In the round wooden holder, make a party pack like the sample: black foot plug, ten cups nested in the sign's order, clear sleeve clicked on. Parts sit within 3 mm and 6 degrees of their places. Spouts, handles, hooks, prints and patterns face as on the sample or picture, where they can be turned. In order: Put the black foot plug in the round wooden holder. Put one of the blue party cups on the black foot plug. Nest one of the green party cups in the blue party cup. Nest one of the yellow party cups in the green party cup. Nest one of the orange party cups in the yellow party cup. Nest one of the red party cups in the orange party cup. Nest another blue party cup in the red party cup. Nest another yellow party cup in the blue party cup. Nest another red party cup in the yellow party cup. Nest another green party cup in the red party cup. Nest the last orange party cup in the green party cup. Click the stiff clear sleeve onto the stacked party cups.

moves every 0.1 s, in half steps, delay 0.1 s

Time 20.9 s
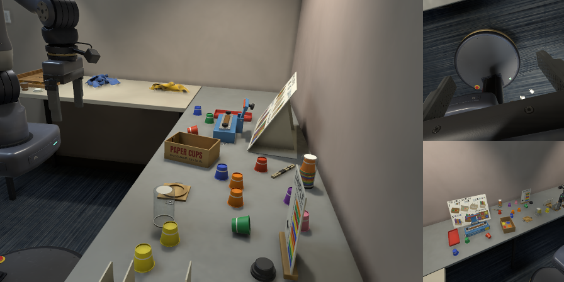C521 R413564444500600501495501400110e348469485

hold
B504501500
B514505500
B527511500
B539516501
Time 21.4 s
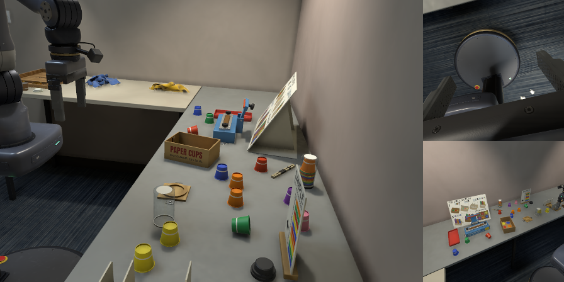C521 R416564445501600501495501400110e350469486

B548519501
B555521501
B556521501
R500500500 B554521501
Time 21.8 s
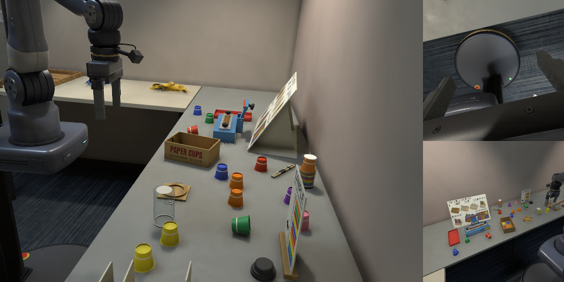C521 R439564453500600501495501400110e370469493

B550520501
B542517501
B533513500
B519507500
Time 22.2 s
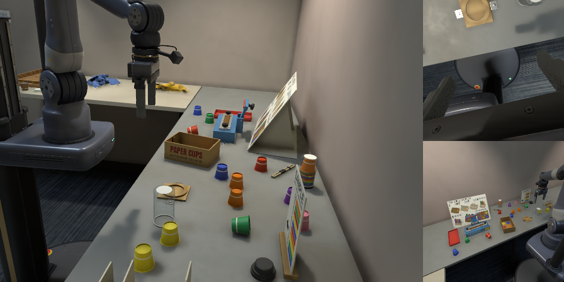C521 R461564461500600501495501400110e393469500

hold
hold
hold
hold
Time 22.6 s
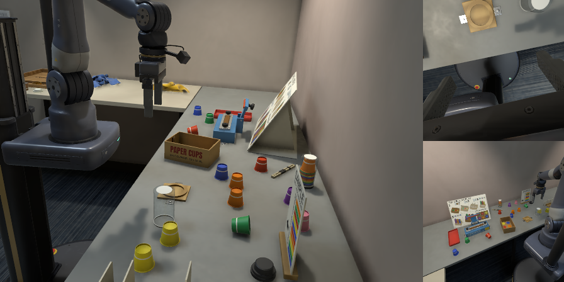C521 R463564461500600501495501400110e397469502

hold
hold
hold
R519506478501500497460
R541514454499500496460
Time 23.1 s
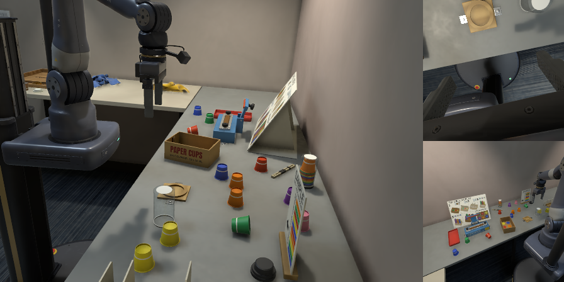C521 R463564461500600501495501400110e398469502

R561522436500502493460
R566524430499502491467
R569526423499500491500
R571528422498500489500
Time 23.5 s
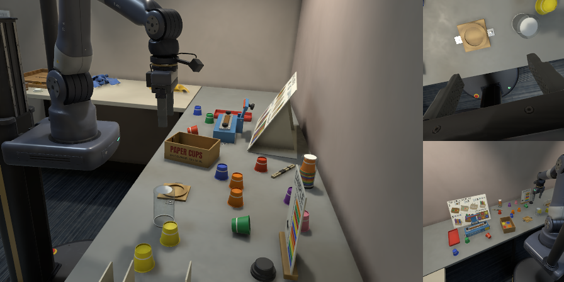C521 R475568449505600501494501400082e409472493

R570528425498500489500
R569528426498502489500
R569530426499502491500
R569534423499500491500
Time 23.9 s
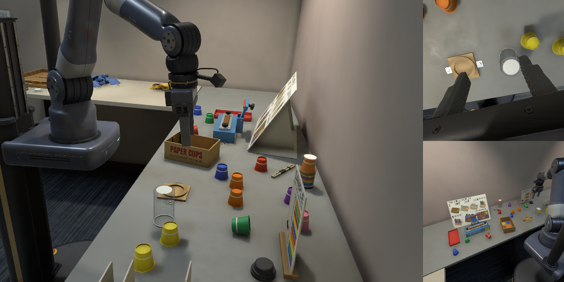C521 R490575433512599500494501400067e423479480

R567536427498500489500
R566536430498502489500
R566538430498502489500
R565544428498500489500
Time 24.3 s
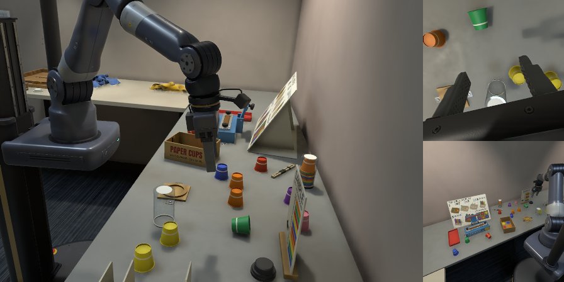C521 R505583417518598500493501400067e435490468

R563546432499500491500
R561552433499502491500
R559558437498502489500
R555566442498502489500
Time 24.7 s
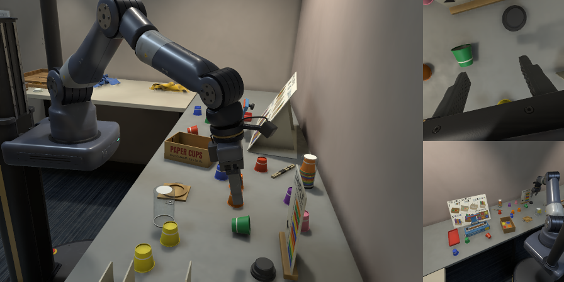C521 R519593402524597499493501400067e445508456

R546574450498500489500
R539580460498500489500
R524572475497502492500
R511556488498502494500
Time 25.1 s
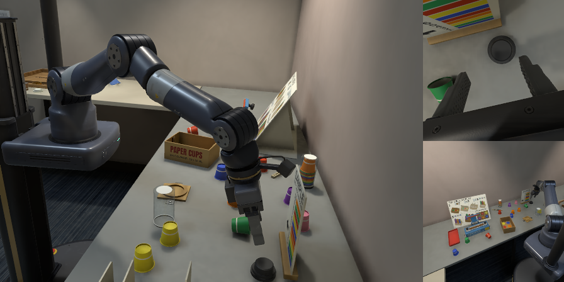C521 R529610391531595498492501400067e452529448

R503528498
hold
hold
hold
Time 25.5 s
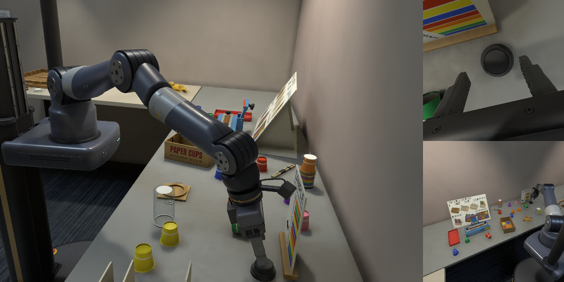C521 R531618389533594497491500400067e453535446

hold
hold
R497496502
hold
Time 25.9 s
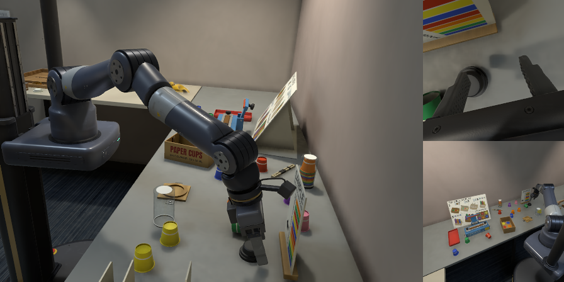C521 R531617389533594497491500400067e453534446

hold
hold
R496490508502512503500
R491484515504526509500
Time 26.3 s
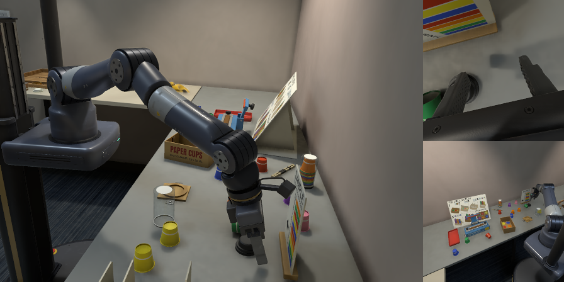C521 R531617389533594497491500400067e453534447

R491484523505532511500
R492490527508532512500
R492496527508534512500
R492498524505534511500
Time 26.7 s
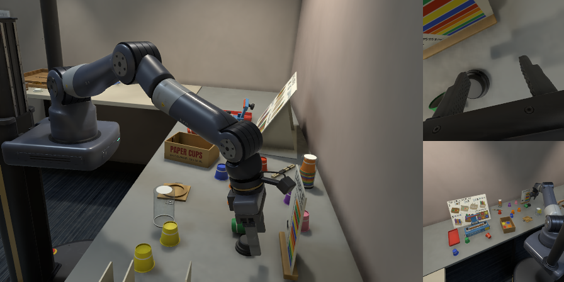C521 R529615394525597495470503405067e454530450

R493498526505532511500
R490500525508532512500
R490502525508534512500
R490504525505532511500
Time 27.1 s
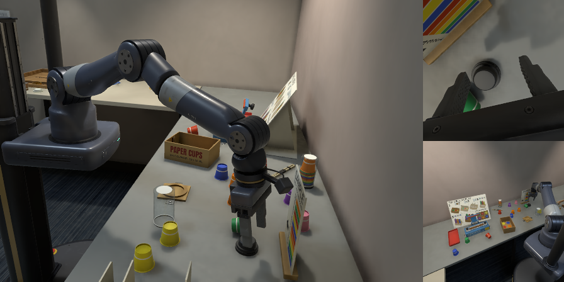C521 R528615399515599495447504415067e457529453

R493506526505532511500
R492506524507532510500
R492510524508534512500
R493512522508532512500
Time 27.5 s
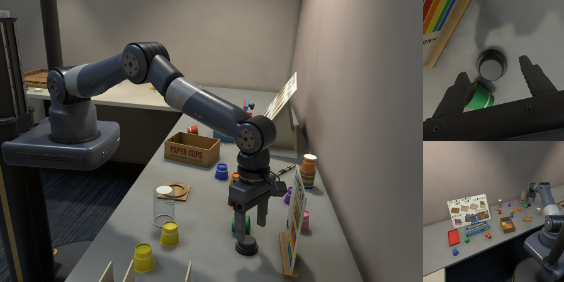C521 R527617404506600497428502431067e459531455

R496508512504518507500
R498500504501506502500
hold
hold
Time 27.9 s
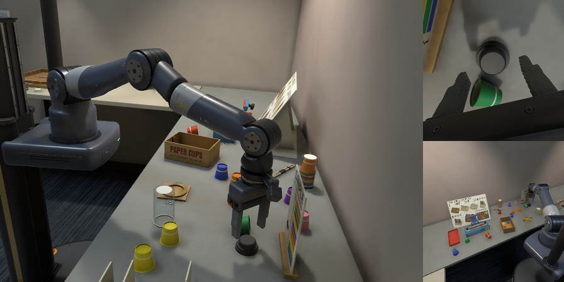C521 R526619407500600500418500442067e460535455

R499518503
R499538503
R499542503
R498532501
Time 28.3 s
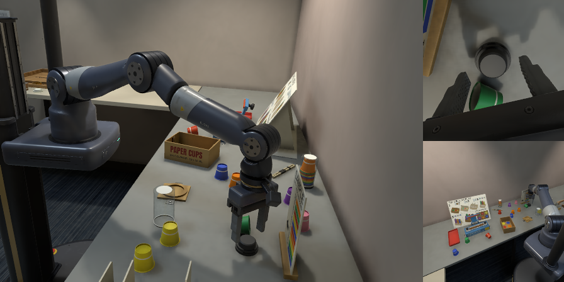C521 R526623407500600500418500442067e461537455

R498518501
hold
hold
hold
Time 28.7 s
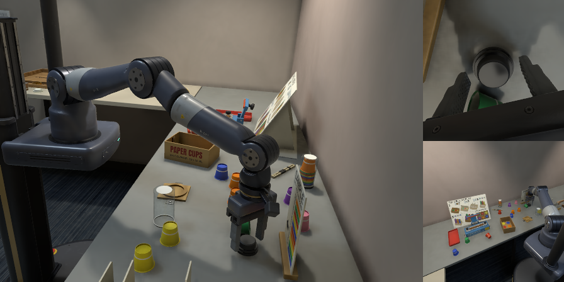C521 R526627407500600500418500442067e462540454

R498498501500500500471
hold
hold
hold
hold
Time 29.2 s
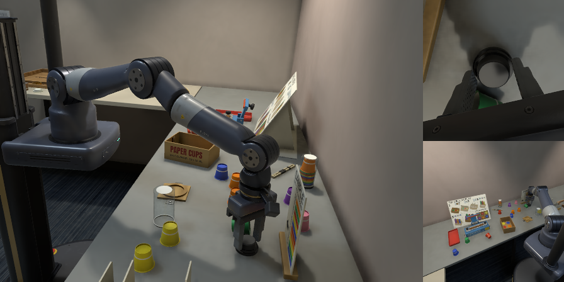C521 R526628407500600500418500442045e462540454

hold
R497480502
R494450502500500500496
R481422500
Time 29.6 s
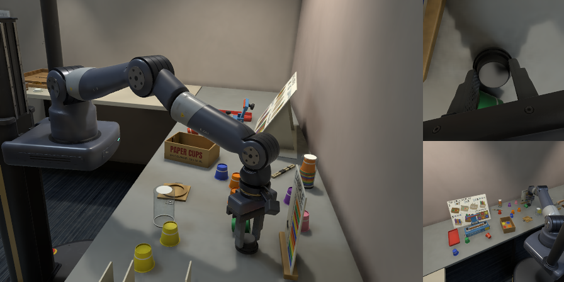C521 R526625407500600500418500442042e461539455

R462408496
R440406496
R422416498
R413430502
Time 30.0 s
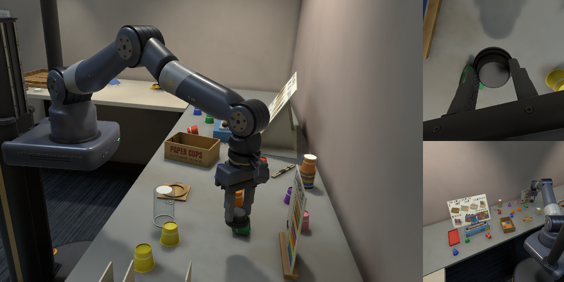C521 R517606406500600500418500442042e455521456

R405440505
R400448511
R398456519
R400464534
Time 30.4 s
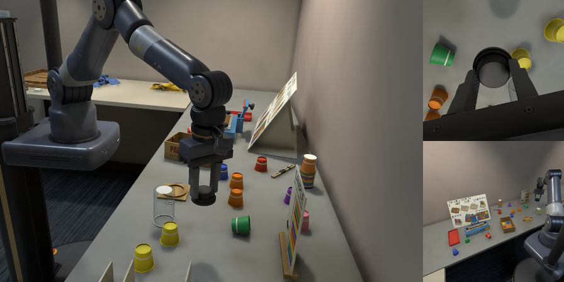C521 R496594408500600500418500442042e441501460

R406474550
R415486568
R433498584
R451508600
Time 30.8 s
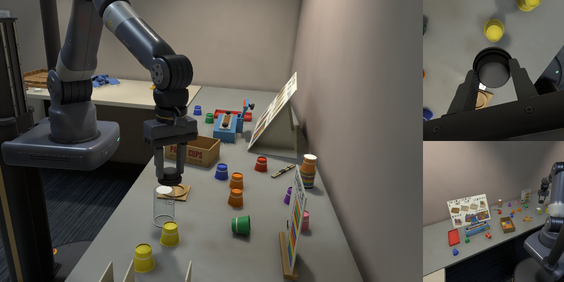C521 R477589419500600500418500442042e427486469

R472518602
R489530603
R502538604
R510546599
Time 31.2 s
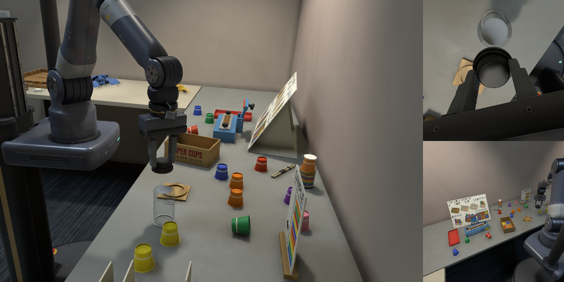C521 R472594442500600499418499442042e422479480

R517556594
R520566585
R520576573
R515576552
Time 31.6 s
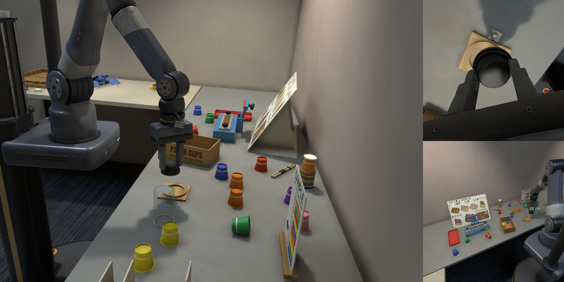C521 R475607461499600499418499443042e428480485

R510570529
R505548511501498497500
R501520504
hold
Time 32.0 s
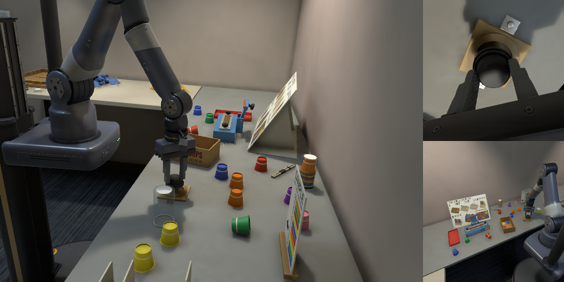C521 R477620467500600500418500442042e439486484

hold
R499500498
R499504498
R499512496
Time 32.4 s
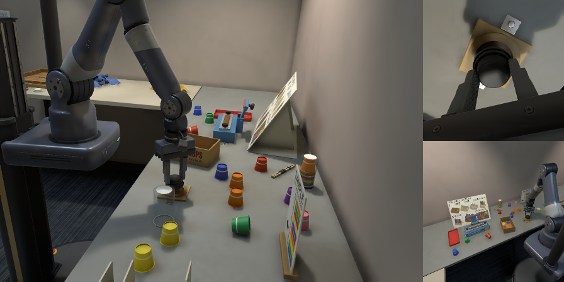C521 R477620467500600500419500442042e439487484

R499520496
R501522497
R499516498
hold
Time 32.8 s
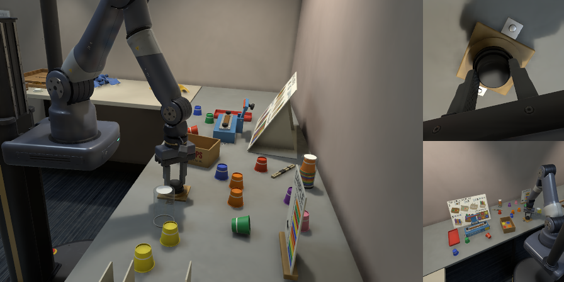C521 R477624466500600500419500442042e442489483

hold
R500500500
hold
R500500500500500500511
R498498501
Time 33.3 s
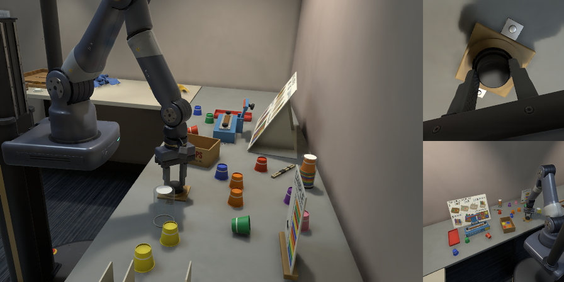C521 R477625466500600500419500442042e443490482

hold
hold
R500486500
R501462502
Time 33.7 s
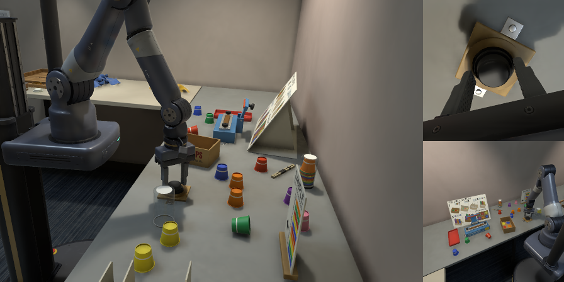C521 R477625467500600500419500442053e443490483

R512446511
R532450527
R555462543
R569474558
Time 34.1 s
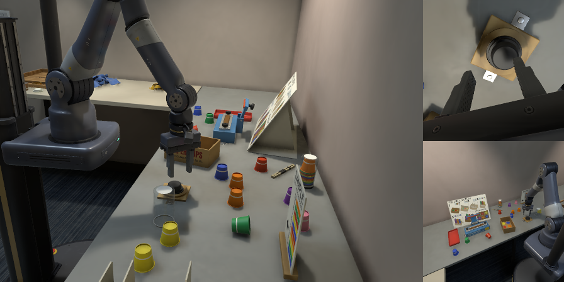C521 R482615471500600500419500442053e438485487

R580484567
R583494568
R581504564
R581512564
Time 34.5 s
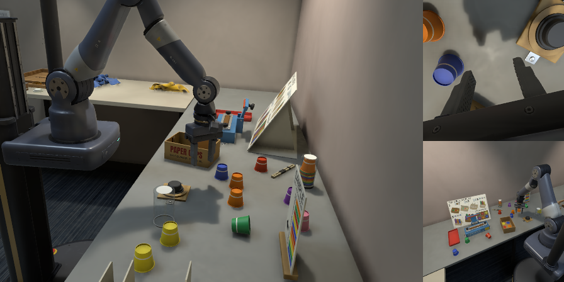C521 R500612485500600499419499442053e444487495

R568518556
R553524544
R533520528
R512508511
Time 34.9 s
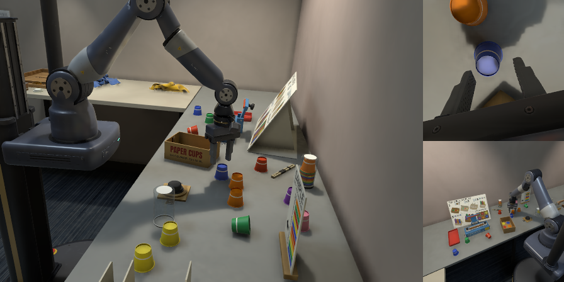C521 R513617496499600500419499442053e454495501

hold
hold
hold
hold
R498500497
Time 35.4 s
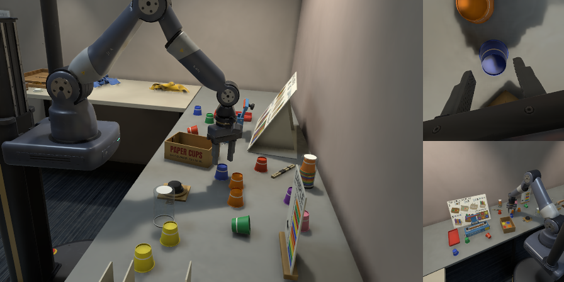C521 R514617497500600500419500442053e455497502

R499500496
hold
hold
hold
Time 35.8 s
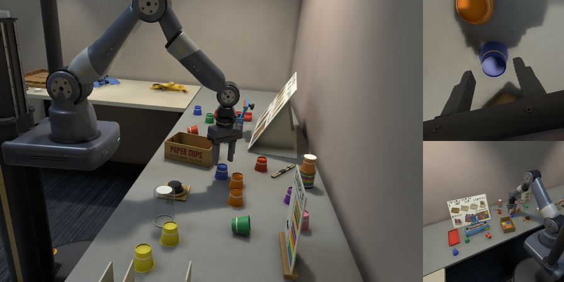C521 R514617496500600500419500442053e455497501

R497518499500502500489
R497536499
R497540499500500500500
R499530498
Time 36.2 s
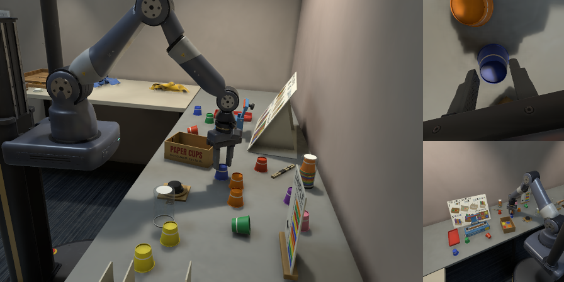C521 R514622496500600500418499443042e457499501

R499516498
hold
R497500499
hold
R497498499500500500497
R498498501500500500496
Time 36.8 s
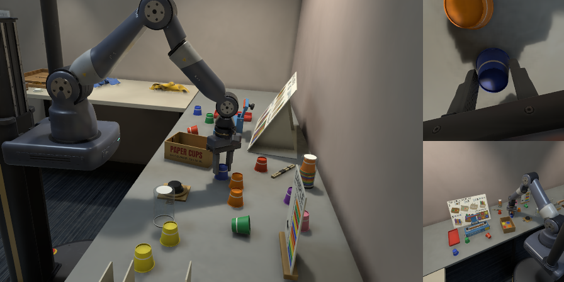C521 R514626496500600500418500442042e460501501

hold
hold
R499498498
hold
hold
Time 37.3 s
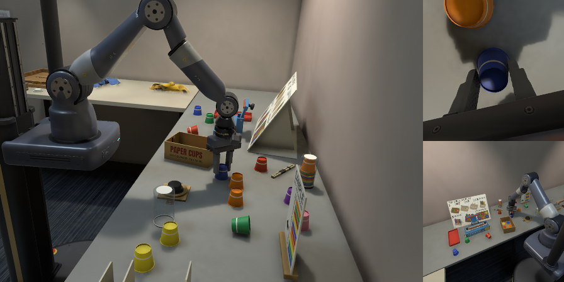C521 R514626496500600500418499442039e460501501

hold
R495472496
R487446492
R469438478
R451444463
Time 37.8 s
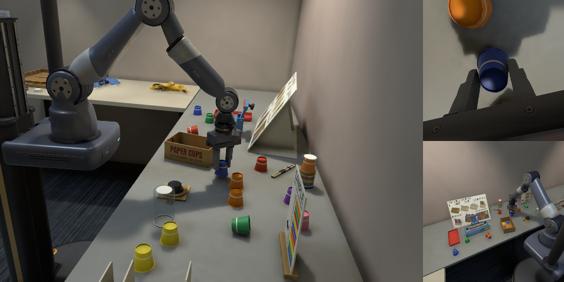C521 R513620496500600500418500442038e456498501

R434456447
R424472440
R418484434
R416494433
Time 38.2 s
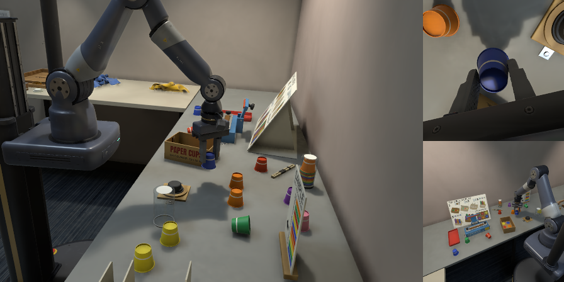C521 R501611485500600500418500442038e445488496

R418506434
R424514440
R437520451
R453522464
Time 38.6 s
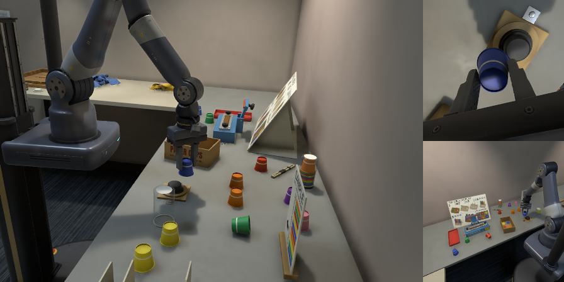C521 R483612471500600500418500442038e437484489

R475516480
hold
hold
R500498500
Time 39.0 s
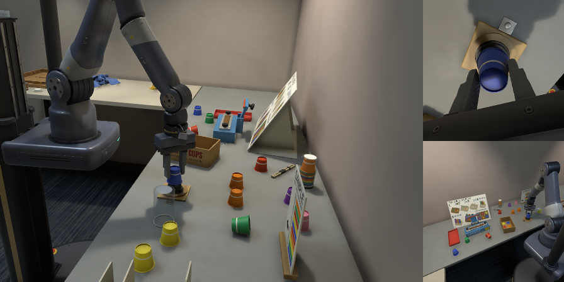C521 R477615466500600500418500442038e436484485

hold
hold
hold
R500500500
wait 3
R499508503
R499518506
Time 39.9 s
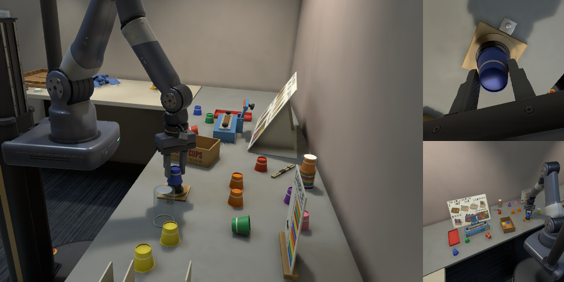C521 R477615466500600500418500442038e436484485

R498524504
R498522501
R497514499
hold
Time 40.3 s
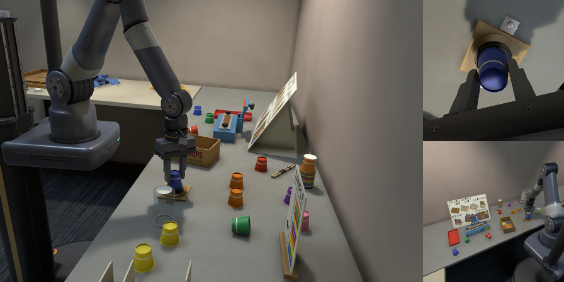C521 R477619467500600500418500442038e439486484

hold
R500498500500500500514
hold
hold
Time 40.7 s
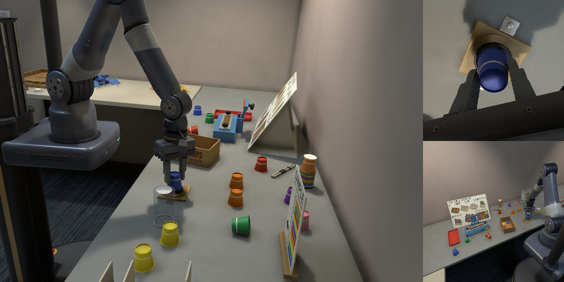C521 R477620467500600500418500443039e439487484

hold
R500496500
R502476496499496498500
R510458486498492497500
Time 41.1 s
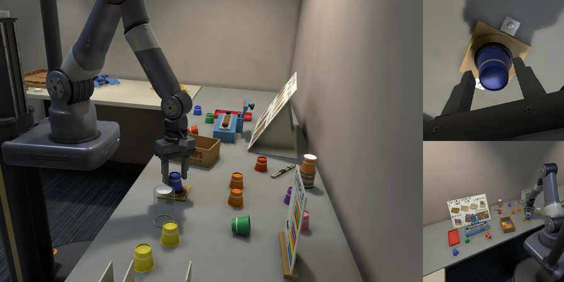C521 R477620467500600500418499442052e439487484

R530464466496482493500
R552480444495470489500
R560494434492466488500
R562496430491464487500
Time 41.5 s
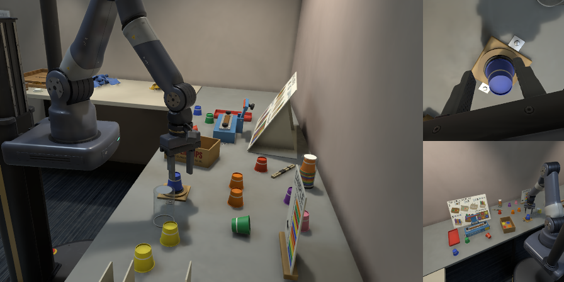C521 R484613460505600497427502432052e437485483

R561498433490464485500
R561498433490466485500
R561500433491464487500
R561502433491464487500
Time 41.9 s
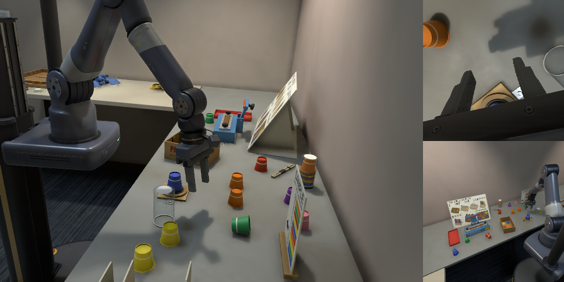C521 R498613445517598493448503415052e440490477

R561504433492464484500
R560506434493466486500
R553506442492470488500
R544506454493474490500
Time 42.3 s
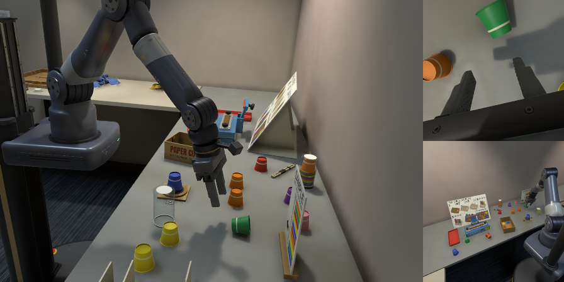C521 R511614430528596494472502404052e445498469

R524504475496484493500
hold
hold
R498498501
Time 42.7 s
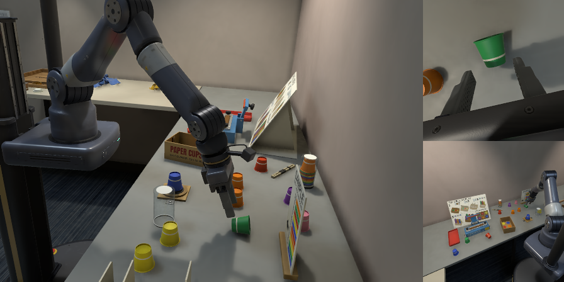C521 R517615424533594495485500401052e447502465

R500504500499502498489
R508528497
R514552496500500500500
R518558495
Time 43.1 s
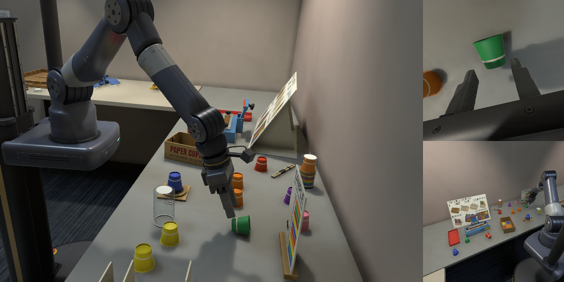C521 R518618424534594494484500401041e448504464

R517550496
R509528499
hold
hold
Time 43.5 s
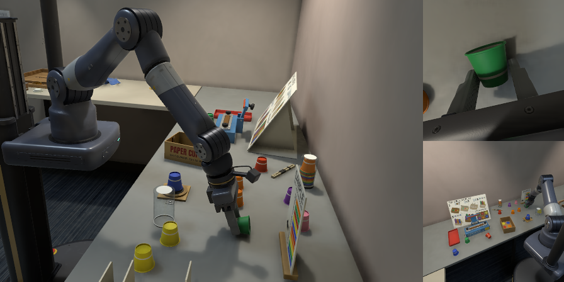C521 R521628423534594495484500401041e453512461

hold
R498498501
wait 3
R498498501
hold
hold
R498498501500500500497
R498498501500500500496
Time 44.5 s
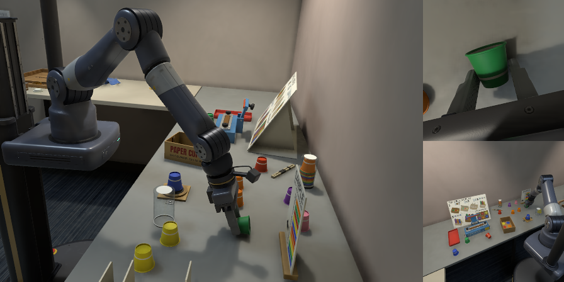C521 R522628423534594494484500401040e453512461

hold
R498498501
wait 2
R496474501497498507500
R494452502494494516500
R490442507493490526500
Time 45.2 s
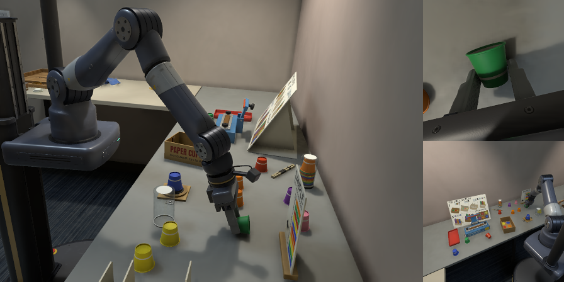C521 R521627423532595494485499401038e453511462

R483448511492490532500
R478454514490490533500
R473458520490488535500
R469462525490488535500
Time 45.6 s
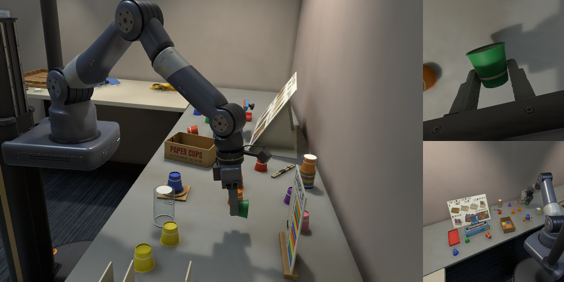C521 R518615425512599490494491401038e453507468

R467466526490488533500
R465472528491488534500
R465474530491488534500
R465478530490488533500
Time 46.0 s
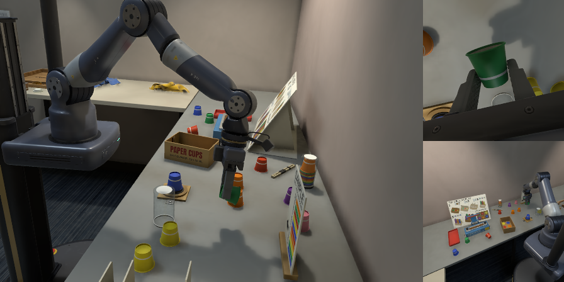C521 R512608431487598483507483402038e455505474

R463480531489488534500
R464484533490488535500
R464486533491488534500
R463486531491488534500
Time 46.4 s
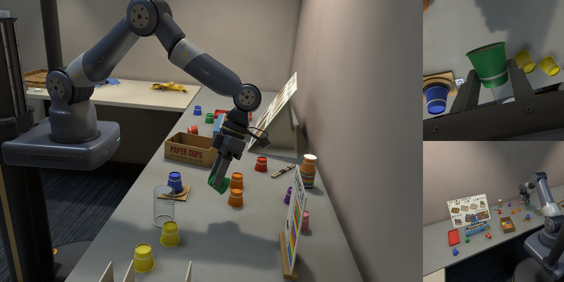C521 R504604438465590473521479404038e458505480

R463488534490488535500
R463492534490488535500
R463492534491488534500
R464492533491488534500
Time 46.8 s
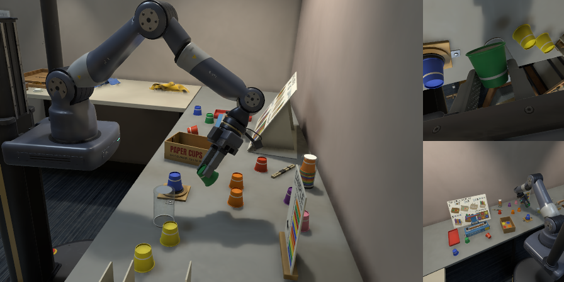C521 R496602445447576463535480409038e461507486

R465494535489488534500
R465498535489488534500
R464498533490490533500
R464500533491490534500
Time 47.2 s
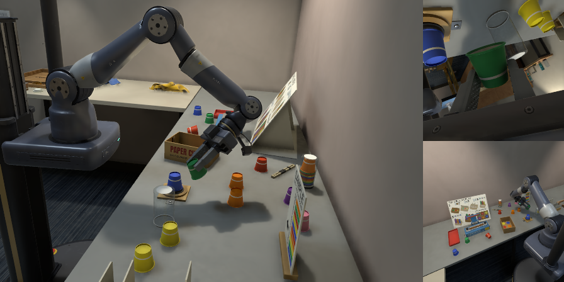C521 R489601452434557452548484414038e465510493

R465502535491488534500
R465506535491488534500
R465508535490488535500
R468512531490488533500
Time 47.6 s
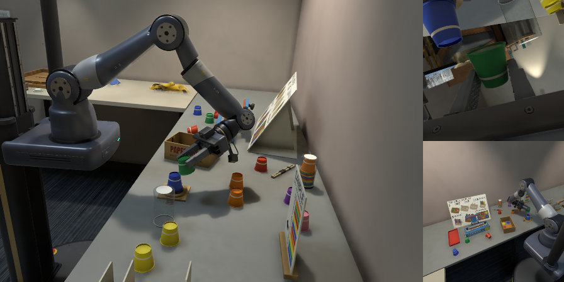C521 R482601460426536443559492420038e469516499

R473514528493490529500
R482510517495494518500
hold
hold
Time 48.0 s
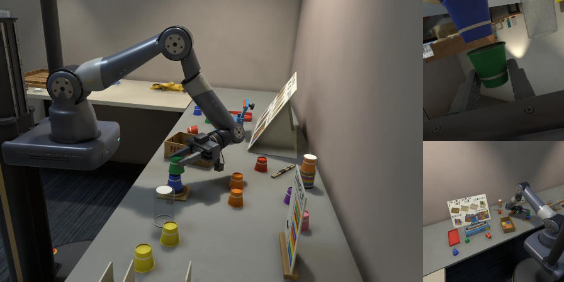C521 R476604465426517435566500424038e473523505

hold
R499498498500500500500
R497500499
R496510501
R491522501
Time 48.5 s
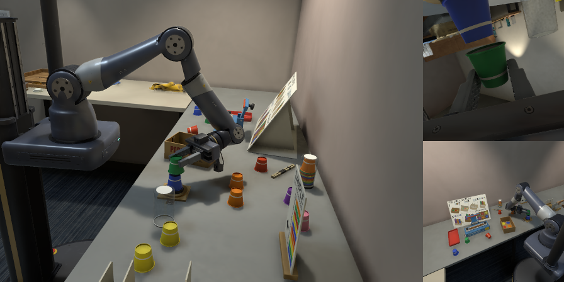C521 R476604465426516435566500424038e473523505

R493536500
R497542499
R500540500
R499528498
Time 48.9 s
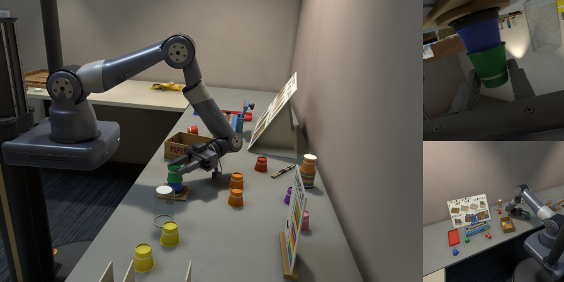C521 R475612465425516435566500424038e475528505

R497516499
hold
hold
hold
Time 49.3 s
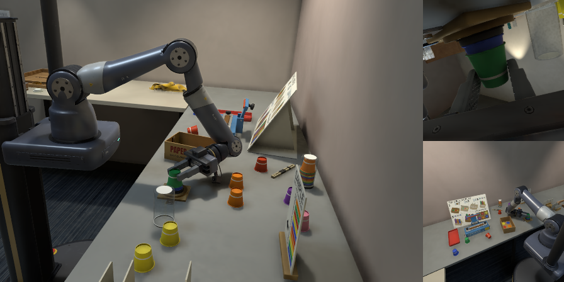C521 R475615466425516435565500424038e476532505

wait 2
R499498498
hold
R498500497
hold
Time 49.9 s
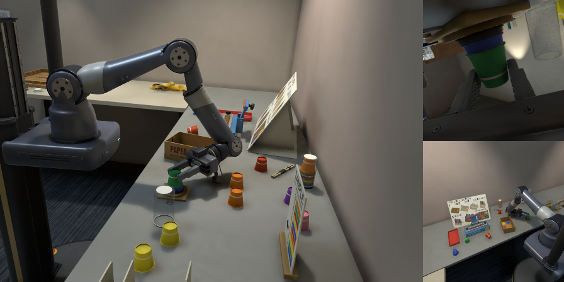C521 R475615465425516435566500424038e476532505

hold
R498498501500500500515
hold
hold
hold
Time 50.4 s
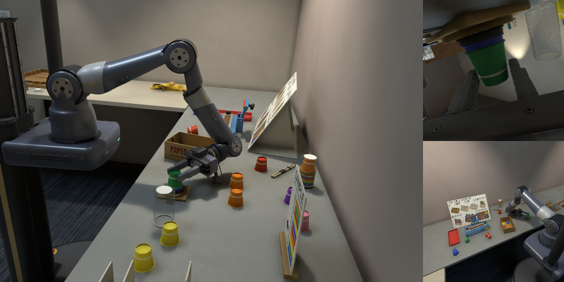C521 R475615465425516435566500424046e476532505

R499496498
R505474504503500498500
R509452506506502494500
R506438491511502483500
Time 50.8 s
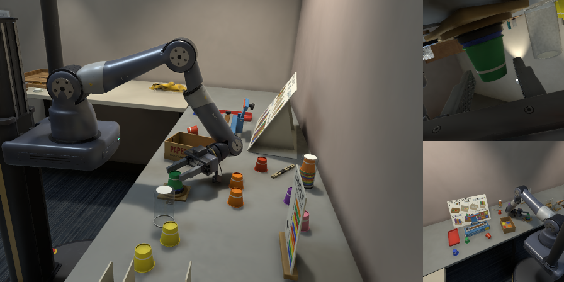C521 R476613466426517436566500424053e476530505

R501438466516502477500
R495448441520504472500
R491460425521504470500
R489470418522504469500
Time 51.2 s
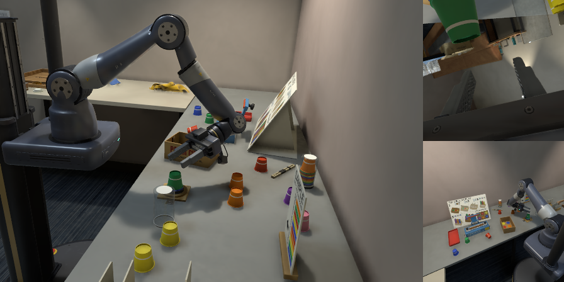C521 R477601459428536440564499423053e467512499

R487478415522504469500
R486486416521504470500
R486490413521504470500
R486496413522502471500
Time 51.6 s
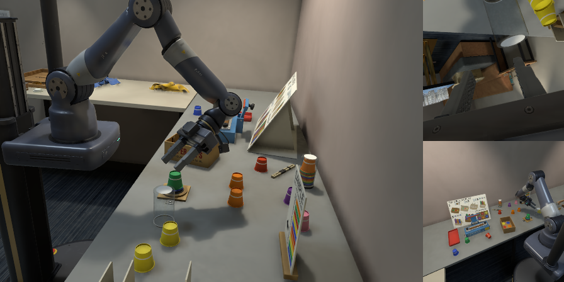C521 R475596441438561451561497420053e455499487

R486502413522502469500
R486506413522504469500
R484510414522504469500
R486516416522502469500
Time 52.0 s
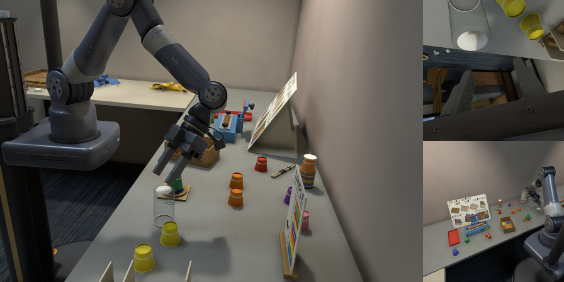C521 R473596422453581464558497418053e444493476

R487520418521502470500
R487530418522504469500
R485538423522504469500
R488548431522504469500
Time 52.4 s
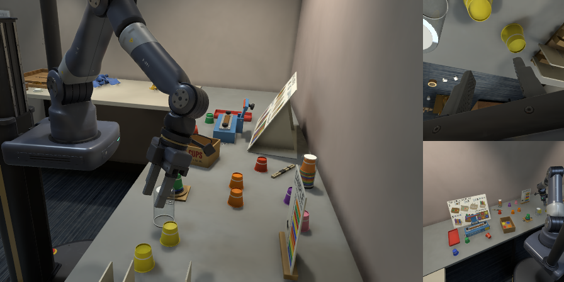C521 R470601404473594480555498416053e436495463

R490556442521504470500
R492560459518502473500
R496554479515502478500
R498532494507502486500
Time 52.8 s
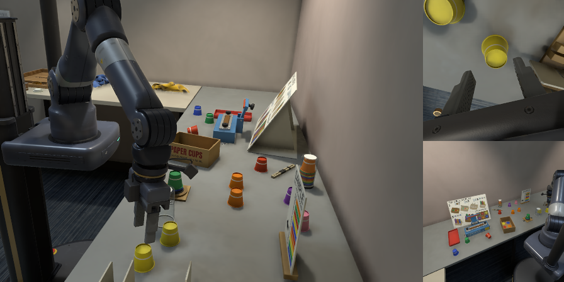C521 R468613391494600496552500415053e432503449

hold
hold
R499500503500500500500
R498502501500500500489
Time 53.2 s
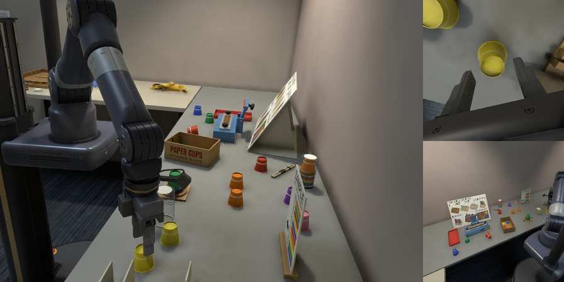C521 R468617390500600500551499414053e431505446

R499518503
R498534504
R498538504
R498530501
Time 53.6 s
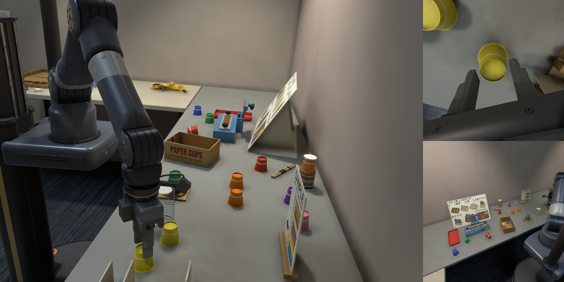C521 R468621390500600500551500414042e431507445

R498516501
hold
R499498503
hold
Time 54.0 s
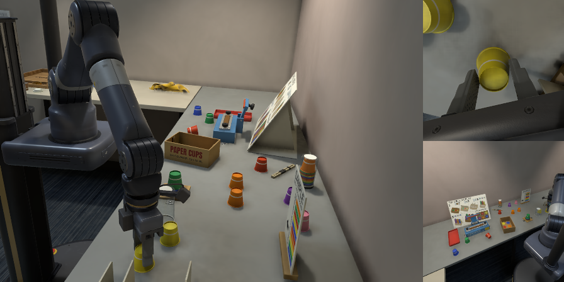C521 R468626390500600500551500414042e432510443

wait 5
R499498503500500500497
R499500503500500500496
hold
hold
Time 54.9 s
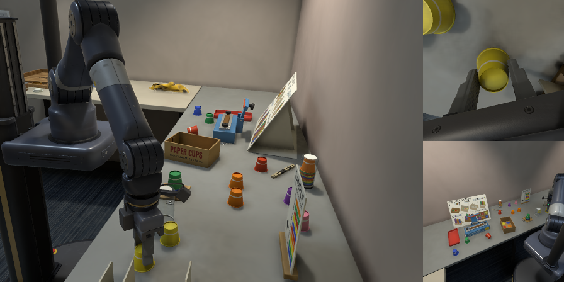C521 R468626391500600500551500414039e432510444

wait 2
R499470503
R500440507
R500418519
R503414534
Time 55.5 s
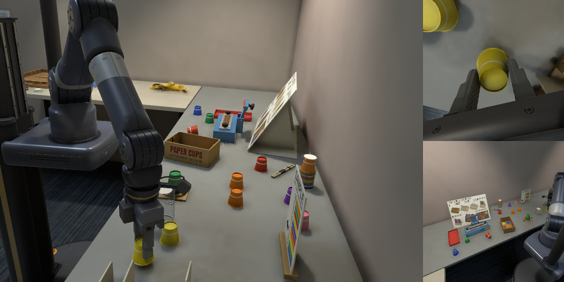C521 R468619391500600500551500414038e431506446

R506418553
R507428569
R508436581
R509450587
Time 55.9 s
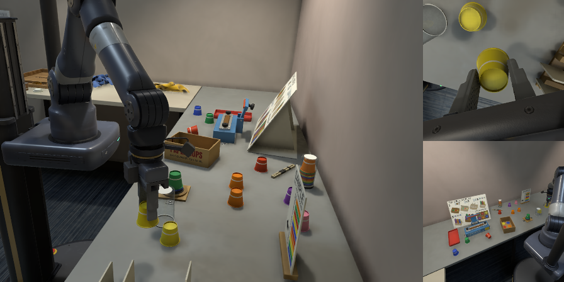C521 R469602401500600499551499414038e427493457

R511462593
R512470598
R513480599
R513488599
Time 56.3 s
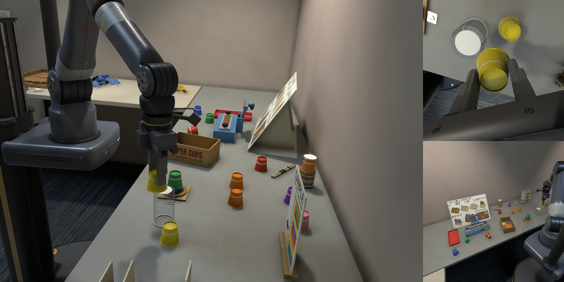C521 R472593421500600499551499414038e424483471

R513496599
R512502598
R511512600
R512520598
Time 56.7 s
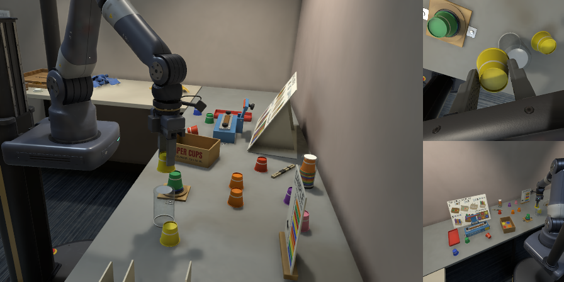C521 R474592443500600499551499414038e422478482

R512534590
R510546577
R506552553
R503548529
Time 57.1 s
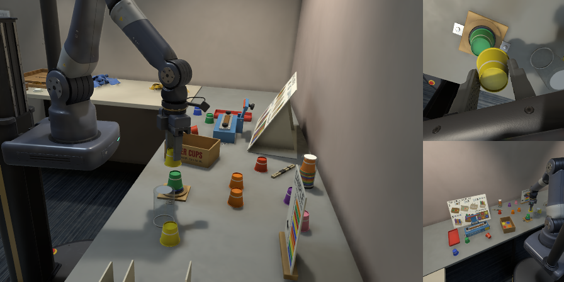C521 R477599462500600499551500414038e425478489

R499528510
hold
hold
hold
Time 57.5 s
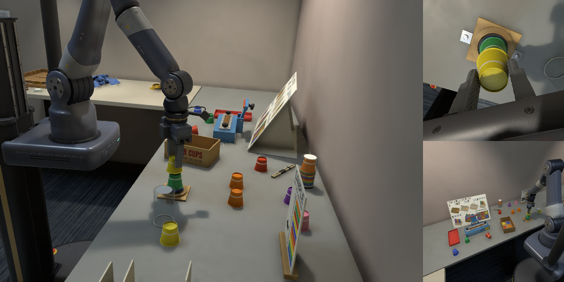C521 R477606466500600500551500414038e430480488

R500500500
R501506502
R503516501
R503526501
R502536499
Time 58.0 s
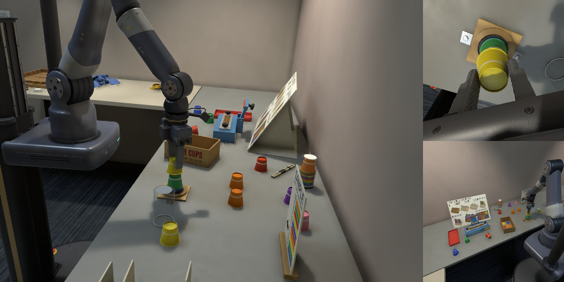C521 R478607467500600500551500414038e431480488

R500540500
R500532500
R498520501
hold
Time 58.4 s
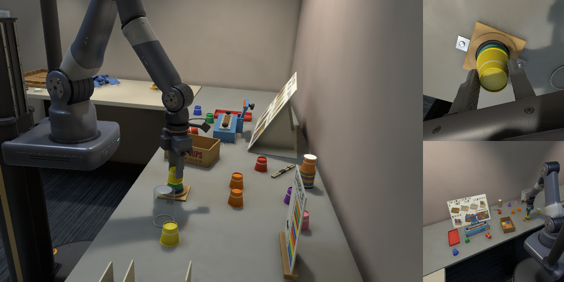C521 R478615466500600500551500414038e436484486

hold
R499498498
hold
hold
hold
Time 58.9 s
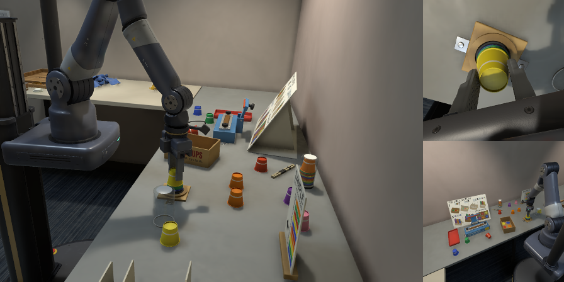C521 R478616466500600500551500414038e437485485

hold
R499500498
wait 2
R500498500
R500498500502498499514
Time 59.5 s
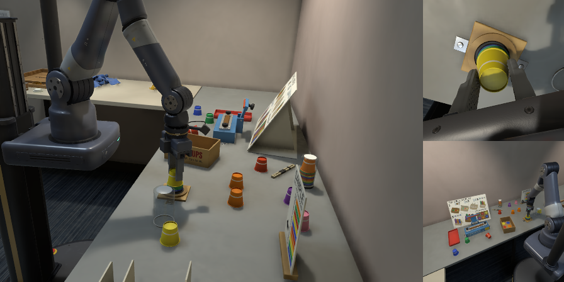C521 R478616466500600500551500414038e437485485

hold
R497500499500500500500
R498500501
R500496500
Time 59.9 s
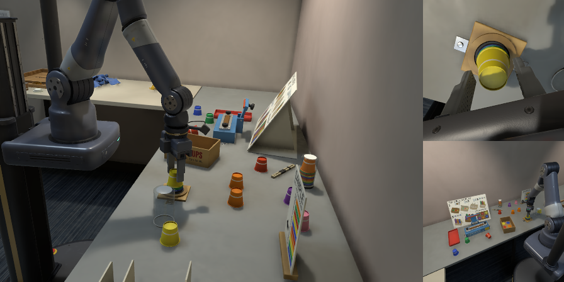C521 R478616466500600500551500414052e437485485

R502474499
R508452497
R533452492
R563466487
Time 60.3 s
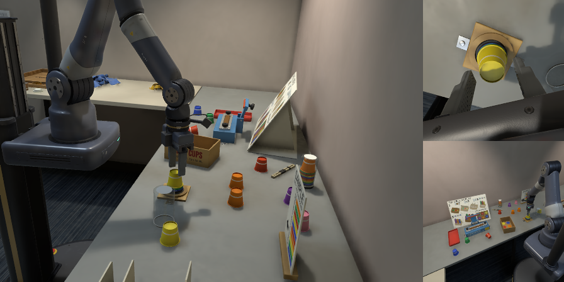C521 R480610466500600500552500414052e434483486

R586482482
R597494477
R602504476
R601514479
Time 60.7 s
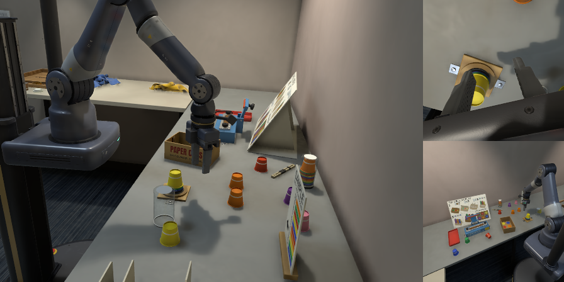C521 R499607462500600500552500414052e441487485

R597526480
R589536479
R568540484
R544536490
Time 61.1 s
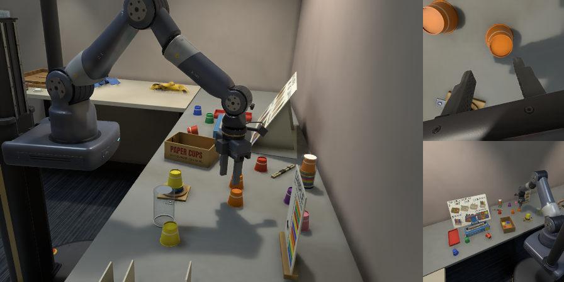C521 R519613457499600501552501414052e455501482

R521522496
hold
hold
hold
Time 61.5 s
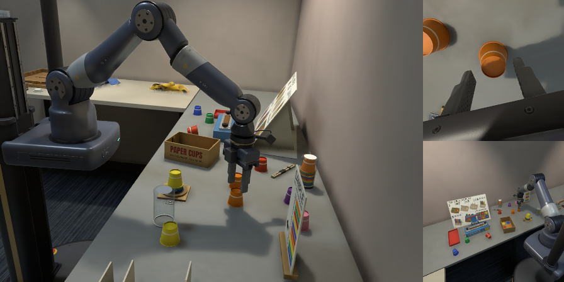C521 R523617457500600500552500414052e460507481

hold
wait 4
R497516499500500500489
R497534499
R498540501
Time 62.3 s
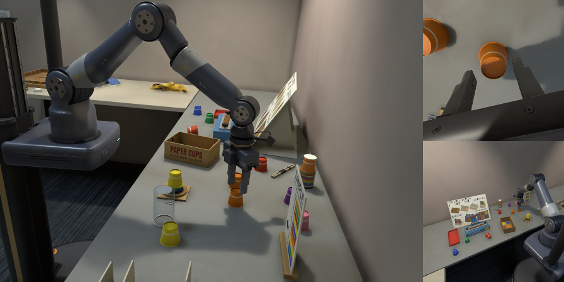C521 R523620457500600500552500414046e460508480

R498530501
R498516501
hold
hold
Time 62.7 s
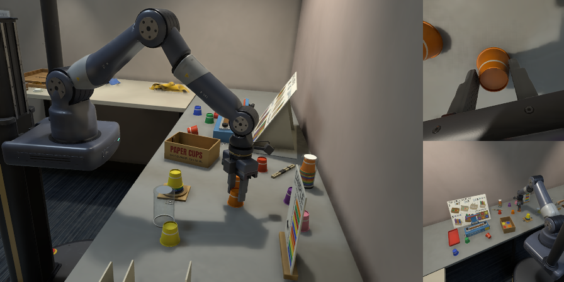C521 R523626457500600500552500414041e462512480

hold
R497498499499500498497
R497498499499500498496
hold
hold
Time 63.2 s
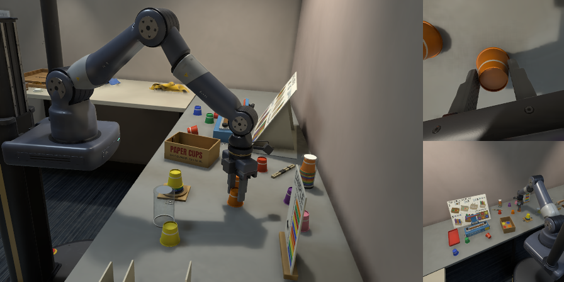C521 R523626457500600500552500414039e462511480

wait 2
R496466501
R489434502
R470414505
R449416510
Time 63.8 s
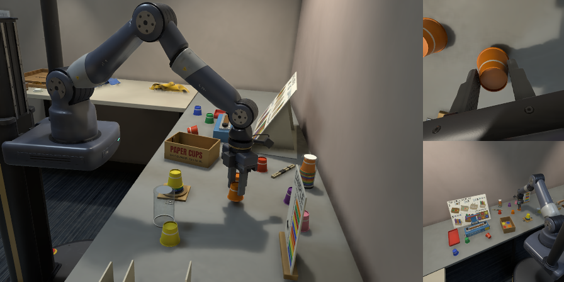C521 R522618457501600500552499414038e459507481

R427428517
R409442522
R397462522501500502500
R394480522
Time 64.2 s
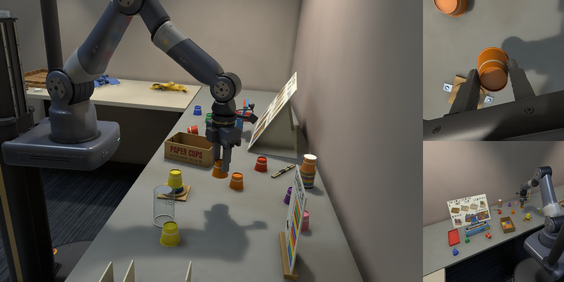C521 R508603460501600500552499414038e445491485

R393496523
R397508522
R416518517
R437522513
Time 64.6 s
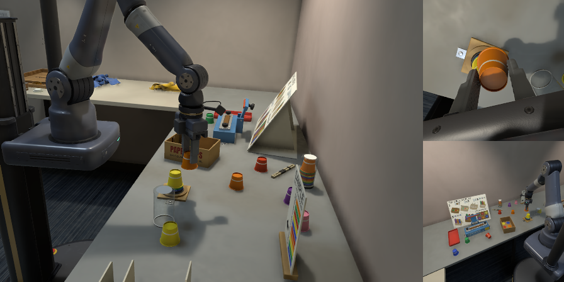C521 R486601465501600500552500414038e431481488

R468514506
R489506502
hold
hold
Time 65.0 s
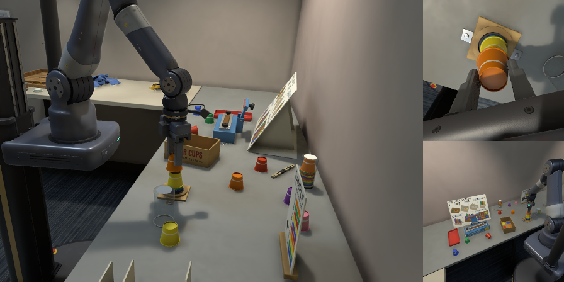C521 R477604466500600500551500414038e428479489

R500498500
hold
hold
R502500499
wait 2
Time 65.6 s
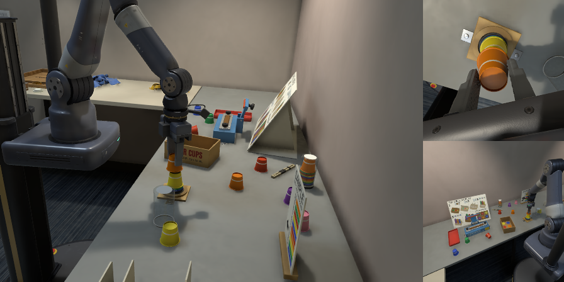C521 R477604466500600500551500414038e429479489

hold
R498510501
R501522502
R501534502
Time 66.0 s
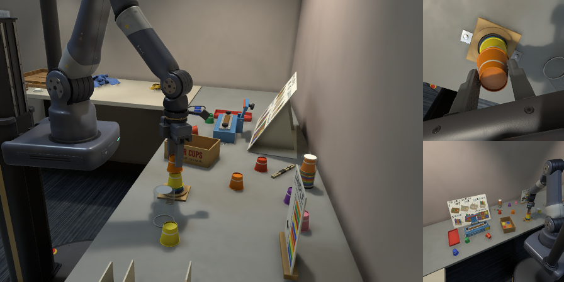C521 R477606466500600500551500414038e429480488

R500538500
R499536498
R499526498
R498514501
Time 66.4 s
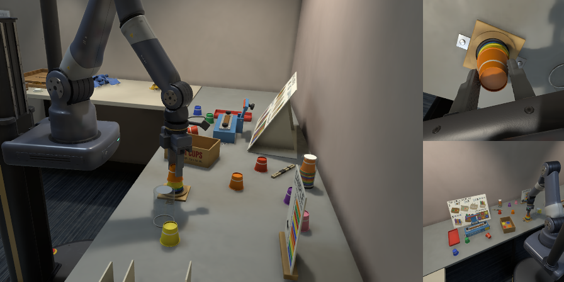C521 R478614466500600500551500414038e435483486

R498504501
hold
hold
R500500500500500500514
hold
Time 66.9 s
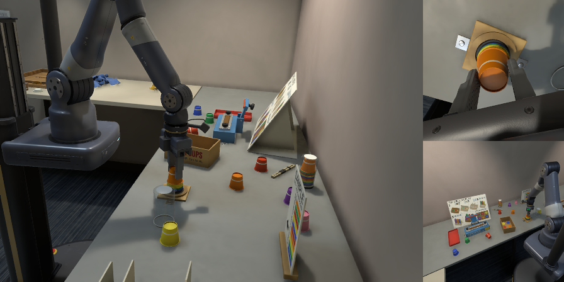C521 R478615466500600500551500414038e436484486

hold
hold
R497480499
R498450501501502497500
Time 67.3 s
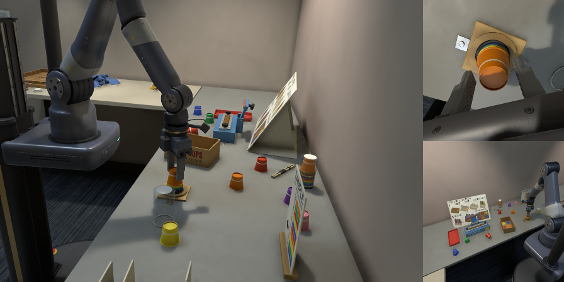C521 R478615466500600500551500414052e436484485

R497424514503504493500
R496410531505506489500
R495408554506506487500
R493420574505506485500
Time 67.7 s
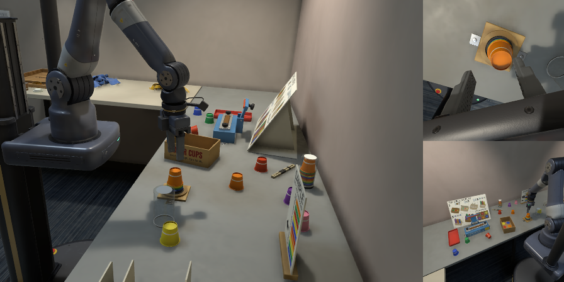C521 R477598471506600502549499413052e424477491

R494434590506508484500
R493450595507508486500
R495458601507506486500
R494468604506506487500
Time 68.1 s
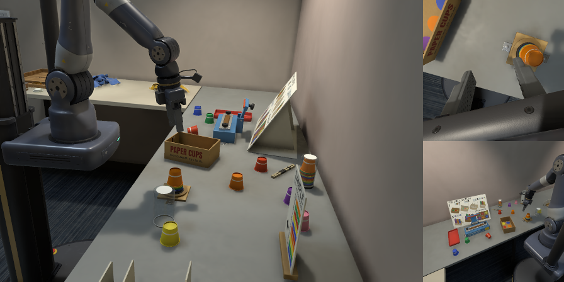C521 R476584491517598505544497410052e406470502

R495476609507508486500
R494482611507508486500
R494488611506506484500
R496494610506506484500
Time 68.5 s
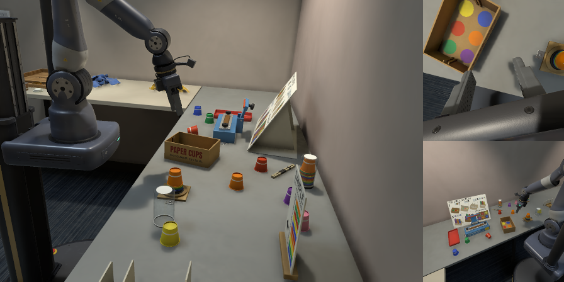C521 R475579514528596508538496408052e394468507

R497498612507506486500
R495504613507506486500
R495510613507508486500
R496514610507508486500
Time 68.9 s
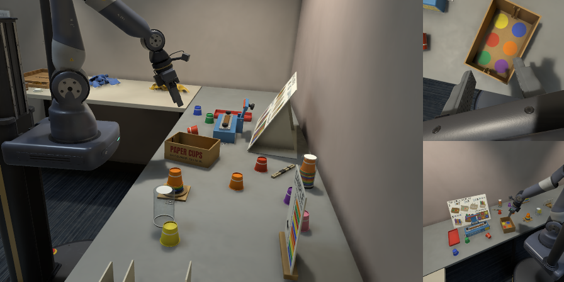C521 R473579538539592509533496406052e392468507

R498520609508506483500
R497528612508506483500
R496534610507506486500
R495542606507506486500
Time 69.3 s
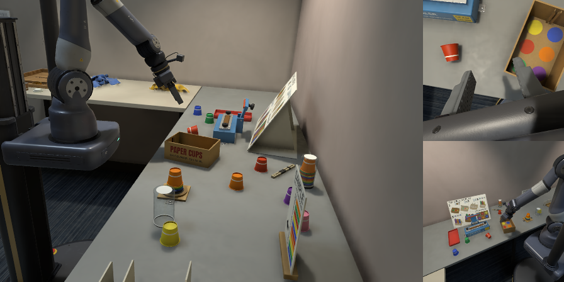C521 R472584562550586511527496404052e400469515

R496550599507506486500
R497562593507506486500
R496574582507506486500
R497582564507506486500
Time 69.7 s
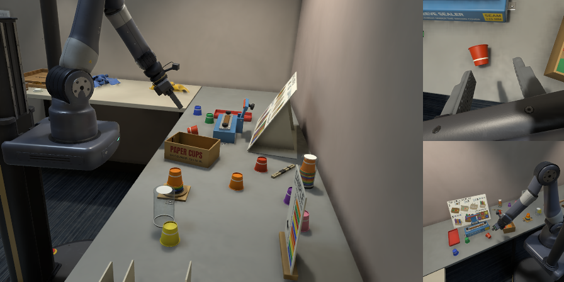C521 R471596583559580511522497402052e410475535

R498580544508504487500
R498572526507504488500
R499550510
R499524503503502498500
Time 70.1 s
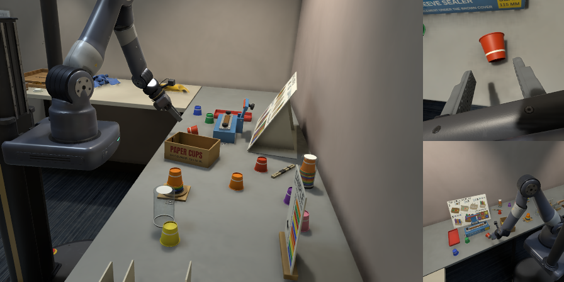C521 R470613591566574511518499402052e417488556

hold
hold
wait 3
R499500496
hold
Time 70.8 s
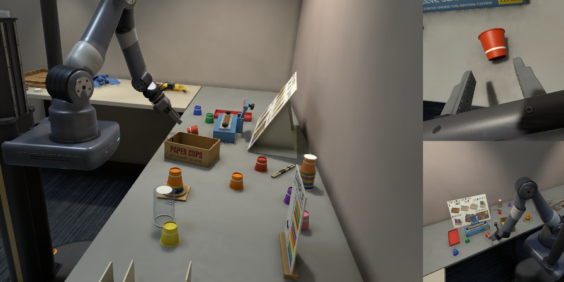C521 R471614591566574512517500402052e418490559

hold
hold
R515516497500500500489
R532536498
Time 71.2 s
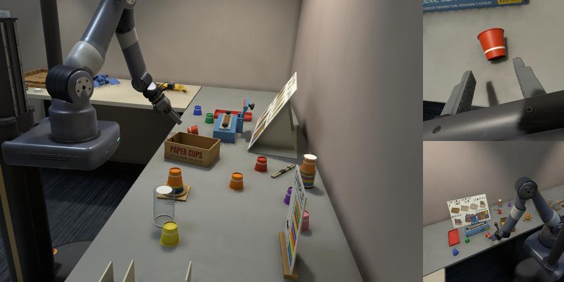C521 R471615591567574512518500402052e418490559

R542546501
R544546505
R537540505
R528530503
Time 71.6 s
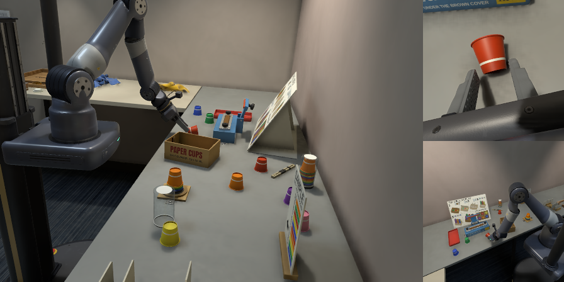C521 R480625591566574512517500401041e426498564

R514514500
hold
R499498498
hold
R499498498500500500497
R499498498500500500496
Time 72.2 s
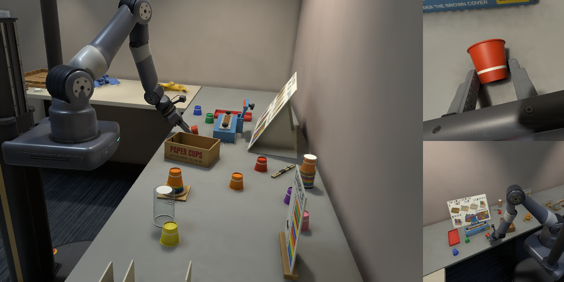C521 R483628592566574512517500402041e430502565

hold
hold
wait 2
R499468498498500501500
R498438497499500506500
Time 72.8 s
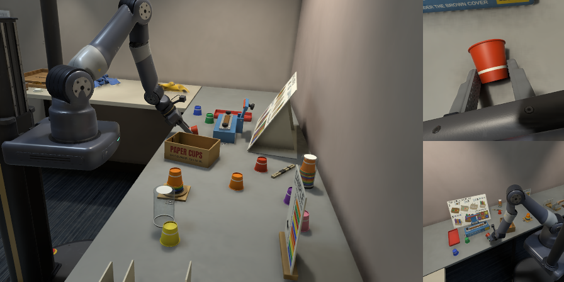C521 R483628592566574512517500402038e430502565

R497426492497500514500
R497430488494500520500
R484438472495500525500
R469450446495500529500
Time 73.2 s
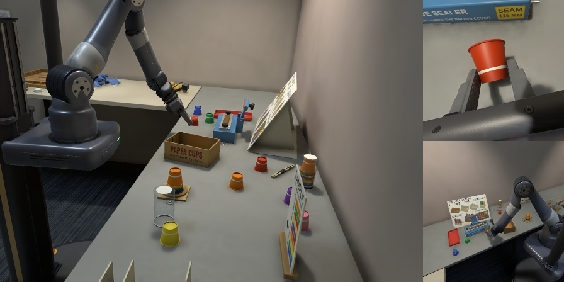C521 R482614591559580510517499402038e425490554

R461458423494500535500
R457468409493500536500
R454476401492500539500
R457482399492500539500
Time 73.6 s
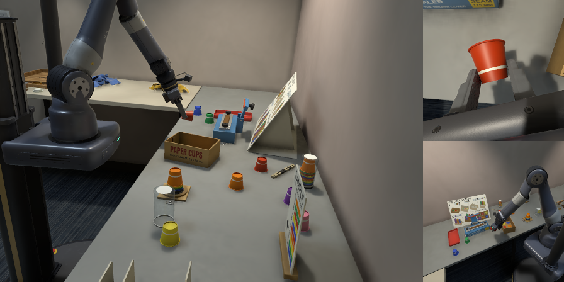C521 R475604577539592507518500402038e419479538

R462484395492500539500
R466486393493500540500
R470488396493500540497
R475490392490500540496
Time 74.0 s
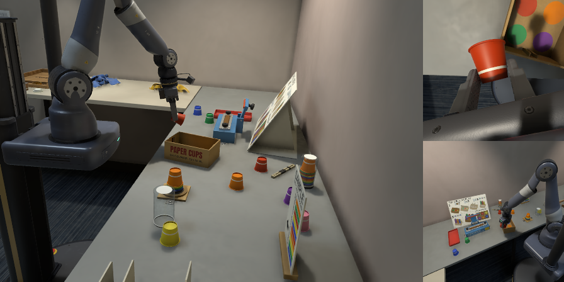C521 R468600555513599503518501402038e416474524

R481490391490500540509
R485492390492500539497
R491496391491500537500
R496496388490500540500
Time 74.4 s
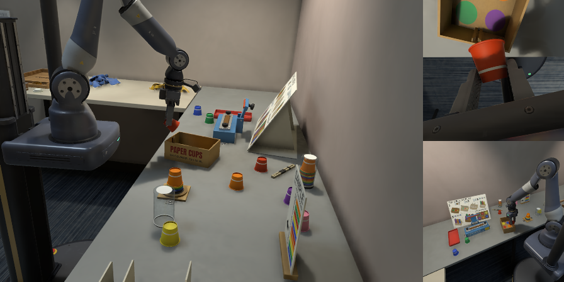C521 R464598533484599498518501402036e420474517

R501498389490500540496
R506498389489500538509
R510500388489500538500
R514502390490500540497
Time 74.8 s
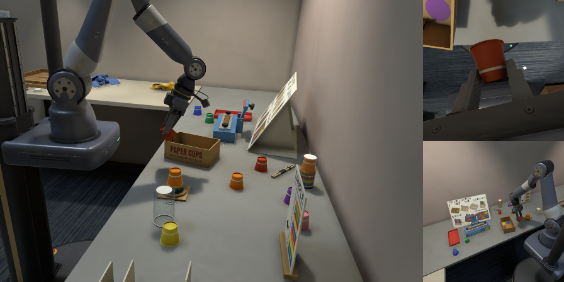C521 R464597510458590494517501402034e433480510

R520502389490500540500
R524504391490500540500
R526508394489498538509
R529510399491498537500
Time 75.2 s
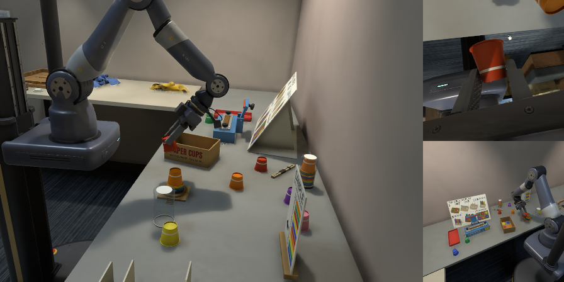C521 R469597487434574490517501401034e450491500

R530512411491500534500
R525512429492500527500
R515510454495498518500
hold
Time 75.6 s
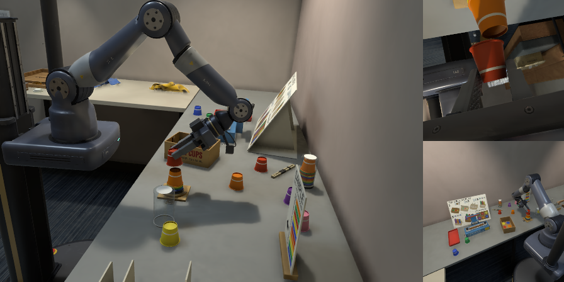C521 R475600468418556486517501401034e463508490

R499500496
hold
hold
R497500499
hold
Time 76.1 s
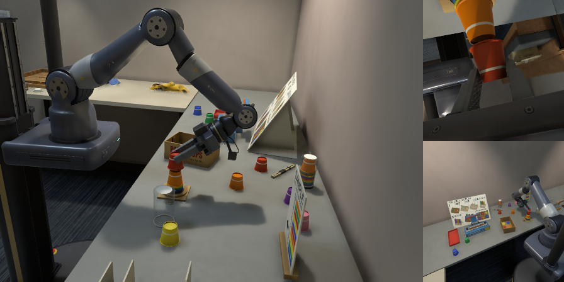C521 R476601466417553485518501402034e465511489

R496500501
hold
hold
R498502501
R498514504
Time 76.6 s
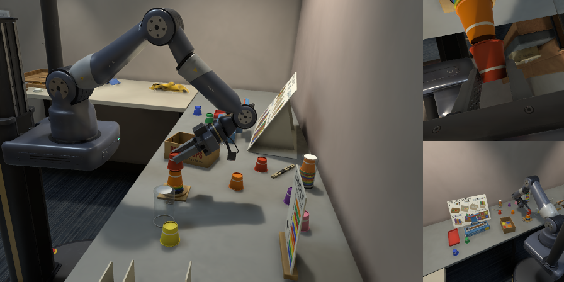C521 R476601466417553485518501402034e465511489

R498528504
R497536502
R498534501
R500522500
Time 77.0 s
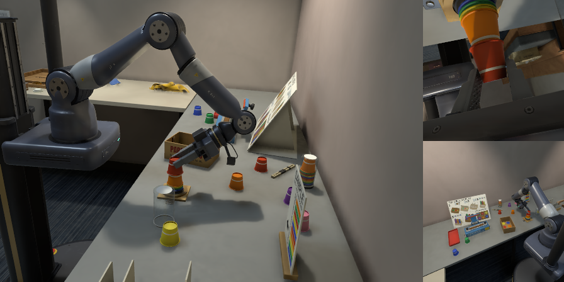C521 R476606467416553485518500402034e467514489

hold
hold
R497498499
R497498499500500500512
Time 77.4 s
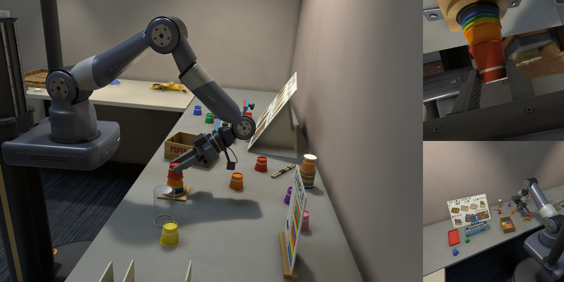C521 R476609467417553485518500402034e468516489

hold
hold
hold
hold
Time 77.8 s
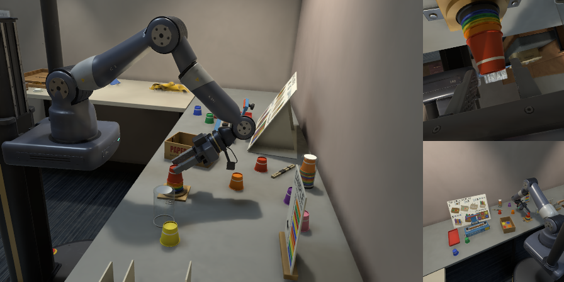C521 R476609467417553485518500402046e468516489

hold
hold
hold
R505478508499502498506
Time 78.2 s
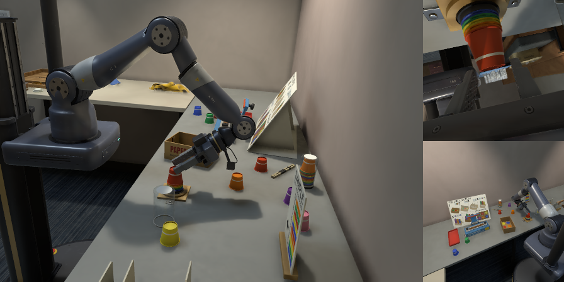C521 R476609467417553485518500402046e468516489

R510460522499506498500
R510468558498514497500
R508484593497522495500
R506494611496526493500
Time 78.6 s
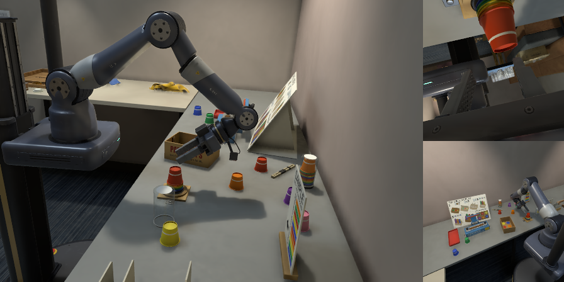C521 R478603476417554491510499401052e466513491

R504498612496526493500
R505498617497528495500
R504500615497528495500
R504500615496528493500
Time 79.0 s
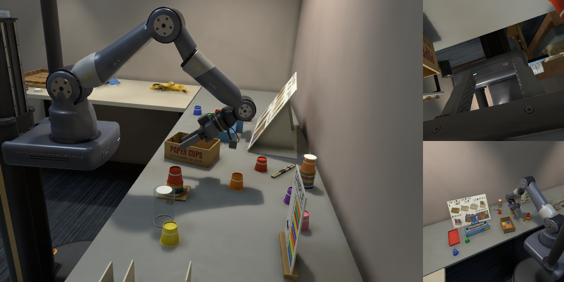C521 R480603500418558505491495401052e466510501

R503500613496528493500
R504500612496528493500
R504502615497528492500
R504502612497528492500
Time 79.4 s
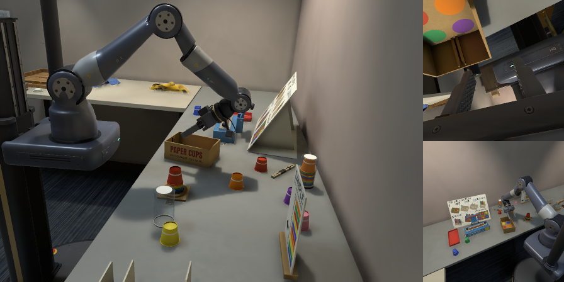C521 R481603525423562518471492405052e464508510

R504502612496528493500
R505504614496528493500
R505504614497528492500
R504504612497528492500
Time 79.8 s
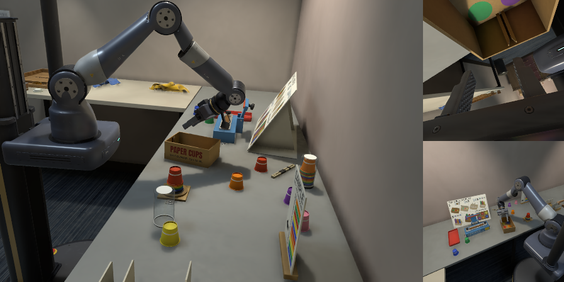C521 R482604549431566530452490413052e462506519

R504504612496528493500
R504504612497528495500
R503504610498526494500
R504506612497526492500
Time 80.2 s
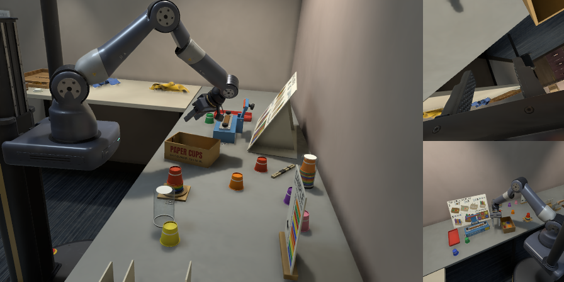C521 R483605574441570541436490424052e459505529

R506506611497528492500
R505506609497528492500
R505506609496528493500
R505508609496528493500
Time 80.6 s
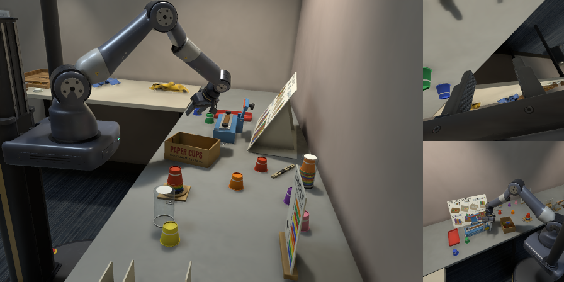C521 R484606598453574549422491438052e455505539

R505508609497526492500
R505508607497526492500
R507510608496528493500
R506512611496528493500
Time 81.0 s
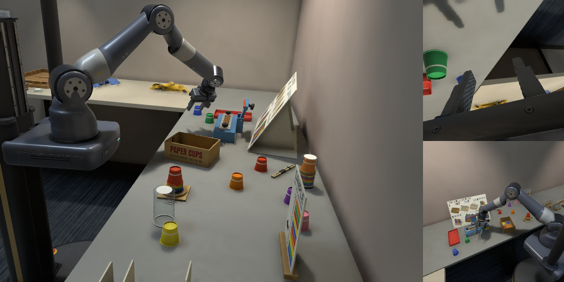C521 R485608621467577554411493455052e451508550

R506512611497528492500
R505512607497526492500
R505514607497526492500
R506518604497526492500
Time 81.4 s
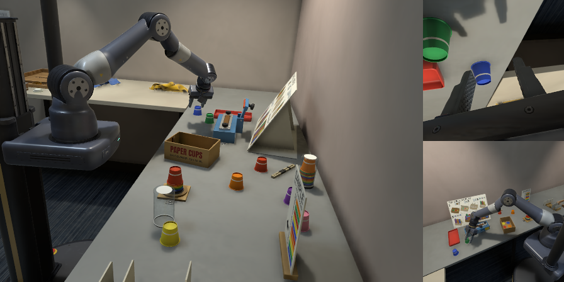C521 R486611645481580556404496473052e447515561

R507518601496526493500
R506516585497522495500
R505514562498516494500
R503508534499510496500
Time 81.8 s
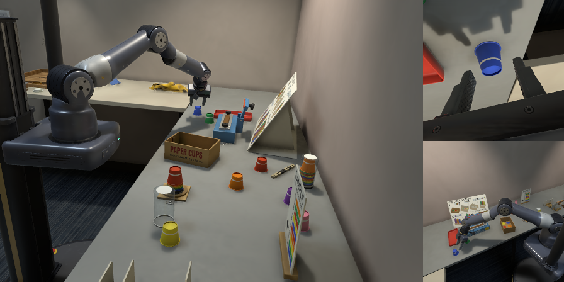C521 R487615665493583556400499490052e443527572

hold
hold
hold
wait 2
R501498497
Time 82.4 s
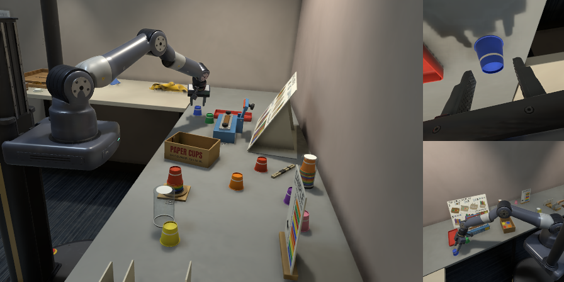C521 R488616668496583556400500493052e442530575

hold
hold
hold
R502516513500500500489
R501532528
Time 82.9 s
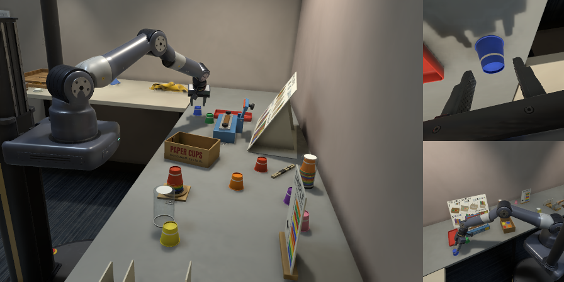C521 R488616668496583556400500493052e443530575

R500540529
R498530523
R498516511
R498504504
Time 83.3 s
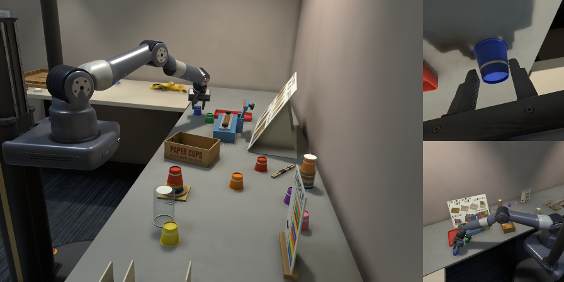C521 R488624674496583556400500493041e443542578

hold
hold
R498498497500500500497
R498498497500500500496
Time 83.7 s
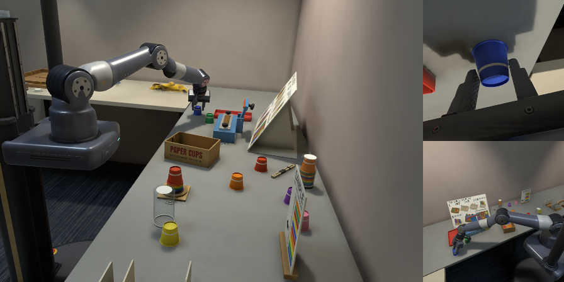C521 R488625675496583556400500493041e443543579

hold
hold
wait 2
R498468494
R499438484
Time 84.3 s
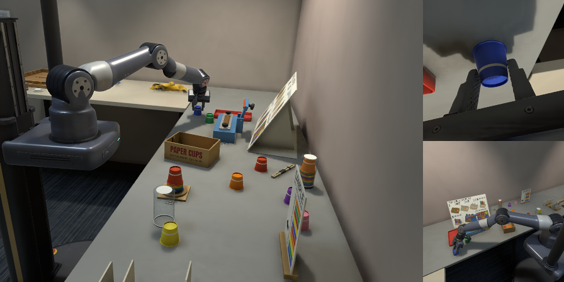C521 R488625674496583556400500493038e443543579

R496424457
R494430430
R492440412
R492452400
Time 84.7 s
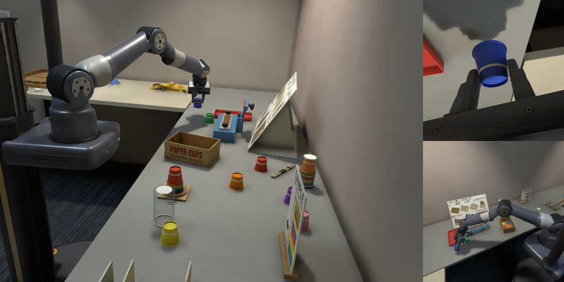C521 R488611666496583556400500493038e442525573

R492460393
R493468392
R492474393
R491478391
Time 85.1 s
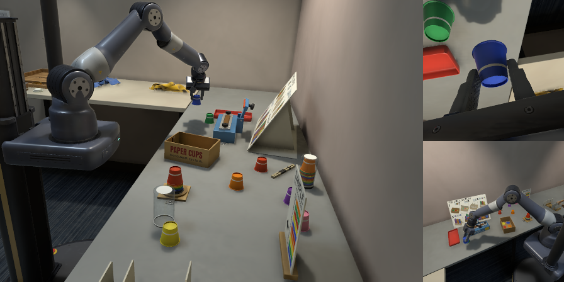C521 R487602644496583556400500493038e440505560

R491480388
R492482390
R493484387
R493486387
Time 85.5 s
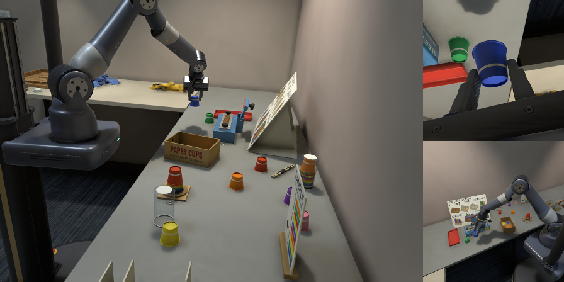C521 R485597620497583556400500493038e437493546

R493488387
R493490387
R493492387
R493492387
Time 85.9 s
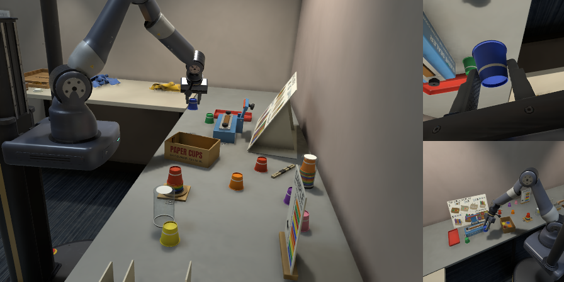C521 R484594596497583556400500493038e434485533

R493494387
R491494388
R494496385
R493496387
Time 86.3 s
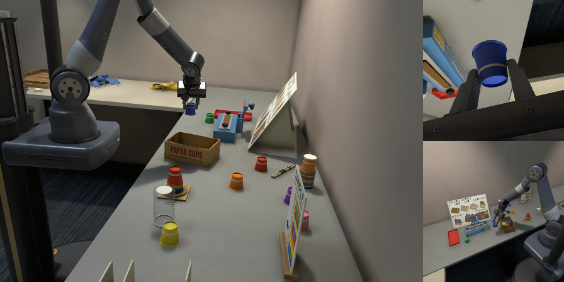C521 R483593572497583556400500493038e431480521

R493498387
R493498387
R494500385
R494502389
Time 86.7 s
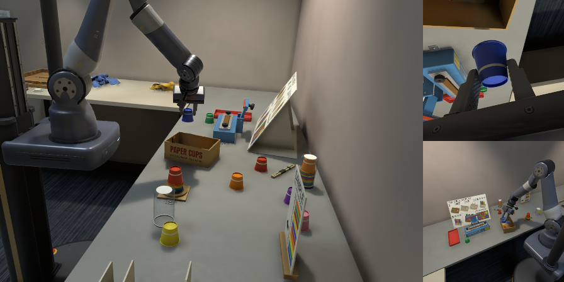C521 R481592548497583556400501493038e429478510

R494504389
R496504388
R496504385
R494506389
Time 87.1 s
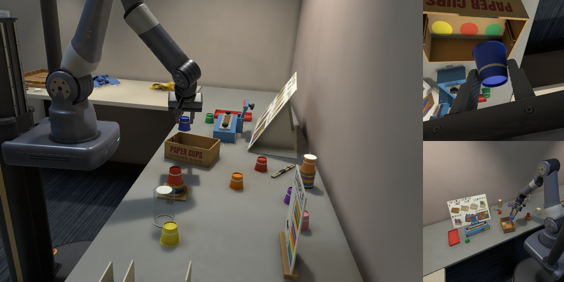C521 R480593523497582557400501493038e429478500

R493508387
R495508386
R496512388
R495514386499500503500
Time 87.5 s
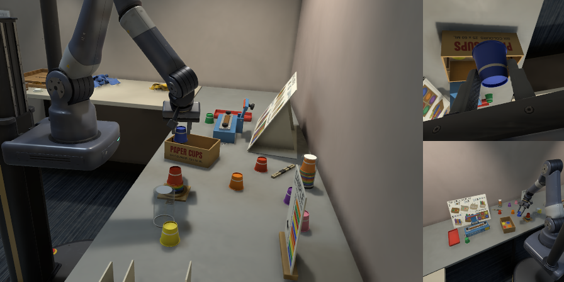C521 R479594499497582557400501493038e431480489

R494518389
R495520393
R497522411
R498522435
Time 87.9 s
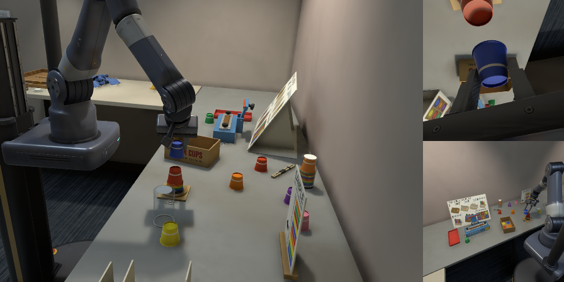C521 R478598476496582557400500493038e433486475

R499516465
hold
hold
R498498501
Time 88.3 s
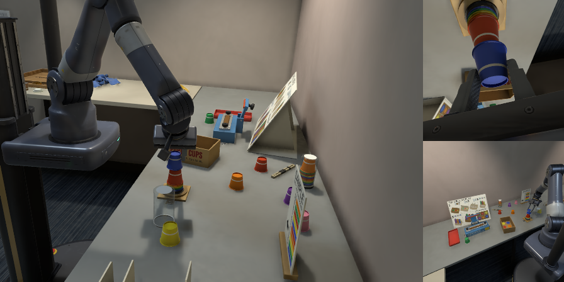C521 R477601467496582557400500493038e435490470

hold
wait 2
R499500503
hold
hold
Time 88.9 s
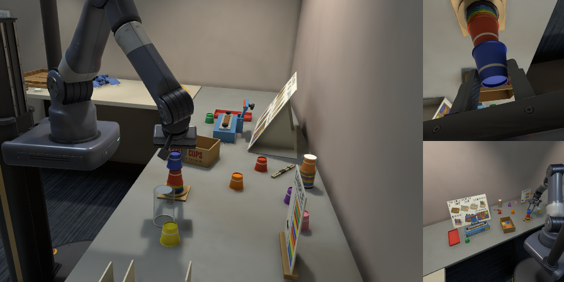C521 R477601467496582556400500493038e435489470

hold
R502508499
R504520499
R504532499
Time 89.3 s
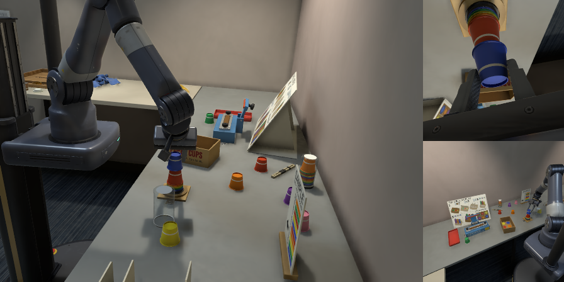C521 R478603467496582556400500493038e435490470

R502540499
R500536500
R498526501
R497514499
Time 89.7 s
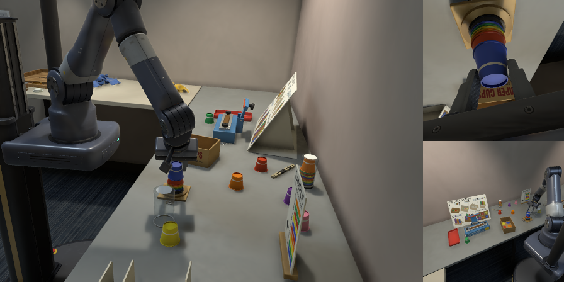C521 R478610467496582557400500493038e439494467

R497504499
hold
hold
R498498501500500500515
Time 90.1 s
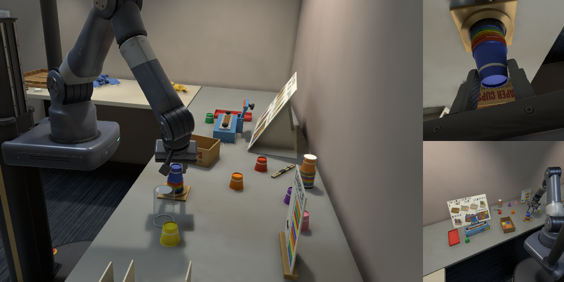C521 R478612467496582556400500493038e440495466

hold
hold
R500500500
hold
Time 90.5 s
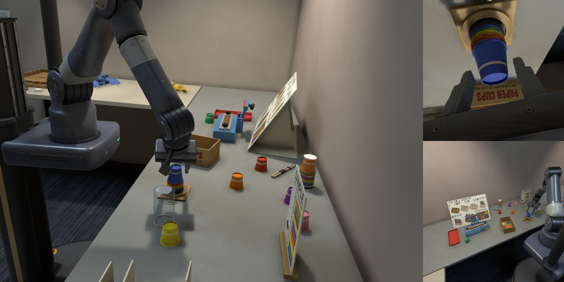C521 R478611467496582556400500493053e440495466

hold
R498484497497498499500
R499458491
R500444474492498498500
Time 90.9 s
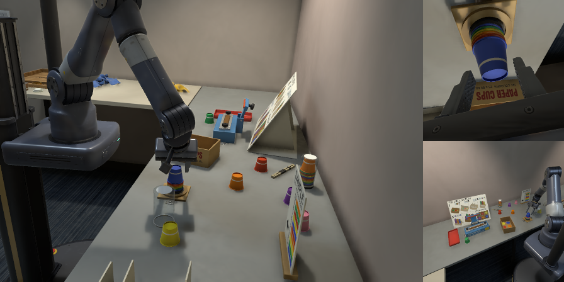C521 R478609466496583556400500492053e439494467

R499446448483496497500
R500456423476494497500
R502470405473492496500
R503486392473492496500
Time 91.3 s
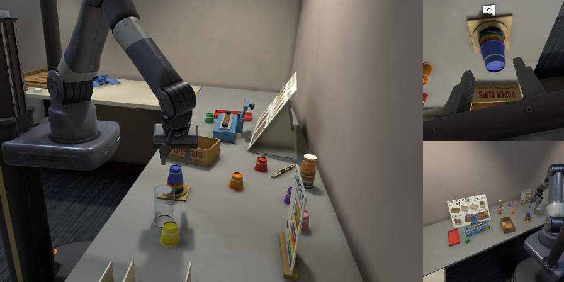C521 R479599453496590544401501489053e433489469

R502500386471492495500
R502514386469492496500
R503528392471492495500
R503544402471492495500
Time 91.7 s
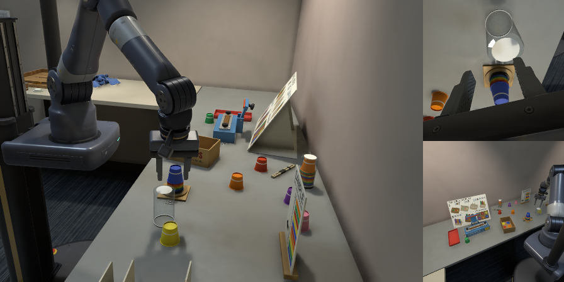C521 R479600429497597523402501483053e432491464

R502560415471492495500
R501568440473492496500
R501568466479494497500
R501548487486496497500
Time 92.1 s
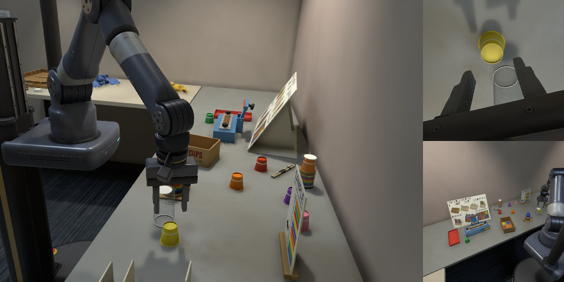C521 R480613412499600504403500477053e435498458

R499522498
hold
hold
hold
R501518502500500500489
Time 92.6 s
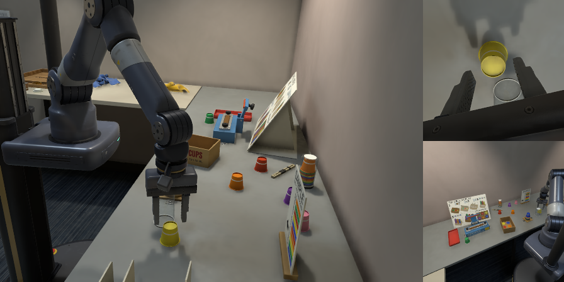C521 R480617411500600500403500476053e437500457

R501536502
R500540500
R500532500
R498518501
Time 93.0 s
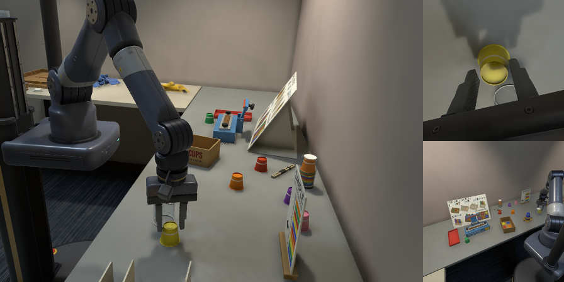C521 R480623411500600500403500476042e439503455

R498506501
hold
hold
R498498501500500500497
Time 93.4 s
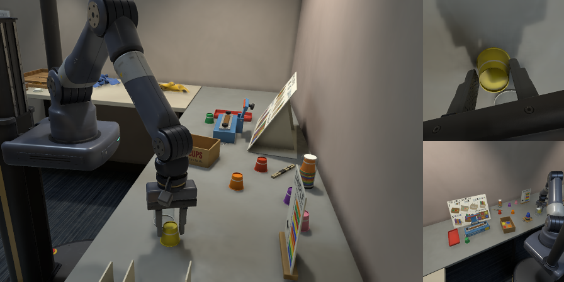C521 R480626412500600500403500476042e440505454

R498498501500500500496
hold
hold
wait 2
R498464501
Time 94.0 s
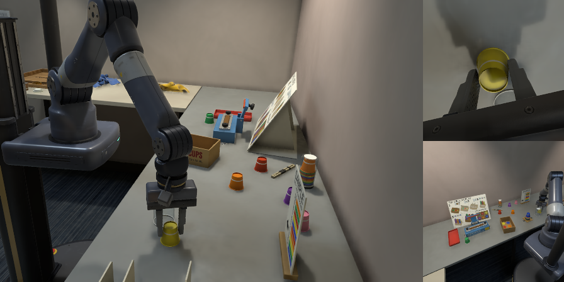C521 R480626412500600500403500476039e440505454

R498430501
R498402501
R498398504
R498404516
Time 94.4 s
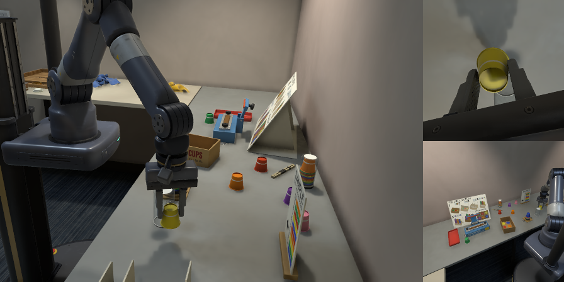C521 R480610411500600500403500476038e436498458

R497422535
R497440564
R493454588
R493470603
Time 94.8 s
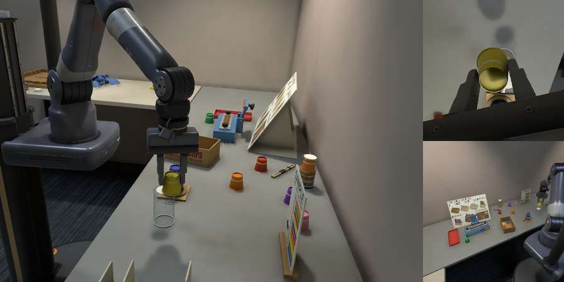C521 R480594422500600500403500476038e430487468

R493484610500500500500
R494498611
R495506609
R494520607
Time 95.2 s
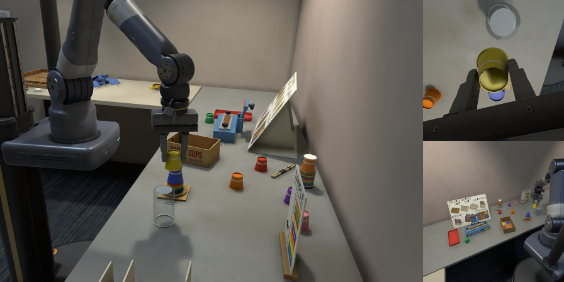C521 R478592445500600500403500476038e425479482

R496530599
R497538576
R497540550
R498528526
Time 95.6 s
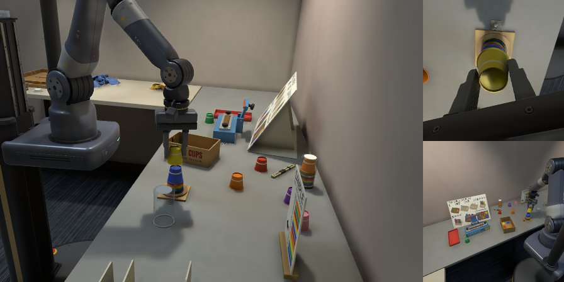C521 R478599464500600499403499476038e425477489

R498510508
hold
hold
R502510499
R503522501
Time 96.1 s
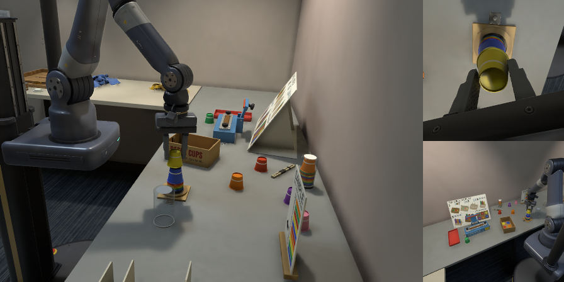C521 R477601466500600500403500476038e427478490

R503534501
R502538499
R500536500
R498528501
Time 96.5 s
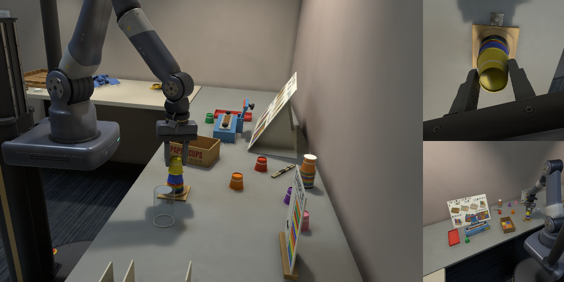C521 R478608466500600500403500476038e431481488

R498514501
hold
hold
hold
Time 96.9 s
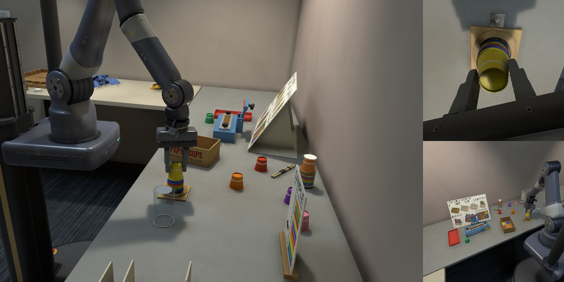C521 R478612467500600500403500476039e434483487

R499498498500500500514
hold
hold
hold
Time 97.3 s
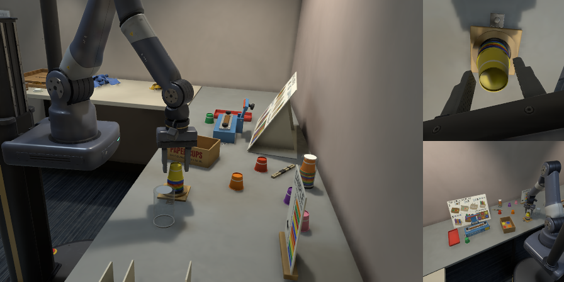C521 R478612466499600500403499476053e434483487

R501486502
R505462504
R523452516
R552464535
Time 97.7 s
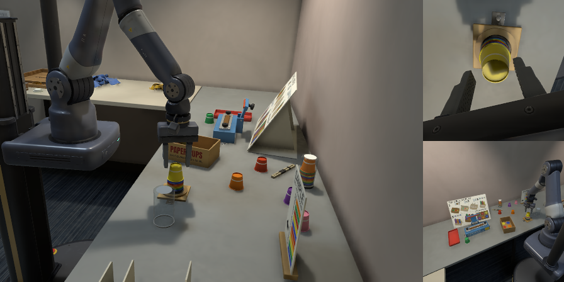C521 R479606467500600500403500476053e432481488

R576478550
R588488557
R593492561
R593498561
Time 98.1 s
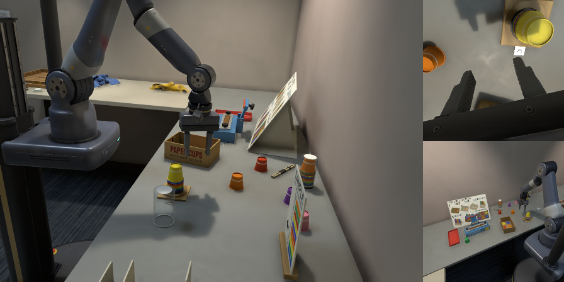C521 R496602478499600500403499476053e436482493

R593502561501500497500
R591506562
R593508561
R593512561
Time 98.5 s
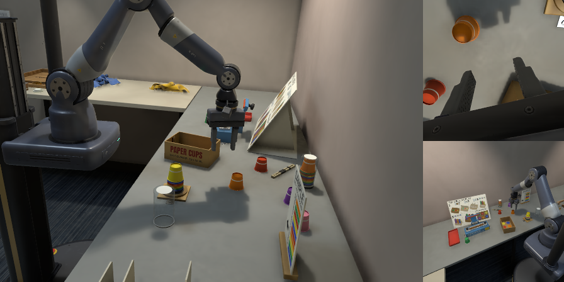C521 R516603492500600500403500476053e448490499

R590516560
R589522559
R587528555
R583536553
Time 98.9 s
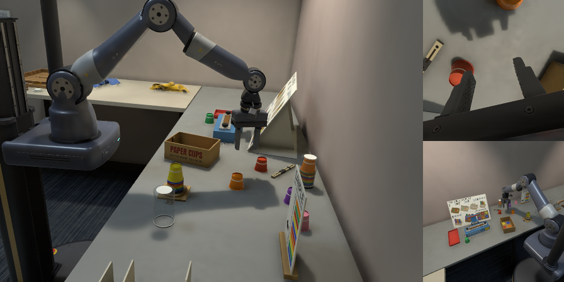C521 R536608505499600500403499476053e461503505

R572540548
R553540537
R533530521
R514514507
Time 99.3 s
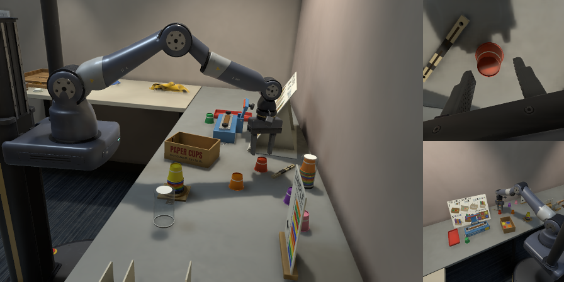C521 R550616515499600500403499475053e472521511

hold
hold
hold
hold
hold
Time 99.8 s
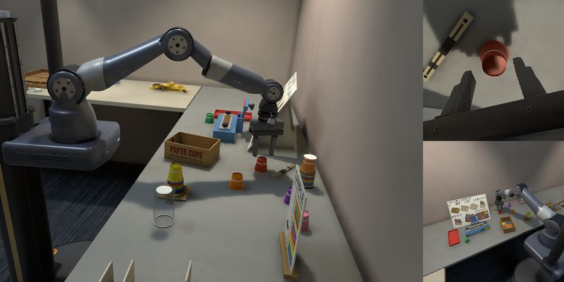C521 R551617515500600500403500475053e473524511

R498498497
hold
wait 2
R497516499500500500489
R496534501
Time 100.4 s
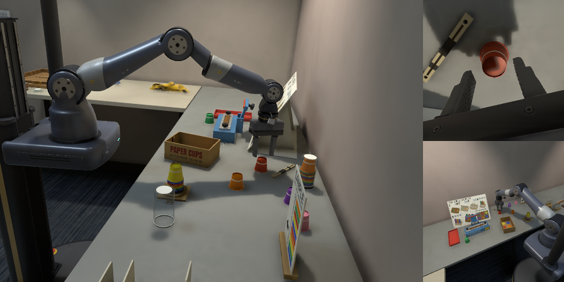C521 R551617515500600500403500475053e473523511

R496538501
R497530499
R499516498
R499504498
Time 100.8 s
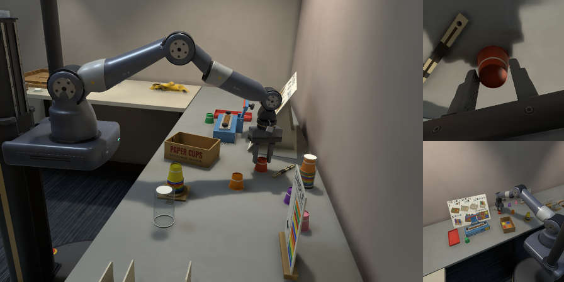C521 R550625515500600500403500476042e475527511

hold
hold
R500498500500500500497
R500498500500500500496
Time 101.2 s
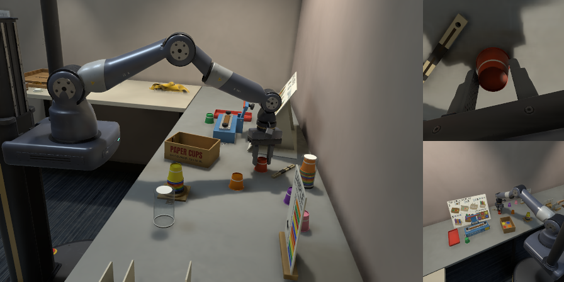C521 R550626515500600500403500476042e475527511

R497498499
hold
hold
hold
R496470498
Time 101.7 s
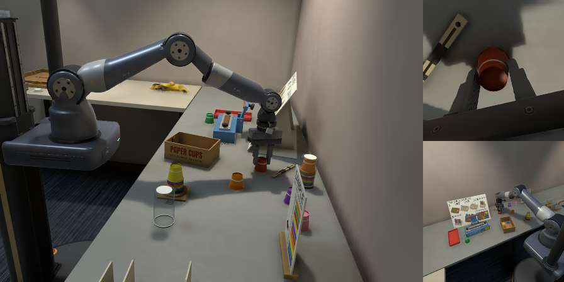C521 R550626515500600500403500476038e475528511

R491438494
R476420485
R458420473
R441426462
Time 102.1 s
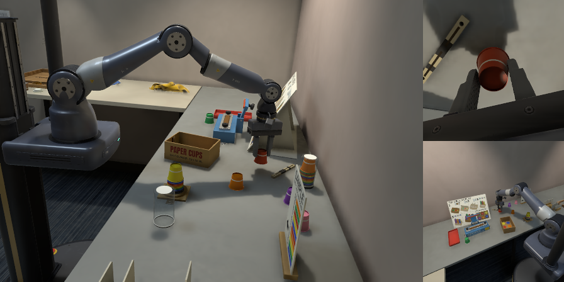C521 R548615514500600500403500475038e471519511

R429440454
R421454449
R416462445
R415470443
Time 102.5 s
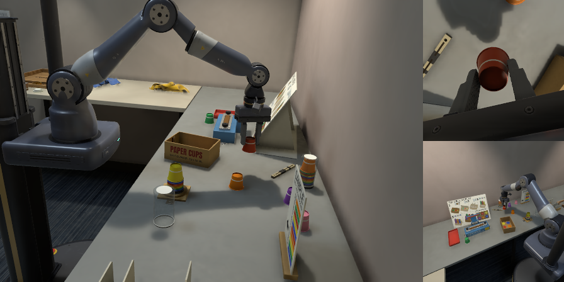C521 R534602504500600500403500476038e460501506

R415476443
R413482445
R410488444
R412492443
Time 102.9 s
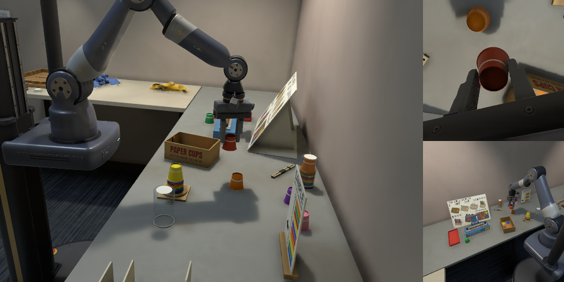C521 R516597492500600500403500476038e446489500

R411494441
R413498445
R412504443
R416508445
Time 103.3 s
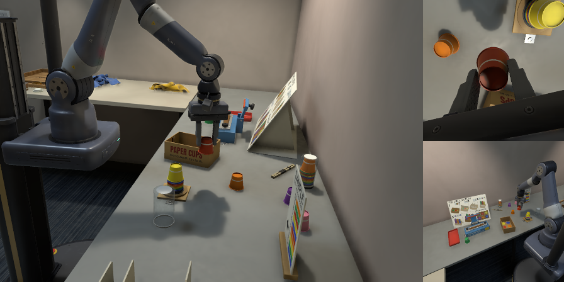C521 R497595480500600500403500476038e434481495

R420512447
R433516456
R448516468
R472510483
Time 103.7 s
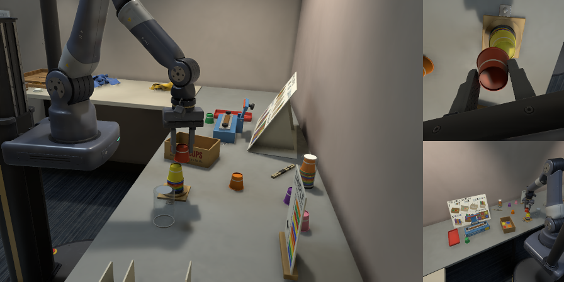C521 R481598468500600500403500476038e426478491

hold
hold
hold
hold
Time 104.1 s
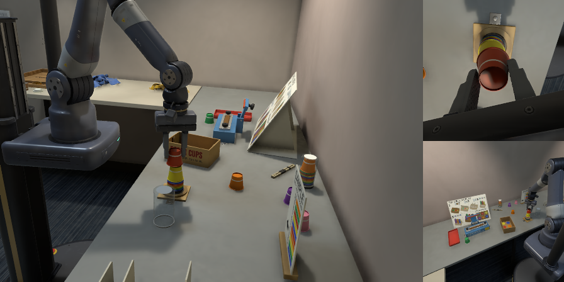C521 R477599466500600500403500476038e425477490

hold
R501500502
hold
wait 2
R502510499
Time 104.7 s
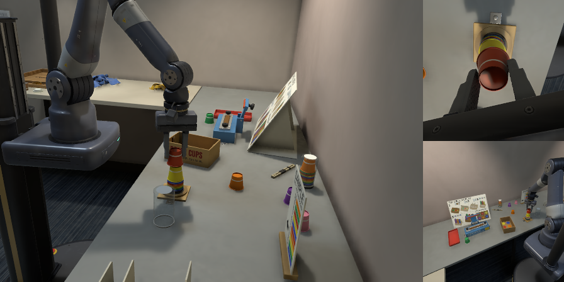C521 R478600466500600500403500476038e425477490

R504520499
R503532501
R500538500
R500534500
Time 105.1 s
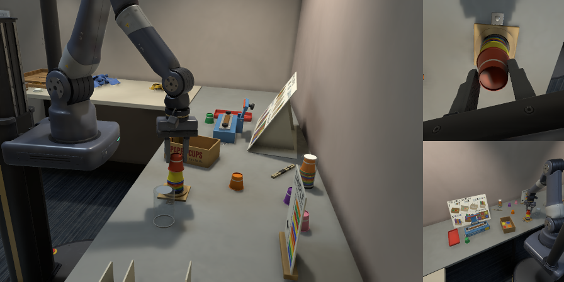C521 R478605466500600500403500476038e429479489

R500526500
R498514501
hold
hold
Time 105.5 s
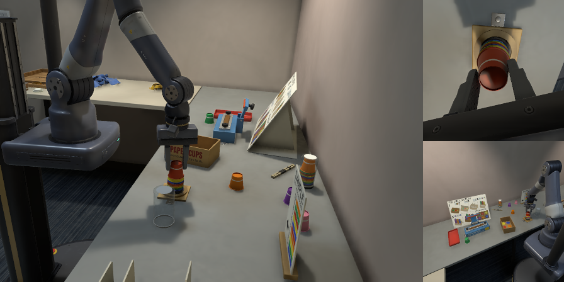C521 R478610467500600500403500476038e433482487

hold
R499500498500500500514
hold
hold
hold
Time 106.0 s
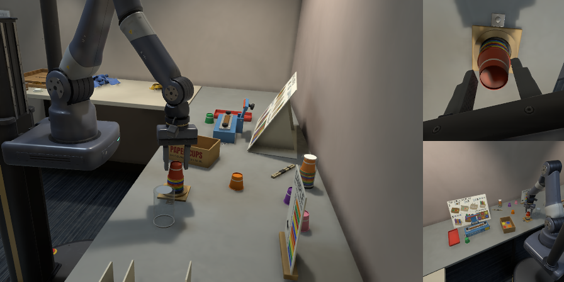C521 R478610466500600500403500476051e433482487

R499486506500498500500
R500466512500496500500
R503462537499490498500
R510478573499482498500
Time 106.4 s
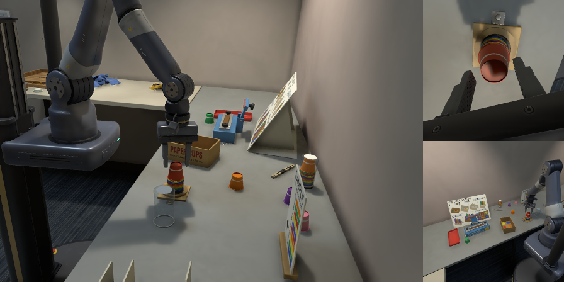C521 R478606468500600500403500474052e431480489

R514490601498474497500
R517496609498472497500
R515498610499472496500
R515500610499472496500
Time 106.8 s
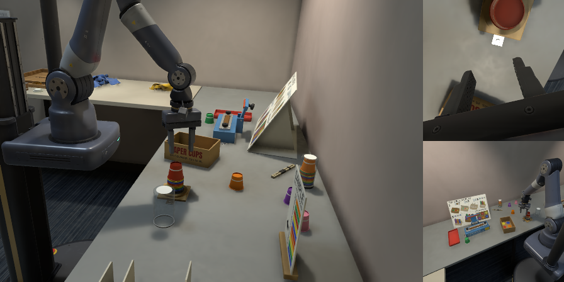C521 R481603487502600498409501458052e428477499

R515500610501470497500
R515500610501470497500
R515500607499472496500
R516502612499472496500
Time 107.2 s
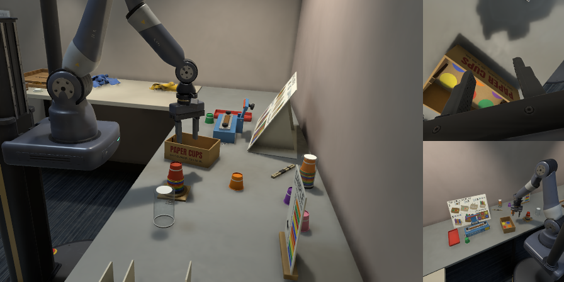C521 R484603510505600498420502440052e429477509

R517502609499472496500
R517502609499472496500
R517502609499472496500
R517504609501472497500
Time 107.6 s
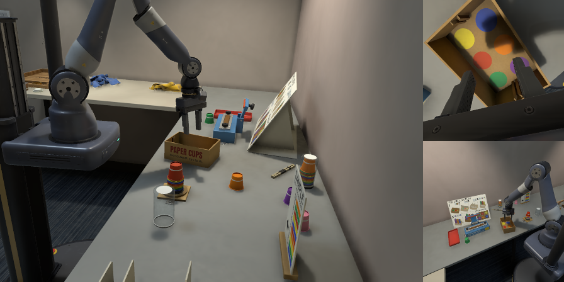C521 R488604535509600497435504424052e431479520

R515504607499472498500
R515506610498470497500
R517506609499472496500
R515506607499472496500
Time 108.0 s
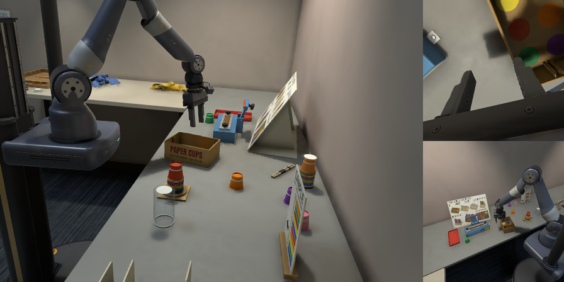C521 R491605559511599498453503412052e434484532

R515506610499470496500
R515506610501470497500
R515508607501472497500
R514510605499472496500
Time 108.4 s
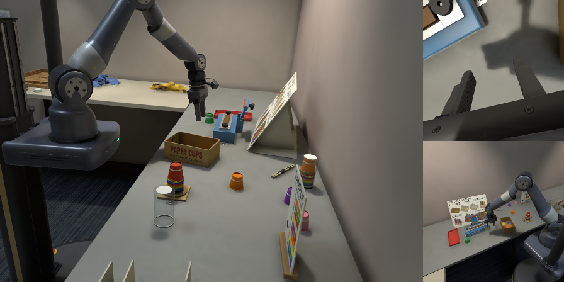C521 R494607583514599499474503404052e436491544

R515510607499472496500
R517510609498472497500
R516512604498472497500
R515514607499472496500
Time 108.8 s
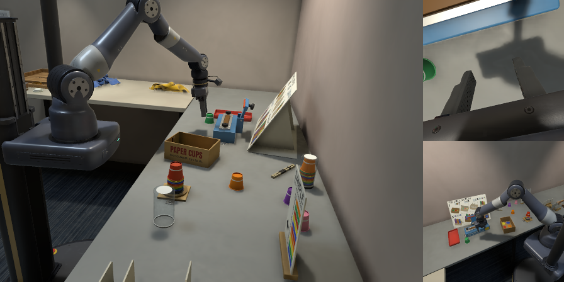C521 R498610607516599501494502400052e439502557

R514518605499472496500
R514520605499472496500
R513520592499474496500
R511516574501480497500
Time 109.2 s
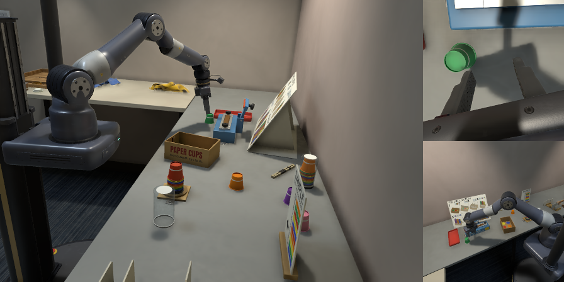C521 R501614630518598503516500401052e441518569

R507512551501486497500
R504504521
hold
R499496498
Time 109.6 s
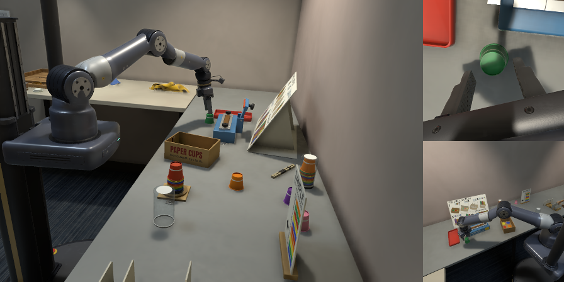C521 R503617642519598505527499404052e442530575

hold
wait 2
R499496498
hold
hold
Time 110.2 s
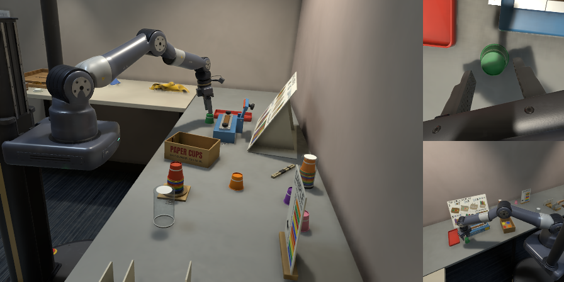C521 R503617642520598505526500404052e442530575

hold
R501518497500500500489
R503536498
R506542498
R506532501
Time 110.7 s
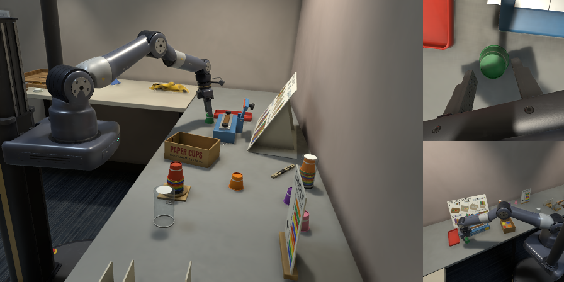C521 R503621642519598505526500404044e443533576

R502518499
hold
hold
R499498498
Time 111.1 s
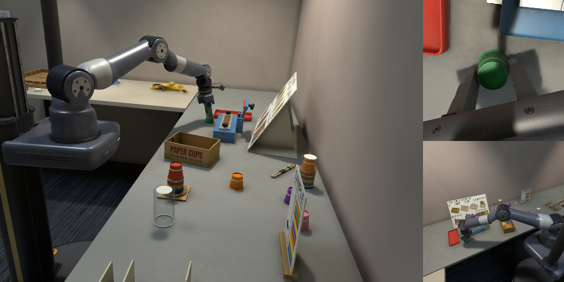C521 R504626642519598505526500404041e444536576

R499498498500500500497
hold
hold
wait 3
R498468494
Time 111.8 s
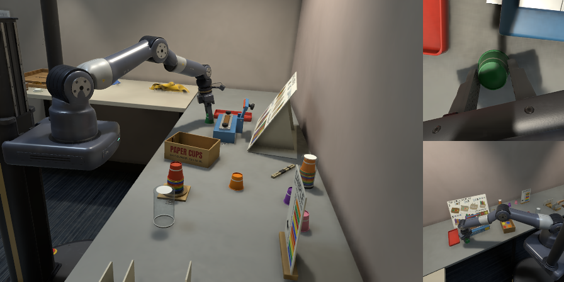C521 R504626642519598505526500404039e444537576

R496436486
R493416464
R489420440
R488428419
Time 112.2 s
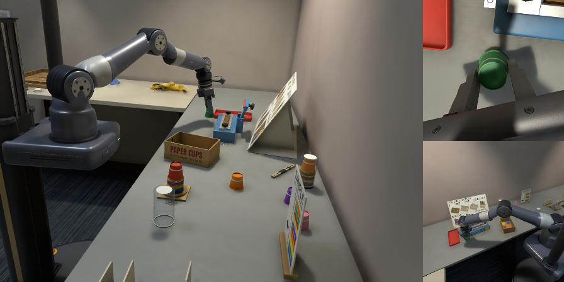C521 R503615639519598505527500404039e442526573

R483442408500500500497
R482450399500500500509
R481460395
R481468395
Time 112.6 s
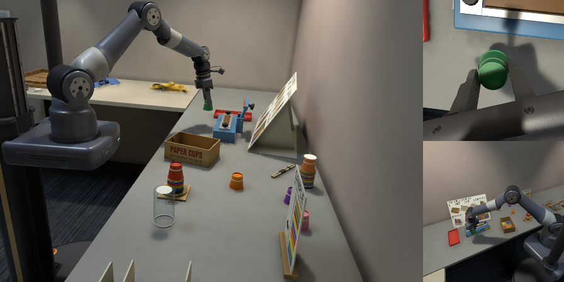C521 R501602620520598506526500404038e438504560

R482472392498500501497
R482476392498500501509
R482478392
R481480391
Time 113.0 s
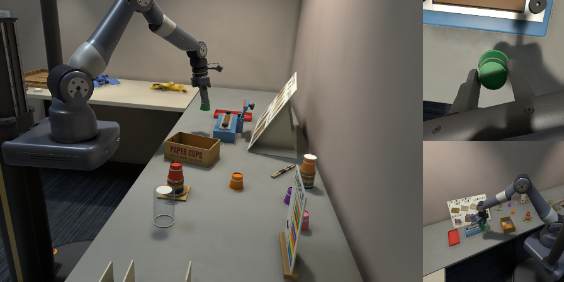C521 R497596597520598505527500404037e433490546

R483484394
R482486392
R482488392
R482490390
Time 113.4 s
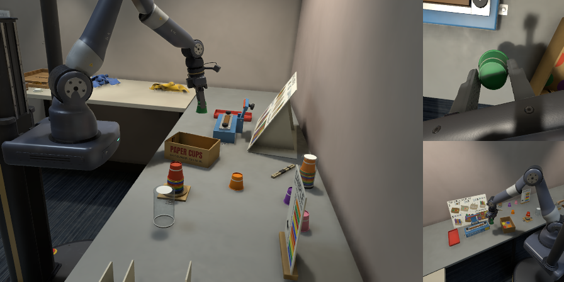C521 R494592574520598505526500404037e427481533

R481492388
R481492391
R482494392
R483496394498500501500
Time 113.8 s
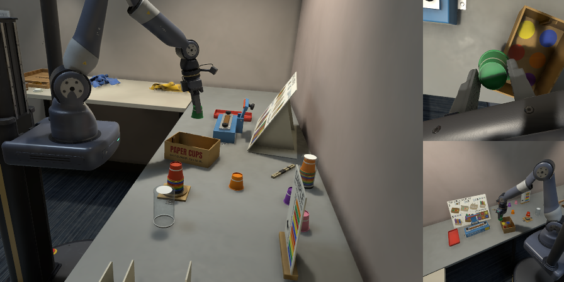C521 R490590550520598506526500404037e421475521

R482498392
R482498390
R482500392
R482502392
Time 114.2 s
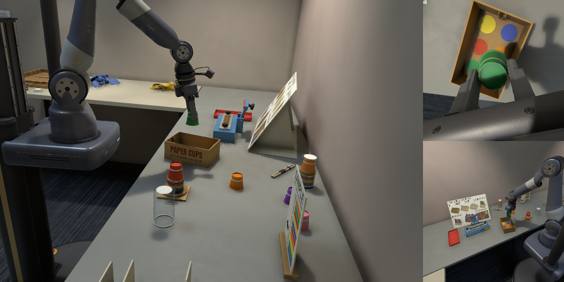C521 R487589527520598505526500404037e415472512

R482504390
R485506393
R485508393498500501500
R483510391
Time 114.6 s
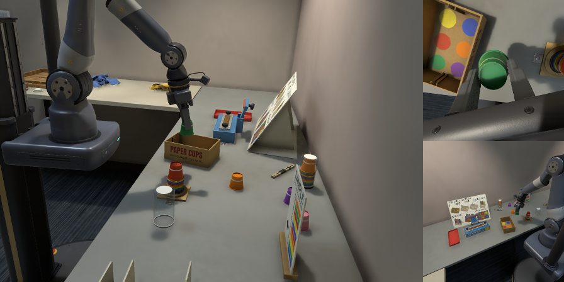C521 R483590503520598505526500404037e412471505

R483514391
R483518394
R485522400
R488522417500500500500
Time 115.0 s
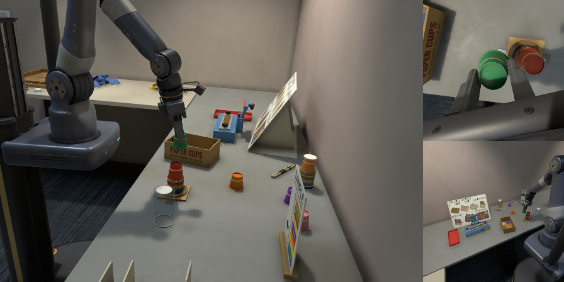C521 R479593480519598505527500404037e415472497

R493522438
R495514467
R498504489
hold
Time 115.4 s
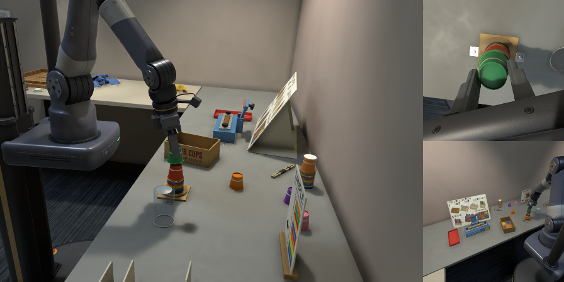C521 R478598466520598506527500404037e418475490

hold
hold
R500500500
R501502502
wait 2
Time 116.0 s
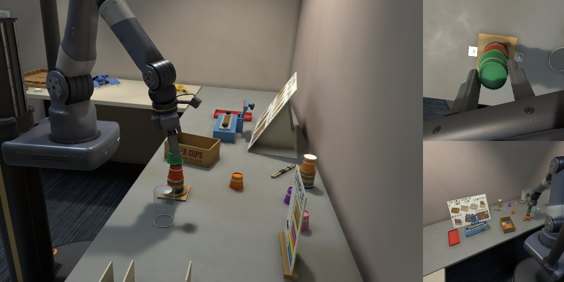C521 R478598466519598505527500404037e419475490

hold
R503510501
R504522499
R503532501
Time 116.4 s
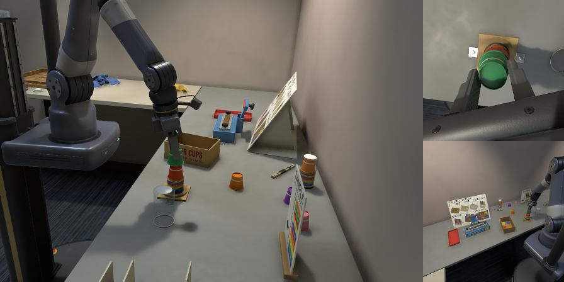C521 R478600466519598505526500404037e420475490

R500538500
R500536500
R500526500
R498514501
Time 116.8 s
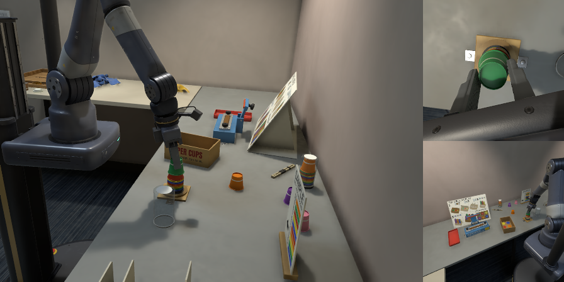C521 R478607466519598505526500404037e425478487

hold
hold
hold
R499498498500500500515
hold
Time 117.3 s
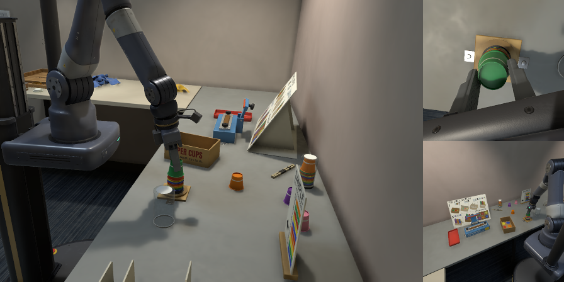C521 R478608467519598505526500404038e427479486

hold
hold
R501488502
R504466502
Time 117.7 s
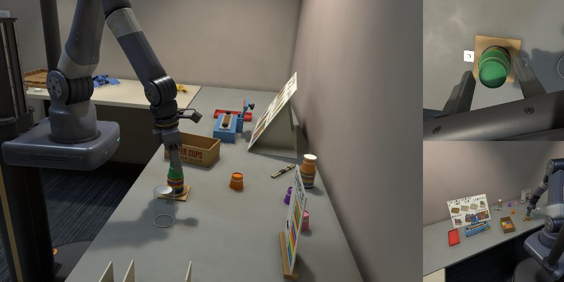C521 R478608466519598505526500404053e427479486

R527460508498500504500
R565476519498500508500
R595496528498500511500
R601508529498500511500
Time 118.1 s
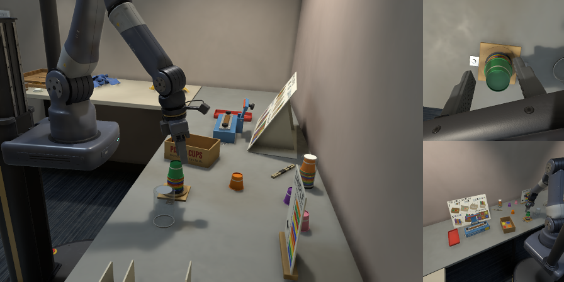C521 R485602469517599504527500404053e427478489

R601516529497500509500
R598524529497500509500
R595532528497500509500
R590542527497500509500
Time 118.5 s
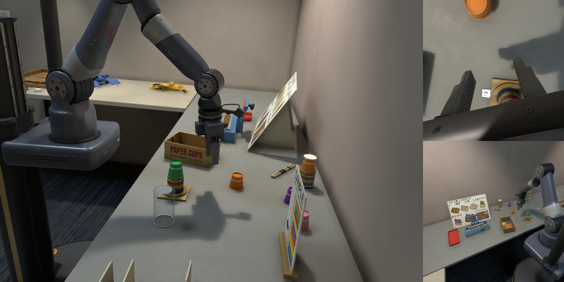C521 R507606475508600502527500404053e444488491

R578548523498500508500
R556546516497500507500
R533532510498500504500
R512514504
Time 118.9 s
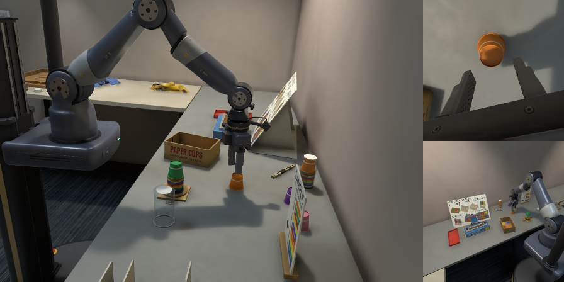C521 R524616481500600500527500404053e459502493

hold
hold
hold
hold
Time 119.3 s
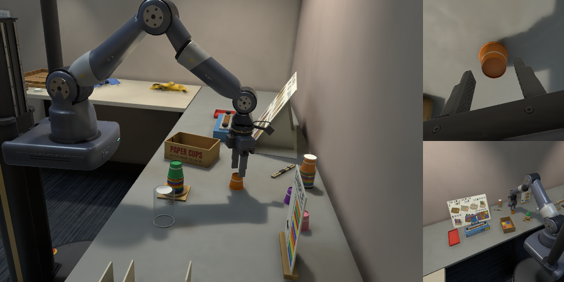C521 R526618481500600500527500404053e461505494

hold
R497496499
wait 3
R497518499500500500489
R496536498
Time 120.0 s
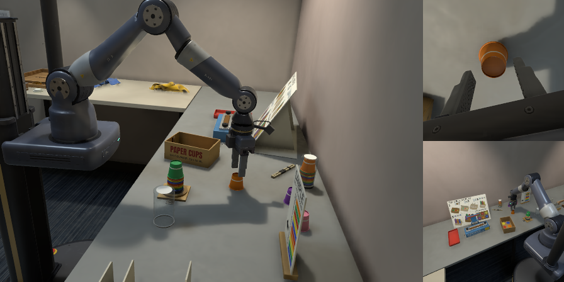C521 R526617481500600500527500404053e461504494

R496540498
R497532499
R498516501
hold
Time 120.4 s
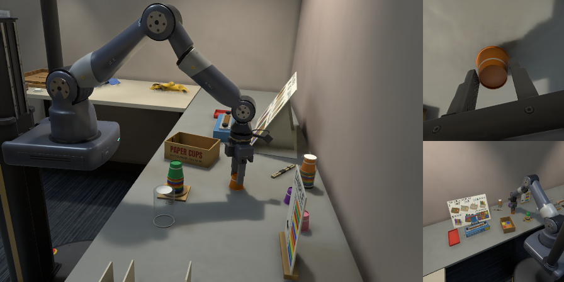C521 R526625481500600500527500404042e464508493

hold
R499498498502500499497
R499498498502500499496
R497498499500500500500
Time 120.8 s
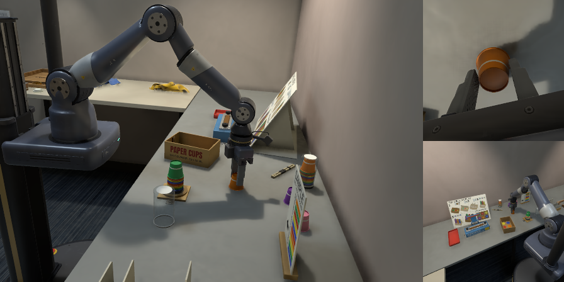C521 R526626481500600500527500404042e464509493

hold
hold
hold
R497468499
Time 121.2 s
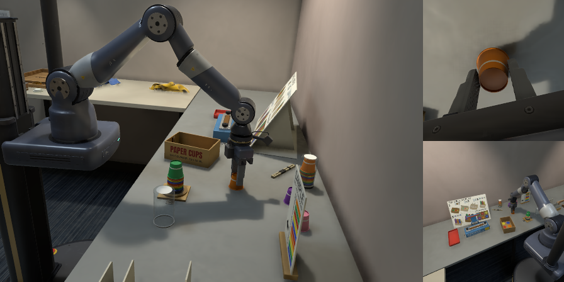C521 R526626481500600500527500404039e464509493

R494436499
R482414495
R467410490
R449412484
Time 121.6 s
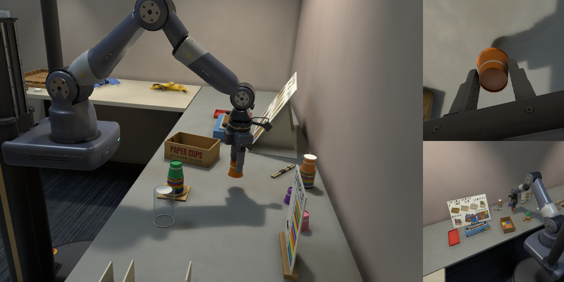C521 R523612480500600500527500404039e459502493

R432424480
R418438477
R409454474
R404470470
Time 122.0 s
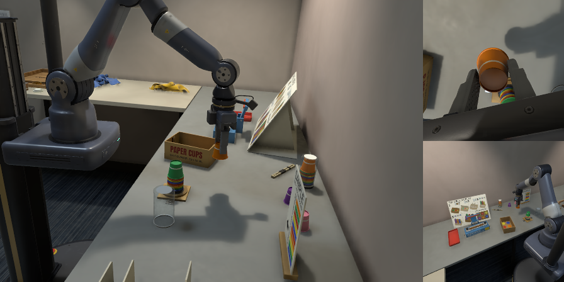C521 R508596476501600500527500404038e444488493

R399482471
R399496471
R406508473
R422518477
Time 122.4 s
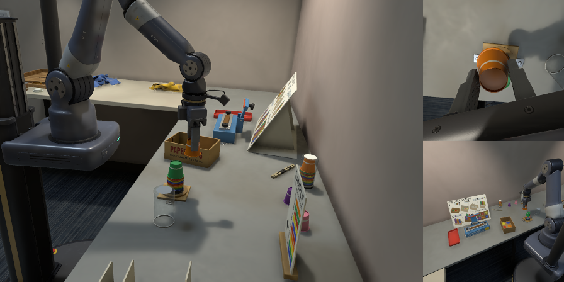C521 R487594469501600500527500404038e429479492

R444522484
R470514491
hold
hold
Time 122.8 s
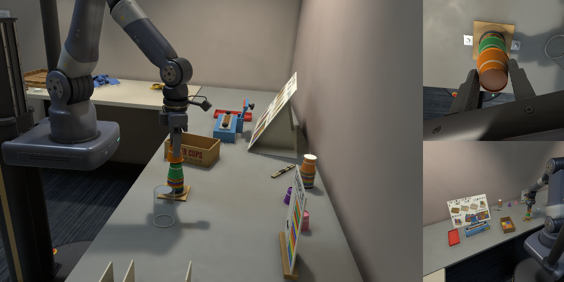C521 R477597466501600500527500404038e424476491

hold
R498500501
R498502501
R501510502
R505520504
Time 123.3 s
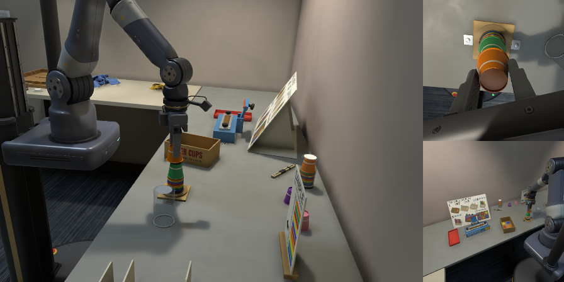C521 R477597466500600500527500404038e424477491

R504534502
R501540502
R500538500
R499528498
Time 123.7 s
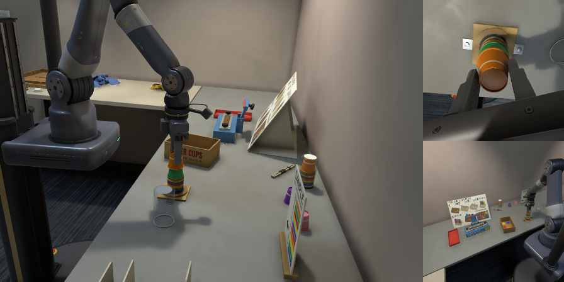C521 R478604467500600500527500404038e429479489

R497514499
hold
R498500501
hold
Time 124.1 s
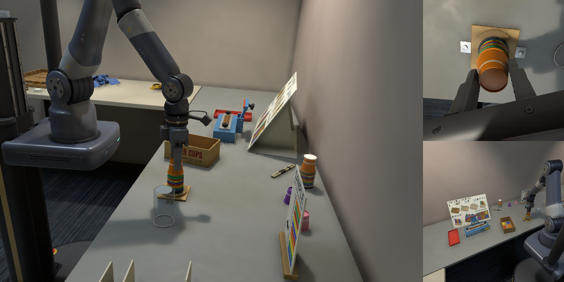C521 R478608467500600500527500404039e431481488

hold
hold
R500500500
hold
R500500500
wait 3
R500500500500500500534
hold
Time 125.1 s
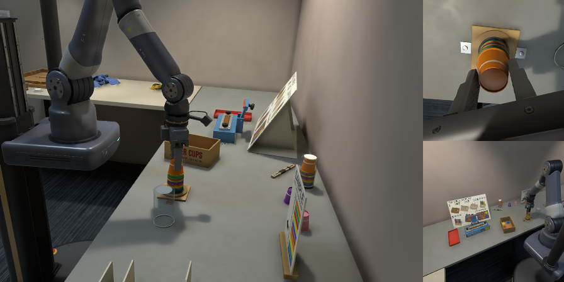C521 R478608467500600500527500404039e431481488

hold
R497498499
hold
hold
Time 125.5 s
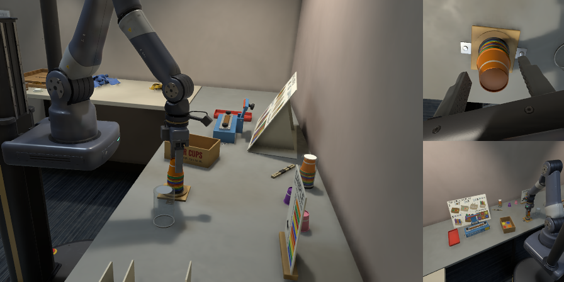C521 R478608467500600500527500404069e432481488

hold
R499484498
R498458497
R496450476
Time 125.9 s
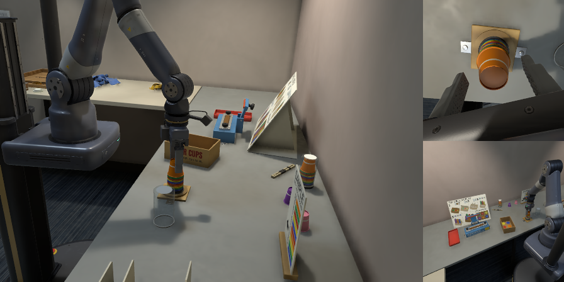C521 R478607467500600500527500404073e431480488

R493458445
R489474418
R488488402
R487502396
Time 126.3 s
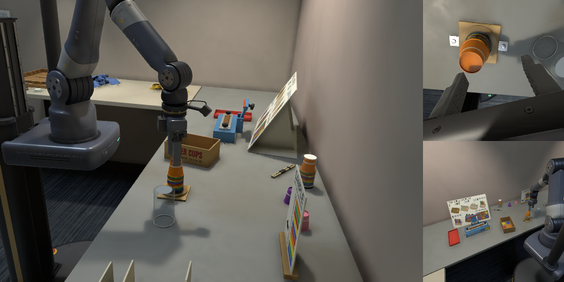C521 R477598456500600500527500404073e425478486

R487514396
R488524412
R492532433
R495524463
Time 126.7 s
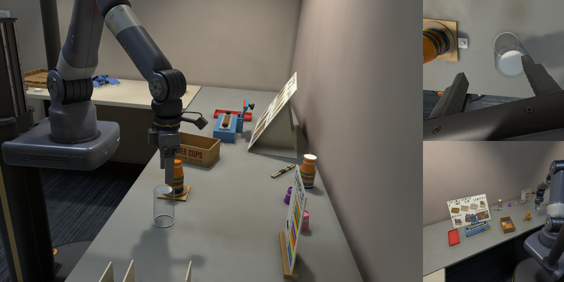C521 R474601435500600500527500404073e427483475

R498510487
hold
hold
hold
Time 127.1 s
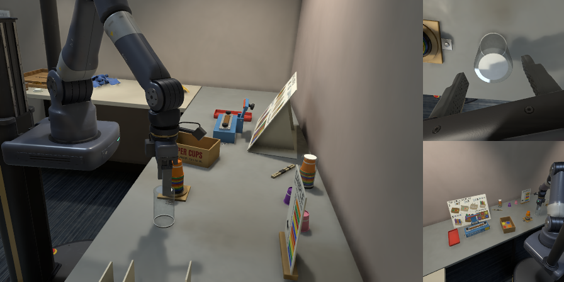C521 R474604430500600500527500404073e429485471

hold
R498528501
R500560500
R500580500
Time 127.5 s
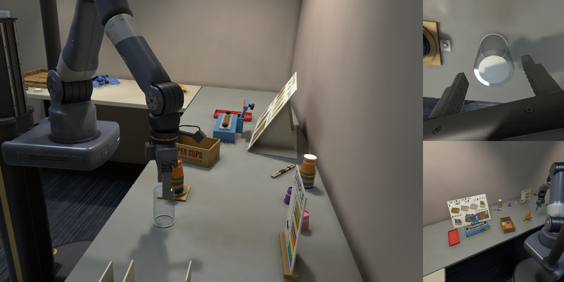C521 R474608430500600500527500404073e430486470

R500584500
R500574500
R500552500
R498526501
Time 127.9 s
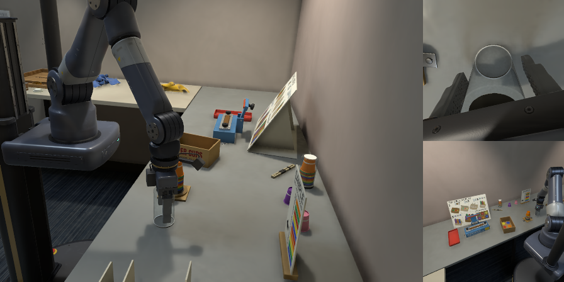C521 R474625430500600500527500404073e437495463

hold
hold
R500498500
R500498500500500500484
hold
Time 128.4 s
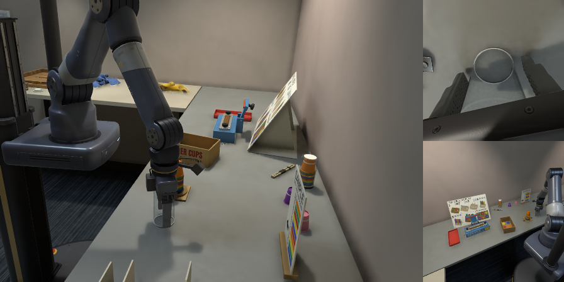C521 R474627430500600500527500404073e439497462

hold
hold
hold
hold
R498500501500500500497
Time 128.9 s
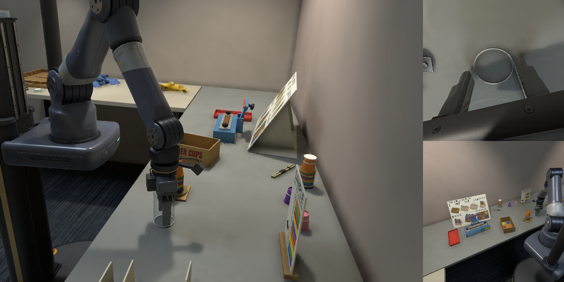C521 R474627430500600500527500404057e439497462

hold
R498500501500500500497
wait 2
R500500500500500500496
R500500500500500500509
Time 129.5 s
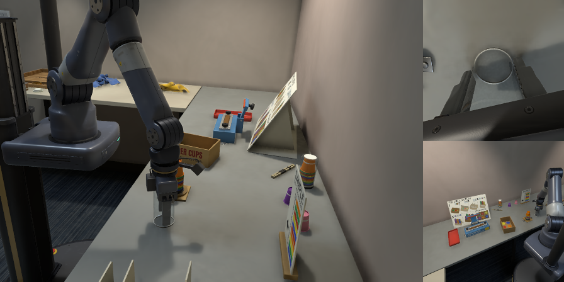C521 R474627430500600500527500404053e439497462

hold
R498498501500500500497
R498498501500500500509
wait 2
R498468501
R499436503
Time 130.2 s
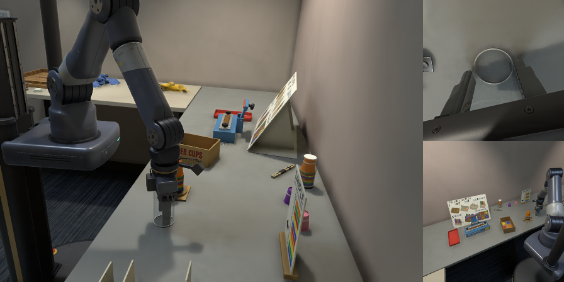C521 R474627430500600500527500404053e439497462

R499412513
R499404524
R501404542
R505414559
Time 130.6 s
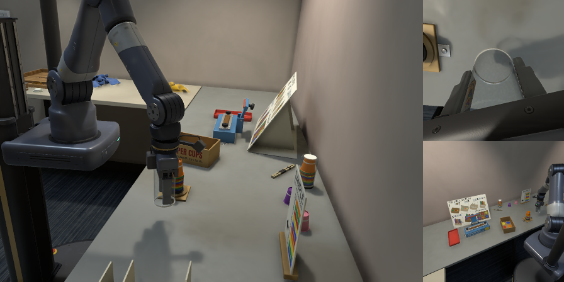C521 R474610432500600500527500404053e432487470

R506434575500500500500
R506452589
R508474595
R508494595
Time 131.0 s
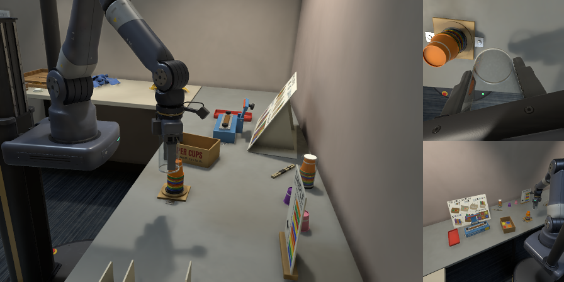C521 R476595448500600499527499404053e424478484

R508514581
R506524556
R503516527
hold
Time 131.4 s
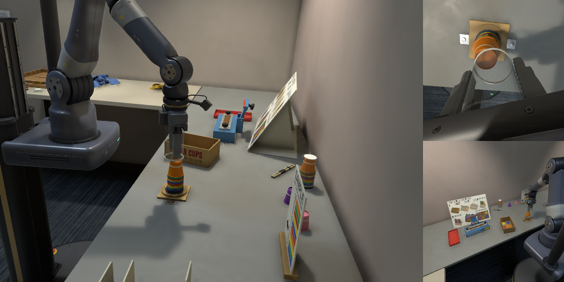C521 R477597465500600500527500404053e424477491

R498500501
hold
R500502500
R504510502
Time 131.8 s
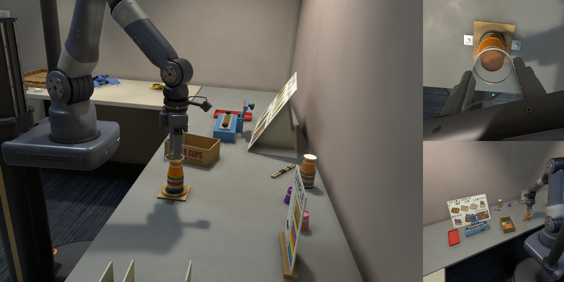C521 R477598466500600500527500404053e424477491

R507522503
R504530502
R500534500
R498536501
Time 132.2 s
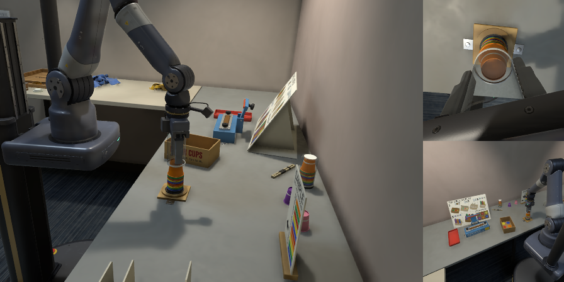C521 R478603467500600500527500404053e427478490

R500536500
R500530500
R499520498
R497516499
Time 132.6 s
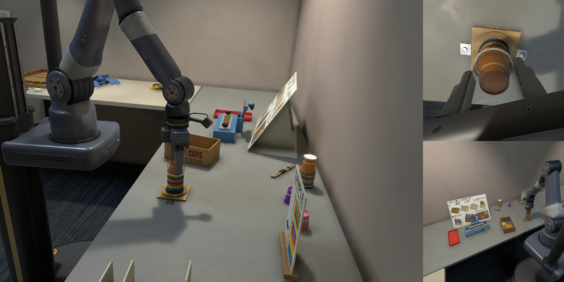C521 R478610467500600500527500404053e433482488

R497514499500500500509
R498510501
R500502500500500500509
hold
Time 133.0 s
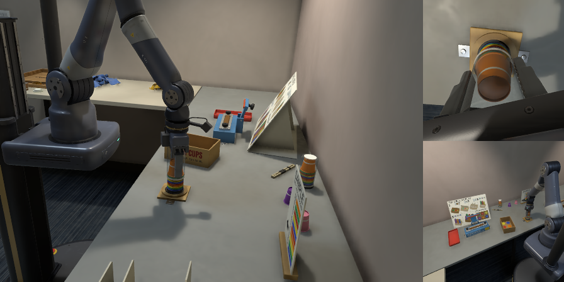C521 R478613467500600500527500404054e435483487

hold
R498498501500500500509
hold
hold
R499500498
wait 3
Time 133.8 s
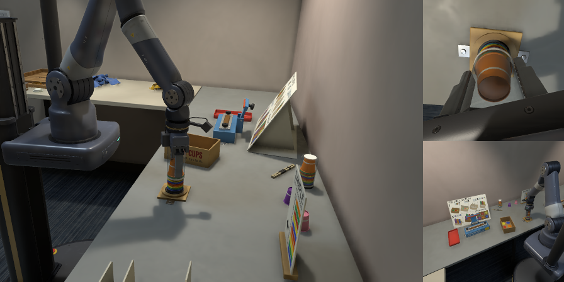C521 R478613467500600500527500404054e435483487

R498512501
R498524501
R499528498
R497528499
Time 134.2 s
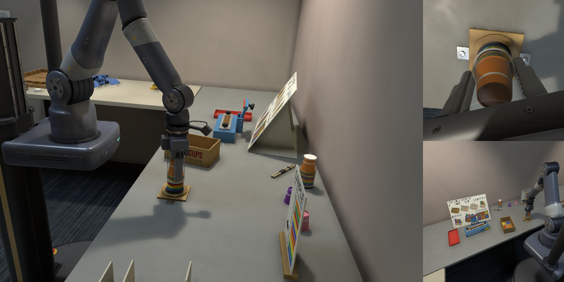C521 R478616467500600500527500404054e437484486

R497528499
R498528501
R500524500
R500520500
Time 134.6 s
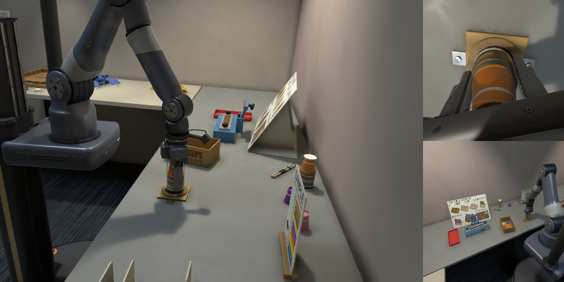C521 R478622467500600500527500404054e441488484

R500518500
R500522500
R500528500500500500500
R500534500
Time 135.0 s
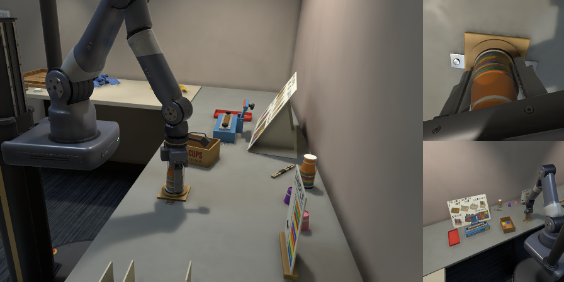C521 R478624467500600500527500404054e443489483

R500534500
hold
R503526501
R503516501
R503508501
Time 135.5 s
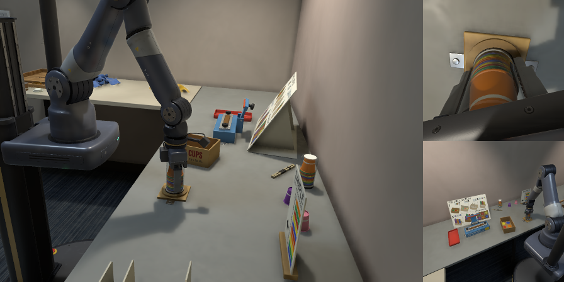C521 R478624467501600500527500404054e443490483

R500500500
R500496500
R498492501
hold
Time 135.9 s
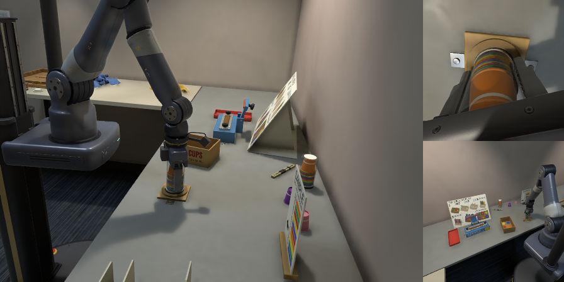C521 R478624467500600500527500404054e442489483

R497496499
R499498498
hold
hold
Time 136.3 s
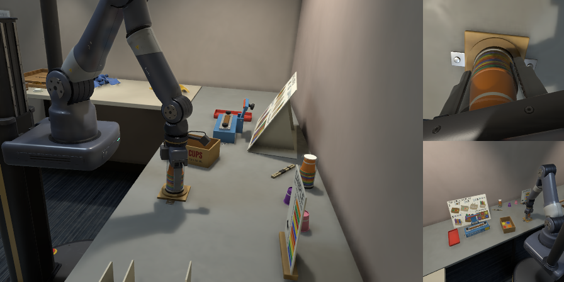C521 R478623467500600500527500404054e442488483

R498502501
hold
R499504498
R499504498
hold
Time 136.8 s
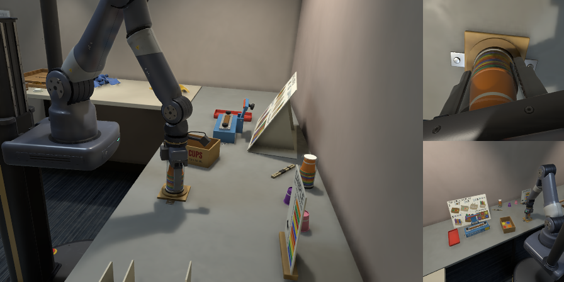C521 R478623467500600500527500404054e442489483

hold
R498502501500500500525
hold
hold
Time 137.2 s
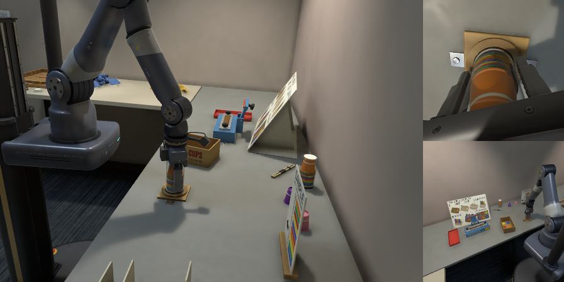C521 R478624467500600500527500404064e442489483

hold
hold
hold
R500490500
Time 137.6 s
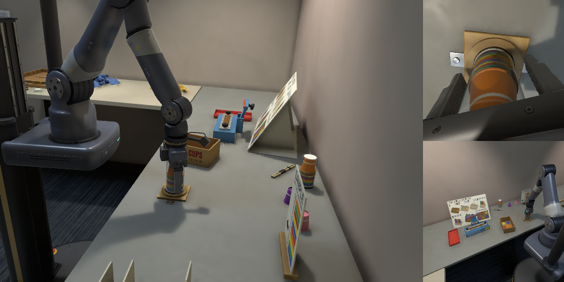C521 R478624467500600500527500404079e442489483

R500472500
R497448499
R497424499
R497410499
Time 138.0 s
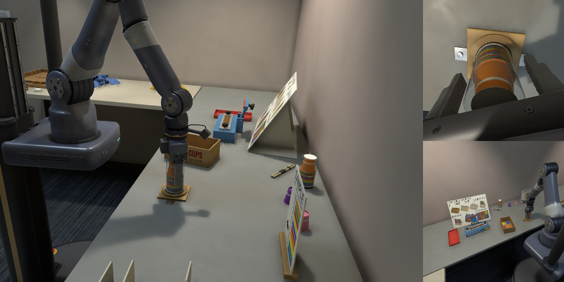C521 R478616467500600500527500404079e438486485

R498410501
R500408500
R499408498
R497420499
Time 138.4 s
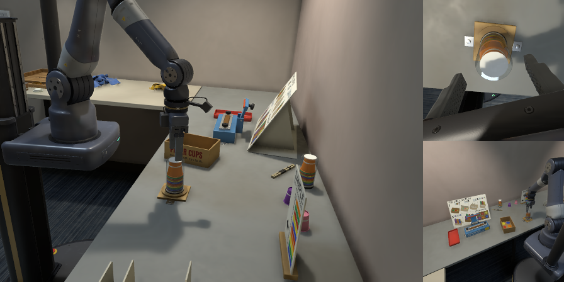C521 R478596467500600500527500404079e424477491

R498436501
R498460501
hold
R499498498
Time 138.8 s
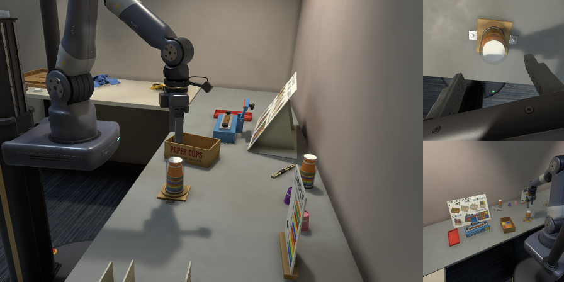C521 R478584467500600500527500404079e416473495

hold
hold
hold
hold
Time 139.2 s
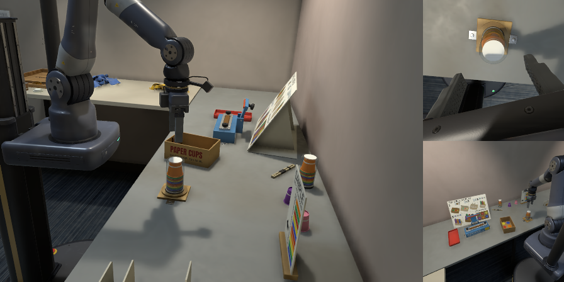C521 R478584467500600500527500404079e416473495

hold
hold
hold
hold
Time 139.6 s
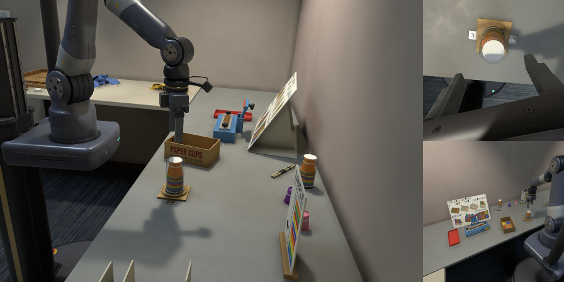C521 R478584467500600500527500404079e416473495

done
